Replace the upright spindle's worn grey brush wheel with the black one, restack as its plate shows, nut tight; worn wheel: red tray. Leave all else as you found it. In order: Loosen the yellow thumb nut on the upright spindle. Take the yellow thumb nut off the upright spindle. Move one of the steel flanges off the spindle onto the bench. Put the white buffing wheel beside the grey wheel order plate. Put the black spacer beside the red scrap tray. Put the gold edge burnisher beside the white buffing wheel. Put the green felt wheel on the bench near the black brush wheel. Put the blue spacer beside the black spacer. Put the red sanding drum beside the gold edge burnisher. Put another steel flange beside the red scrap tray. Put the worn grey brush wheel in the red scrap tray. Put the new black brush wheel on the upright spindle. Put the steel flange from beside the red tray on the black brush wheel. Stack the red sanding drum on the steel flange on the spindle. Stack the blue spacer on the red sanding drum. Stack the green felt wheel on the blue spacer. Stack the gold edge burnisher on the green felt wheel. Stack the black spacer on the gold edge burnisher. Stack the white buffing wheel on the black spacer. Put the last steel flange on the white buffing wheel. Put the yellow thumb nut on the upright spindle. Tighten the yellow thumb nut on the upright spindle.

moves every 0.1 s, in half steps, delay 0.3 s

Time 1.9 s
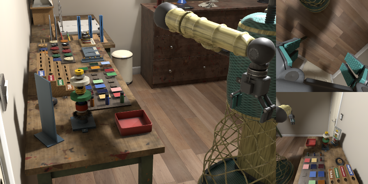C525 R600638502501600500562500421112e530574600

hold
R500494500
R500482500e500482500
R500466500e500464500
R502452500e500454500
R502446500e502452500
R500450500e502454500
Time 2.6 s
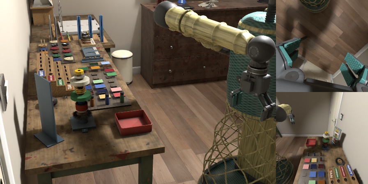C525 R600634502501600500562500421112e530570600

R500458500e500458500
R500460500e500458500
R500458500e500458500
R502466500e498464498
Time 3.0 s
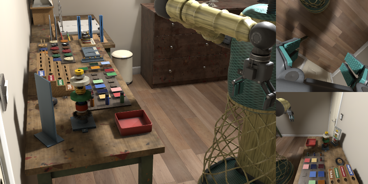C525 R600623502501600500562500421112e530560600

R500484500e498476498
R500498500e500490500
hold
hold
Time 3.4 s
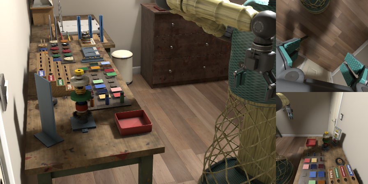C525 R600616502501600500562500421112e530552600

hold
R498472502
R494446503500502500500
R481430509500506500500
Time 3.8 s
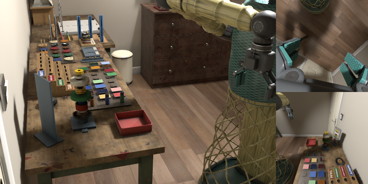C525 R600616502501600500562500421112e530552600

R464430515500512500500
R441444522500518500500
R424464531500524500500
R408478535500528500500
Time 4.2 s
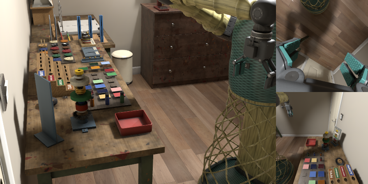C525 R596603504501600500558500418112e529546605

R402486538500530500500
R402488538502530500500
R404488536502530500500
R404488536500530502500
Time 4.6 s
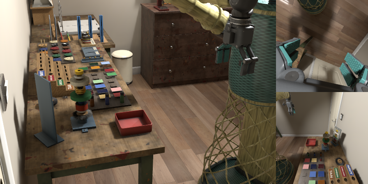C525 R576597511501600500540499408112e521543618

R402490538500530502500
R402488538500530500500
R402488536500530500500
R404488536500528502500
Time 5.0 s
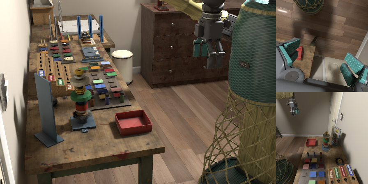C525 R552595520501600500515500401112e514543632

R404488538500528502500
R402488538500530502500
R402488538500530500500
R404490536500530500500
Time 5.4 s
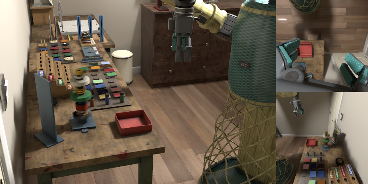C525 R530592528501600500493500400112e509544645

R404488536500530502500
R404488538500530502500
R404488538500530502500
R408488535500528502500
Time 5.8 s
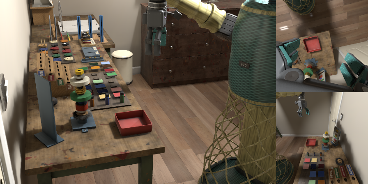C525 R509590536501600500470500405112e506544655

R415490530500526500500
R437492523500520500500
R458494516502514502500
R481496507
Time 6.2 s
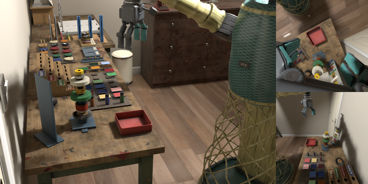C525 R491588542501600499452500412112e504545661

R496498501
hold
hold
R486506504498508500460
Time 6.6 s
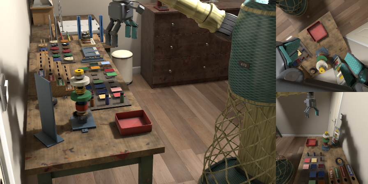C525 R485587544500600500447501415112e504545662

R471514510500516500460
R450522517500524500460
R434528519500530500466
R428534522500534500500
R426534522500536500500
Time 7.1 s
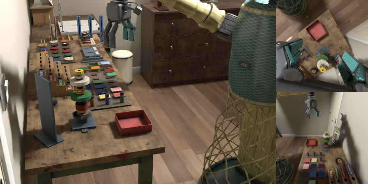C525 R480589546500600500440500420078e503547664

R426534522500536500500
R426532522500536502500
R427532524500536502500
R427534524498536502500
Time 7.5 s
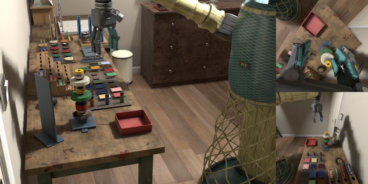C525 R462598551501600500419501441058e500551665

R430538522498534502500
R440542518500532500500
R461554511500530500500
R482564504500526502500
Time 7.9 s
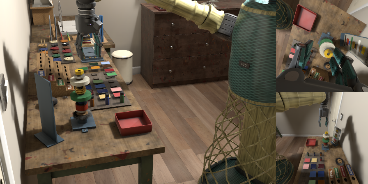C525 R448604556500600500408500462058e499555664

R494556501500518502500
R500542500500512500500
R504524499
R504506499500502502500
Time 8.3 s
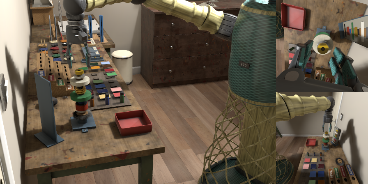C525 R440617558500600500402500482058e497560664

hold
hold
hold
R500500498
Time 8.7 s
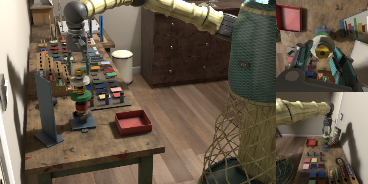C525 R440621558500600500401500487058e496561665

R500500498500500500462
R501498496
R501498496
hold
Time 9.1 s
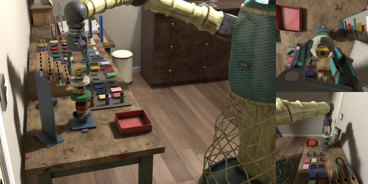C525 R440621558500600500401500487058e496561665

R502498498500476500500
R502498498500434500500
R504498497500406500500
R502498502502396500500
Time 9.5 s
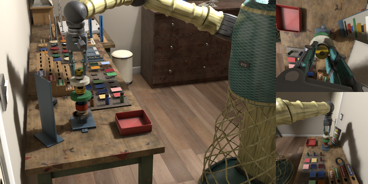C525 R440621558500600500401500485033e496562664

R500498502500394500500
R500498500500394500500
R500496502502396500500
R500496500500396502500
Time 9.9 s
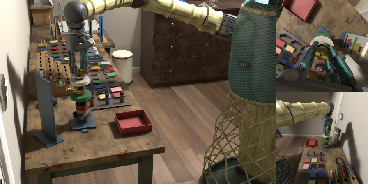C525 R440621557500600500434500425031e495565665

R500496502502396502500
R500496502502398502500
R500496502502398502500
R500496502502396502500
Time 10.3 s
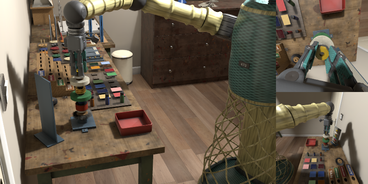C525 R440621557500600500507500400031e494568665

R500496502500420502500
R500496502500462502500
hold
hold
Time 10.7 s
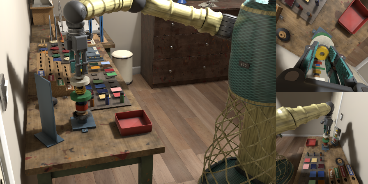C525 R440621557501600499577499437031e493570665

R500496502502500502519
hold
hold
hold
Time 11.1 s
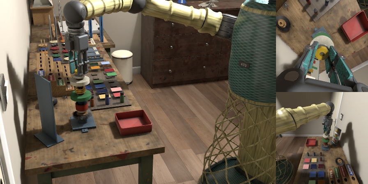C525 R440621557501600500580499440031e493570665

R504500497500508500500
R502500498500544500500
R502498500500584500500
R502498500498600500500
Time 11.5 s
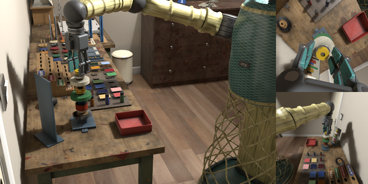C525 R440621558500600500580500440050e493570665

R502500498498602500500
R500500500500604500500
R500498500500604500500
R502498500500604500500
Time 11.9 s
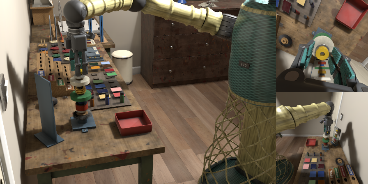C525 R440621557500600500530500405050e494568665

R502498500500604500500e508478497
R502500498500604500500
R502498498498604500500
R502500500498604500500
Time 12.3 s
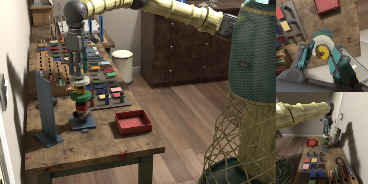C525 R440621557500600500454500411050e495564664

R500498502500604500500
R500498500500604500500
R502500498498604500500
R502500500498604500500
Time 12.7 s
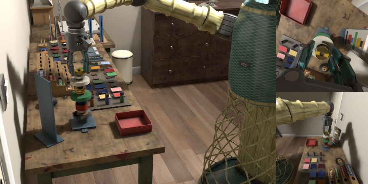C525 R440621557500600500404500471050e497560664

R500498502500604500500
R500498500500604500500
R502500498498604500500
R502498498498602500500
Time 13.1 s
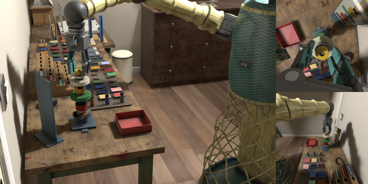C525 R440621557500600500417500556050e498556663

R502498500500602500500
R502500500500604498500
R500500500500604500500
R500498500500604500500
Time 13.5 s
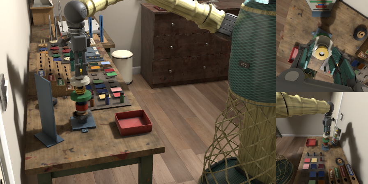C525 R440621557500600500472500596050e500552661

R502498498498604500500
R502498498498604500500
R502498500500606500500
R502500500500608500500e520470481
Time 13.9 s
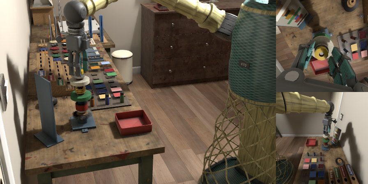C525 R440621557500600500557500582050e503547659

R502498500500608500500
R502498500500606500500
R502498500500572500500
R500498500500528500500
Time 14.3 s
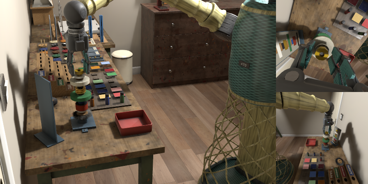C525 R440621557500600500597500525050e507541656

hold
hold
hold
hold
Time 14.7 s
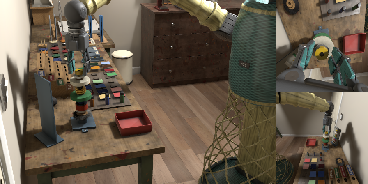C525 R440621557500600500598500483050e508539654

hold
R502500498
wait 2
R502498500
hold
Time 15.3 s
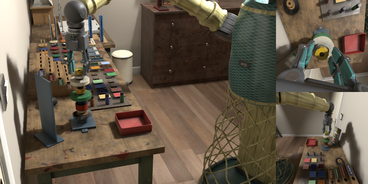C525 R440621557500600500599500483050e508539654

R502498500500500500470
hold
hold
R500500500
hold
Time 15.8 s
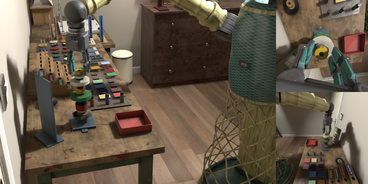C525 R440621557500600500599500483036e509539654

hold
R502500500500482500500
R502500500500440500500
R502500500500406500500
R502500500500392500500
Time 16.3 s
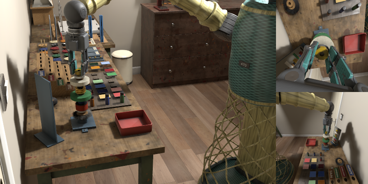C525 R440621557500600500599500485033e508539654

R502500500500390500500
R502498500500392500500
R504498499500394500500
R504498499500396500500
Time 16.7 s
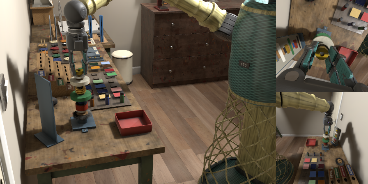C525 R440621557500600500586500551033e504545658

R504498499502396500500
R504498499502396500500
R504498499502396500500
R504498499502394502500
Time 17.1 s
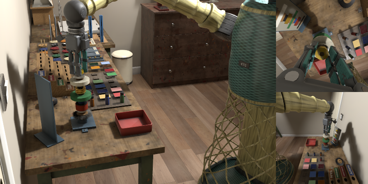C525 R440621557500600500523500597033e501550661

R504498499502394502500
R504498501502396502500
R504498501502396502500
R504498501502396502500
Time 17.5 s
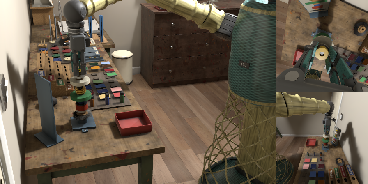C525 R440620557500600499447501585033e499555662

R504498499502394502500
R504498499500394502500
R502498502500396502500
R502498502500396502500
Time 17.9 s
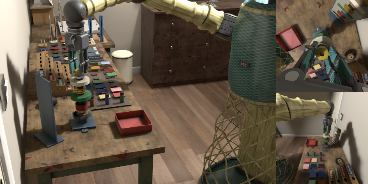C525 R440620557501600500401501512033e497559663

R502498502500396502500
R502498502500396502500
R502496500500394502500
R502496500500394502500
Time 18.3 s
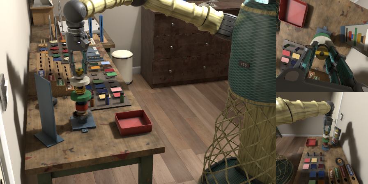C525 R440620557501600500416501446033e496563664

R502496500500396502500
R502496502500396502500
R502496502500396500500
R502496500500396500500
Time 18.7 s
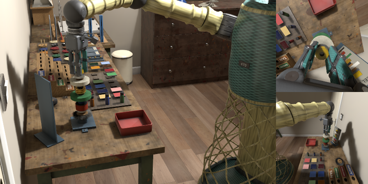C525 R440620557500600500489500401033e495566664

R502496500500398502500e492524501
R502496500500406502500
R502496500500444500500
R502496500500482502500
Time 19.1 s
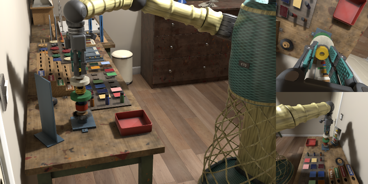C525 R440620557500600500555500416033e493570665

hold
hold
R502496500500500500517
hold
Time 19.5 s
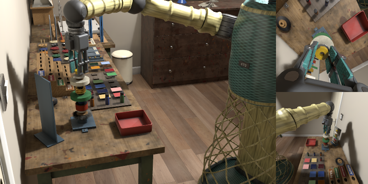C525 R440620557500600500580500440033e493571665

hold
hold
R502500500500510502500
R502500500500548500500e506480499
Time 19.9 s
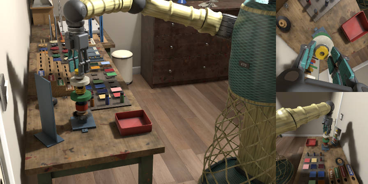C525 R440620557501600500580499440050e493571665

R502500500500586500500
R502498500500602500500
R500500500500604500500
R498498500500604500500
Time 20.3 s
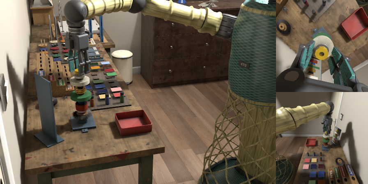C525 R440620557500600500555500416050e494568665

R500500500498604500500
R502500498498604500500
R502498500500604498500
R502498500500604498500
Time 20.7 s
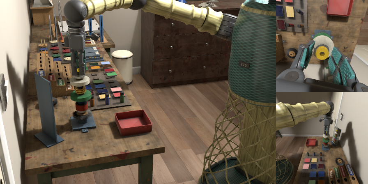C525 R440620557500600500489500401050e495565665

R502500498500602500500
R502500500500602500500
R502498500498604500500
R502498500498604500500
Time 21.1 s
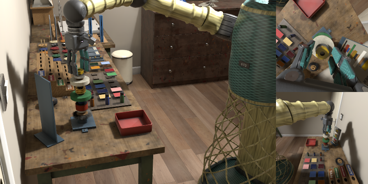C525 R440620557500600500416501446050e496562664

R502498500500604500500
R500500500500604500500
R500500500500604500500
R502498500500604500500
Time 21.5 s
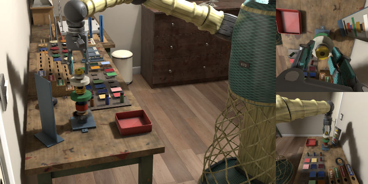C525 R440620557500600500401500512050e498558663

R502498498500604500500
R502498498498604500500
R502500500498604500500
R500500502500604500500
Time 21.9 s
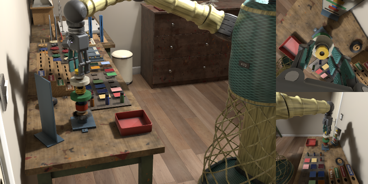C525 R440620557500600500439500579050e500554662

R500498500500602500500
R502498498500602500500
R502500498500604500500
R500498500500604500500
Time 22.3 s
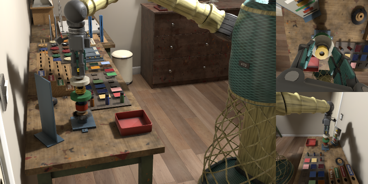C525 R440620557500600500513500599050e502549660

R502498500498606500500
R502500500498608500500
R502498500500608500500
R502498500500604500500e524466472
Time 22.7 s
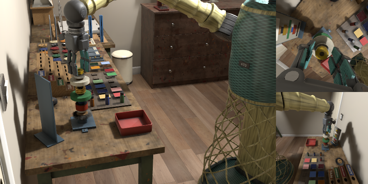C525 R440620557500600500580500560050e505544658

R502498498500568500500
R502498500500524500500
R500500502500504500500
hold
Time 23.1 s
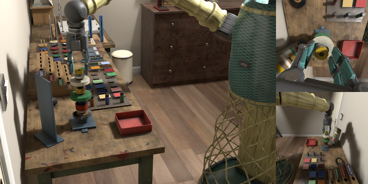C525 R440620557500600500599500487050e509538654

R500500498500500500470
R502498498
hold
hold
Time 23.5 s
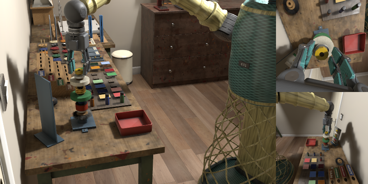C525 R440620557500600500598500482050e509538653

R502500500500494500500
R502500500500458500500
R502498500500416500500
R502498500500394500500
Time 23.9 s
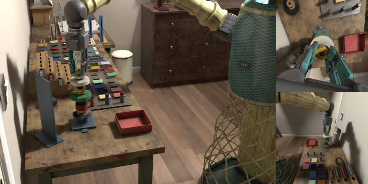C525 R440620557500600500599500483031e509538653

R502498500500390500500
R502498500500392500500
R502498500500396500500
R502498500500396502500
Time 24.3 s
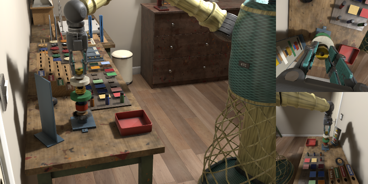C525 R440620557500600500590500544031e505543657

R502498500500396502500
R502498500502396502500
R502498500500396500500
R502496500500396500500
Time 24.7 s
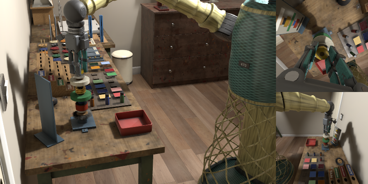C525 R440620557500600500521500598031e502549660

R502496500502396500500
R502496500500396500500
R502496500500396502500
R502496500502396502500
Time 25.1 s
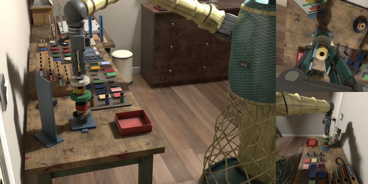C525 R440620557500600500454500589031e500554662

R502496500502396502500
R502496500500396502500
R502496500500396502500
R502496500500396502500
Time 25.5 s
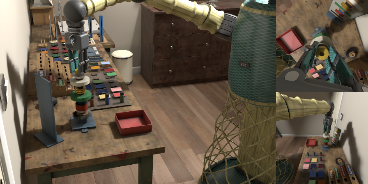C525 R440620557501600500404501530031e498558663

R502494500500396502500
R502494500500396502500
R502494500500396502500
R502494500500396502500
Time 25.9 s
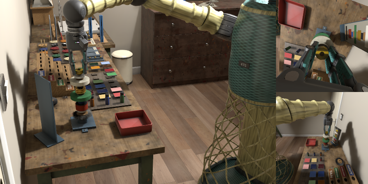C525 R440620557501600500412501453031e496562664

R502494500500396502500
R502494500500396502500
R502494500500396502500
R502494502500396502500
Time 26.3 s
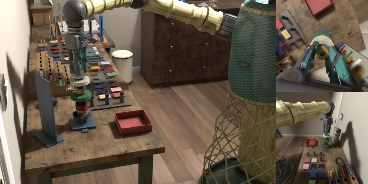C525 R440620557501600500471501404031e495565664

R502494500500396502500
R502492502500398502500e493522505
R502492500500428500500e497516505
R502494500500468500500
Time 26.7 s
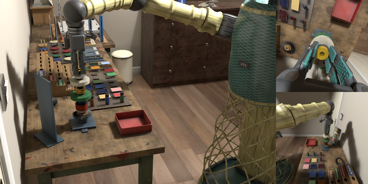C525 R440620557500600501556500417031e494568664

hold
hold
R502494502500500500519
hold
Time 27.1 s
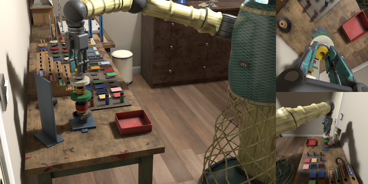C525 R440620557500600500580500440031e493570665

hold
hold
R502502498500502500500
R502500498500532500500e504488497
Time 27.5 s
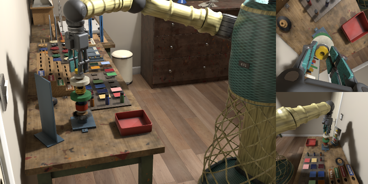C525 R440619557500600500580500440051e493570665

R502498500500574500500
R502498500498598500500
R500502500498604500500
R500500500500604500500
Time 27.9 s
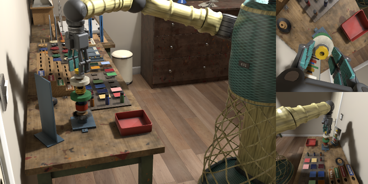C525 R440619557500600500568500427050e494568665

R502498500500604500500
R502498498500604500500
R502500500500604500500
R502500500498604500500
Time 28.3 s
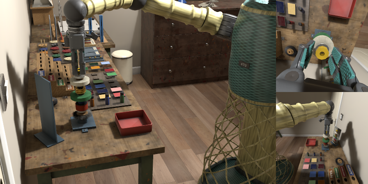C525 R440619557500600500487500401050e495565665

R502500500498604500500
R502498500500602498500
R500498498500602500500
R502498498500604500500
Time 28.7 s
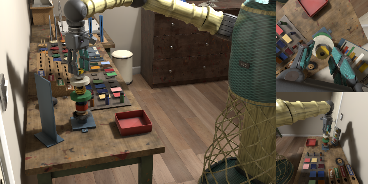C525 R440619557500600500427500432050e496562664

R502500500498604500500
R500500502498604500500e510476497
R500498500500604500500
R502498498500604500500
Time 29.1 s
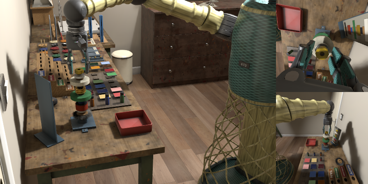C525 R440619557500600500400500504050e498558663

R504500497498604500500
R502498500498604500500
R500498502500604500500
R500500500500604500500
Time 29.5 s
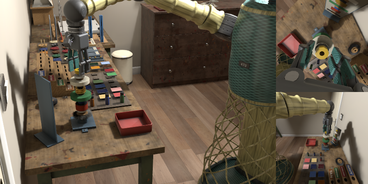C525 R440620557500600500433500574050e500553662

R502500498500604500500
R502500500500604500500
R500498500498602500500
R500498500498602500500
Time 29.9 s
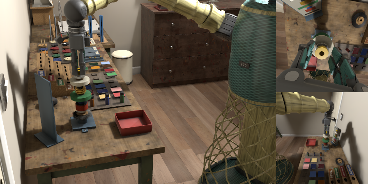C525 R440620557500600500515500599050e502549660

R502500500500604500500
R502498498500608500500
R502498498500610500500
R502500500498608500500
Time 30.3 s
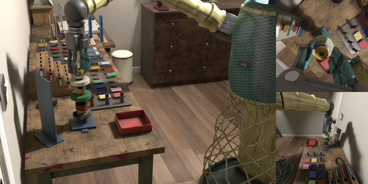C525 R440620557500600500581500559050e505544657

R502498500498584500500
R500498500500540500500
hold
hold
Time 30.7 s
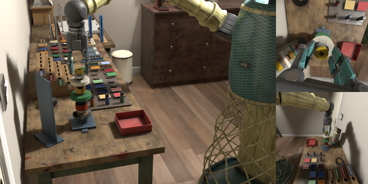C525 R440620557500600500599500487050e509539654

R502500500
R502498500500500500470
R502498500
hold
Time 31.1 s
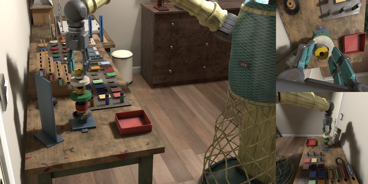C525 R440620557500600500599500483050e509539654

hold
hold
hold
R502500500500474500500
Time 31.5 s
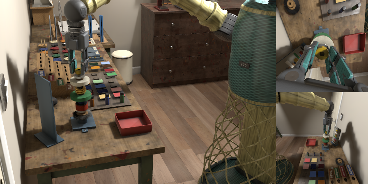C525 R440620557500600500599500483032e509539654

R502500500500430500500
R502500500500400500500
R502500500500392500500
R502500500500392500500
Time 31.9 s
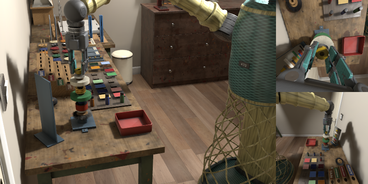C525 R440620557500600500599500517032e508540655

R502498500500394500500
R502498500500394500500
R502498500502396500500
R502498500502396500500
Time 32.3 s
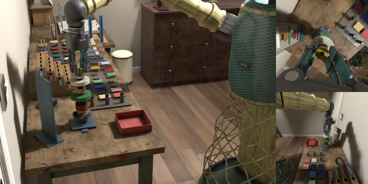C525 R440620557500600500564500577032e504546659

R502498500500396500500
R502498500500396500500
R502498500500396500500
R502498500500396500500
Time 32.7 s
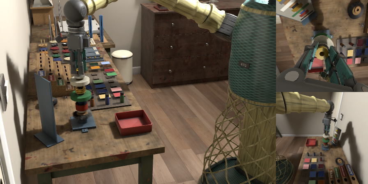C525 R440620557500600500490500599032e501551661

R502498500500396502500
R502498500500396502500
R502496500502396502500
R502496500502396502500
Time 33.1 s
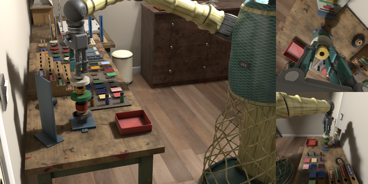C525 R440620557500600499422501563032e499556663

R502496500500396502500
R502496500500396500500
R502496500500396500500
R502496500500396502500
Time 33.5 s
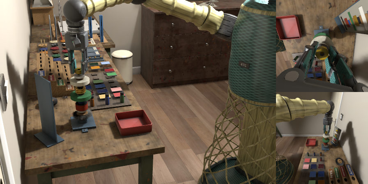C525 R440619557500600500401500489032e497560663

R502496500500396502500
R502496500500396500500
R502496500500396500500
R502494500500396500500
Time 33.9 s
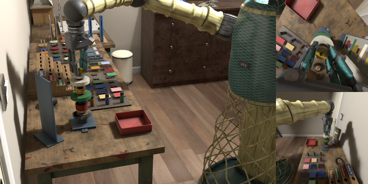C525 R440619557500600500438500422032e496563664

R502494500500396500500
R502494500500396502500
R502494500500396502500
R502494502500396500500e494516503
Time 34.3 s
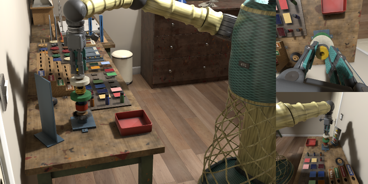C525 R440619557501600500512500401032e495566665

R502494502502412502500
R502494500502452502500
hold
hold
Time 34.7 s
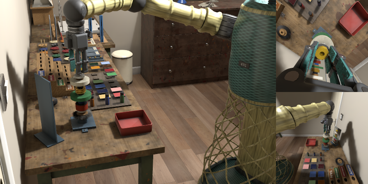C525 R440619557500600500576500435032e494569665

R502494502500500500519
hold
hold
hold
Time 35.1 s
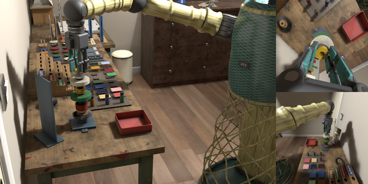C525 R440619557501600500580499440036e494570665

R502502498500502500500
R502502498500536500500
R502500500500578500500e506482499
R502498500500598500500
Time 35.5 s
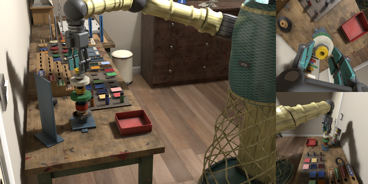C525 R440619557500600500580500440051e494569665

R502498500500602500500
R500500500500604500500
R500500500500604500500
R502500498498604500500
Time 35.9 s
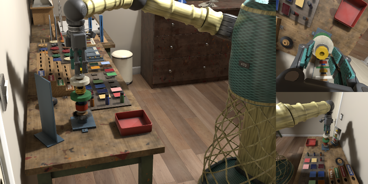C525 R440619557500600500525500403051e495566665

R502498498498604500500
R502498500500604500500
R502500500500604500500
R502500500500604500500
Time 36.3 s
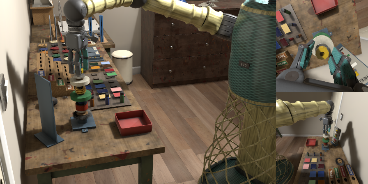C525 R440619557500600500448500414051e496563664

R502498500498604500500
R500498500498604500500
R500500500500604500500
R500500498500604498500
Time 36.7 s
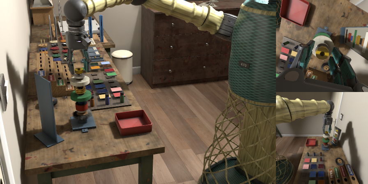C525 R440619557500600500403500477051e497559664

R502498500500604500500
R502498500500602500500
R502498500498602500500
R502500498498604500500
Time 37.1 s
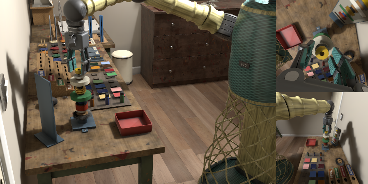C525 R440619557500600500415500553051e499555662

R502500500500604500500
R500500500500604500500
R500498500500604500500
R502498500500604500500
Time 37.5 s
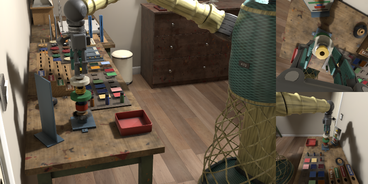C525 R440619557500600500477500597051e501551661

R502500500500604500500
R502500500498604500500
R502500500498604500500
R502498498500606500500
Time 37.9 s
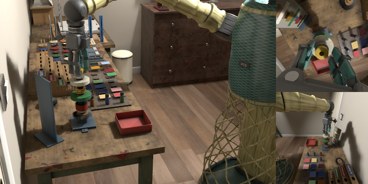C525 R440619557500600500554500584051e504546659

R502498498500608500500
R500500498500610500500
R500498500500580500500
R500498502500536500500
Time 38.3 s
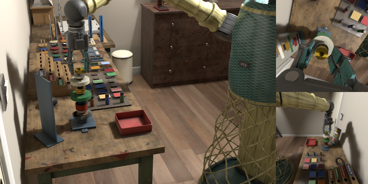C525 R440620557500600500598500519051e507541656

hold
hold
R502498498500498500470
hold
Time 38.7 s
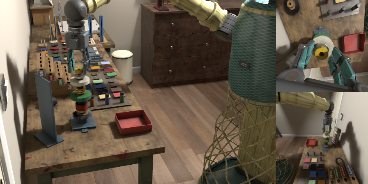C525 R440620557500600500598500482051e509539654

hold
hold
hold
R502500500500472500500
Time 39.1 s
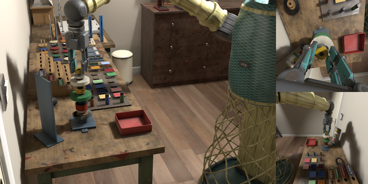C525 R440619557500600500599500483033e509539654

R502500500500428500500
R502500500500400500500
R502500500500392500500
R502498498500392500500e488520512
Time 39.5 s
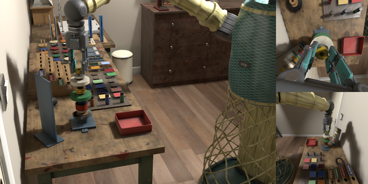C525 R440619557500600500600500508033e507541656

R502498498500392500500
R504498497500390502500
R504498499500390502500
R504498499500392500500
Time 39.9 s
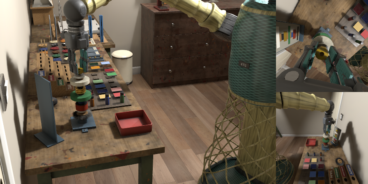C525 R440619557500600500563500578033e504545658

R504498499500396500500
R504498499500396500500
R504498499502396500500
R504496499502396500500
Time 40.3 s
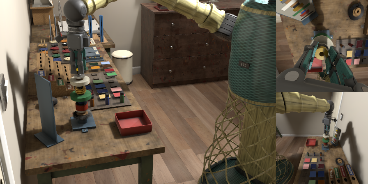C525 R440619557500600500488500599033e501550661

R504496499502396500500
R504496501502396500500
R504496501502398500500
R504496501502398502500
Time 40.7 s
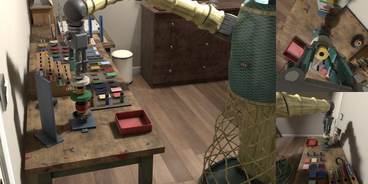C525 R440619557500600500421500562033e499555662

R504496501502396502500
R504496501502396502500
R504496501500396502500
R502496502500396502500
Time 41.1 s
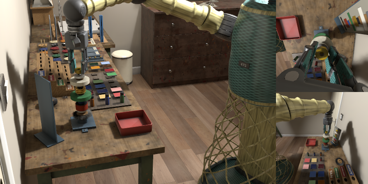C525 R440619557500600500402500479032e497559663

R502494502502398502500
R502494502502398502500
R502494502500398502500
R502494502500398500500
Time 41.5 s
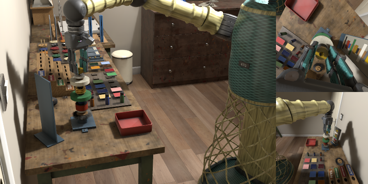C525 R440619557501600500437500422032e496563664

R502494502500398502500
R502494502500396502500
R500494502500398500500
R500494502500398500500
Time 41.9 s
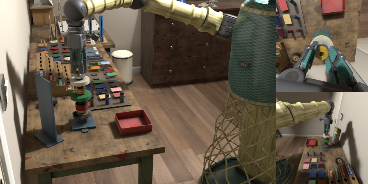C525 R440619557500600500520500402032e495566665

R500494500500424502500
R502494500500466502500
R502500500
hold
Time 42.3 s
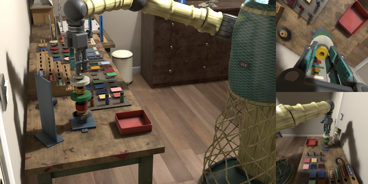C525 R440618557500600500574500432032e494568665

hold
R502484500
R502462500
R506450499500504500500
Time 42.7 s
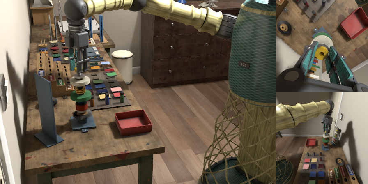C525 R440618557500600500574500433032e494568665

R512456498500510500500
R516474498500520500500
R524492499500528500500
R528500498500534498500
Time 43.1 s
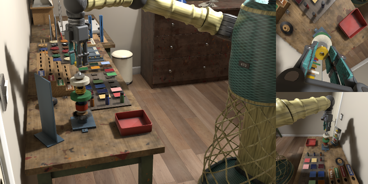C525 R442609557500600500570500429032e495564664

R532502500500536498500
R532504500500538500500
R532504498500538500500
R532502498500538498500
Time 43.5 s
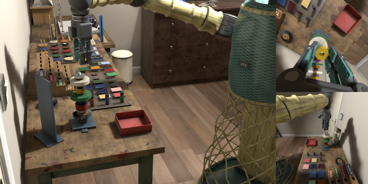C525 R447609557500600500553500415032e496562667

R532502498500536498500
R532502498500536500500
R534504497500538500500
R532504498500538500500
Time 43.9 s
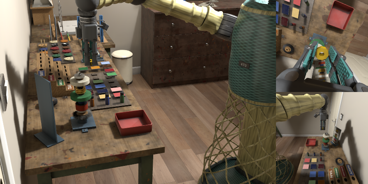C525 R454610557500600500523500403032e496560669

R532502500500538500500
R532502500500538498500
R532502500500538498500
R532504498500538500500
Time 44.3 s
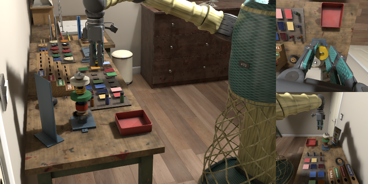C525 R461611556499600500497500400032e497558672

R532504498500536500500
R532502498500536500500
R532502498500538498500
R532504498500538498500
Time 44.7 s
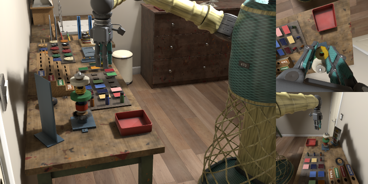C525 R468612556500600500469500405032e498555673

R532504498500538500500
R530504500500538500500
R528506500500536500500
R524510499500536500500
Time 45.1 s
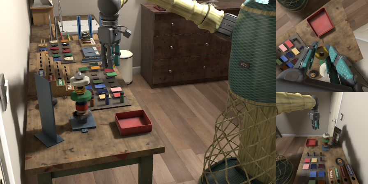C525 R474613556500600500443500418032e499553674

R520512497500538500500
R518514496500538498500
R516518498498536498500
R510522499498538500500
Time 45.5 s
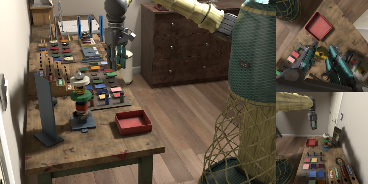C525 R480615556500600500420500441032e500550675

R506524499500538500500
R504526497500538500500
R499532496500538500500
R495534497500536500500
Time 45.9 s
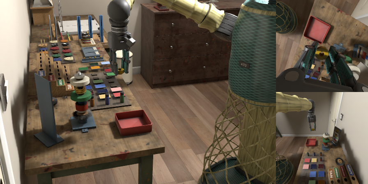C525 R482620556500600500407500463032e500550674

R492538497500536500500
R490540497500538500500
R487542496500538500500
R485542496500536500500
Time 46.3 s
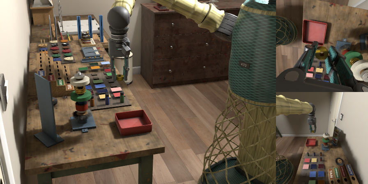C525 R481627555501600500400501490032e500551673

R485544496498536500500
R484544498500538502500
R484544498500538502500
R485542496500538500500
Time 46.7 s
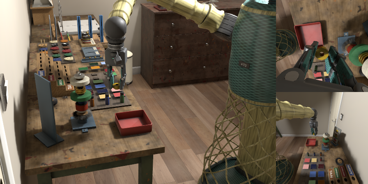C525 R478637554501600500402501519032e499553670

R485544496498538500500
R484544498498536500500
R484544498500536500500
R485542496500538500500
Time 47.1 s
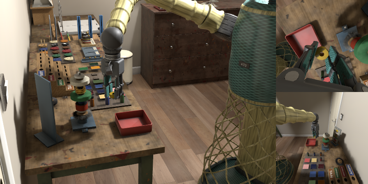C525 R474648554500600500413500550032e498555667

R485544496500538502500e494518487
R486544498500538502500
R484544498498538500500
R485548496498534500500
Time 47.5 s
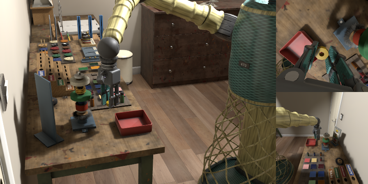C525 R470658553500600500431500572032e497559664

R490556497500526500500
R494560499500518500500
R496560499500510500500
R498552500
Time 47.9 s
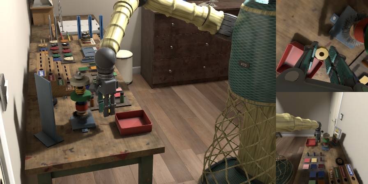C525 R467668553500600500448500586032e496563660

R500534500
R502518500
hold
hold
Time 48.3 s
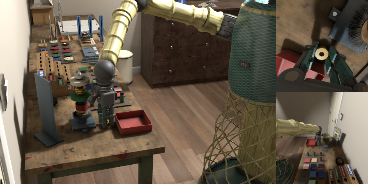C525 R467679553501600500452500588033e495569658

R502506500500500500530
hold
R500502500
hold
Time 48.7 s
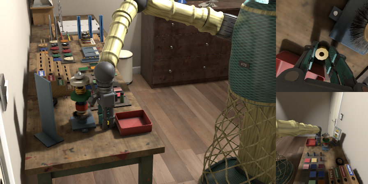C525 R467680553500600500452500588047e495569657

hold
R502482500500502502500
R502458500498502502500
R503430504495504509500
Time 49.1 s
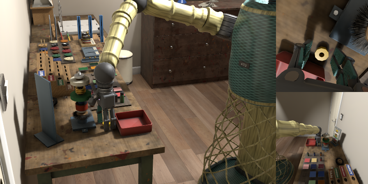C525 R467680553500600500452500588063e495569657

R505414507492508515500
R507404507489510524500
R507402507488512528500
R505404509488514530500
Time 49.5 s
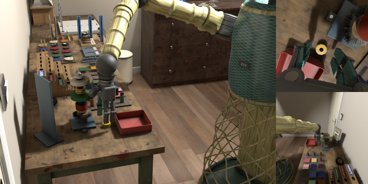C525 R467667553494600496456500590063e497560663

R501410510488514532500
R495418509488514532500
R491424507491512534500
R489430508491512534500
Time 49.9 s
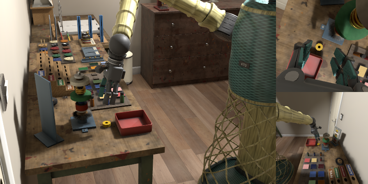C525 R468646555470595488465500594063e504542670

R487436508491512534500
R483442506491510534500
R478448505493510535500
R477454505495510535500
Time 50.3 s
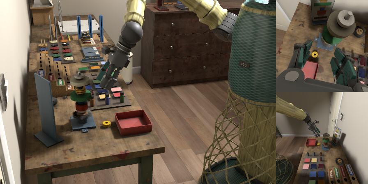C525 R465631557447583485473501596063e513528673

R475456506493510535500
R468464504495510533500
R460474504496508531500
R447494499497506525500
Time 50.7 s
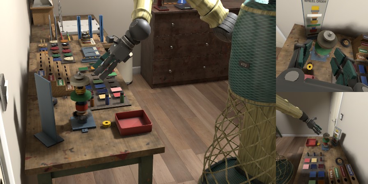C525 R460620558426565485480500598063e519521671

R434510493498504514500
R434518493499502508500
R445522494
R465514495
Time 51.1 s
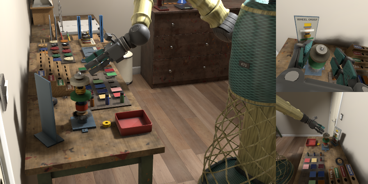C525 R446618558415551487485500599063e518523665

R488506498
R500498500500500500500
hold
R500498500500500500466
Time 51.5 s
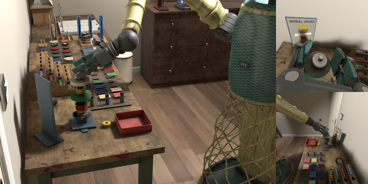C525 R440621557414550487485500599063e515527663

R500502500
hold
R502502500
hold
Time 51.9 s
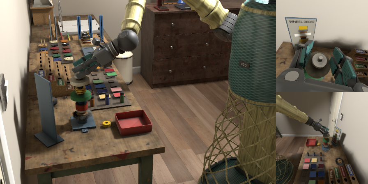C525 R440621557414550487485500599041e515527663

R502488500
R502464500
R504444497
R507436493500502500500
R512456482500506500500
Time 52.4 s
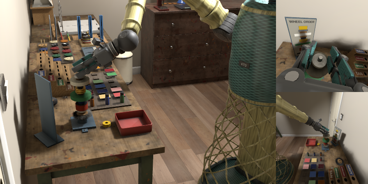C525 R440619557414550487485500599040e516525664

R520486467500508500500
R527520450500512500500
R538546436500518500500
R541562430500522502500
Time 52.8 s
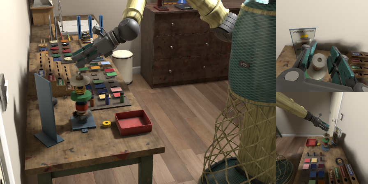C525 R443609553414550490489500599041e519522662

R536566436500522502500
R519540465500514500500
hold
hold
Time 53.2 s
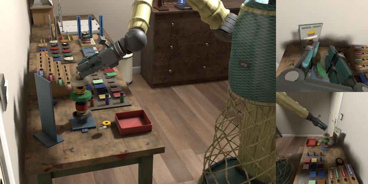C525 R451621540413550503504500600029e521528639

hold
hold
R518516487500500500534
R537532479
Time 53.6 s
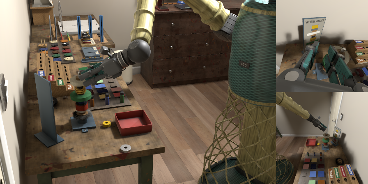C525 R451622539414550505506500600029e521530637

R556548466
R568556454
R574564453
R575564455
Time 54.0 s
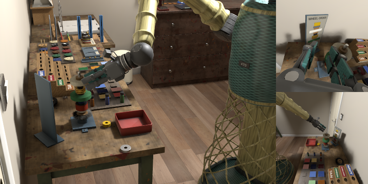C525 R456627536414550505506500600059e522532631

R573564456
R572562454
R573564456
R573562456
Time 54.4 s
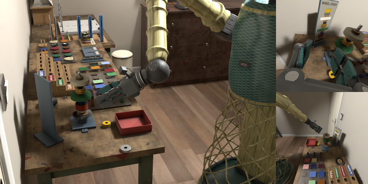C525 R475643525414550505506500600063e526539617

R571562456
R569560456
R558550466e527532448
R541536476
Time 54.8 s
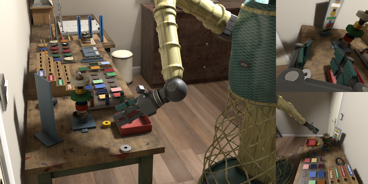C525 R491657515414550505506500600063e530548602

R520516487
hold
hold
hold
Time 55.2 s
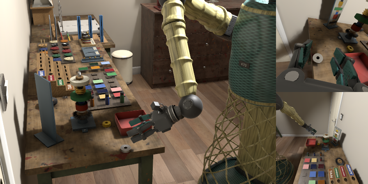C525 R500665510413550505506500600063e535553594

hold
hold
hold
R498500502
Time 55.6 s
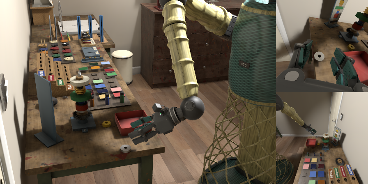C525 R500665509414550505506500600063e535553594

hold
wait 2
R488514502
R476530503
R466544503
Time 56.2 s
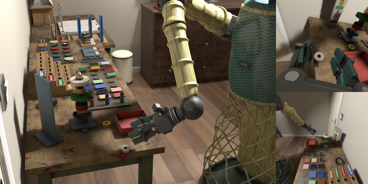C525 R500665510414550505506500600063e535553594

R462548503
R466542505
R476532503
R488516502
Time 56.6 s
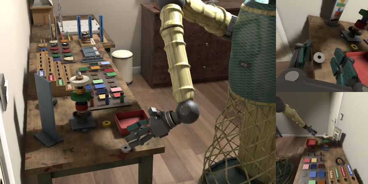C525 R494672510414550505506500600063e532560593

hold
R502500500
hold
R500500500
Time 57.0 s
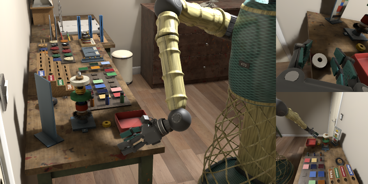C525 R489678511414550505506500600063e530563593

hold
R500498500500500500466
hold
R500500500
hold
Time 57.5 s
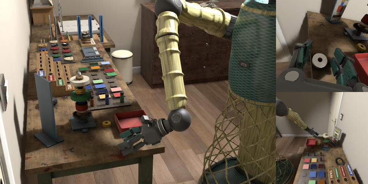C525 R490678511414550505506500600063e530563593

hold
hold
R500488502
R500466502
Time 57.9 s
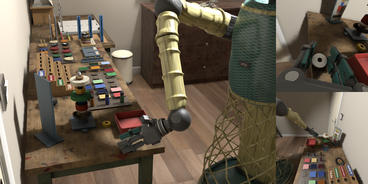C525 R489678511414550505506500600041e530563593

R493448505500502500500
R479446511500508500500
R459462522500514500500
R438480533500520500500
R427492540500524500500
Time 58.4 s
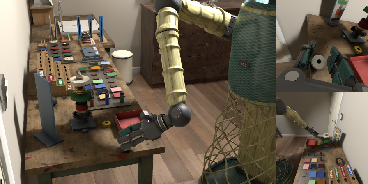C525 R488670511414550506507500600042e530558596

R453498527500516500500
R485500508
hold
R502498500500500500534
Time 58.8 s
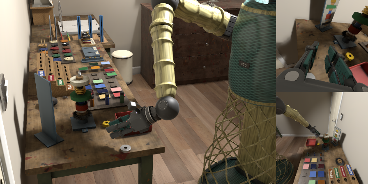C525 R475666518416550519522500598029e525559600

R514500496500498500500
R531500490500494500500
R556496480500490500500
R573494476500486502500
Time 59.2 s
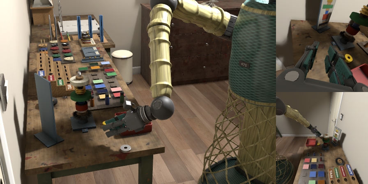C525 R475666519416551519522500597037e526559600

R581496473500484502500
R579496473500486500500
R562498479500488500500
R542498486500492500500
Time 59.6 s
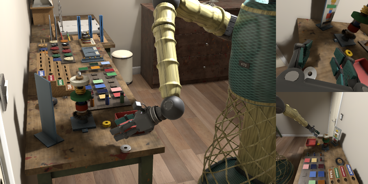C525 R490665514414550510512500599063e530555597

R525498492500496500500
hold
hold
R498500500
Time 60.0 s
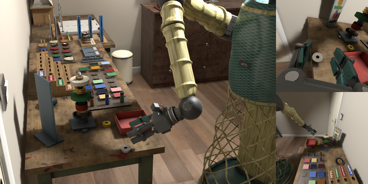C525 R500665510413550505506500600063e534554595

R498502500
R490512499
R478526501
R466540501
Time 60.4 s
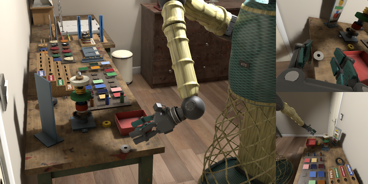C525 R500665510413550505506500600063e534554594

R460548502
R464544501
R472536502
R484520500
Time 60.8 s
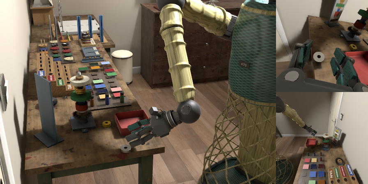C525 R495672510413550505506500600063e531560594

hold
hold
hold
R500500500
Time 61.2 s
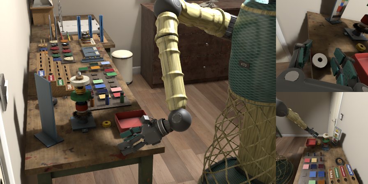C525 R489678510413550505506500600063e529564593

R500500500500500500474
hold
hold
hold
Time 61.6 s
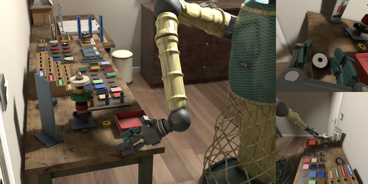C525 R489678510413550505506500600060e529564593

R500502500500500500493
hold
R500502500500500500504
hold
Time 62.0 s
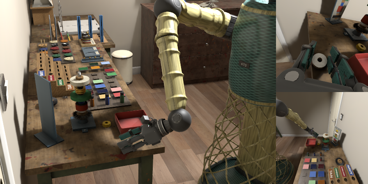C525 R490678510413550505506500600041e529564593

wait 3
R498482500
R494466503
R485464510500506500500
R472474518500510500500
R449486527500516500500
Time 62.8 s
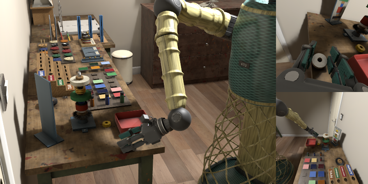C525 R489675511413550505506500600041e529562595

R431494538500522500500e482510515
R418498546500528500500e478520515
R410498551500530500500e474524518
R410498551500530500500
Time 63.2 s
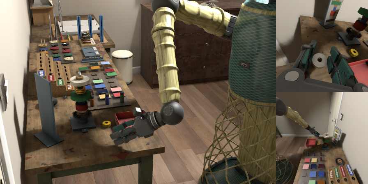C525 R478671516415550515518500598041e526562598

R420500546500528500500
R437502537500522502500
R455508526500514502500
R476518513500508500500
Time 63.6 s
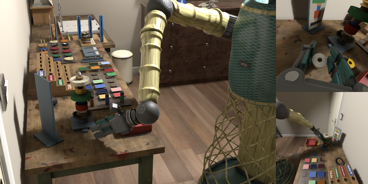C525 R457671528421550536541500591041e520568602

R489524506500504500500
R496518503
hold
hold
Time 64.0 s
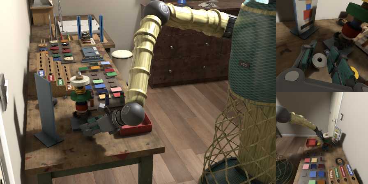C525 R452675531424550541547500588041e518573602

hold
hold
hold
R502498498
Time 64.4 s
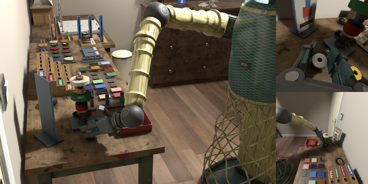C525 R452676531423550540547500589041e518574602

R504498497
hold
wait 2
R500504500
R500510500
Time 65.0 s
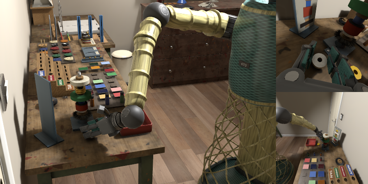C525 R452676531423550540546500589041e518574602

R500512500
R500510500
R502506500
hold
hold
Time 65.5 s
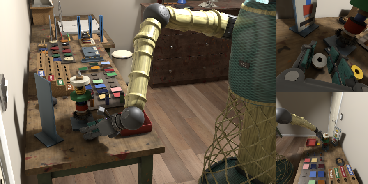C525 R452678531423550540547500589041e518576601

hold
R500502500
R500504500
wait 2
R500504500500500500540
R500504500500500500540
R500504500500500500540
R500504500500500500540
R500504500500500500540
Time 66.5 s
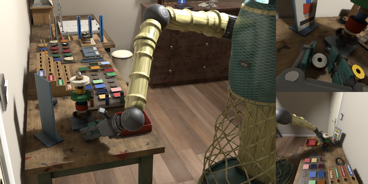C525 R452678531423550540546500589041e518576601

R500504502500500500540
R500500502498500500521
hold
hold
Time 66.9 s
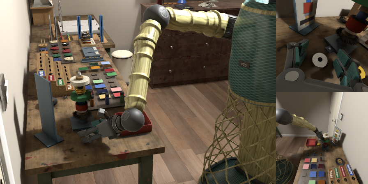C525 R452679531423550540546500589097e518576601

hold
R507488495
R521466489
R535442487500498500500
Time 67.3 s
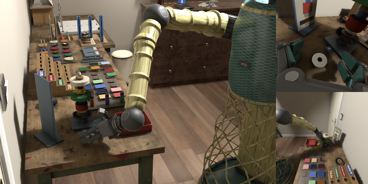C525 R452679531423550540546501589100e518576601

R541426490502494500500
R539416505502488500500
R533412522500480500500
R522408539500472500500
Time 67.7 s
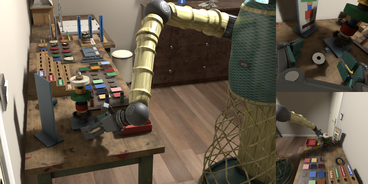C525 R460665528422550537543500590100e520567602

R511406553500468500500
R497410563500466498500
R479418570500466498500
R470428575500466500500
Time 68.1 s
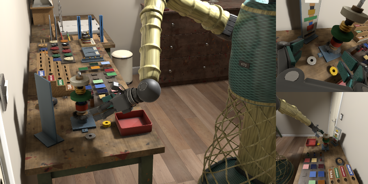C525 R464648536416549522525500597100e520544618

R468434575502466500500
R462446562502470500500e495458620
R454464545500476500500e493478592
R443488524500484500500
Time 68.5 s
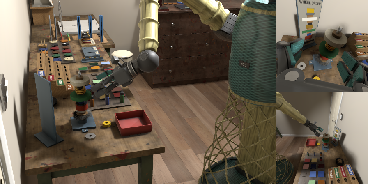C525 R458631551413550499499500600100e518528647

R433508509
R433516497500498500500
R442518492
R461512495
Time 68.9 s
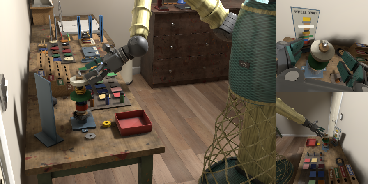C525 R446628558414550488486500599100e515527660

R484506498
hold
hold
hold
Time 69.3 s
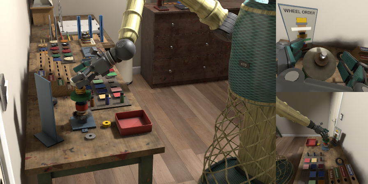C525 R437631557414550488486500599100e512532659

hold
R500500500500500500466
hold
hold
hold
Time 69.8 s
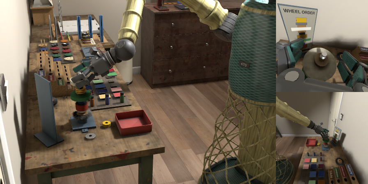C525 R437631557414550488486500599100e512532659

hold
hold
R502488500
R502466500
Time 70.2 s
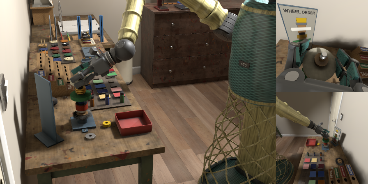C525 R437631557414550488486500599077e512532659

R502440500
R502416500
R502412498
R503430492500502500500
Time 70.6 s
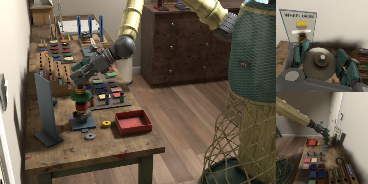C525 R437622557414550487486500599077e514529661

R501458476500504500500
R500486456500506500500
R501514437500508500500
R503532421500512502500e506526398
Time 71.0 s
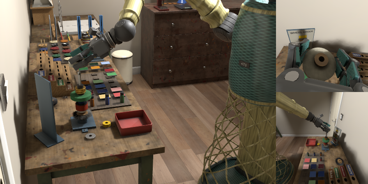C525 R437609553414550489487500599077e518523663

R502544413500512502500
R502552411500512502500
R501562419500510500500
R498570428500510500500
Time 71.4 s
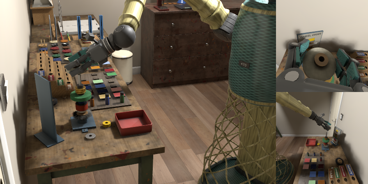C525 R437615538414550496495500600077e519529643

R497578434498508502500
R496584440498506502500
R493590450500504500500
R491594463500504500500
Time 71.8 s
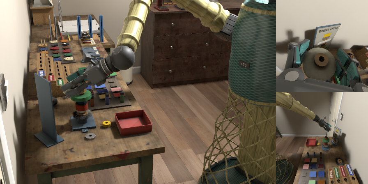C525 R437630522414550503503500600077e519543622

R490596471
R491598477
R492596483
R492590489
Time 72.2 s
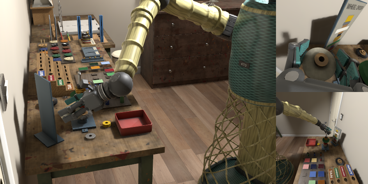C525 R435651513414550506507500600077e518560609

R495578495e501552476
R500562500
R502544500
R502532500
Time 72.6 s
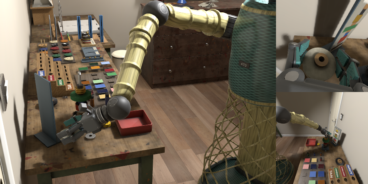C525 R434671510414550506506500600077e518575602

R500518500
hold
hold
hold
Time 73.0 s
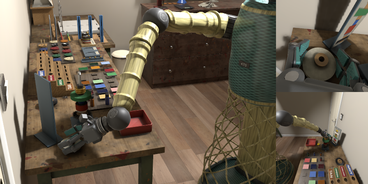C525 R434678510413550505506500600077e518580600

R500502500
hold
R500504500
hold
hold
R500504500500500500519
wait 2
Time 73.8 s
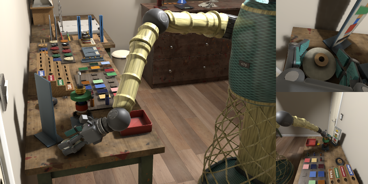C525 R434678510413550505506500600077e518580600

hold
R508486501
R520468499
R535448501
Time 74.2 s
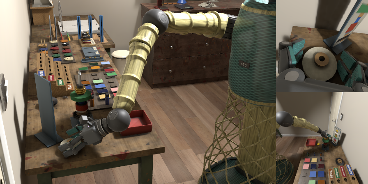C525 R434679510414550505506500600096e518581600

R549432507500502500500
R558424522
R558428540
R550432556
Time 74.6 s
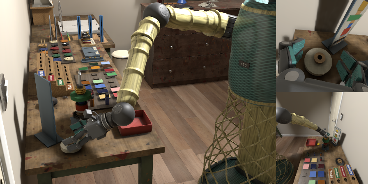C525 R441669511413550506506500600096e519570603

R539434565500500498500
R530434573500496498500
R519438578502492500500e501418581
R512442583502488500500e502422589
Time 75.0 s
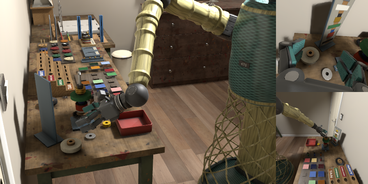C525 R452653522413550505506500600096e519551614

R506444586500488500500
R504442586500486500500
R502444587502486498500
R495454577502488498500
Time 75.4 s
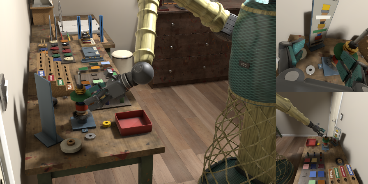C525 R455639541413549496496501600096e519534633

R484468559500490500500
R467486537500494500500
R448506517
R442516504500498500500
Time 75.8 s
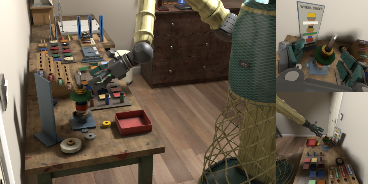C525 R453630555414550489487500599096e518525654

R447518497
R465512497
R486506498
hold
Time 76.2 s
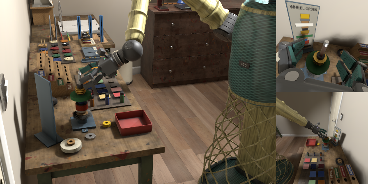C525 R442633557414550487485500599096e515529657

hold
R502498500500500500460
R502500500500500500460
R502500500500500500460
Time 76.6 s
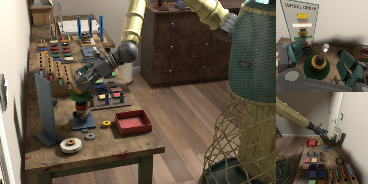C525 R440633557414550487485500599096e514530657

R500500500500500500460
R500498500500500500465
hold
hold
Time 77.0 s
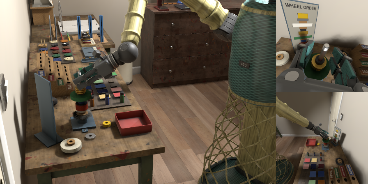C525 R440633557414550487485501599040e514530657

hold
R500500500500500500493
R500500500500500500504
hold
hold
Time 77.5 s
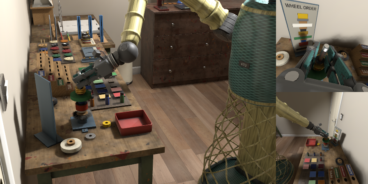C525 R440633557414550487485500599025e514530657

hold
hold
R502476500e512482500
R502448500e521470507
R504418499
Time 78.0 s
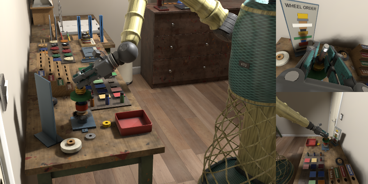C525 R440633557414550487485501599025e514530657

R504406499
R504414501
R509436505
R519472509
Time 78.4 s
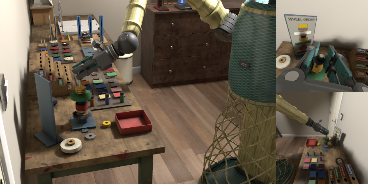C525 R440616557414550487485501599025e519522661

R529508516502498500500
R542544524502496502500
R553566531500496500500
R559576534500496500500
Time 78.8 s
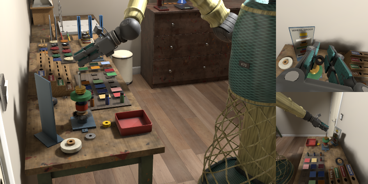C525 R445612560415550486484500599025e522518666

R560580536500494500500
R560584536500494500500
R555586533500494500500e478526501
R549590532500492500500e473532498
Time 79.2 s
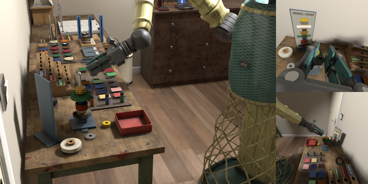C525 R458629568415550483480500598025e519521669

R543594530500490498500
R534598528500488498500
R526600525502486500500
R517596520502486500500e463562493
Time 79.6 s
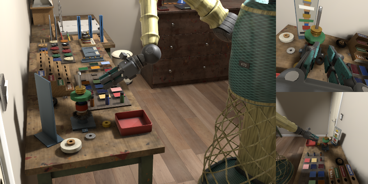C525 R467646575416550478475500597025e513529669

R510590513500490500500e466560487
R505576505e471556482
R502560502500498500500e479546481
R502542500
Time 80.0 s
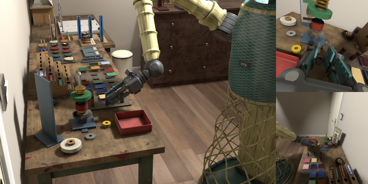C525 R471670579419550470466500594025e504542668

R502526500
hold
R500506500
hold
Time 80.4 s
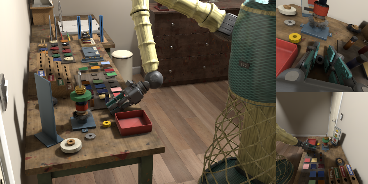C525 R471677579419550470465500594025e501550665

hold
R500506500500500498539
hold
hold
hold
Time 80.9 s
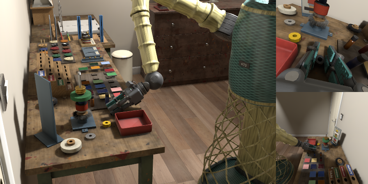C525 R472677579419550470465500594026e501550665

hold
hold
R506488501
R517468506
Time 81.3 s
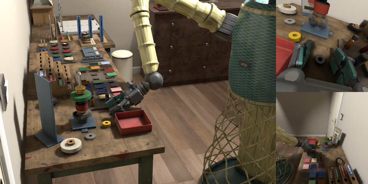C525 R472678579419550470465500594063e501550664

R523446503500502500500
R518426496500504500500e528444510
R499418482500508500500e533438504
R475420467500510500500e533446493
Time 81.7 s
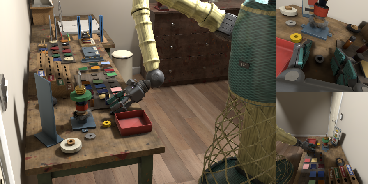C525 R474672580419550470466500594064e503546667

R458424457500512500500
R451424454500514500500
R451422452500512500500
R451424452500512500500
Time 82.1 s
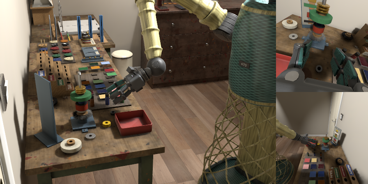C525 R468653573417550477474500596064e510534666

R445432455500512500500
R440448460500510500500e516486468
R433472469500508502500
R432496477500504502500
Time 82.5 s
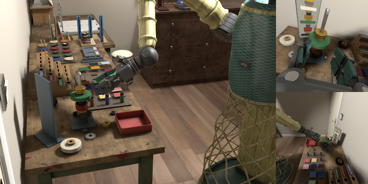C525 R459639563415550484481500598064e515528662

R436514487
R444518492
R463514497
R486506498
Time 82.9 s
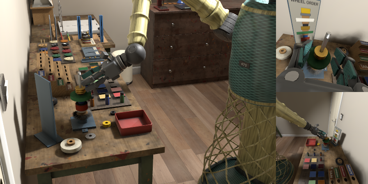C525 R444636558414550488485500599064e514530656

hold
hold
hold
hold
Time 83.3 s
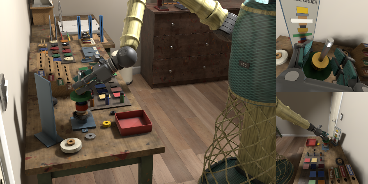C525 R439638557414550487485500599064e512533655

R502500500500500500467
hold
hold
R500500500
R500500500
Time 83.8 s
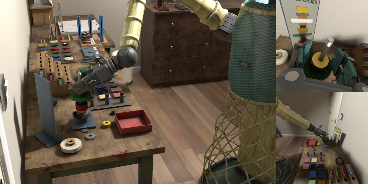C525 R439638557414550487485500599050e512533655

hold
R500496500
R500476500
R502450500
R502418502
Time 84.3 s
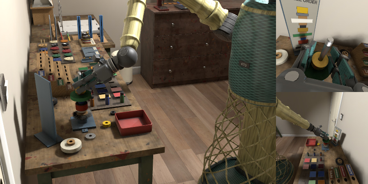C525 R439638557414550487485500599043e512533656

R504398499
R504396499e536450523
R506408497500502500500
R510436486
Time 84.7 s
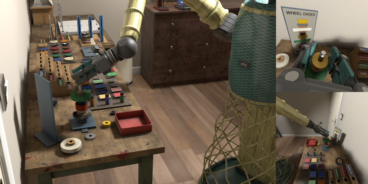C525 R439620557414550487485500599042e516526661

R516470473
R524508454
R532536439
R540552428500502500500
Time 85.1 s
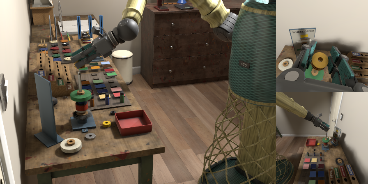C525 R441609554414550488486500599042e522519661

R544560423
R540568426
R534572429
R529576431
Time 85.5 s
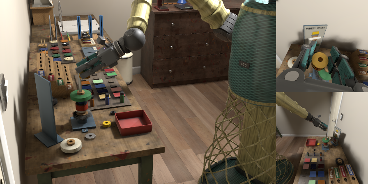C525 R450621538414550489487500599042e522524645

R525582434e503552417
R522586440
R519590445
R511594450500498502500
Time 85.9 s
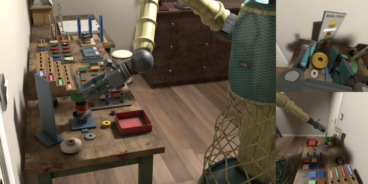C525 R456637525414550489487500599042e522535627

R506596455
R503592465500498500500
R501586478
R499574492
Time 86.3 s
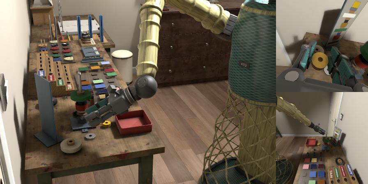C525 R459657513414550489487500599042e521551612

R500560498498498500500
R502540500
R502524500e503512490
R500510500e503506492
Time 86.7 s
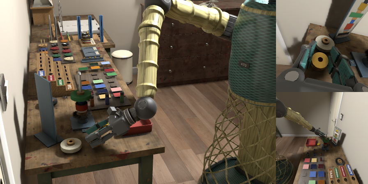C525 R459676510414550487486500599042e519563606

hold
R500502502
hold
R500504502500500500540
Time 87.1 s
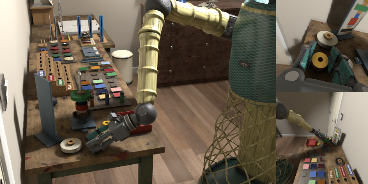C525 R459677510414550487486500599042e520565604

R500504502500500500540
R500504500500500498540
R500498500500500498540
R500496500500500500528
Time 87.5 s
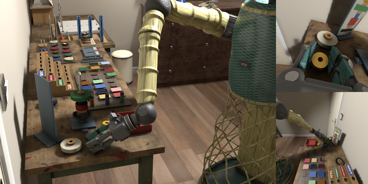C525 R459678510414550487485500599068e520565604

R500498500
hold
hold
R502494502
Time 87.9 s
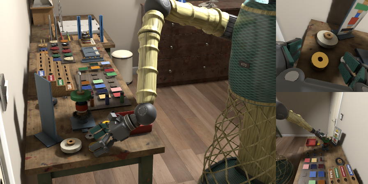C525 R459678510414550487485500599108e519565604

R517476504
R531454506
R540434515
R544424526
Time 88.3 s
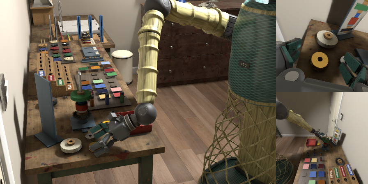C525 R460676510414550487485500599108e520563605

R535422548502502500500
R520428570e506420560
R498438585500502500500e498428573
R481450594e489442582
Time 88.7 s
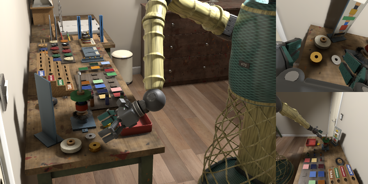C525 R468661517414550487485500599108e522549612

R467462597e484454589
R461468598e482462591
R457468597e484466591
R456470591e488472587
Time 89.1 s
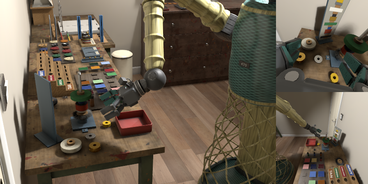C525 R465649536414550487486500599108e520535630

R449484572e486486571
R438496549500500500500e483502549
R430510522
R432520501
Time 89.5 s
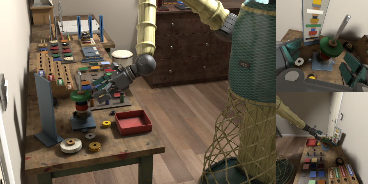C525 R453643556414550487486500599108e516530648

R438520492
R451516493
R473508496
hold
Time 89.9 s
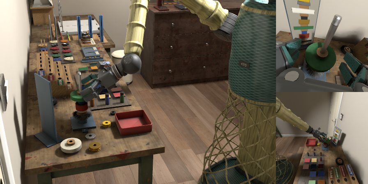C525 R438647557414550488486500599108e512535650

hold
hold
R500500500
hold
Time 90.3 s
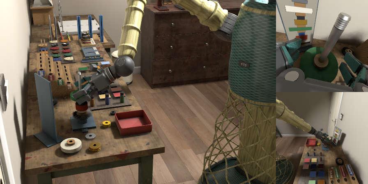C525 R437648557414550487486500599108e511537650

hold
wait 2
R500500500500500500466
hold
hold
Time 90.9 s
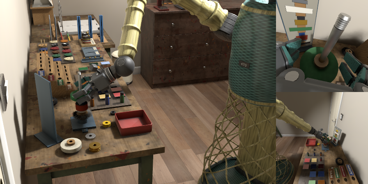C525 R436648557414550487486500599108e511537650

hold
hold
hold
R500488500
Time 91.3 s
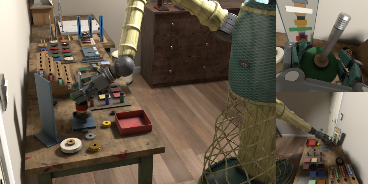C525 R436648557414550487486500599085e511537650

R502464500
R502434500
R502410500e529450522
R502396500e536444525
R502392500e536446529
R500398500e532452528
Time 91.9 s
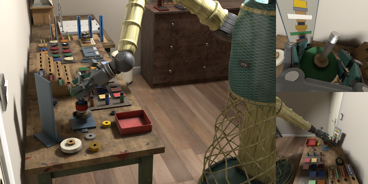C525 R436635557414550487486500599085e514530654

R500408502
R493432505500498500500
R484462512500496500500
R467494521500492500500
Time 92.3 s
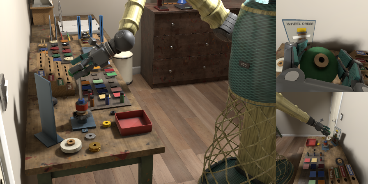C525 R436616557414550487486500599085e521520660

R448522532500488500500
R435544539500486500500
R429558540500484500500
R428568532500484502500
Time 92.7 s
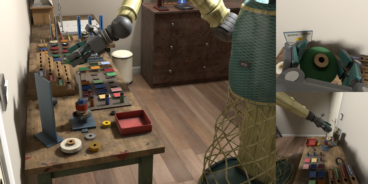C525 R429611561415550483480500598085e519521667

R433576524500486502500
R437582513500490500500e458564504
R442588506500494500500e460566491
R449592497500496502500e459572483
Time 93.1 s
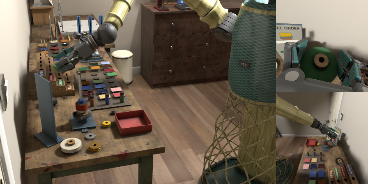C525 R413625568418550474469500595085e510532674

R454594490498496502500e460576477
R456596488
R458596486
R466594485500500500500
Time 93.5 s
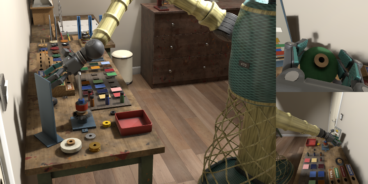C525 R403643569418550471466500594085e501548670

R476590487
R487580492
R495568495
R499550496
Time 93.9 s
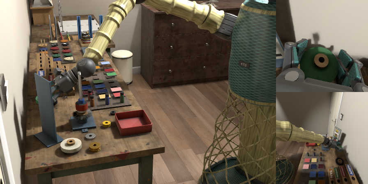C525 R394664566419550470466500594085e495565663

R502534498
R502516498
R502506500
hold
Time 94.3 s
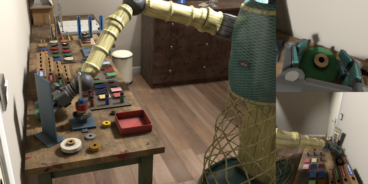C525 R392677565419550470466500594085e493574661

hold
R502502500
R502504500e503496494
Re501498494
hold
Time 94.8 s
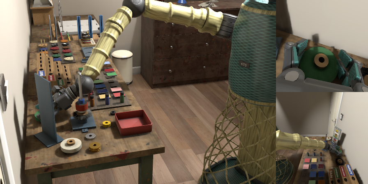C525 R392679565419550470466500594085e492575661

hold
hold
R502504500500500500519
hold
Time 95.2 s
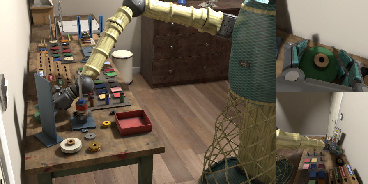C525 R392679565419550470465500594085e493574660

hold
hold
R508486501
R521468507
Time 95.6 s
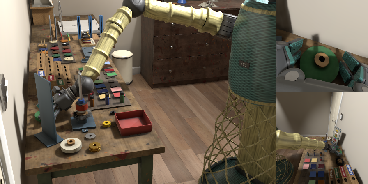C525 R393679565419550470465500594104e493575661

R539448517
R554438529500502500500
R566436539500504500500
R573446548500506500500e520436558
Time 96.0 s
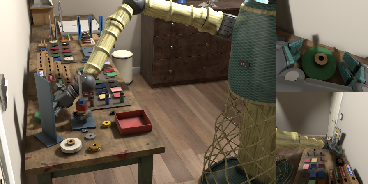C525 R397673567419550470465500594104e494569665

R574452554500508500500
R576456554500508498500
R580458549502508498500
R584458541502508500500
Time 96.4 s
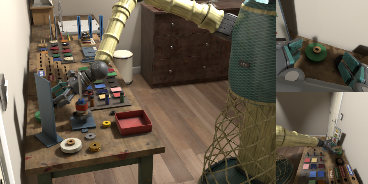C525 R414659579417549473470501595104e497555678

R588458522502510500500e525452521
R591460497500512500500e525452492
R587466470500512500500
R579476443502510500500
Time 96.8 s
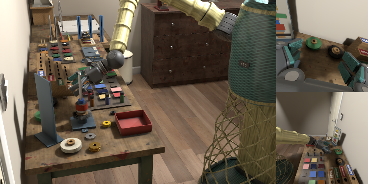C525 R430651586416550478475500597104e502545689

R564484422502508500500
R552492412500508500500
R533498415500506500500
R510506430500504500500e505504421
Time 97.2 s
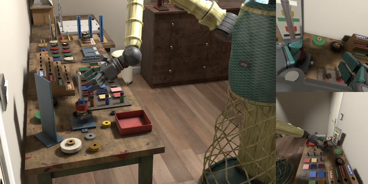C525 R448645573415550485483500598104e506539677

R485512448
R459522467
R445524483500500500500
R447522493
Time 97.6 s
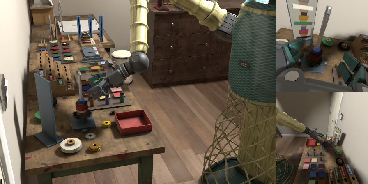C525 R450647560414550487485500599104e507540660

R465514495
R486504498
hold
R500498502500500500500
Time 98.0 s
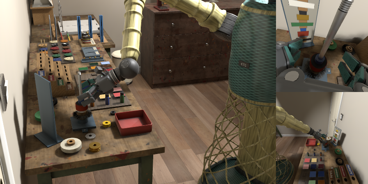C525 R439652557414550488486500599104e504546656

hold
R500500500500500500460
R502498500500500500460
R502498500500500500460
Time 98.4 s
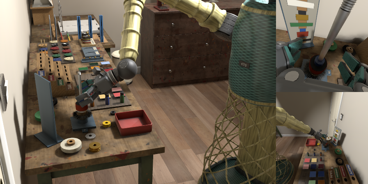C525 R439651557414550488486500599104e504546657

R500500500500500500460
R500500498500500500460
R502500500500500500471
R502498500
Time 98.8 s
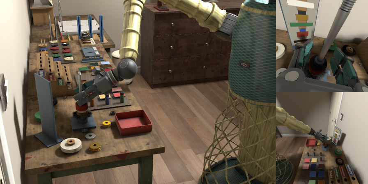C525 R439651557414550487486500599049e504546657

hold
R500500500500500500493
R500500500500500500504
hold
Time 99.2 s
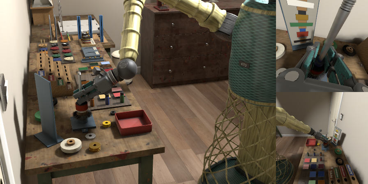C525 R439651557414550487486500599024e504546657

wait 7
R504498499
hold
hold
R502474500
R502446500
R504416499
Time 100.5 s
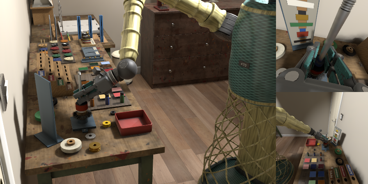C525 R439651557414550487486500599024e504546657

R502400500
R502390500e532442530
R502390502e534444528
R502396500e530452526
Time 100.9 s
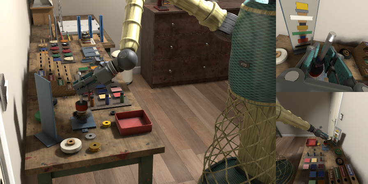C525 R439635557414550487485500599023e508537662

R502408502e526460525
R509438505
R516472510
R529514518500498500500
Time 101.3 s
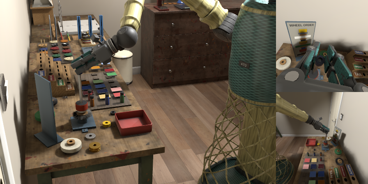C525 R439613557414550487485500599024e515526668

R540544529500494500500
R549568536500494500500
R554582539500494500500
R549592536500492500500
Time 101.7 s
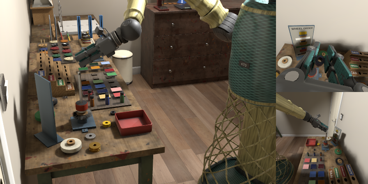C525 R445614561414550485483500599023e515525673

R541594533500490500500
R530600528500490500500
R519606524500490500500
R508608515502488498500e465558495
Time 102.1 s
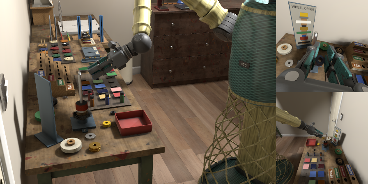C525 R456633570415549480477500597023e511531677

R499608510502486498500e467560493
R495602507500488500500e466564491
R495594505498492500500e468566490
R496580503500496500500e476554485
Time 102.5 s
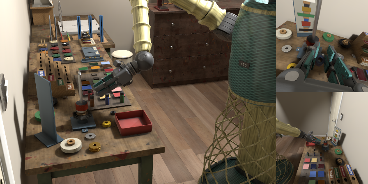C525 R458659574418550472468500595023e503544677

R498562500e482544484
R502542498e488530486
R502526500e493518491
R500512500e497508496
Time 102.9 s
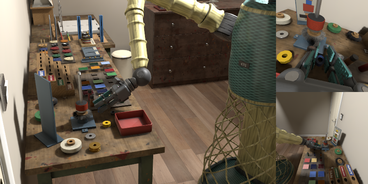C525 R457674574419550470465500594023e497556673

Re500500498
hold
hold
R500504500500500500540
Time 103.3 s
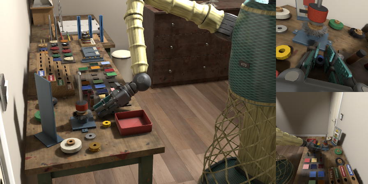C525 R457677574419550470465500594023e497558672

R500504500500500498540
R500504500500500498540
R500500502500500500534
hold
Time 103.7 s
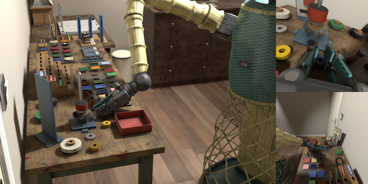C525 R457678574419550470465500594035e497558672

hold
R502496500
R512478502
R525456505500502500500
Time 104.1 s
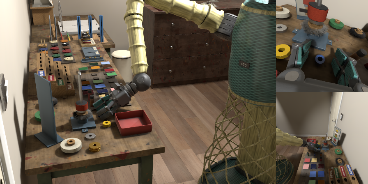C525 R457678574419550470465500594069e496558672

R524438497500506500500
R514430482500510500500
R492432459500514500500e523456462
R472438441500520500500
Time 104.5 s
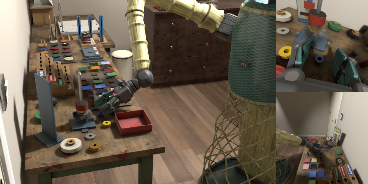C525 R461668574418550472468500595069e499553674

R457450437500520500500
R448468447500518500500
R436490462500512500500
R432508475500506500500
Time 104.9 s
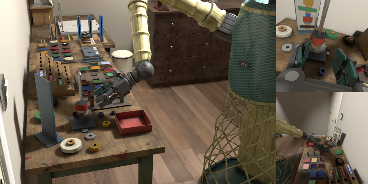C525 R456656564415550482479500598069e503546663

R440518486
R453518492
R473510498
R492504501
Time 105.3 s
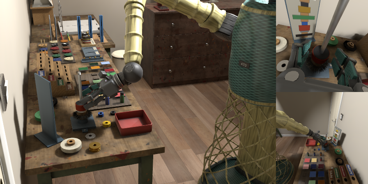C525 R441658557414550488486500599069e502550657

hold
hold
R500500500500500500478
R500500500
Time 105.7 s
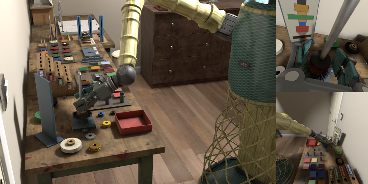C525 R439658557414550487485500599069e501552656

hold
hold
hold
R502498500500500502494
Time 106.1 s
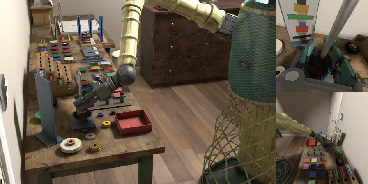C525 R438659557415550487486500599050e501552656

hold
R500498500500500500500
hold
R502496500
R502476500
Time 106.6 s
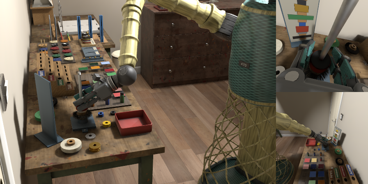C525 R439659557414550487485500599050e501552656

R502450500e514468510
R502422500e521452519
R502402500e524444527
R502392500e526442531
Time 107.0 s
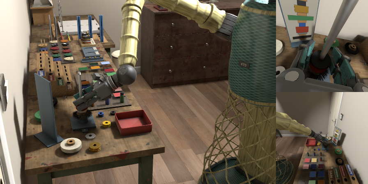C525 R438655557414550487485500599050e503549658

R502390500e528444530
R502392500e528450528
R502392500e530450528
R504404499
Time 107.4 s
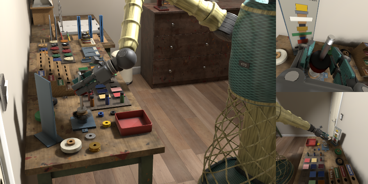C525 R438634557414550487485500599050e508537664

R508422497
R518458487500502500500
R529490478500504500500
R543524464500504500500
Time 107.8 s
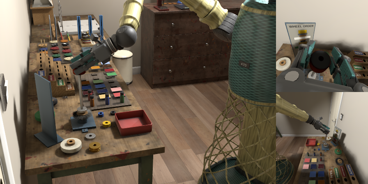C525 R439612557414550487485500599050e514527669

R556546456500506502500
R564560451500508502500
R563568447500508500500
R561572445500510498500
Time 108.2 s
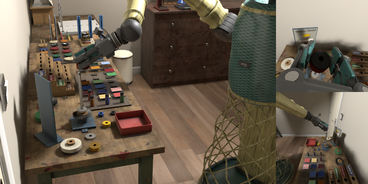C525 R446613551414550489488500599049e515527660

R557574448500512498500
R553576448500514500500
R547578447500516500500
R541582446500518500500
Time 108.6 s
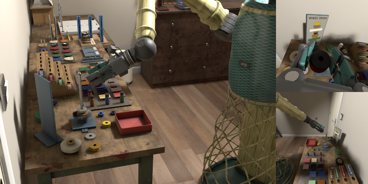C525 R460628540414550496495500600049e516533641

R535586447500520500500
R529588449500522500500
R524588452500524500500
R517586461500520500500
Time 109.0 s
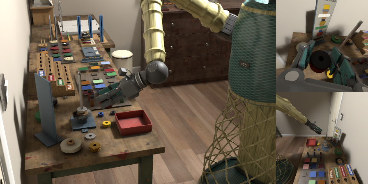C525 R470645529414550507509500600049e519546619

R510584472500514500500
R504572487
R501558496498502500500e505538475
R500540500e504524483
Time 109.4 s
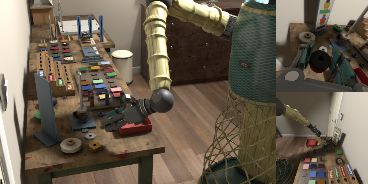C525 R475665519416550522525499597049e522565602

R502524500e499518492
R502512500
hold
hold
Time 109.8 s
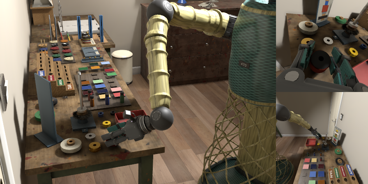C525 R475677518417550523527500596049e522571598

R500504500500500500519
hold
hold
hold
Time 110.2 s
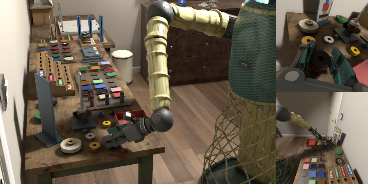C525 R475677518417550523527500596050e522572598

R510484499
R522464497
R525448503500496500500
R516444516500492500500
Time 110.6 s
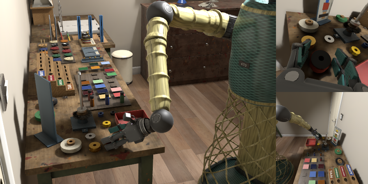C525 R475678518417550523527500596069e522571598

R496452541500488500500
R469464565500482500500
R453472583500478500500
R446474590500476500500
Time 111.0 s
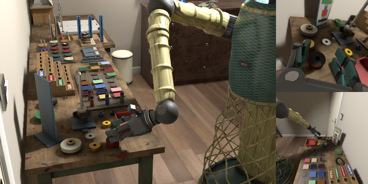C525 R478666522415550518521500598069e521560605

R444476593502476500500
R446476592502476500500
R443480587500476500500e475462611
R440486575500480500500
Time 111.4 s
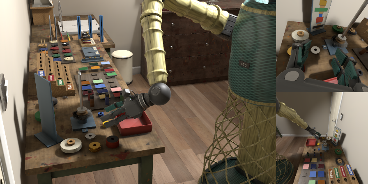C525 R469661538413550505506500600069e513548627

R435496554500484500500
R427512528500490500500
R429520510
R439522498
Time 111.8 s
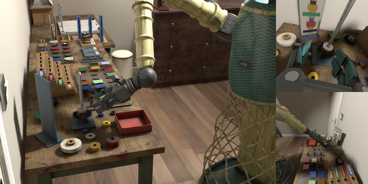C525 R456657556414550490489500599069e508543649

R461514493
R485506496
hold
hold
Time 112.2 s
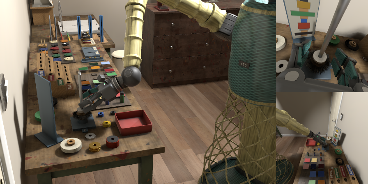C525 R440662557414550488486500599069e504548651

hold
R500500498500500500468
hold
hold
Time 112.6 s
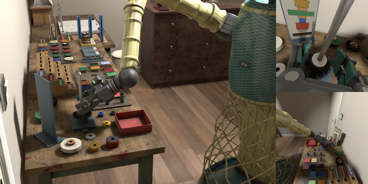C525 R440662557414550488486500599069e504549651

hold
hold
hold
R502474500500500500493
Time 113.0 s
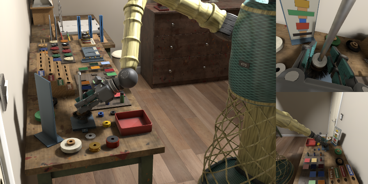C525 R440662557414550488486500599041e504549651

R502446500500500500504
R502416500e523448523
R502398500e530438526
R502390500
R502390500
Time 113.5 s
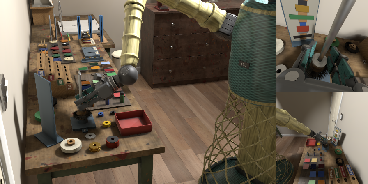C525 R440651557414550487486500599041e507542654

R500390500
R500390500
R504400501
R508418503
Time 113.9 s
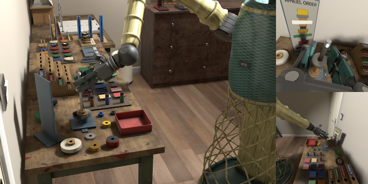C525 R440630557414550487485500599041e513530661

R518454510e523470517
R530488516
R550522525
R563546534
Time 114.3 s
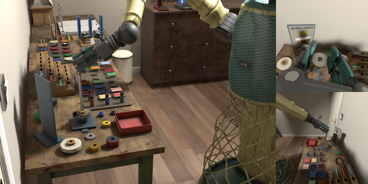C525 R441611558414550487486500599041e519521667

R572562538
R574568540
R574572540
R572574538502498500500
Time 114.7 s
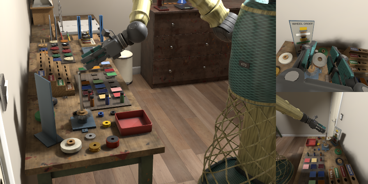C525 R453617564414550487485500599040e519520671

R570578539502494500500
R568580537500492500500
R564582536500490498500e477530495
R561584532500488498500e475536491
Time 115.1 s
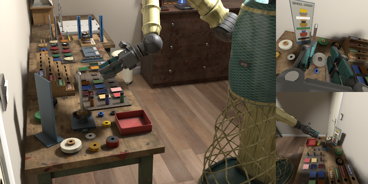C525 R471634574414550486483500599040e516524672

R559586530500486500500e469544492
R555590531500484500500e466552489
R544590524500484500500
R532586516502486500500
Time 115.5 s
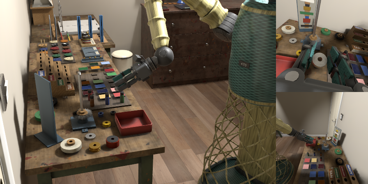C525 R483650581416550479476500597040e511532670

R517576508
R506562503
R502544502e487534478
R502528500e492520485
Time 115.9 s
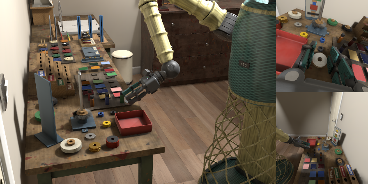C525 R491671586419550470465500594040e503545665

R502512500e495510495
Re498504500
hold
hold
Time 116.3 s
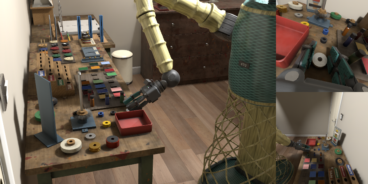C525 R492677586418549470466500594040e501550662

R500506500500500498518
hold
hold
hold
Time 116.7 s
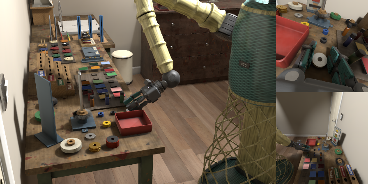C525 R492677586418549470466500594040e501550662

hold
hold
hold
hold
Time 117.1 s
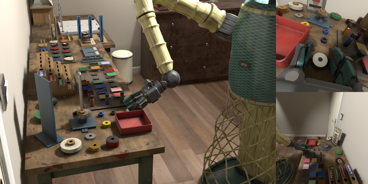C525 R492678586418549470465500594058e501550662

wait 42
R502502502
R513484504
R521464507e514466512
R514448502500502500500e520456513
R501448490500504500500
R472458472500508500500
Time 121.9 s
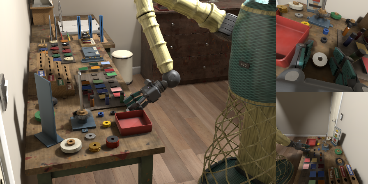C525 R494674587419550470465500594059e502547664

R444468457500510500500
R428476449500512498500e509486481
R424478444500512500500
R421478442500512500500
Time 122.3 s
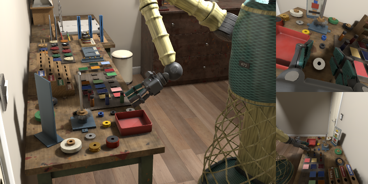C525 R490666583417550473469500595059e506541664

R419480443500510500500
R420482447500510500500e504506467
R420486451500510500500e503510463
R423496458500508500500e496518470
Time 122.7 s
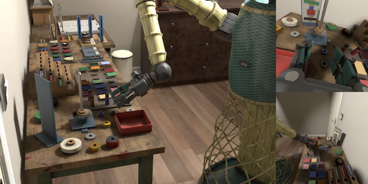C525 R473661571416550481478500598059e507540658

R425506468e491524479
R427514482500502502500e488528486
R432520489e486530490
R444518492e489526493
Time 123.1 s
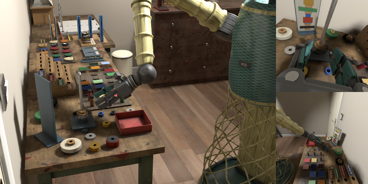C525 R456659560415550487485500599059e506544651

R457516494
R475508497
hold
hold
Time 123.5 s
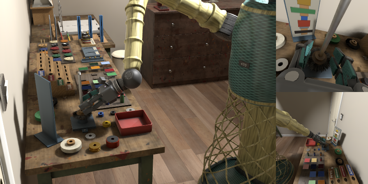C525 R442663557414550488486500599059e504549649

hold
R502502500500500500460
hold
R500500500
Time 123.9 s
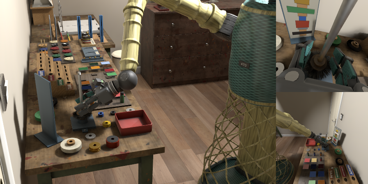C525 R440664557414550488486500599059e504550649

hold
hold
hold
hold
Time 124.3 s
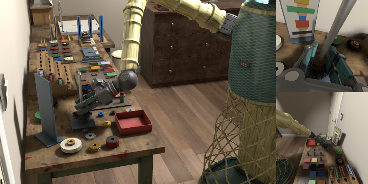C525 R440664557414550488486500599030e504550649

hold
R502476500
R502448500
R502418500
R502398500
R500392500e530436530
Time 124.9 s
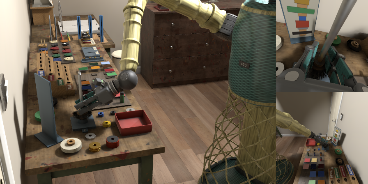C525 R440659557414550488486500599030e505547651

R500392500e532436530
R502390500e533442532
R502388500e533446532
R500390500e532450530
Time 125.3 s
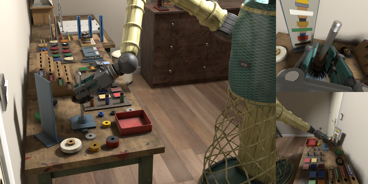C525 R440639557414550487486500599030e511534658

R502392500e532454528
R506408499e530462524
R514430498e525470519
R528466498e517478508
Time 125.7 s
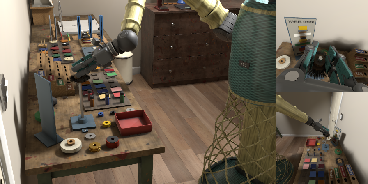C525 R440613557414550488486500599029e518523665

R544500496e512486498
R564528495e509490489
R580548495e507494481
R588556494e506498473
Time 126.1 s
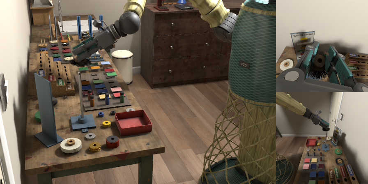C525 R444603557414550488486500599029e522518667

R592560491e507500467
R592560491e507500461
R592560493e506502457
R592560493e506506453
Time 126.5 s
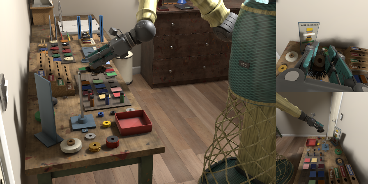C525 R462614556414549487485500599029e524517662

R590560494e505510449
R586566492e502514443
R576574493e499524436
R556586494e491538435
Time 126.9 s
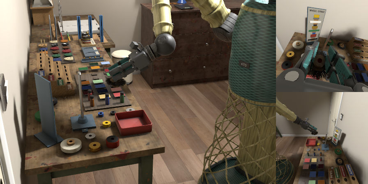C525 R482627555414550488486500599029e525518651

R534592495e483548438
R516578498e481546452
R504554497e484534472
R500528500e492518487
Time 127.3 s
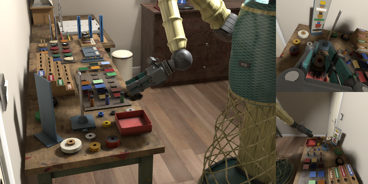C525 R497646554414550488486500599029e524526637

hold
hold
R500498500
R498502498
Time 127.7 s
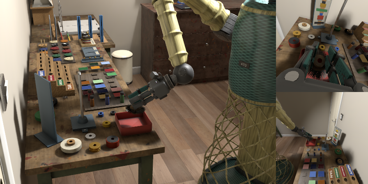C525 R497654554414550488486500599029e522531633

R494516497
R489532495
R489548495
R494556497
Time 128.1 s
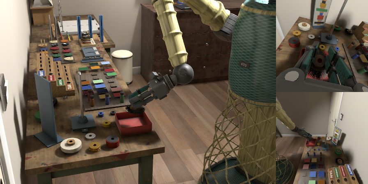C525 R497655554414550488486500599029e521532632

R498550500
R500536500
R500524500
R500518500
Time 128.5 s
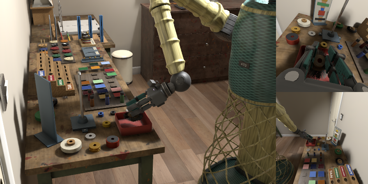C525 R495665553414550488486500599029e518540627

R502510500
hold
hold
R502508500500500498540
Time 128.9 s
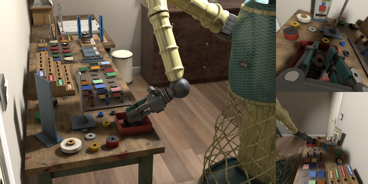C525 R495670553414549488486500599029e517543625

R504508499500500498540
R502504500500500498540
R500504502500500498540
R500502502
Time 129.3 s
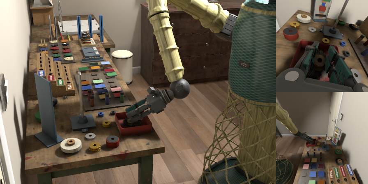C525 R495670553414549488486500599048e517544625

hold
hold
hold
R502484502e506484503
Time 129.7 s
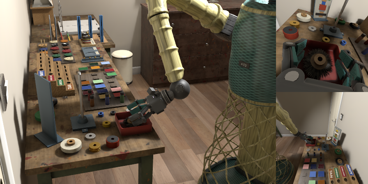C525 R495671553414550488486500599088e517544625

R505460503e512464516
R495446511500502500500e510458531
R477446523500506500500e504462544
R448458535500510500500e495470553
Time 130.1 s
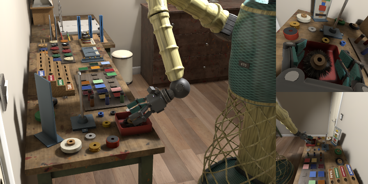C525 R495665554414550488486500599088e518540627

R424474547500514498500e486484559
R410484551500516498500
R404486552500516500500
R402492550500514502500
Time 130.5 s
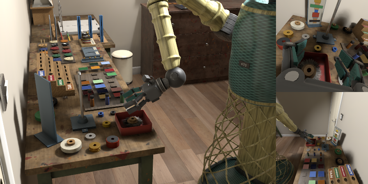C525 R482658562414550495494500600088e517534638

R402496550500514502500
R402498548500514500500
R401500546500514500500e484514530
R401502544500514500500
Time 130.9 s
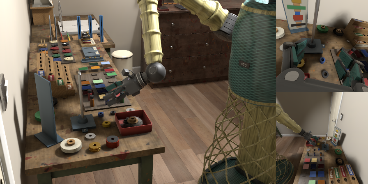C525 R463656571413550503504500600088e512536649

R401506542500514500500
R401508542500514502500
R401514540500512502500
R400516538500510500500
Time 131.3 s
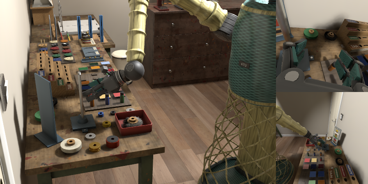C525 R441657581415550513515500599088e508540656

R400516536500510500500
R400520536500510500500e479542497
R402522534500510500500
R415520528500510502500
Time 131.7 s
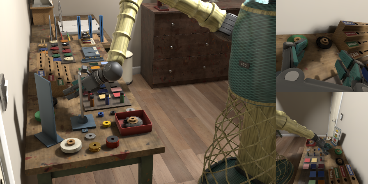C525 R418660590416550521524500597088e503548659

R434516521500506502500
R461508511500504500500
R486500502
hold
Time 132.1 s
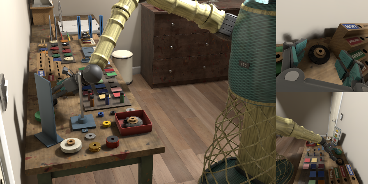C525 R399665596418550527531500595088e499558657

hold
hold
R500500500
R500500500500500502520
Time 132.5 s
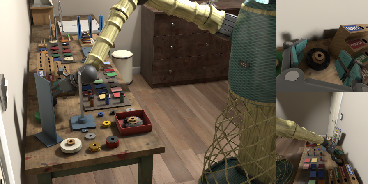C525 R397665597418550528532500595088e498559657

hold
hold
hold
R500502500
R490514503
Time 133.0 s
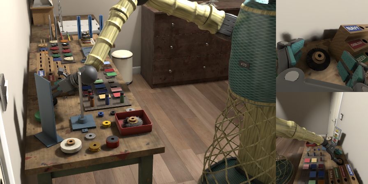C525 R397665597418550528532500595109e498559657

R479528507
R469542510
R465548511
R469540510
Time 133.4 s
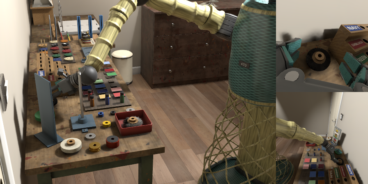C525 R396668597418550528532500595108e497562656

R477530507
R488514504
hold
R502496500
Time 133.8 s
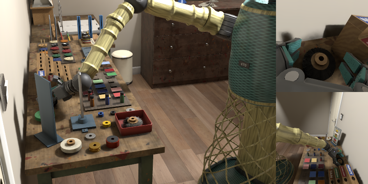C525 R388677600418550528532500595108e495571654

hold
hold
hold
R500498500500500500466
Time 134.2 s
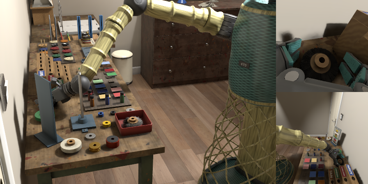C525 R388678600418550528532500595108e495571654

R502498500
hold
hold
hold
hold
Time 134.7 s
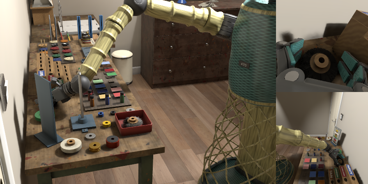C525 R388678600418550528532500595085e495571654

R500486500
R500464500
R504436497
R508412497500498498500e515442518
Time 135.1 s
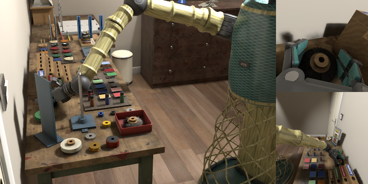C525 R387678600418550528532500595084e495570655

R517400490500494500500
R531402479500490500500
R546410469500488500500
R555416462500484500500
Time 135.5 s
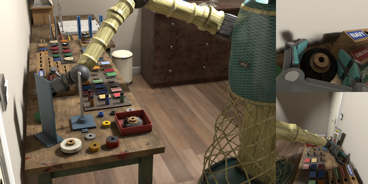C525 R389660599417550525529500596084e498558659

R560422455500482500500
R562424451500482500500
R562426449500484500500
R561430447500484500500
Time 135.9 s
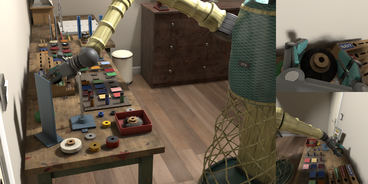C525 R400642591415550515518500598084e504544665

R561432443500484500500
R562434441500484500500e532452498
R562436439500484500500e533454493
R564438435500484500500
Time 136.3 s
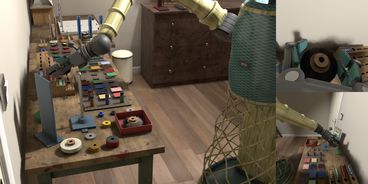C525 R414626580413550504505500600084e510533668

R560442435500484500500
R556448440500486498500
R547462449500488498500
R537484461500490500500
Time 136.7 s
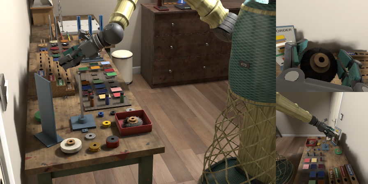C525 R428613566413550494493500600084e517523667

R523508475
R510528486500498500500
R503528495
R500514500
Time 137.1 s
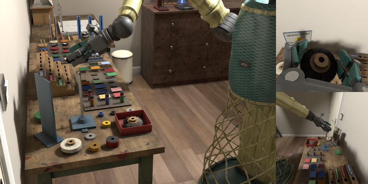C525 R436609557414550488486500599084e520521664

hold
R502498500
hold
R502506498500500502500
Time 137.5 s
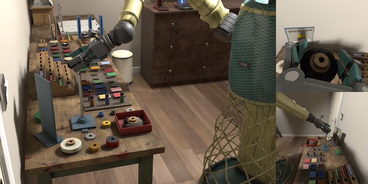C525 R436613557414550488486500599084e519522663

R502516500
R502522500499500504500
R502520500499498508500
R504514499499498508500
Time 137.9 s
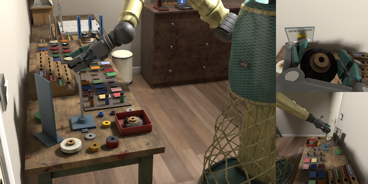C525 R436615557414549488486500599084e518523662

hold
hold
hold
R504502501499502506500
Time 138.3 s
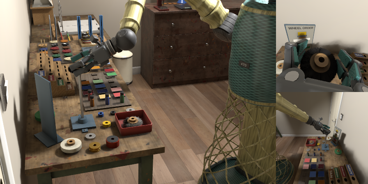C525 R437618557412545486485500599084e517524661

R508504501500502512500
R508508499499500508500
R506512499500500500500e501500494
R500514500502500488500
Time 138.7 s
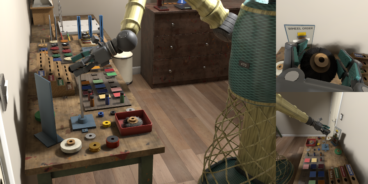C525 R437618557409540487486500599084e517525659

R496514499503500477500
R498506500502500484500
hold
hold
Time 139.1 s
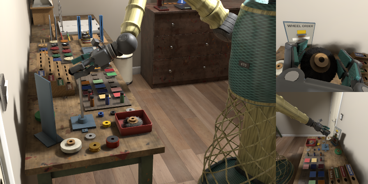C525 R437621557413548488486500599084e517525660

hold
R500522500
R500548500
R500578498
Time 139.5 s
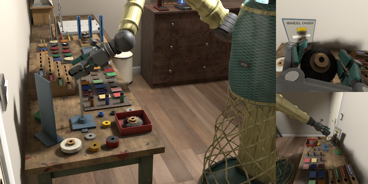C525 R437621557414550488486500599084e517525660

R500598498
R500606500e471554468
R500606500e473554467
R502606500
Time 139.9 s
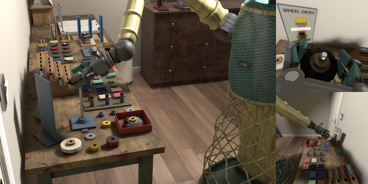C525 R436640557414550488486500599084e512533655

R502602498
R500584498
R500562500
R502540500
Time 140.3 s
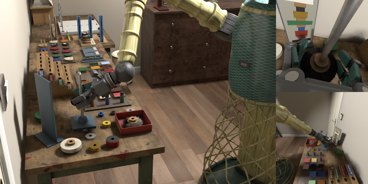C525 R437660557414550488486500599084e506547648

R502526500
R502512500
hold
R500502500
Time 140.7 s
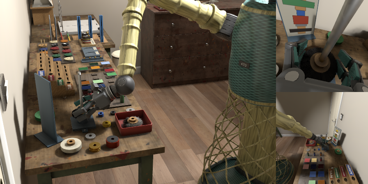C525 R437671557414550488486500599084e503554645

hold
R500502500500500498520
hold
hold
hold
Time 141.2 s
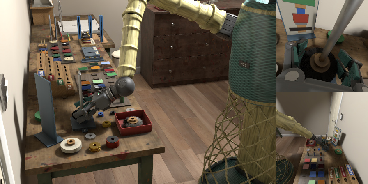C525 R437671557414550488486500599084e503554645

R506494499
R527488502e508482499
R552478509e513468504
R579472517500498500500e516460514
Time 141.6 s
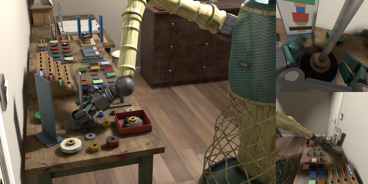C525 R437671557414550488486500599104e503554645

R597474529500496500500e515458524
R601484541500494500500e512462531
R598492549500490500500e509468535
R595498555500490500500
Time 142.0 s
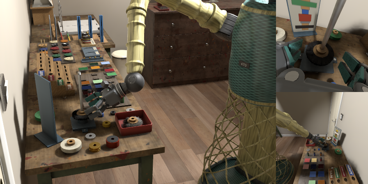C525 R453666561415550486484500599104e506546649

R595502559502490500500
R595502557502488500500
R595502557500488500500e504486528
R595502557500490500500e505486522
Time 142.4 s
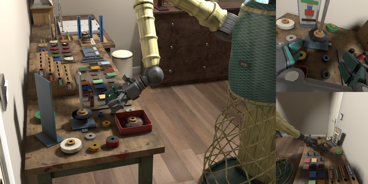C525 R476665574416550478475500597104e507540657

R593502556502490500500e502492518
R575502546502492500500e500496514
R551500533500494500500e501500508
R527502516
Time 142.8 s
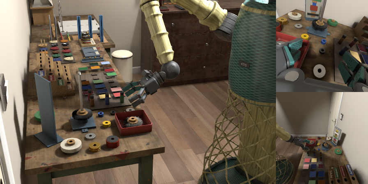C525 R494665585418550472468500595104e508537663

hold
hold
hold
R489514495500500500460
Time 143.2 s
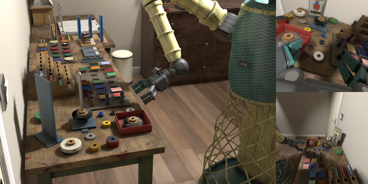C525 R501665590419550470465500594104e508537664

R477532491500500500460
R466544487500500500460
R464548485500500500474
R468540488e486532484
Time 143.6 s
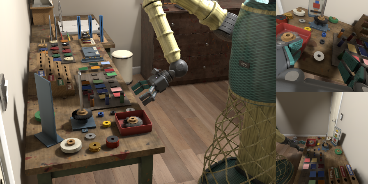C525 R499668589419550470465500594088e506540663

R477530491e492522485
R489518495
hold
R500500500
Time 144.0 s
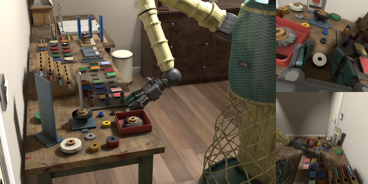C525 R492678586419550470465500594062e503547659

hold
R500500500500500500474
hold
hold
hold
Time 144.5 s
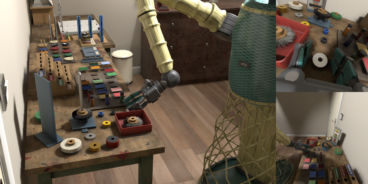C525 R491678586419550470465500594060e503547659

hold
hold
R500480498500500500494
R500454498
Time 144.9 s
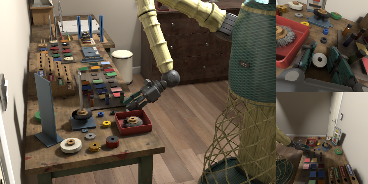C525 R492677586419550470465500594040e503547659

R500426500e528440539
R498406498e539426545
R486402488500502500500e542424543
R471406478500506500500e543432532
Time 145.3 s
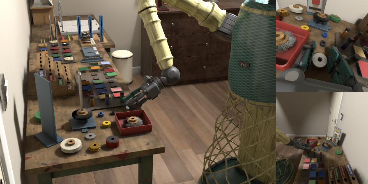C525 R491669586419550470465500594040e506540664

R455412470500508500500e539444521
R449418465500508500500e536452513
R442422464500508500500e533460505
R440424464500508502500e529466502
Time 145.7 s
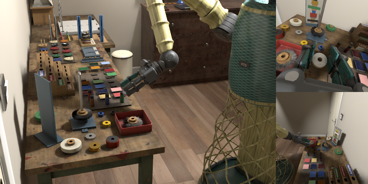C525 R484646581418550474469500595040e515525671

R438426464500508502500e524472499
R436430464498508500500e522476495
R432432463498506500500
R430434463500506500500
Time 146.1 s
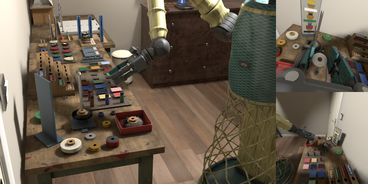C525 R470630573416550479475500597040e522518672

R428438464500508500500
R426440464500508502500
R431444467500506502500
R439450470500506502500
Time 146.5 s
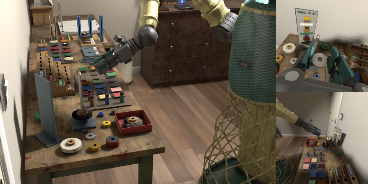C525 R456618565415551483480500598040e525515669

R452470476
R465494483498502500500
R481518491498502500500
R494530497e493512481
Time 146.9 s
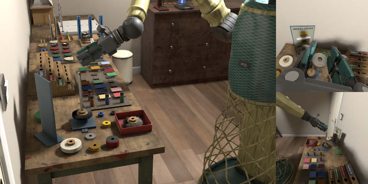C525 R442608558414550487485500599040e525515664

R500522498
hold
hold
hold
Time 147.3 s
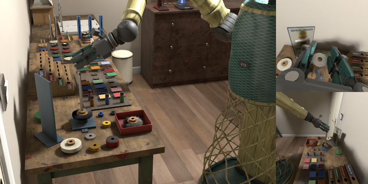C525 R440613557414550487485501599040e523518661

hold
hold
R502510500500500502500
R504520501501500504500
R504524499499500508500
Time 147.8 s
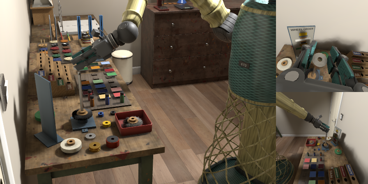C525 R440613557414550487485501599040e523518661

R502520500499500510500
hold
hold
R502498500
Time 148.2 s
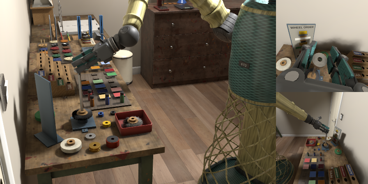C525 R440617557412546487485500599040e522520658

hold
R502500500500500502500
R506502499499500508500
R510506501498500512500
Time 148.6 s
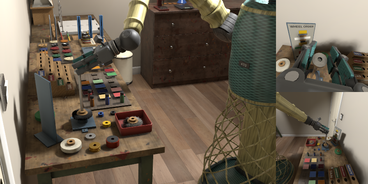C525 R440618557412545487485500599040e522520658

R508510501497500510500
R504512501500500500500
R500510500504500485500
R496506499505500475500
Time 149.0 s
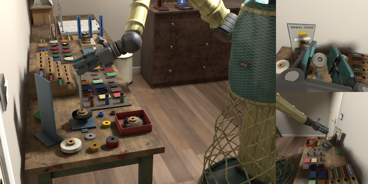C525 R441618557409539486485500599040e521521656

R496504499501500482500
hold
hold
hold
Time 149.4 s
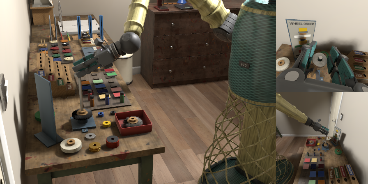C525 R440621557414550488486500599040e521521658

R502516500
R502538500
R500564500
R500582500e476536471
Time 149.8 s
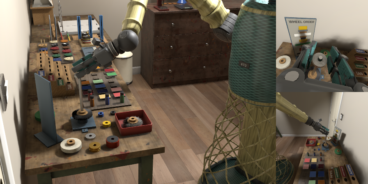C525 R440621557414550487486500599040e520522658

R500590500e473544467
R500590498e472550470
R500590500e472554472
R500584500e476550475
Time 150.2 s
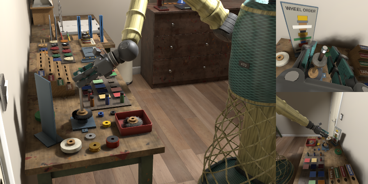C525 R440636557414550487486500599040e515530652

R502566500e481540478
R502546500
R500530500
R500520500
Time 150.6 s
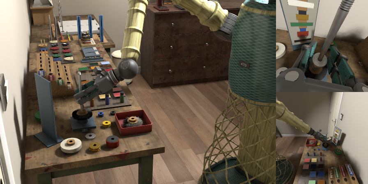C525 R440655557414550488486500599040e510541646

R500508500
hold
hold
R500502500500500500532
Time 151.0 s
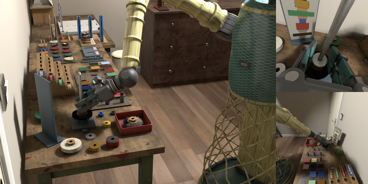C525 R440662557414550488486500599040e508544645

hold
hold
hold
R514492500
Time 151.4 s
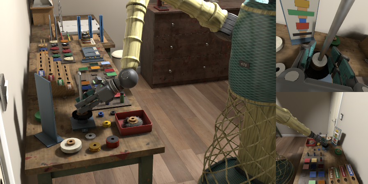C525 R440662557414550488486500599073e508544645

R539484503
R563476499500502500500
R579474489500506500500
R580486467500510500500e530480451
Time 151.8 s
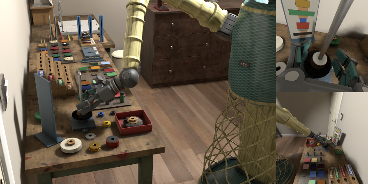C525 R444661558414550487486500599072e509542645

R571500442500516500500e533498419
R564510422502522498500
R563516413502524498500
R562518411500524500500
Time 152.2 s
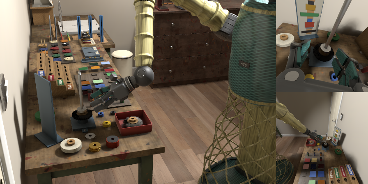C525 R460657551413549493493501600072e515539636

R560516411500524502500
R559516413500524500500
R557516415500522500500
R548514427500518500500
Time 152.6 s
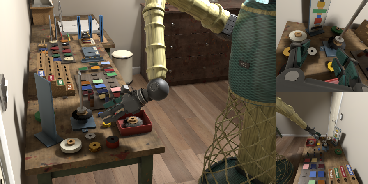C525 R473661533414550510511500599072e522547613

R537510446498514500500
R522504469498508500500
R510502486
hold
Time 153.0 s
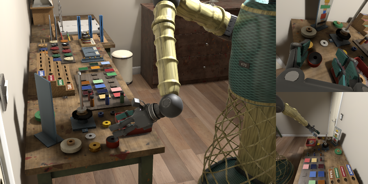C525 R484664517417550523526500597072e530557597

hold
hold
hold
hold
R498500502
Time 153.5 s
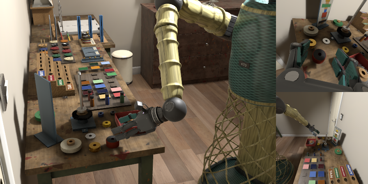C525 R485664515417550523527500596072e530558595

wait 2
R500498500
hold
R498502500
R488514504
R477530507
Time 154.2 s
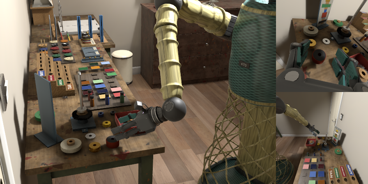C525 R485664515417550523527500596072e530558596

R467542509
R463548509
R467542509
R475532508
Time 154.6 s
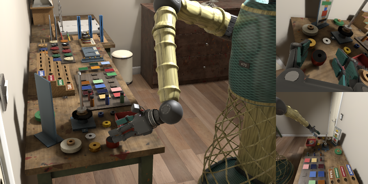C525 R481670517417550523527500596072e528562595

R486514504
hold
R502500500
hold
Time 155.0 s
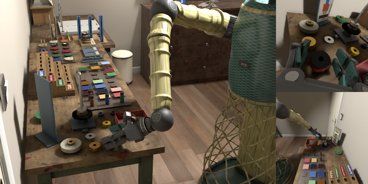C525 R475677518417550523527500596072e526568596

hold
hold
R502500500500500500474
hold
R500500500
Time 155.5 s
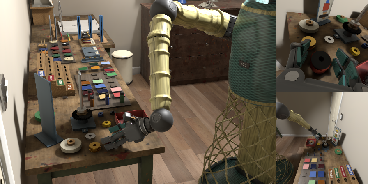C525 R475677518417550523527500596072e526568596

hold
R500486500
R500462500
R500432502e510450513
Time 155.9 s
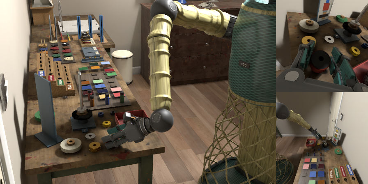C525 R475677518417550523527500596048e526568595

R499406504
R491394509500496500500
R476396519500490500500
R460400532500486500500
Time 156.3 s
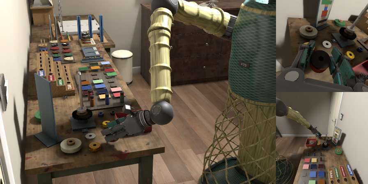C525 R475664518417550523526500596048e527558599

R455406541500484500500
R452410545500484500500
R450414549502484500500
R449418554502482502500
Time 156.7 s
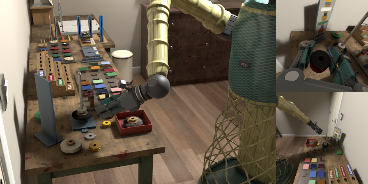C525 R467642524415550514517500599048e525542614

R448422560500482500500
R446426564500484500500
R445430568500484500500
R447436566500484500500
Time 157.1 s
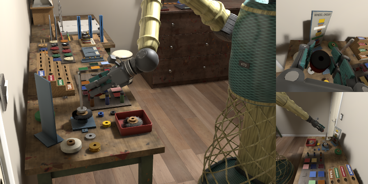C525 R456624536414550503503500600048e522529635

R451442565500484500500
R457456556500486500500e497482583
R468478543500490500500
R479502525500494502500
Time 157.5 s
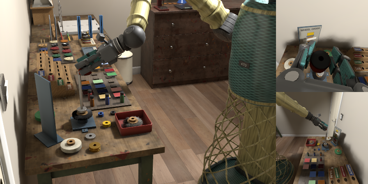C525 R443610550414550492491500600048e519523658

R489526512
R497530505500500500500
R500516500
hold
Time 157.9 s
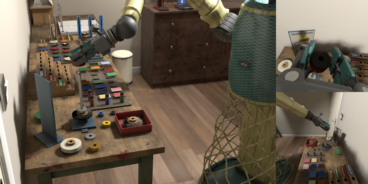C525 R438610557414550487486500599048e518523666

hold
hold
hold
hold
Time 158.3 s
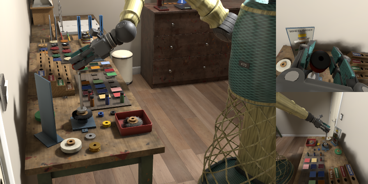C525 R438612557414550488486500599048e517524666

R502500498
hold
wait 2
R502510502500500502500
R504520501499500504500
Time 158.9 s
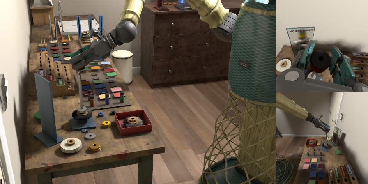C525 R438612557414550488486500599048e517524665

R504524499499500506500
R502518500499500508500
hold
R504502499
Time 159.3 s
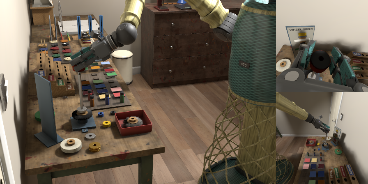C525 R439615557413548487486500599048e516525664

hold
hold
R504502501499500506500
R508504501500500512500
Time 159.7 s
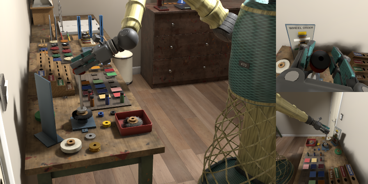C525 R439617557412545487486500599048e516526663

R508510501499500508500
R504512501500500500500
R500514500502500488500
R496512501505500477500
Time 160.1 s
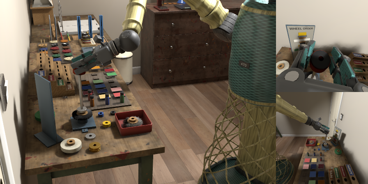C525 R439618557409540487486500599048e515526662

R498506500503500481500
R500500500501500494497
hold
hold
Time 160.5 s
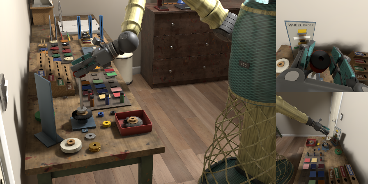C525 R438620557414550488486500599049e515527663

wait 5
R502498502
hold
hold
R502522502
R502548500
R500582500
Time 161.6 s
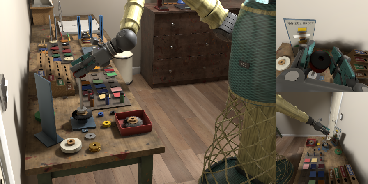C525 R438620557414550488486500599049e515527663

R500600500e474544471
R502606500e473552467
R502604500e474554469
R502588500e476548475
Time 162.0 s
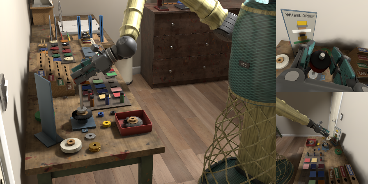C525 R438633557414550488486500599050e510535659

R502566500e483536482
R502542500e490526487
R502524500e493516493
R502512500e497506496
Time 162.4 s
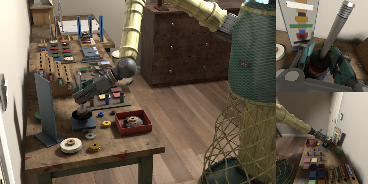C525 R438654557414550488486500599050e505545652

Re500502500
hold
hold
R502500500500500500519
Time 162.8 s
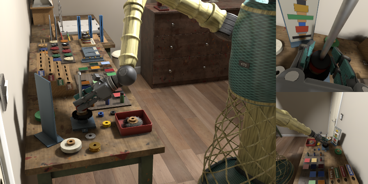C525 R439659557414550488486500599050e505547651

hold
R500500500
hold
R504498499
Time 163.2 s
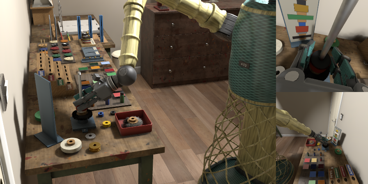C525 R439659557414550488486500599061e505548652

R523490503
R545482506
R565478515500496500500
R577486528500494500500
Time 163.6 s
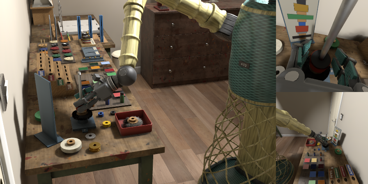C525 R439659557414550488486500599069e505547652

R571504543500490500500e505476538
R562522554500484500500
R553534561500480500500
R547538562500480500500
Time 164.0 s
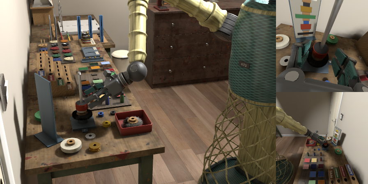C525 R454655562415550484482500598069e507541658

R535532550500484500500
R525522533500490500500
R514512514
hold
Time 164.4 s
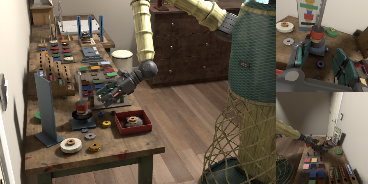C525 R465662575418550472468500595069e504543672

R500500500
hold
hold
hold
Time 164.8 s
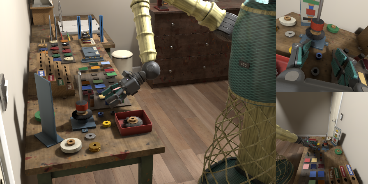C525 R467664578419550470465500594069e503544674

R489514495502500500478
R476530489e489522481
R466544487e487530476
R464548487e483536480
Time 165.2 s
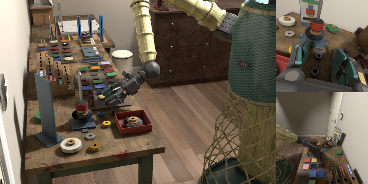C525 R466665578419550470465500594069e503545673

R468542488e485534482
R477530491e490526485
R489516493e495514493
R497504496e498504498
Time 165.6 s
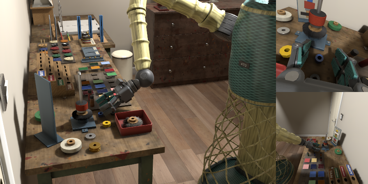C525 R459675575419550470466500594069e500552668

hold
hold
hold
hold
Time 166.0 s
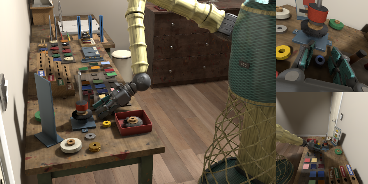C525 R457677574419550470465500594047e499554667

hold
R502500500500500500473
hold
hold
R500498500
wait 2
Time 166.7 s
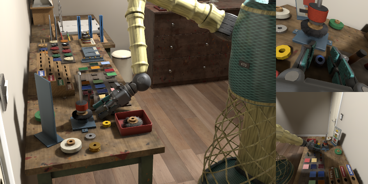C525 R457677574419550470465500594024e499554667

R500500500500500500495
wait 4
R502474500
R502446500
R502416500e528438524
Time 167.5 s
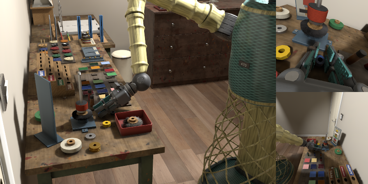C525 R457677574419550470465500594023e499554667

R504400499500502500500e534430528
R506390497500506500500e542424522
R505390493500510500500e546424512
R500390488500512500500e547428502
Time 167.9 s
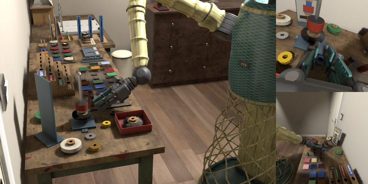C525 R457661574419550470466500594023e504542672

R494392483500514500500
R483394476500514500500
R472398470500512500500
R459404463500510500500
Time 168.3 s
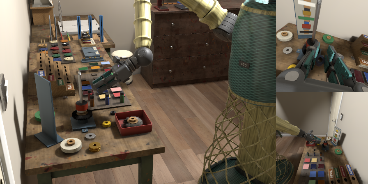C525 R457640572417550476472500596023e514527674

R450412461500510500500
R448422459500508502500
R450434462500506502500e516488468
R462460471
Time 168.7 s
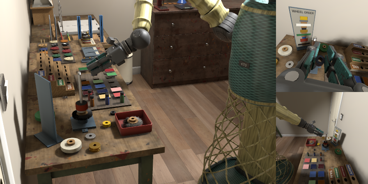C525 R448616564415551484482500598023e520519671

R475486481500502500500
R486516490
R495532495
R500526498
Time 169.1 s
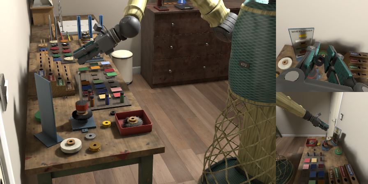C525 R440607558415550487485500599023e522518665

hold
hold
hold
R502512500498500502500
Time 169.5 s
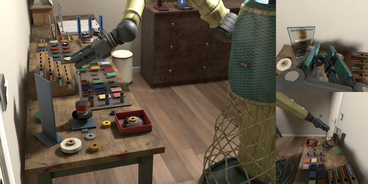C525 R439612557414550487485500599023e520520663

R502522500499500504500
R502524500499500506500
R504520499499500508500
R504512499
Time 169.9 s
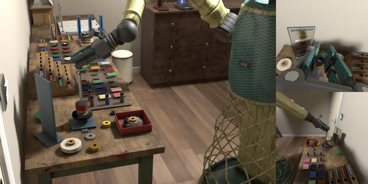C525 R439614557414549487485500599023e520521662

hold
hold
hold
R506502501499500506500
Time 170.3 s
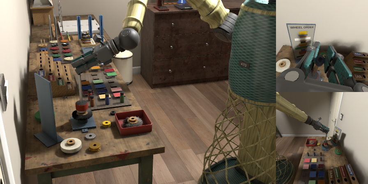C525 R440617557412546487485500599023e519523661

R508504501500500512500
R508510501499502508500
R506510499500502500500
R502512500502500486500
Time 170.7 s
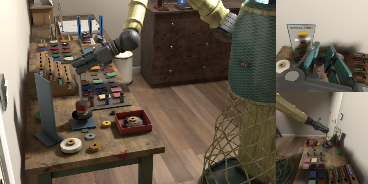C525 R440618557410541486485500599023e519523660

R498512498505498477500
R498508500502498484500
R500502500e502496500
Re503496495
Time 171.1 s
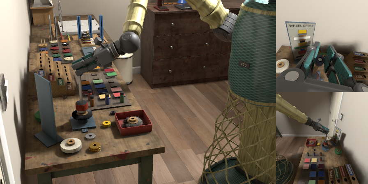C525 R439620557413548487485500599023e518524660

hold
R502502500
R502518500
R502540500
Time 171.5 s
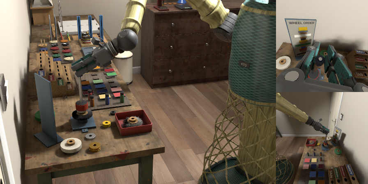C525 R439620557414550487485500599023e518523660

R502566500
R500582500
R500588500
R502584500
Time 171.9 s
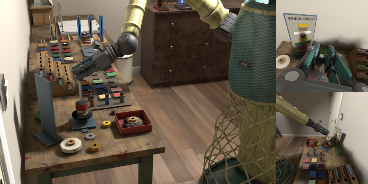C525 R439629557414550487485500599023e516527658

R502568500e484534474
R502548500e489524479
R502530500
R500520500
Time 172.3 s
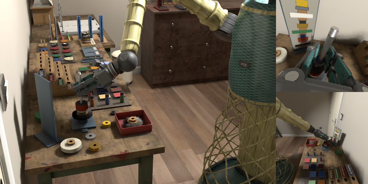C525 R439648557414550487485500599023e510537652

R500512500
hold
hold
R502500500500500500540
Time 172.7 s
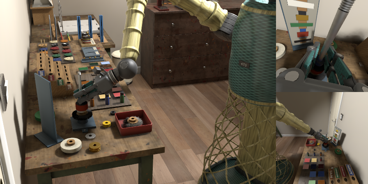C525 R439652557414550487485500599023e509540651

R502500500500500500540
R502500500500500500540
R500498500500500500540
R500498500500500500540
R500498498500500500540
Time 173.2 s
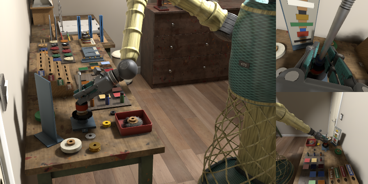C525 R440652557414550487485500599047e509540650

hold
hold
R504498501
R525490505
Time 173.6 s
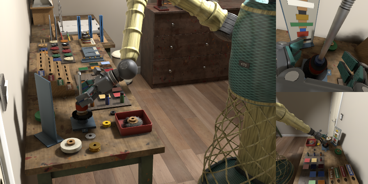C525 R439652557414550487485500599109e509540650

R547480508
R555478521
R549482536500498500500
R522496557502496498500
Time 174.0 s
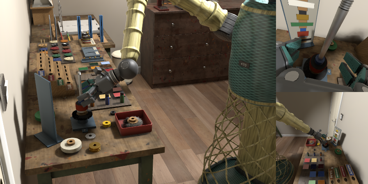C525 R444650558414550487485500599109e510537652

R492510576500496498500e493494568
R467522585500494500500e486508577
R453528585500492500500e480520586
R440534577500490500500e477528580
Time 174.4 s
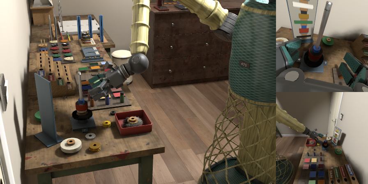C525 R450648568415550485483500599109e510533663

R426536563500490500500
R414536534502490500500
R408532505500490500500
R408528475500490500500
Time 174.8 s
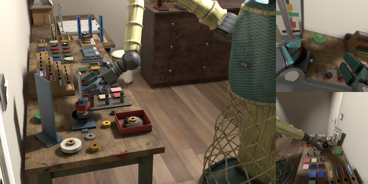C525 R436655586416550479476500597109e505539680

R411524454500492500500e480542454
R418520437500492502500e485538433
R430514429500494502500
R445508437500496500500
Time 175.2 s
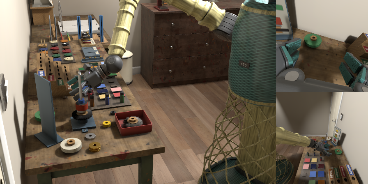C525 R418662584418550474469500595109e500549677

R461504453
R482502474498498500500
R497498490
hold
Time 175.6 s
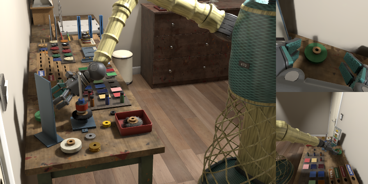C525 R404665571419551471466500594109e499556664

hold
hold
hold
hold
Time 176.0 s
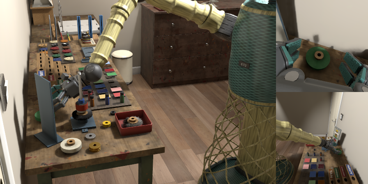C525 R402665569419550470465500594109e498556663

R502500498
hold
R500498498
hold
hold
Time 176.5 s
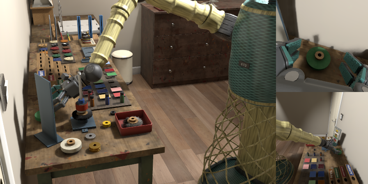C525 R403666569419550470465500594109e498557663

R489514495
R479530491
R468544486
R464548485
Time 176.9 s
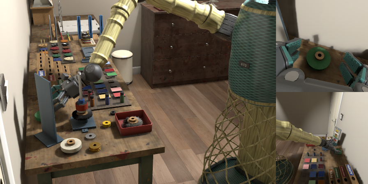C525 R401666569419550470465501594109e498558662

R470542488e489544467
R477530491500500502500
R487514496
hold
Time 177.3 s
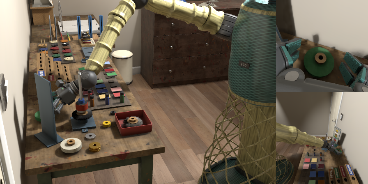C525 R395675566419550470465500594109e495567656

R502498500
hold
hold
hold
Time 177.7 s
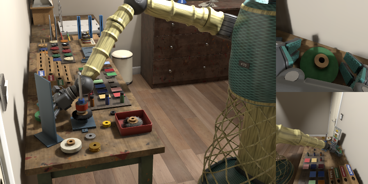C525 R392679565419550470465500594109e495570655

R500498500500500500466
hold
R502500500
R502500500
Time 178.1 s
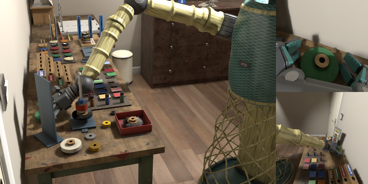C525 R393678565419550470465500594109e495570655

hold
hold
R502488500
R502464500
R502432502
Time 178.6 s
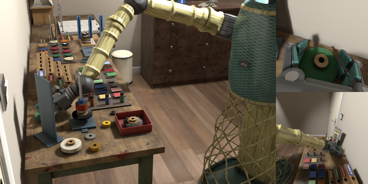C525 R393678565419550470465500594085e495570655

R504406501
R515394504e530418510
R525394509e536410513
R536398513
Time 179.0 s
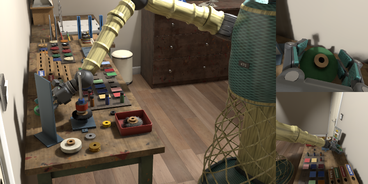C525 R393663565419550470465500594085e497561657

R546400514500504500500
R554404511
R559406504502506498500
R562410495502508498500e557416492
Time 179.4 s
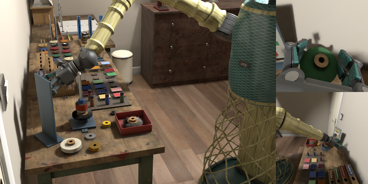C525 R400643568418549470466500594085e505542662

R569414486500510500500e560420482
R574420478500512500500e561428475
R577428471502514500500
R576436463502514500500
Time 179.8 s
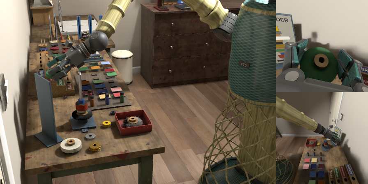C525 R416621567417550475472501596085e517524663

R573444460500514500500
R562464463500514500500
R545488472500510500500
R526514480
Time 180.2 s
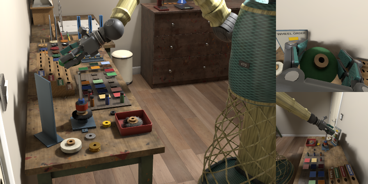C525 R430609561415550483480500598085e530512657

R511532490500502498500
R504530497e496510482
R502514500
hold
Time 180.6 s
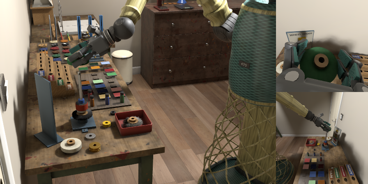C525 R436611557414550487485500599085e532511651

hold
hold
hold
R500510498500500502500
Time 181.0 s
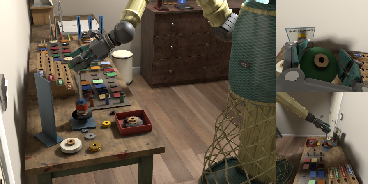C525 R437613557414550487485500599085e532512650

R500520500499500504500
R500524500499500508500
R502518500499500508500
R504508499
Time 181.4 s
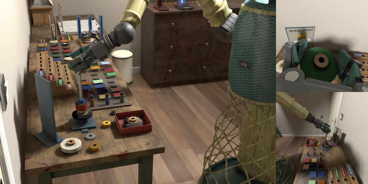C525 R436615556414549487485500599085e531513649

hold
R502500500
hold
R502500500500500502500
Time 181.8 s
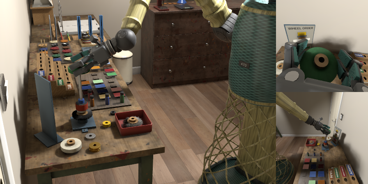C525 R436617557412546487485500599085e530514647

R504500501499500506500
R508504501497500510500
R508508499499500508500
R506512499
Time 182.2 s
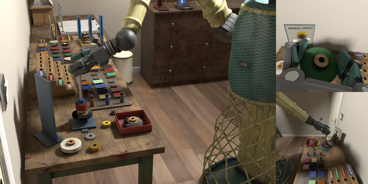C525 R437618557410543487485500599085e530514647

R500514500502500488500
R496514499503500477500
R498506498501500482500
hold
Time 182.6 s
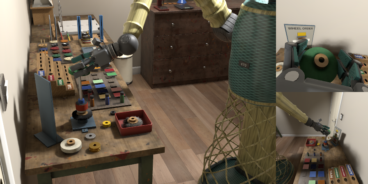C525 R437620557411543487486500599084e529516646

hold
R502522498e496508486
R502550498e487522478
R502580498
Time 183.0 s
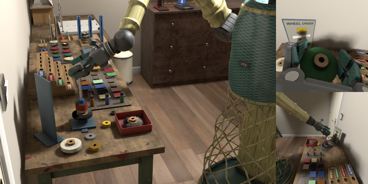C525 R436621557414550487486500599084e529516648

R502596500
R502590500
R502570500
R502544500
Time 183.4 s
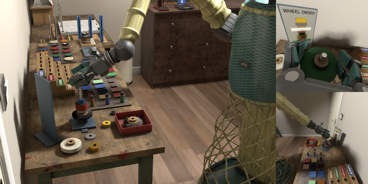C525 R436639557414550487486500599084e524523642

R502528500e494516487
hold
R502502500
hold
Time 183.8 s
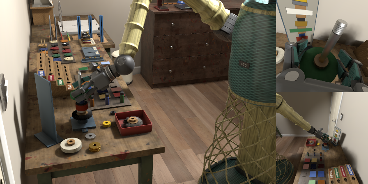C525 R436648557414550487486500599084e520530639

hold
R500502498500500500520
hold
R500500500
hold
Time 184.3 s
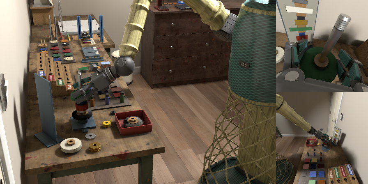C525 R436648557414550487485500599089e520530639

R515492504
R539484505
R563478501
R576476493
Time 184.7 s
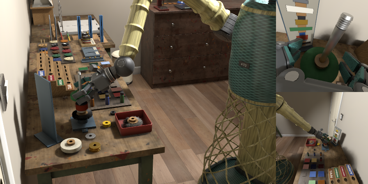C525 R437648557414550487485500599104e520529639

R577492473
R567512446500502500500e526500442
R558530423e523518418
R554538412502502500500
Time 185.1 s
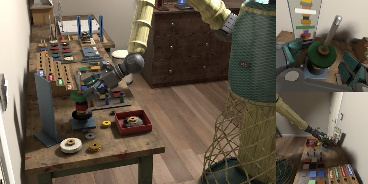C525 R450644556414550487485501599104e525524638

R550540408
R542542407
R531546403
R519548402e513562421
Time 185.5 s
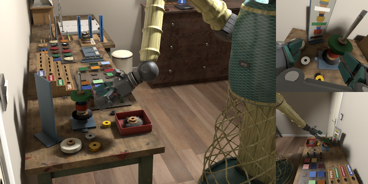C525 R465651537414550489487500599104e530530620

R508544412498498500500e513558434
R503534433498496500500
R498520460
R498506484
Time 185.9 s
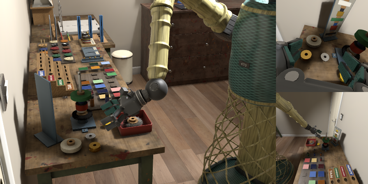C525 R469661519414550489487500599104e533543603

hold
hold
hold
hold
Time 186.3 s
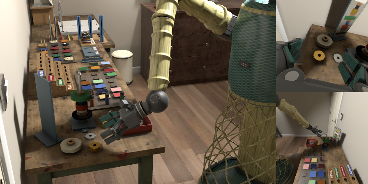C525 R469665511414550488486500599104e533547600

hold
R498500502
hold
hold
hold
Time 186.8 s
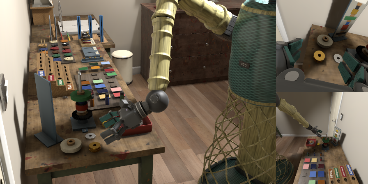C525 R469665511414550487486500599104e533547600

R490514499500500500460
R475530497
R465544495
R463548493
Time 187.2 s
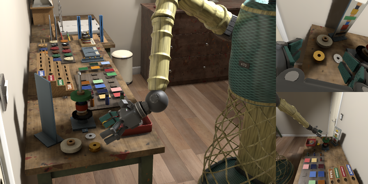C525 R469665511414550487485501599104e532548600

R467540495
R475530497
R488516500
hold
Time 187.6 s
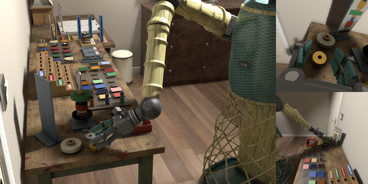C525 R461675510414550488486500599064e528558598

hold
R502500500
hold
hold
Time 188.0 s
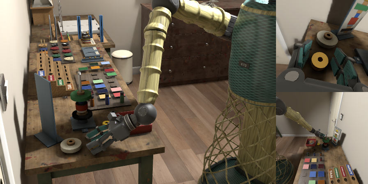C525 R459677510414550487486500599064e527560598

hold
R502500498
hold
R500500500
hold
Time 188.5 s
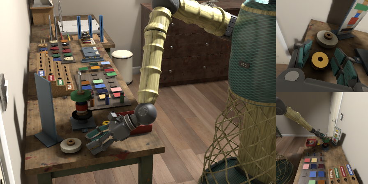C525 R459678510414550487486501599064e528560598

hold
R500500500500500500466
hold
hold
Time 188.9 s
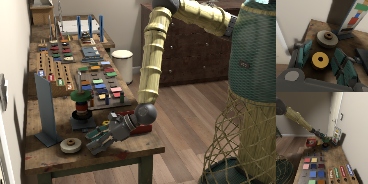C525 R459678510414550487486501599064e527560598

hold
hold
hold
R502486500
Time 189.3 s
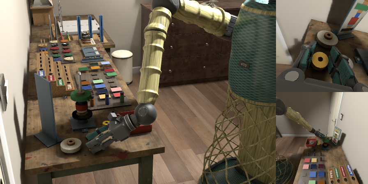C525 R459678510414550487486500599042e528560598

R502462500
R500432500e512452514
R500406502e517434522
R499394510
R493392521
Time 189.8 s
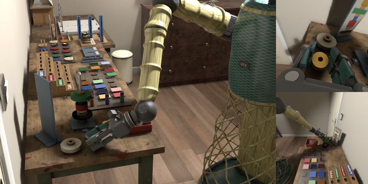C525 R459670510414550487485501599042e529554599

R484396532502498500500
R480400543
R477406552e507432566
R476410558e507436568
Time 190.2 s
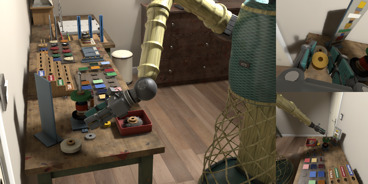C525 R457647514415550487485500599042e531538609

R473416566e504442574
R470424575e503446578
R469430579e501450581
R469434581e501456583
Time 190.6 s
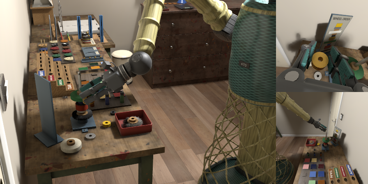C525 R451626529415550486484500599042e531524625

R469438583500502500500e503462580
R469442583e505466578
R473454570
R481478553500502500500
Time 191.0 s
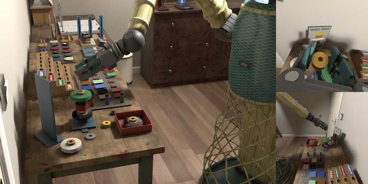C525 R444614544415550487484500599042e532514643

R488504530
R494526513
R499528504
R500514502
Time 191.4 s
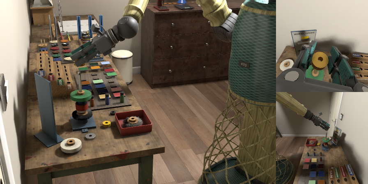C525 R439608556415550487485500599042e531511655

hold
hold
hold
hold
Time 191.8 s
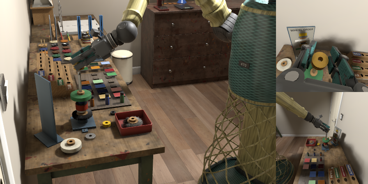C525 R439612557414550487485500599042e530513654

R502510500500500502500
R502520500499500504500
R502524498499500508500
R502518500499500508500
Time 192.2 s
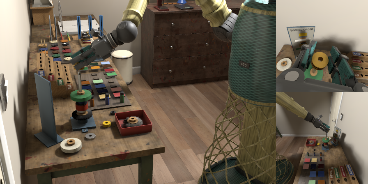C525 R439613557414550487485500599042e530513654

R502508500
hold
R502498500
hold
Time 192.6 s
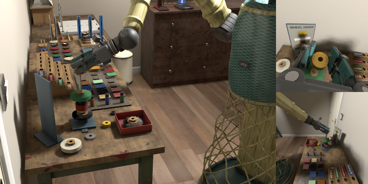C525 R439617557412546487485500599042e528515651

R502500500500500502500
R506502501499500508500
R508504501500500512500
R508508499499500508500
R506510499500500500500
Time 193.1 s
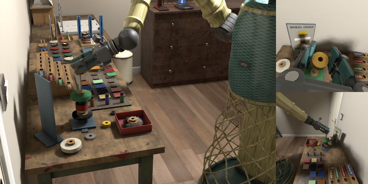C525 R439617557412545487485500599042e528515651

R500512500502500488500
R496510499503500477500e501496508
R498502498502500484500
hold
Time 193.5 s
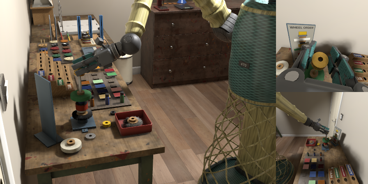C525 R440620557410541487485500599042e527516650

hold
R500516500
R500536500
R500554500
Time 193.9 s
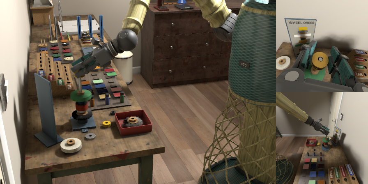C525 R439621557414550487485500599042e528516650

R500562500
R502554500
R502540500
R502526500
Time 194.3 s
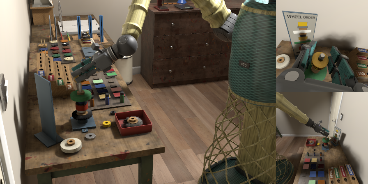C525 R439630557414550488485500599042e523522647

R502518500
R502508500
hold
hold
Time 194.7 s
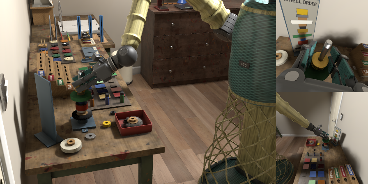C525 R439638557414550487485500599042e521525645

R500502500500500498518
hold
hold
hold
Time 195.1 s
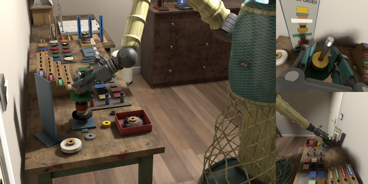C525 R439638557414550487485500599043e520526646

R506496501
R523490503e514484498
R543484506
R564484513
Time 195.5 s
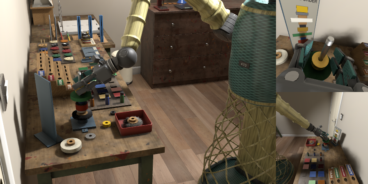C525 R439639557414550487485500599060e520525646

R578490521500498500500
R575514532500494500500
R566538539500490500500
R558556542500490500500e487508520
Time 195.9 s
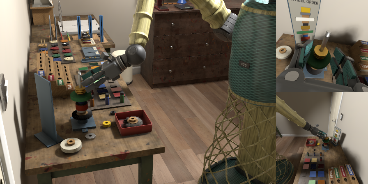C525 R454636561414550486484500599060e525519648

R555564545500488500500e480516517
R557566547502488500500
R557566547502488500500
R553564545500488500500
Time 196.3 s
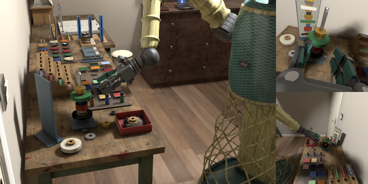C525 R466646569416550479476500597060e522520653

R550562543500490500500e470534514
R541548535500492500500e479526507
R529532522500494500500
R516516510
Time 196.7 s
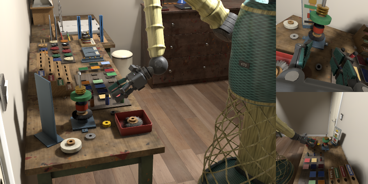C525 R479662581418550472467500594060e516527657

hold
R500500500
hold
hold
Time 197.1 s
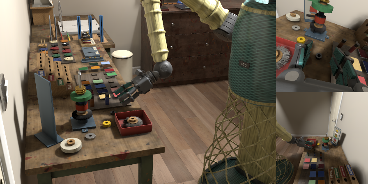C525 R481665583418550470465500594060e513530658

hold
R487514496500500500486
R477530491
R468544488
R464548487e479540479
R468542488
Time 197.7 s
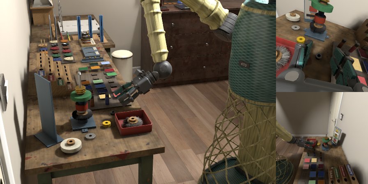C525 R480667582418550470466500594052e512533657

R476530489
R487516496
hold
R502498500
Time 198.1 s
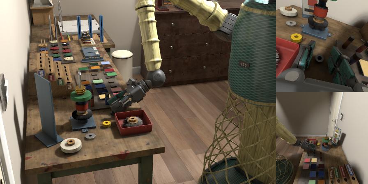C525 R472676580418550470466500594046e508541653

hold
hold
hold
R500498500
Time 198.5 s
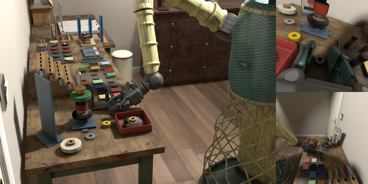C525 R472678579418550470466500594046e507542652

hold
R500498500
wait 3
R502500500500500500474
hold
hold
R500498500
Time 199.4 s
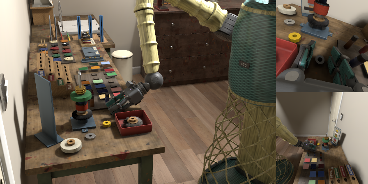C525 R472677579419550470466500594046e507542653

hold
hold
R500500500500500500493
R500500500500500500504
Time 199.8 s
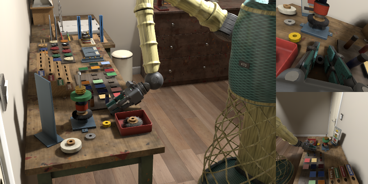C525 R472677579419550470466500594025e507542653

hold
hold
hold
hold
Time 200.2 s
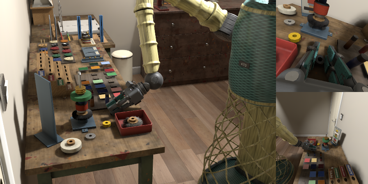C525 R471677579419550470466500594025e507542653

R502478500
R502452500e521458517
R502424500e534436526
R500406498e543426532
R491400493500506500500e550424527
R482400488500510500500e555428517
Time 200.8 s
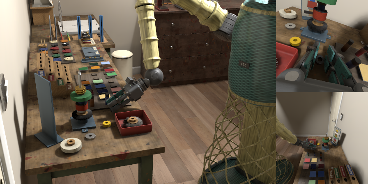C525 R472668579419550470465500594025e511534656

R475402481502512500500e555434506
R468404476502514500500e552440497
R462408473500514500500e549450491
R455410470500512500500e545458490
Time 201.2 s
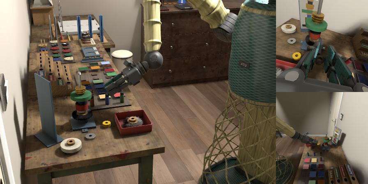C525 R468646577417550475471500596025e523518661

R451414466500510500500e539466487
R449418465500508500500e532474483
R446422461500506502500e526482482
R444426459498506502500e517490479
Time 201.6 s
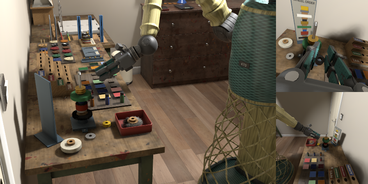C525 R457624569415550483481500598025e532509659

R446434459
R451446464500502500500
R464470475500502500500
R477496483
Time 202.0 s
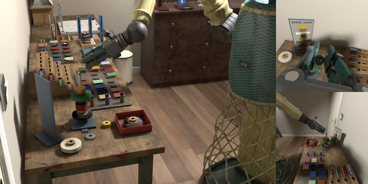C525 R446611562415550486484500599025e537506655

R488520489
R495530497
R498522500
hold
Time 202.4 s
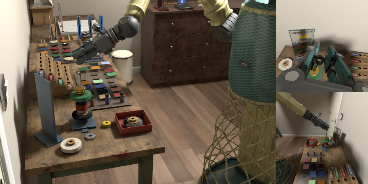C525 R440609557415550487485500599025e535509651

hold
hold
R502512500500500502500
R502522500501500504500
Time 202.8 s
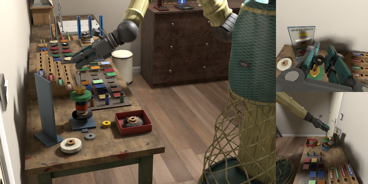C525 R440612557414550487485500599025e534510651

R502524498499500506500
R504518497499500508500e499508482
R504510499
hold
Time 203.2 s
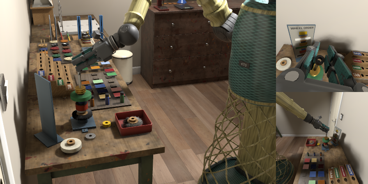C525 R440616557413547487485500599025e532512649

R500500500
hold
R502500500
R506502501499502506500
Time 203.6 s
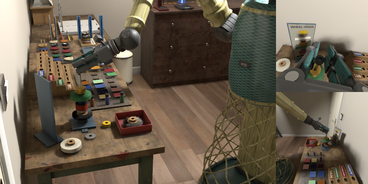C525 R440617557412546487485500599025e533512647

R508506501498502512500
R508510501499500508500
R506512499
R500510500502500488500
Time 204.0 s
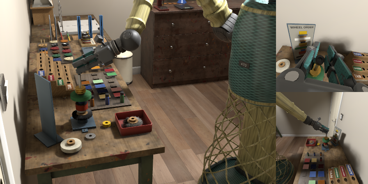C525 R441618557410541487486500599025e532513646

R494510499503500477500
R494504499502500484504
hold
hold
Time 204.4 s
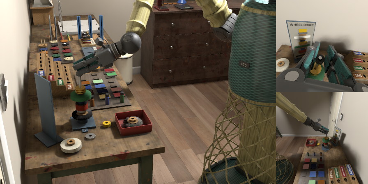C525 R440620557413548488486500599024e531513647

hold
hold
R500520500
R500542500e486518484
R500554498e483524482
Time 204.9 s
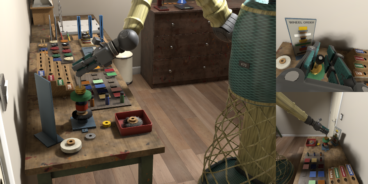C525 R440620557414550488486500599024e531513647

R500550500e484524484
R500538500e486518490
R500524500e489512493
R500512500e496506499
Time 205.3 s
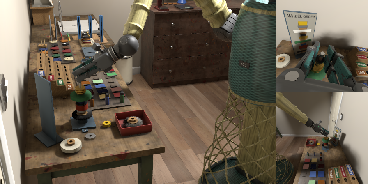C525 R440629557414550488486500599024e528518644

hold
hold
hold
hold
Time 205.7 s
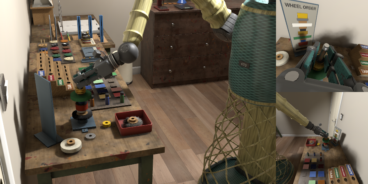C525 R440634557414550488486500599024e527520643

R500502500
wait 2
R500502500500498500540
R500502500500498500540
R500502500500500500540
R500500498500500500540
R502498498500500500534
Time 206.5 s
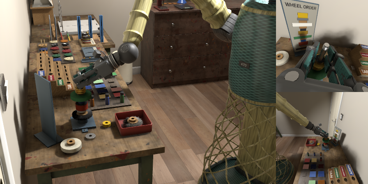C525 R440634557414550487485500599044e526520643

hold
hold
hold
R512494502
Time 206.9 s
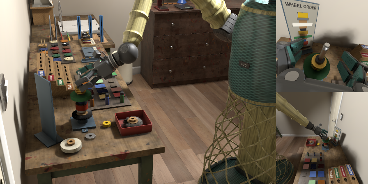C525 R440634557414550487485500599100e526520643

R537484505
R555478500500502500500
R561482489500504500500
R550500469500506500500e527490460
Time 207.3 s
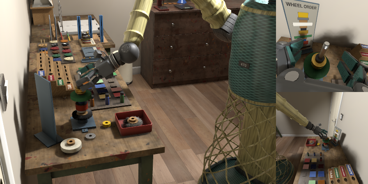C525 R445632558414550487485500599101e528518644

R529520446500510500500
R512536426500514500500
R502544413500516500500
R495550408500516500500
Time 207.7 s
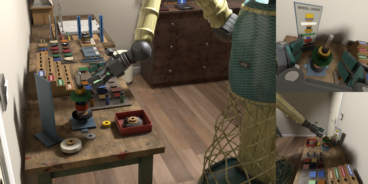C525 R454632552414550491490500599101e533517636

R495550408500516500500
R492554410500514500500
R486558415500510500500
R475564423
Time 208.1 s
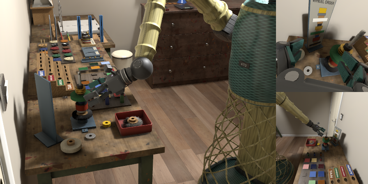C525 R454643532413550502503500600101e532531615

R466570430
R466566444e493584450
R471552464
R481530480498496502500
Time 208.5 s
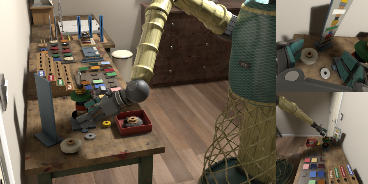C525 R449657515414551507508499600100e530552599

R491510493
R496500501
hold
hold
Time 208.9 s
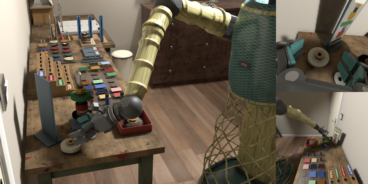C525 R445665509414550506507500600101e530561594

R488514502
R474530502
R464544503
R460548504
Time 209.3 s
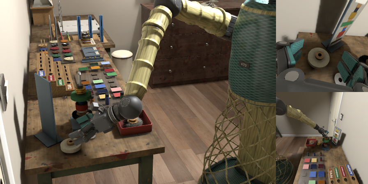C525 R444666509414550505506500600100e529562594

R466542503
R476532501
R488516500
R496504501
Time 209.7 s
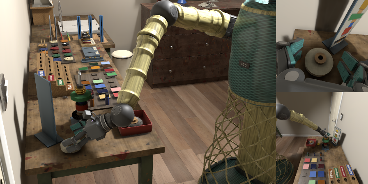C525 R435677510414550506507500600101e526573594

hold
hold
R500498500500500500466
hold
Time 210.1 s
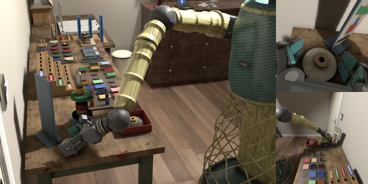C525 R434678510414550505506500600101e525575593

hold
R502500500
R502496500
R502476500
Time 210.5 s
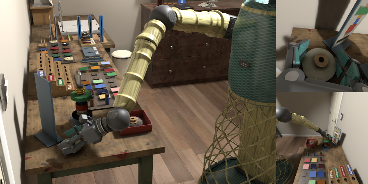C525 R434678510414550505506500600076e525575594

R500448500
R501418504
R503402508e509428523
R506394515500498500500e512414531
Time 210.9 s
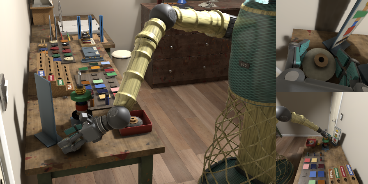C525 R434672510413550505506500600076e525571595

R511394523500494500500e510408543
R513396535502492500500e509406553
R512400545502492500500e511408561
R509404553500492498500e510410569
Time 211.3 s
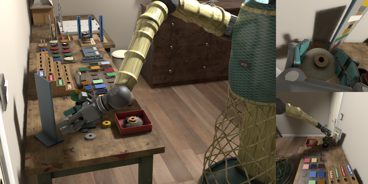C525 R435650513413550503504501600076e527553602

R508408559500492498500
R507414568500492500500
R506420574500492500500
R501426581500492500500
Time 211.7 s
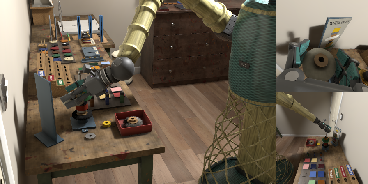C525 R437629524413550497497500600076e530533617

R500434585500492498500
R498444587502492500500
R497456583502492500500
R497478565
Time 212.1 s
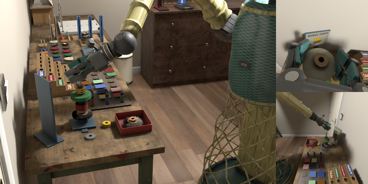C525 R438613541414550491490501600076e531517638

R498500543500498500500
R497524521500498500500e495500511
R499534508
R500524502
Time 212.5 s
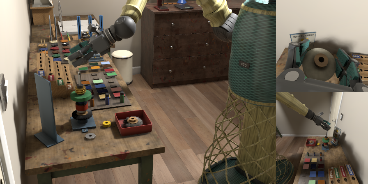C525 R437608556414550487486500599076e532511653

hold
R502500500
hold
hold
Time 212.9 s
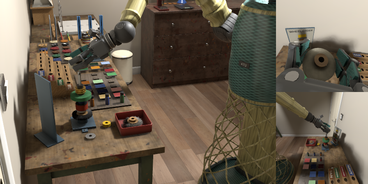C525 R437612557414550487485500599076e530513652

hold
hold
R502500498
hold
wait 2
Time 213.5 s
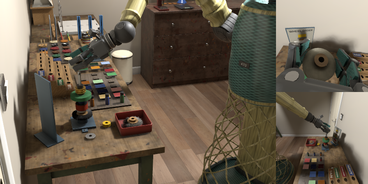C525 R437612557414550487485500599076e530513652

R500510500500500502500
R500520500499500504500
R500524500499500506500
R502518502499500508500
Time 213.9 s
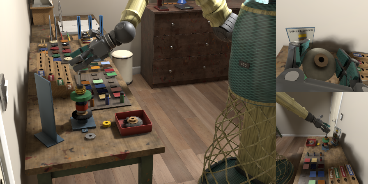C525 R437613557414550487485500599076e530513652

R504508501
hold
hold
hold
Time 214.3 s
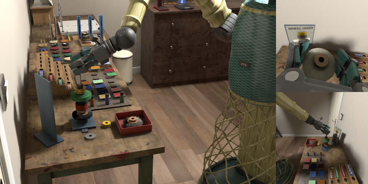C525 R437617557412546487485500599076e529515650

R504502499499500506500
R508504501500500512500
R506508501499500508500
R504512499
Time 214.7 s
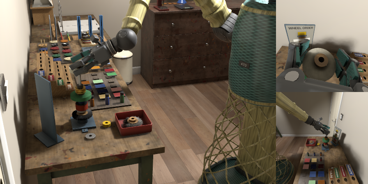C525 R437617557411544487485500599076e529515649

R500514500502500488500
R496512499503500477500
R498506498502500484500
hold
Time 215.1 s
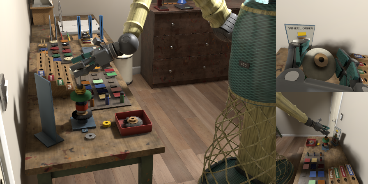C525 R437620557411543487485500599076e528516648

R500500500
hold
hold
hold
hold
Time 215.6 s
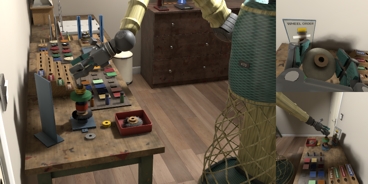C525 R437621557414550487485500599076e527516650

R502498500
R502498502
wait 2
R500516500e499504490
R500534500
R500540500
R500536500
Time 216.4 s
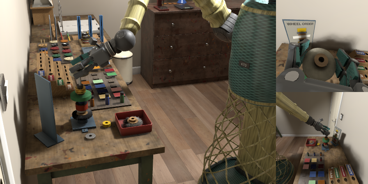C525 R437621557414549487485500599076e527517649

R502528500
R502518500
R502508500
hold
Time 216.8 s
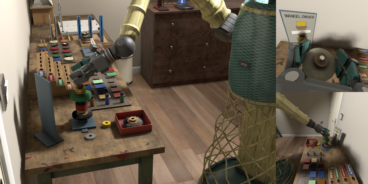C525 R437629557414550487485500599076e524521647

R500502500
hold
R500502500500500498520
hold
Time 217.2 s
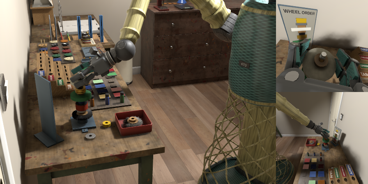C525 R437630557414549487485500599076e524521646

R500500500500500500500
hold
R506498499
R523490503
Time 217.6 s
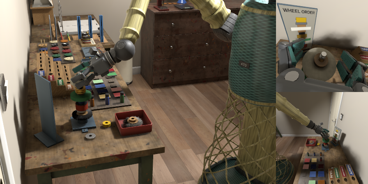C525 R437631557414550487485500599096e524521647

R543482506
R563478503500504500500
R572484496500508500500e534472483
R562506481500512500500e530488455
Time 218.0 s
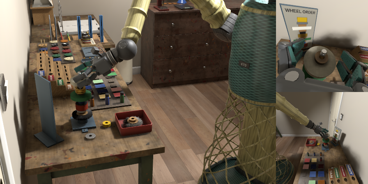C525 R443628558414550488486500599096e526518648

R550528467500518500500
R544550453500526500500
R543562444500532500500
R536570438502534500500
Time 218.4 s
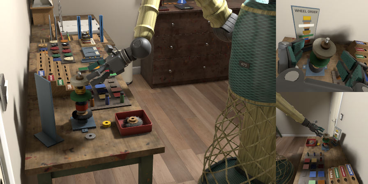C525 R456631553413550497497501600096e532516640

R529572435502534500500
R517576437500534500500
R508576438498532500500
R498572442500530500500
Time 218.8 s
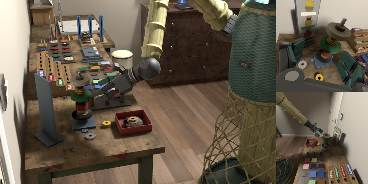C525 R463647540416550520523500597096e533530615

R493564448500526500500
R491550461500518500500
R490532475500510500500
R494514489498504502500
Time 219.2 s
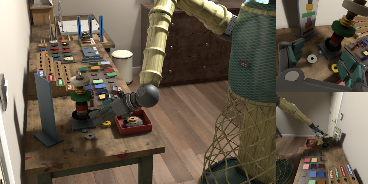C525 R463660529422550537542500591096e532552597

hold
hold
hold
R489514506500500500466
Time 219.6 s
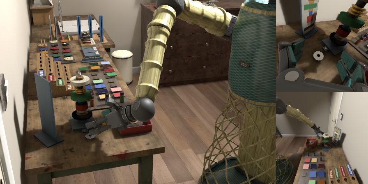C525 R462665526423550540547500588096e532560593

R477530511
R468544517
R464548519
R470542516
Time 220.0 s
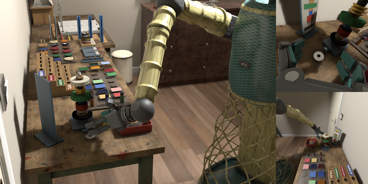C525 R460668527423550540547500588082e531562593

R477532511
R487516506
hold
hold
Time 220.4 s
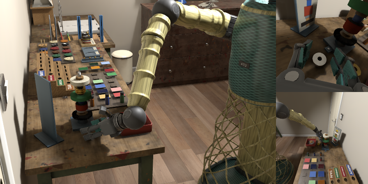C525 R453677530423550540547500588062e527569593

hold
R502500500500500500474
hold
hold
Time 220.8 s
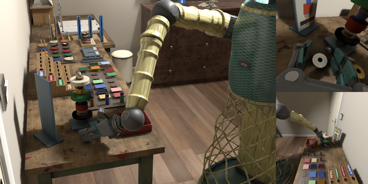C525 R452678530423550540546500589062e527570593

R500500500
hold
R500500500500500500493
hold
R500500500500500500504
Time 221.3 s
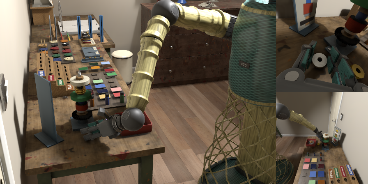C525 R452678530423550540547500589041e527570593

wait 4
R500478500
R500452500e509462507
R502422502
R504406501500498500500
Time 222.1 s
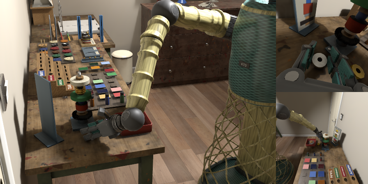C525 R452677530423550540546500589041e527568594

R508400503500490500500
R513400504500484500500
R516396510500478500500
R512396514500472500500
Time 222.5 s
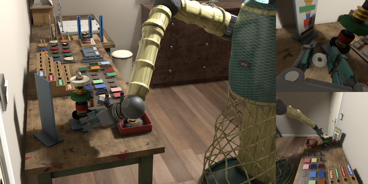C525 R453660531422550539545500589041e530554599

R503400524502470500500
R495406533500470500500
R484410543500470498500
R475414550500472500500e504428602
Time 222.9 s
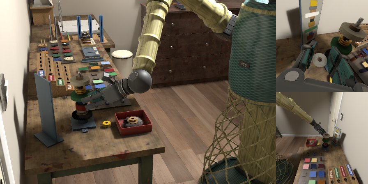C525 R455638533416550523527500596041e533532613

R464422558500474500500e502442603
R458432560500474500500
R460442558500478500500
R463454554500482500500
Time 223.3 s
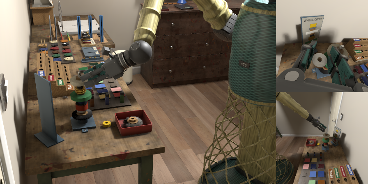C525 R451619543413550504505500600041e533517635

R471478538500486500500
R481500523500490500500
R489522512
R495532505
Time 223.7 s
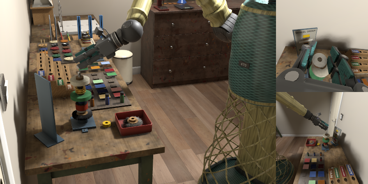C525 R442607555414550490489500599041e531512654

R498522502500500502500
hold
hold
hold
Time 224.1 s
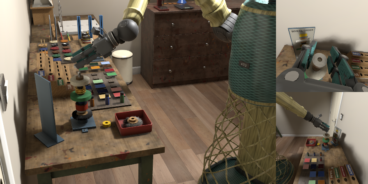C525 R440612557414550488486500599041e528514656

R502510498500500502500
R502522498501500504500
R504524499499500506500
R504518499499500508500
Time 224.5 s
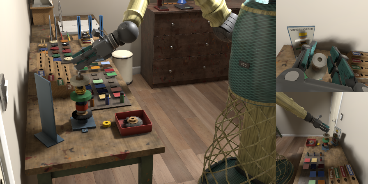C525 R440613557414549487486500599041e528514655

R502508500499500506500
R502502500
hold
hold
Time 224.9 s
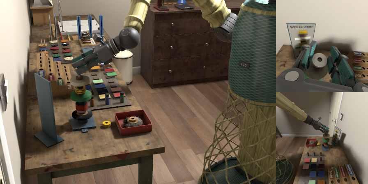C525 R440617557412545487486500599041e527516653

R506502499499500508500
R508504501498500514500e503500481
R508510499499500510500
R504510499500500502500
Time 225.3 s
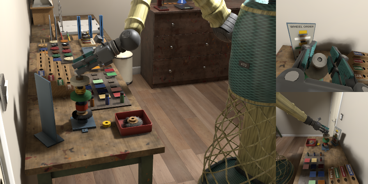C525 R440617557411544487486500599041e527516652

R498512500502500486500
R492510499505500475500
R494504499503500481500
hold
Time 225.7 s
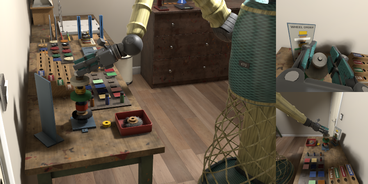C525 R441620557409540487486500599041e526517651

hold
R500504500
R500508500
hold
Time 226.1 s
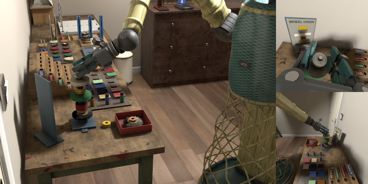C525 R440621557414550488486500599040e526517652

R500502500
hold
hold
R500502500500500500518
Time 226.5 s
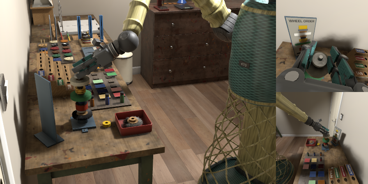C525 R440622557414550488486500599040e526517652

hold
hold
hold
R514492502
R539484505
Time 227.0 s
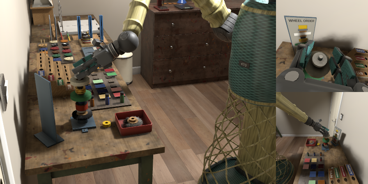C525 R440622557414550488486500599058e526517652

R562480508499498496500
R574484508501496492500
R568502507504496483500
R555528504505492475500e507490519
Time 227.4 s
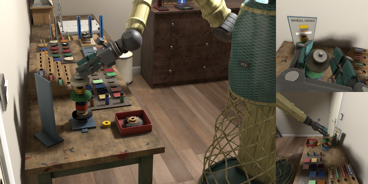C525 R450619559415551486485500599059e528514654

R540546500506490469500e493504521
R534556499507488465500
R530558496507488465500
R526560496509488464500
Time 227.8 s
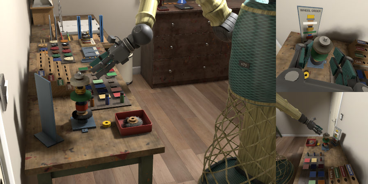C525 R460624560425564484480500598059e530511659

R521560493511488464500
R517560492509488464500
R515560492509488464500
R511560490511488464500
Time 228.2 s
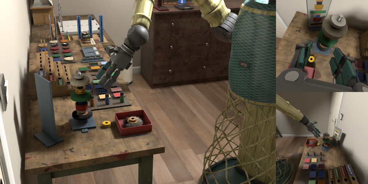C525 R466637559446583484471499596059e523518662

R507560489513488466500
R502560486513488466500
R498560486513488466500
R494560487514488468500
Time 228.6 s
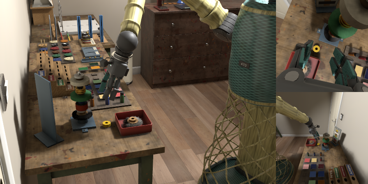C525 R468650557471595489463500593059e511532663

R494552485513488474500
R496538486509492481500
R499522492507496489500
R502508498501498496500
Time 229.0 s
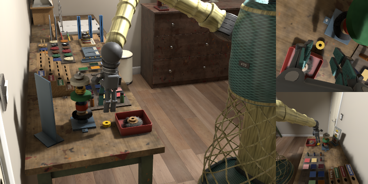C525 R467663554495600497454500589059e502550658

hold
hold
hold
R500514500
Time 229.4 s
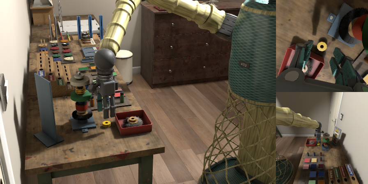C525 R467666553500600500452500588059e501554656

R500532500
R500546500
R500552498
R502546498
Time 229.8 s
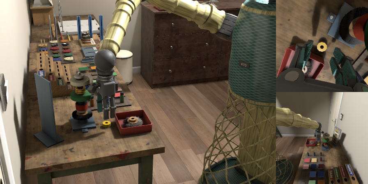C525 R467670553500600500453500588058e500556655

R502532500
R500514500
R500504500
hold
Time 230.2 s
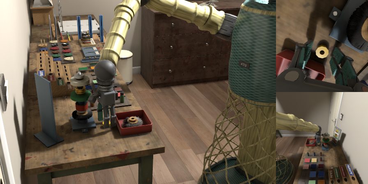C525 R467679553500600500453500588059e499560653

hold
R502500500500500500462
hold
hold
R500498500
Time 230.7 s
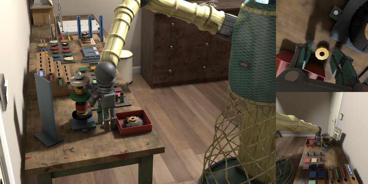C525 R467680553500600500453500588049e498561653

hold
hold
R502486500
R502464500
R502436500
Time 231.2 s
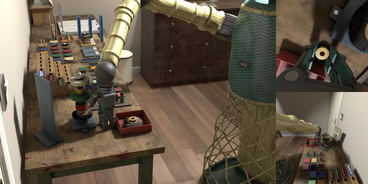C525 R467680553500600500453500588033e498561653

R504412499500496500500
R507398495502490500500
R515400492502482500500
R518408487502472500500
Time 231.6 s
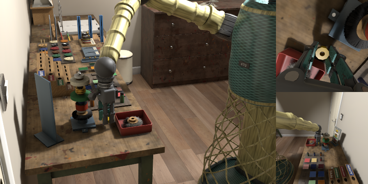C525 R467667553500600499451500587033e500555656

R516416488500466500500
R511422490500464500500
R505426493502464500500
R495430495502464500500
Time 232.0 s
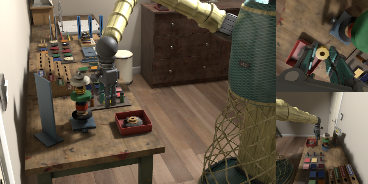C525 R470648551500600500438500579033e503547659

R486434498500464500500
R476438503500464500500
R469442506500464500500
R459448510500464500500
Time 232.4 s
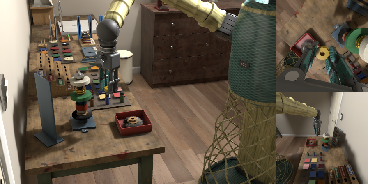C525 R470631549500600500417500556033e504544662

R451452513500464500500
R442454516502464500500
R434456519500464500500
R434462519500466502500
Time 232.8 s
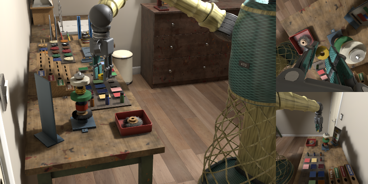C525 R462620551500600500406500534032e504545663

R438466519500468502500
R450476515500474502500
R463496509500482502500
R477514505502488502500
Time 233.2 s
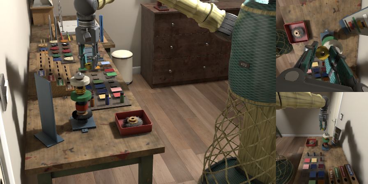C525 R446610556500600500400500505032e502548662

R490530503500494500500
R498530500500498500500
R500516500
hold
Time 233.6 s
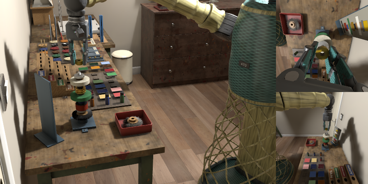C525 R440613557500600500400500495032e501551662

hold
hold
R502510502
R503520504
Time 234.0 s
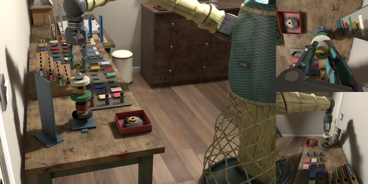C525 R440615557500600500400500494032e501552662

R500518502
R500512500
R502510500
R502512500
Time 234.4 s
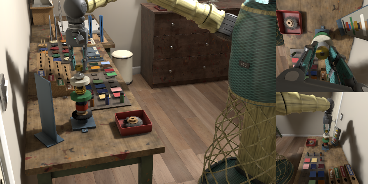C525 R440617558500600500400500495032e500553662

hold
hold
R502504500
R502498500
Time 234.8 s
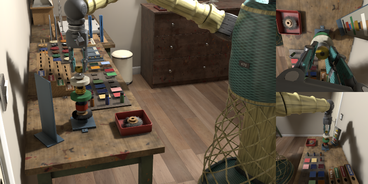C525 R440618558500600499400500495033e500553663

R502496500
hold
R504504499
R502512500
R500512500
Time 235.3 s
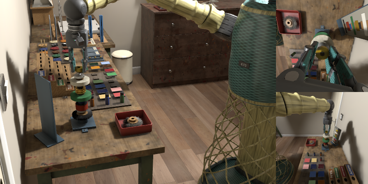C525 R440618558500600500400500494032e500553662

hold
hold
R500504498
R500496498
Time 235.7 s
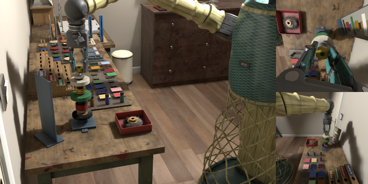C525 R441618558500600499400500495033e500553663

hold
hold
R502504500e502496498
R500512498
R500510498
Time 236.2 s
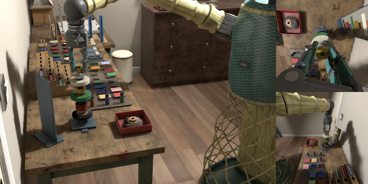C525 R440618557500600500400500494032e500553662

hold
hold
R500502498
R500496500
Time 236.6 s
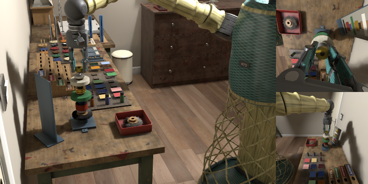C525 R440618558500600500400500494032e500552662

hold
R501494504
R500504502
R500512500
hold
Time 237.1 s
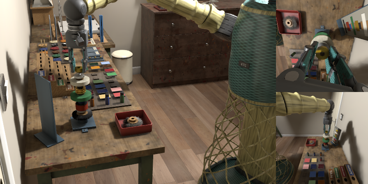C525 R440618558500600500400500494032e500552662

R502510500
hold
hold
R500502500
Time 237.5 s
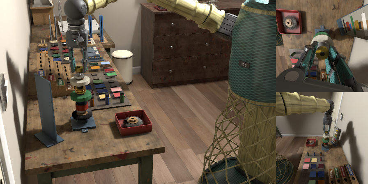C525 R440618558500600500400500494032e500552663

R500496498
hold
R501496496
R502504498
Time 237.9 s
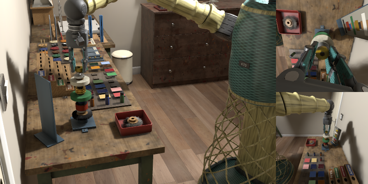C525 R440618558500600500400500494032e500552662

R502512498
hold
R500502500
R500500500
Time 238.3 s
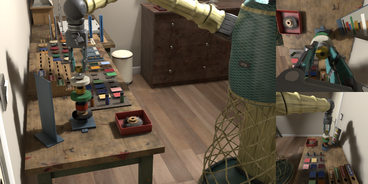C525 R440619557500600500400500494032e500553662

hold
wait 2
R500500500500542500500
R500500500500584500500
R500500500498598500500
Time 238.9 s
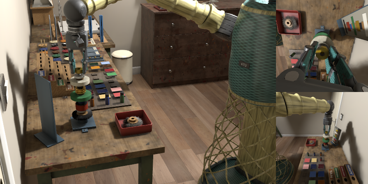C525 R440619557500600500400500494032e500553662

R500500500498600500500
R498498500500600500500
R498498500500602500500
R498498500498602500500e516472488
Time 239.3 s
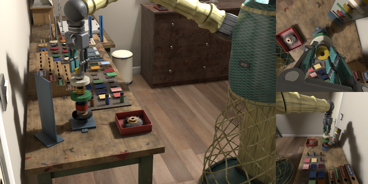C525 R440619557500600500419500559032e502549660

R498498502498600500500
R498496502498600500500
R498496502498602500500
R498496502498602500500
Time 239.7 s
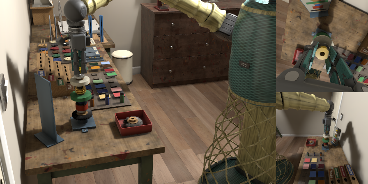C525 R440619557500600500481500598032e505544657

R500496502498600500500
R501496504500600500500
R501494504500602500500
R501494504500602502500e525468476
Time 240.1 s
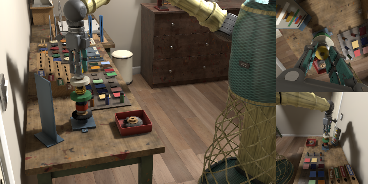C525 R440620557501600500554500584032e508539654

R501494504500600500500
R501494504500600500500
R503494504500594500500
R503494504500560500500
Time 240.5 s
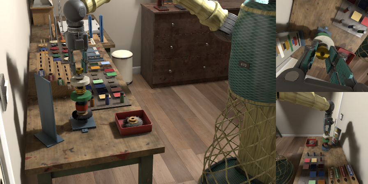C525 R440620557501600500597499524032e513534650

hold
hold
hold
R503494504502500500518
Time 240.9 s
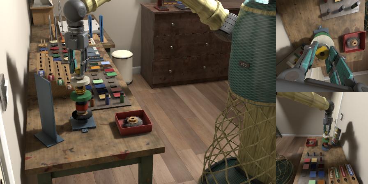C525 R440620557500600499598500479032e516531647

hold
hold
hold
R500500498500476500500
R500500498500432500500
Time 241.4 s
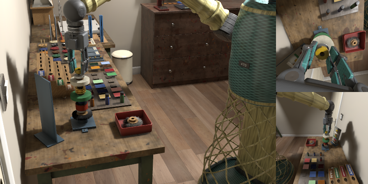C525 R440619558500600500598500479051e516531647

R502500500500400500500
R500500502500392502500e479520523
R500500500500392502500
R502500498500392500500
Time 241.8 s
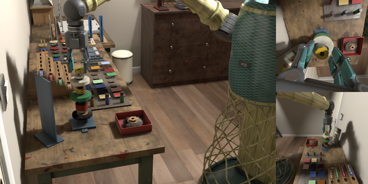C525 R440619557500600500597500523051e513534650

R502500500502390500500
R500500500502390500500
R502500500500390500500
R502500500500392500500
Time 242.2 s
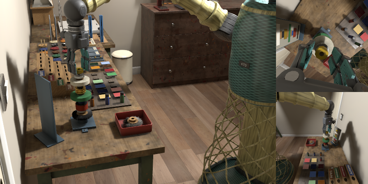C525 R440619557500600500549500587051e508539655

R502500500500392500500
R500500500500394500500e488520512
R500500500500396500500
R502500500500396502500
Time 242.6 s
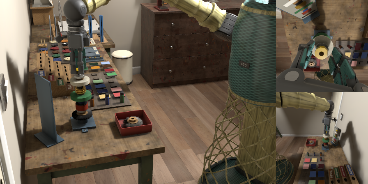C525 R440619557500600500479500598051e504545659

R502500500500396502500
R500498500500398500500
R500500498502396500500
R502502498502396500500
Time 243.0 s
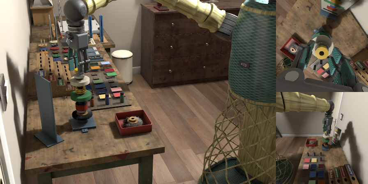C525 R440619557500600500415500553051e501550661

R502500500500396500500
R502500502500396500500
R502498500500398500500
R502500498502396502500
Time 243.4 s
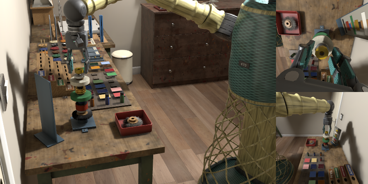C525 R440619557500600500405500467051e499555663

R502500498502396502500
R500500500500396500500
R500500500500396500500
R500502500500396500500
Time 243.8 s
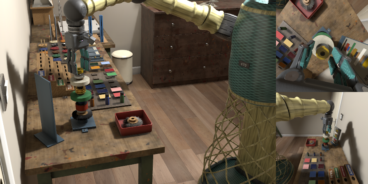C525 R440619557500600500448500415051e497559664

R502500498502396500500
R502498500502396502500
R504500499500398500500e489532506
R502500500500424500500e486542504
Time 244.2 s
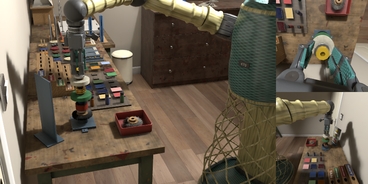C525 R440619557500600500533500406051e496563664

R498502500500466500500
hold
hold
hold
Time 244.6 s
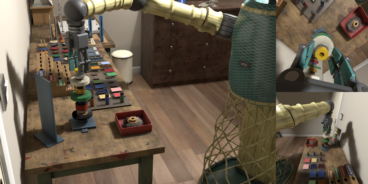C525 R440620557500600500577500436051e494569665

hold
hold
hold
R502500498
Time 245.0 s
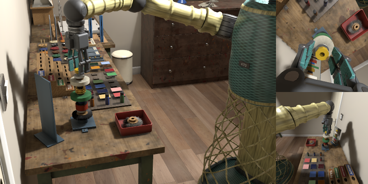C525 R440619557500600500577500437051e494569665

hold
hold
hold
R502498500500500500470
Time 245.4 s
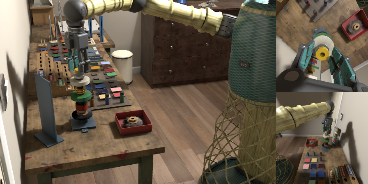C525 R440620557500600500577500436051e494569665

R502498500
hold
hold
hold
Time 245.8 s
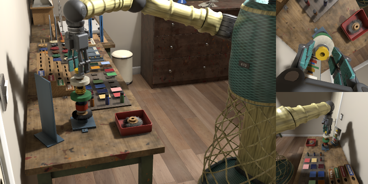C525 R440620557500600500577500436039e494569665

hold
R500500500500510500500
R500500500500548500500e504484499
R500500500500584500500
R500500500500602500500
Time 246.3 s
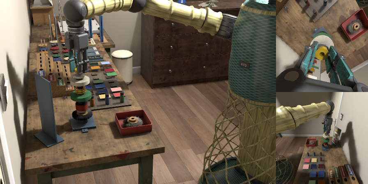C525 R440620557500600500577500436032e494569665

R500500502500604500500
R500500502500604500500
R500500502500604500500
R500500500498604500500
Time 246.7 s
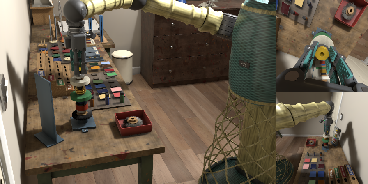C525 R440620557500600500524500403032e495565665

R500500500498604500500
R500500502498604500500
R500500502498604500500
R500500502498604500500
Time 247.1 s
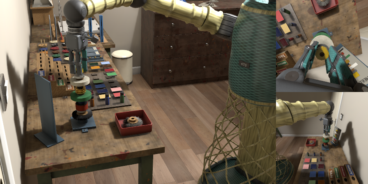C525 R440620557500600500440500420032e496562664

R500500502498606500500
R500500502500606500500
R500500502500604500500
R500500502500604500500
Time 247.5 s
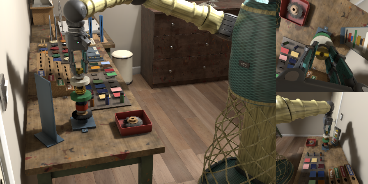C525 R440620557500600500403500477032e497558663

R500500502500604500500
R500498502500604500500
R500498502500604500500
R500498502500604500500
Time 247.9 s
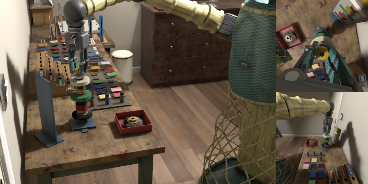C525 R440620557500600500415500553032e499555662

R500498502500604500500
R500498502500604500500
R500498502498604500500
R500498502498604500500e516472488
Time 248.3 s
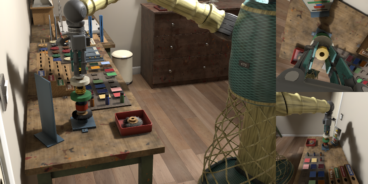C525 R440620557500600500478500598032e501550660

R500498502498604500500
R500498502498604500500
R500498502498606500500
R500498502500608500500
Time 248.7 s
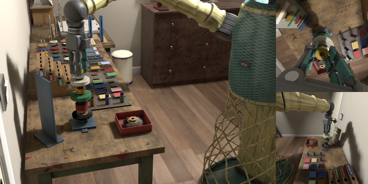C525 R440620557500600500554500584032e505545658

R500498500500610500500
R500498500500606502500
R500498502500568502500
R500498502500524500500
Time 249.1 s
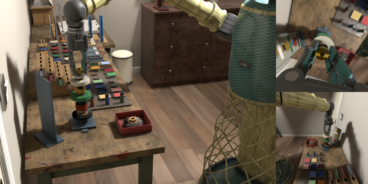C525 R440620557501600500598499519032e508540654

hold
hold
R500498500500500502518
hold
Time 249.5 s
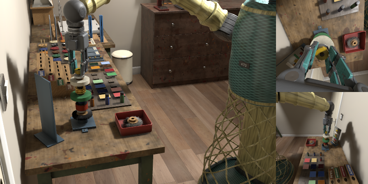C525 R440620557501600500598499478032e510538653

hold
hold
R502500500500478500500
R502500500502436500500
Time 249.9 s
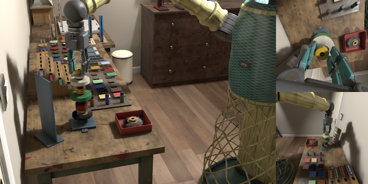C525 R440620557500600500598500478050e510537653

R500500500502402500500
R500500500500392500500
R502500500500392500500
R502498500500394500500
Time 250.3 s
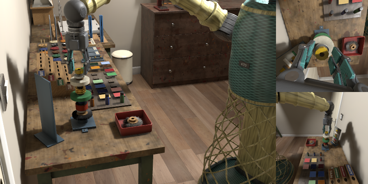C525 R440620557500600500598500521050e508540655

R502500498500396500500
R500500500500396500500
R502500500500396500500
R502500500502396502500
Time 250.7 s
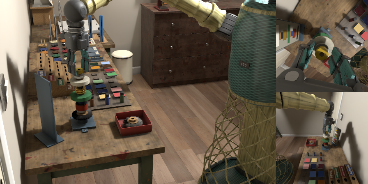C525 R440620557500600500561500579050e504546659

R502498500500396502500
R502500498500396500500
R500500500502396500500
R500500500502396500500
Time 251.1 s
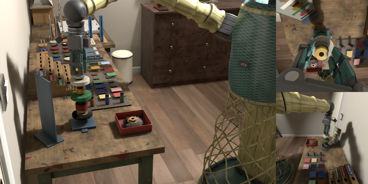C525 R440620557500600500486500599050e501551661

R502500500500396500500
R502498500500398500500
R502498500500398500500
R502502498500396500500
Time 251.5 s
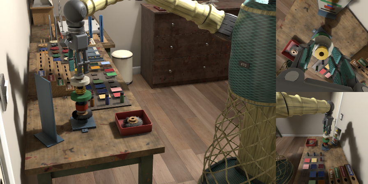C525 R440620557500600500420500559050e499556663

R500500498500396500500
R500498500500396500500
R502500502502396502500
R502500500502396502500
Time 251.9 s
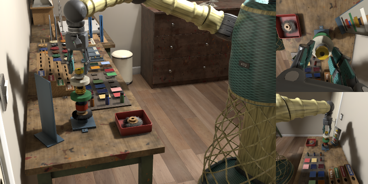C525 R440620557500600500401500485050e497560664

R502500498500396500500
R500500498500396500500
R502500500500396500500
R502498500502396500500
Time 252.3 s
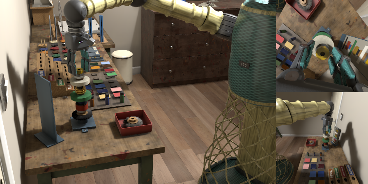C525 R440620557500600500449500414050e495563664

R502498500502396500500
R502500500500398502500
R500500500500398502500e493520505
R500500500500408500500
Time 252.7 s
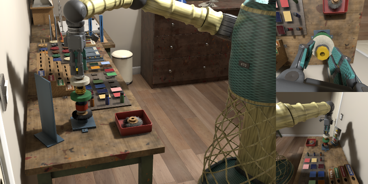C525 R440620557501600500526500403050e494567664

R500500500500448500500
hold
hold
R502498498500500500500
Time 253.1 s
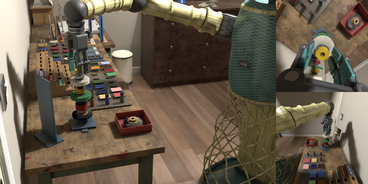C525 R440620557500600500576500435050e493570665

hold
hold
R502500500500500500470
hold
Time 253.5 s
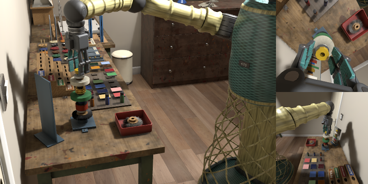C525 R440620557500600500577500437050e493570665

hold
hold
R500498500500514500500
R500498500500554500500e506482497
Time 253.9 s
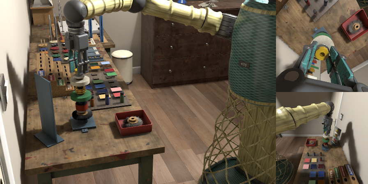C525 R440620557500600500578500437031e493570665

R500498500500588500500
R500498502500602500500
R500498502500604500500
R500498502500604500500
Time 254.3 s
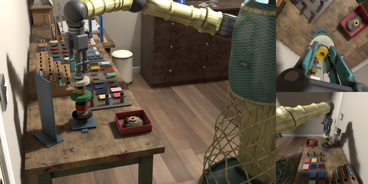C525 R440620557500600500550500413031e494567665

R500498502500606500500
R500498502498604500500
R500498502498604500500
R500498502498604500500
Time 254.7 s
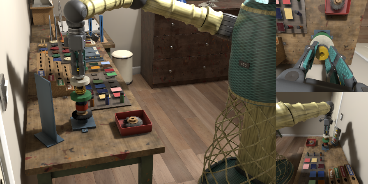C525 R440620557500600500483500401031e495564664

R500498502498604500500
R500498502500604500500
R500498502500606500500
R500498502500606500500
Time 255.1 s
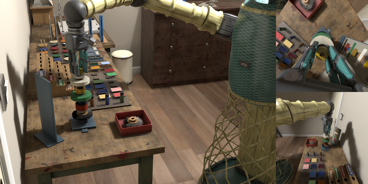C525 R440620557500600500413500451031e496561664

R500498502500604500500
R500498502500604500500
R500498502500604500500
R500498502500604500500
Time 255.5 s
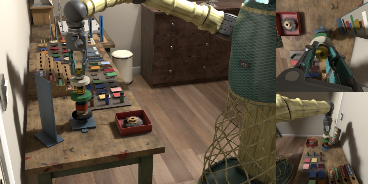C525 R440620557500600500402500518031e498557663

R500498502498604500500
R500498502498606500500
R500498502498604500500
R500498502498604500500
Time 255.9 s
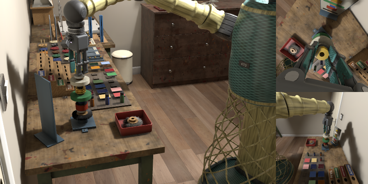C525 R440620557500600500443500582031e500553661

R500498502498604500500e515472490
R500498502498604500500
R500498502498604500500
R500498502498604500500
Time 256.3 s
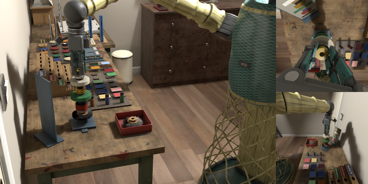C525 R440621557500600500529500596031e503548659

R500498500500606500500
R500498500500608502500
R500498500500610502500
R500498502500602500500
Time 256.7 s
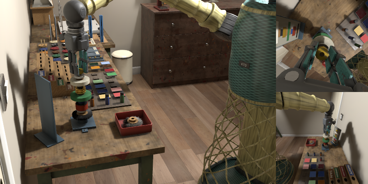C525 R440621557501600500583500556031e506543656

R500498502500564500500
hold
R500498502500504500500
hold
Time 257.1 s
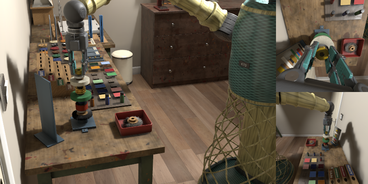C525 R440621557500600500598500483031e509538653

hold
R500498500500498500519
hold
hold
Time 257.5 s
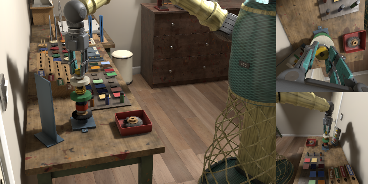C525 R440621557500600500598500478031e509538653

hold
R502498500500492500500
R502498500500454500500
R502500500502414502500
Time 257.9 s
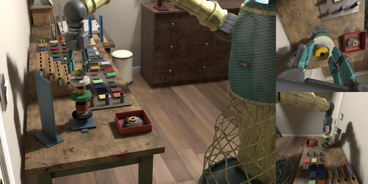C525 R440621557500600500598500479050e509538653

R500502500502394502500
R500502500500392500500
R500498500500394500500
R502498500500394500500
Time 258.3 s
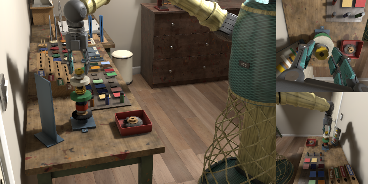C525 R440621557500600501594500533050e507542656

R502500500500396500500
R502500498500396500500
R500500500502396500500
R500500500502396502500
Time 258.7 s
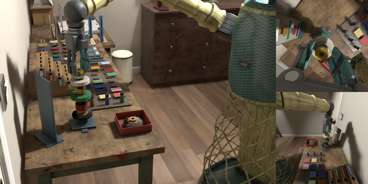C525 R440620557500600500551500586050e503547659

R502500500500396500500
R502498500500398500500
R500498500500398500500
R502502500500396500500
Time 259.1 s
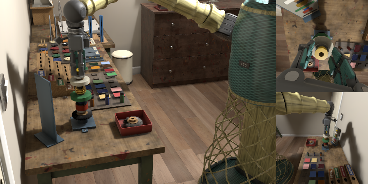C525 R440621557500600500474500597050e500552661

R502500498500396500500
R502500498500396502500
R502500500502396502500
R502498500502396500500
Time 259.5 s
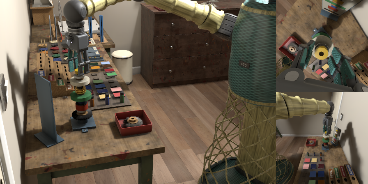C525 R440621557500600500413500550050e498557663

R500498500500396500500
R500500500500396500500
R502500500502396500500
R502500498502396500500
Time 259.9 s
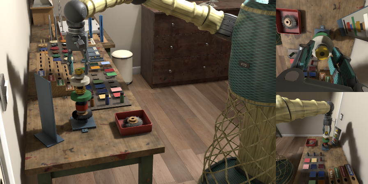C525 R440620557500600500407500464050e496561664

R502500498500396500500
R502500500500396500500
R500498502500398502500
R502498500500398502500
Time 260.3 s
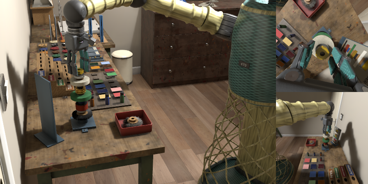C525 R440621557500600500460500408050e495564664

R502500500502396500500
R500500498502396500500
R500500498500398500500e494522501
R502500500500432500500
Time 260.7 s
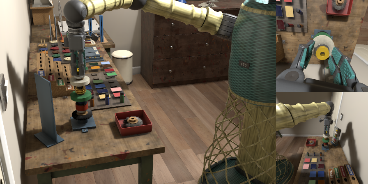C525 R440620557500600500527500404050e494567665

R502500502500474500500
hold
hold
hold
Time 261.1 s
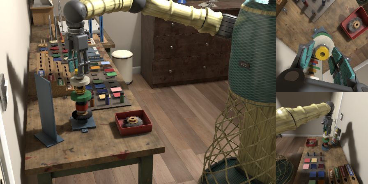C525 R440621557500600500577500437050e493570665

hold
R500500500500500500470
hold
hold
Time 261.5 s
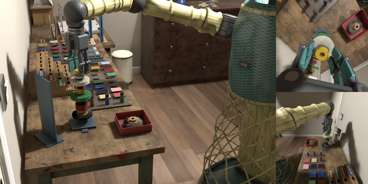C525 R440620557500600500577500436050e493570665

hold
R500498500500516502500e502488498
R500500500500556502500
R500500500500590500500
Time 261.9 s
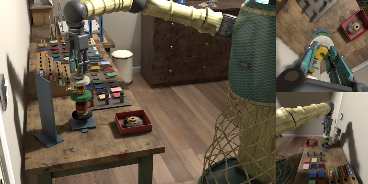C525 R440621557501600500576499435033e493570665

R498500500500604500500
R498500500500606500500
R498500500500604500500
R498498500500604500500
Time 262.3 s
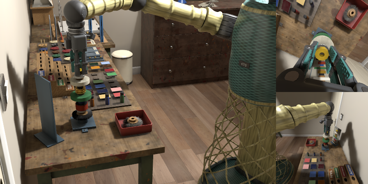C525 R440621557500600500521500402033e494567665

R498500502500606500500
R498500502498606500500
R498500502498604500500
R498500502498604500500
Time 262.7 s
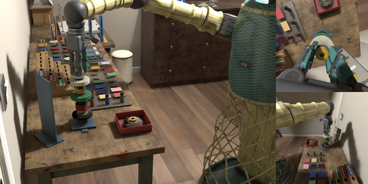C525 R440621557500600500453500411033e495564664

R498500502498606500500
R500498502498606500500e508476497
R500498502500604500500
R500498502500604500500
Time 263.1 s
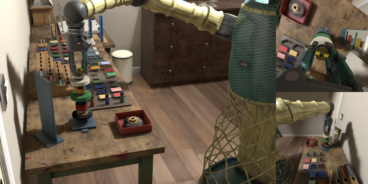C525 R440621557501600500402501481033e496561663

R501498504500606502500
R501498504500606500500
R501498504500604500500
R501498504500604500500
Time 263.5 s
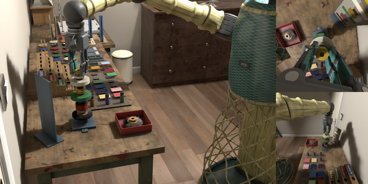C525 R440621557500600500412500548033e498556662

R502498502500604500500
R502498502500604500500
R502498502500606500500
R502498502500606500500
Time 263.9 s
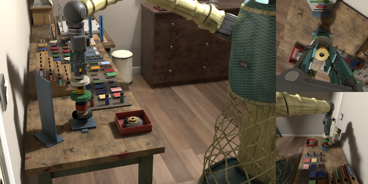C525 R440621557500600500472500596033e501552661

R502498502498604500500
R502498502498604500500
R502498502498604500500
R502498500498606500500
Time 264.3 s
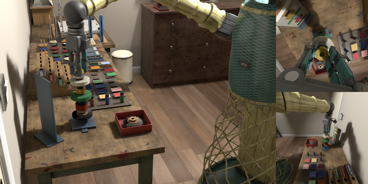C525 R440621557500600500549500587033e503547659

R502498500498608500500
R502498500500610500500e524468481
R502498500500600500500
R500498500500558502500
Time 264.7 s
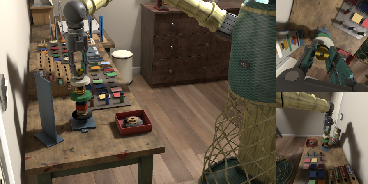C525 R440621557501600500597499525033e506542656

R500498500500518502500
hold
hold
R500498500500500500517
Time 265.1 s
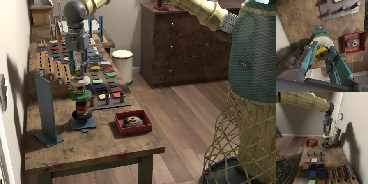C525 R440621557500600500598500479033e509538653

hold
hold
hold
R502500498500490502500
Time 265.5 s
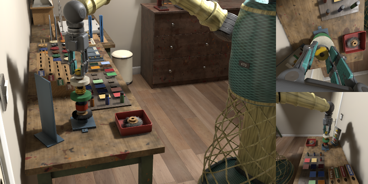C525 R440621557501600500598499479050e509538653

R502500498500450502500
R502500500500410500500
R500500502500396500500
R498500500500394500500
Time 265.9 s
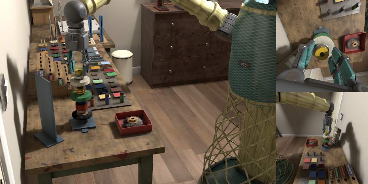C525 R440621557500600500600500495050e509539654

R502498500502392500500
R502500498502392502500
R502500500500392500500
R502500500500392500500
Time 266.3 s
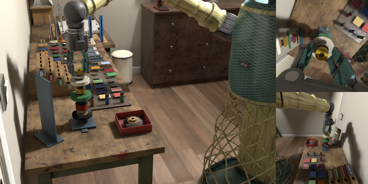C525 R440621557500600500573500569050e504545658

R500500500500394500500
R500498500500396500500
R502500498500398500500
R502500500500398500500
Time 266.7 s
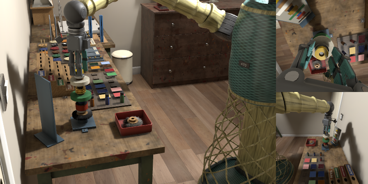C525 R440621557500600500490500600050e501550661

R500500500500398502500
R500500500500396502500
R502498500502396500500
R502500500502398500500
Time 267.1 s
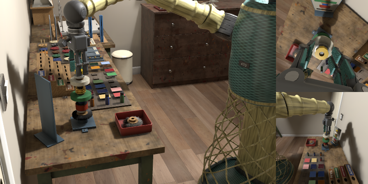C525 R440621557500600500430500571050e499555663

R502500498500398500500
R500500500500398500500
R500500500500398500500
R502500500500398502500
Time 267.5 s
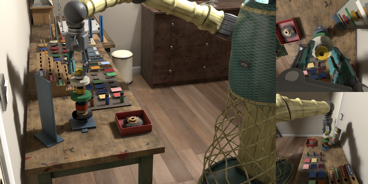C525 R440621557500600500400500500050e497559664

R502498498500396502500
R502498500502396500500
R502500500502398500500
R502500498500398500500
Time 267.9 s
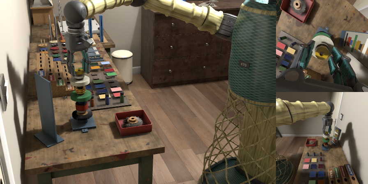C525 R440621557500600499429499430050e496563665

R500500500500398502500
R500498500500398502500
R502500500502410500500
R502500500502448500500
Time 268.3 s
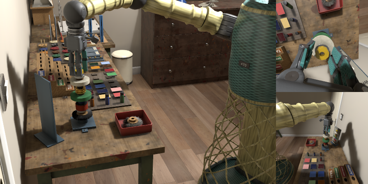C525 R440621557500600500499500400050e495566665

hold
hold
hold
hold
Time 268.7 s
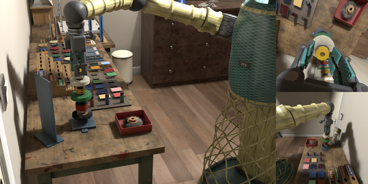C525 R440621557500600500540500409050e494567665

R500498498500500500471
hold
R502500500
hold
hold
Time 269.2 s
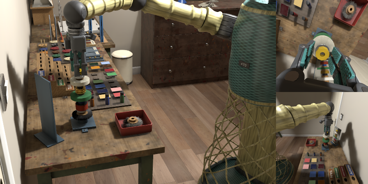C525 R440621557500600500540500408046e494567665

hold
R502500502500512500500
R502500502500552500500
R502500502500586500500
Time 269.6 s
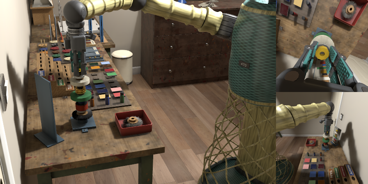C525 R440621557500600500540500408033e494567665

R502500500500600500500
R502500500498604500500
R502500500498602500500
R502500500498602500500
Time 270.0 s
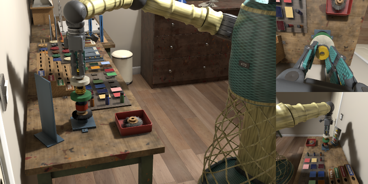C525 R440621557500600500487500401033e495565664

R502500500498602500500
R500500500498602500500
R500500500498602500500
R500500500500602500500
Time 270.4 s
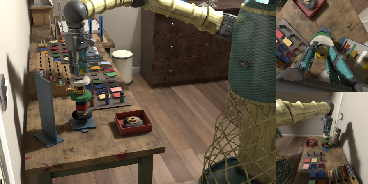C525 R440621557500600500421500439033e496562664

R500500500500602500500
R500500500498602500500
R500500500500602500500
R498500500500602500500
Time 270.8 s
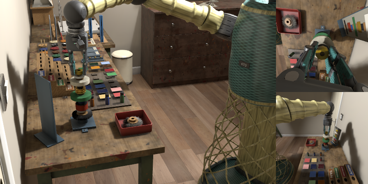C525 R440621557500600500401500511032e497559663

R498500500500602500500
R498500500500604500500
R498500500498606500500
R498500500498608500500
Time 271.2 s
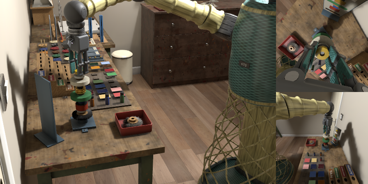C525 R440621557500600500437500577032e499555662

R498500502498608500500
R498500502498606500500
R498500502498606500500e517470490
R498500502498608500500
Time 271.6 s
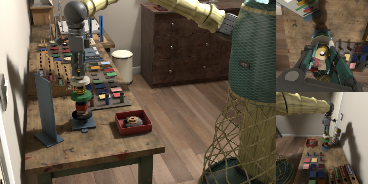C525 R440621557500600500512500599032e501550660

R500500502500608502500
R500500502500608502500
R500500502500584500500
R500500502500544500500
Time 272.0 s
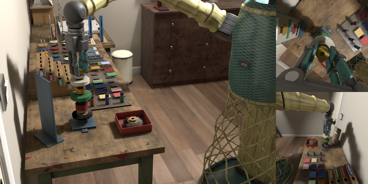C525 R440621557500600500580500560032e505544657

hold
hold
R500500502500510500538
hold
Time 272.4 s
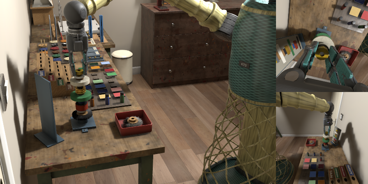C525 R440621557500600500596500529032e507542656

hold
R502498498
R502494498
R502474498
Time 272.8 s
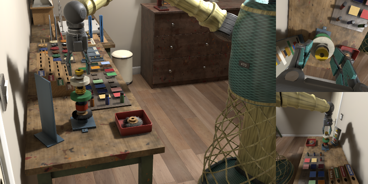C525 R440621558500600500597500526070e507542656

R504450499
R519426503
R537412505
R558414508
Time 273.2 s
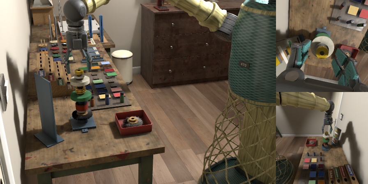C525 R440616557500600500597500525070e508540656

R572428510
R564448507
R545466504
R522486501
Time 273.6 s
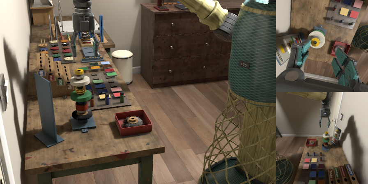C525 R453597559499600500597501525070e514529662

hold
hold
R500500500
hold
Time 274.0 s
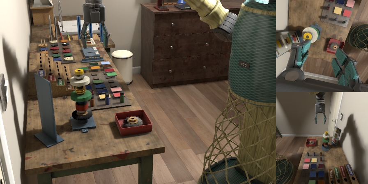C525 R457594560500600500597500525070e516525665

hold
hold
hold
hold
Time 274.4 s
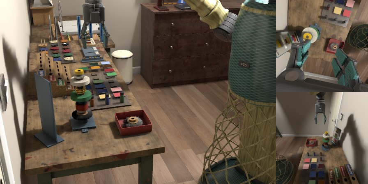C525 R457594560500600500597500525070e516525665

hold
hold
hold
hold
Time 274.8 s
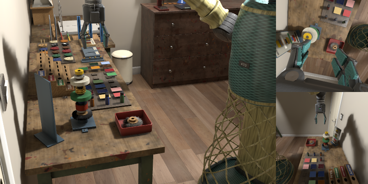C525 R457594560500600500597500525070e516525665

done
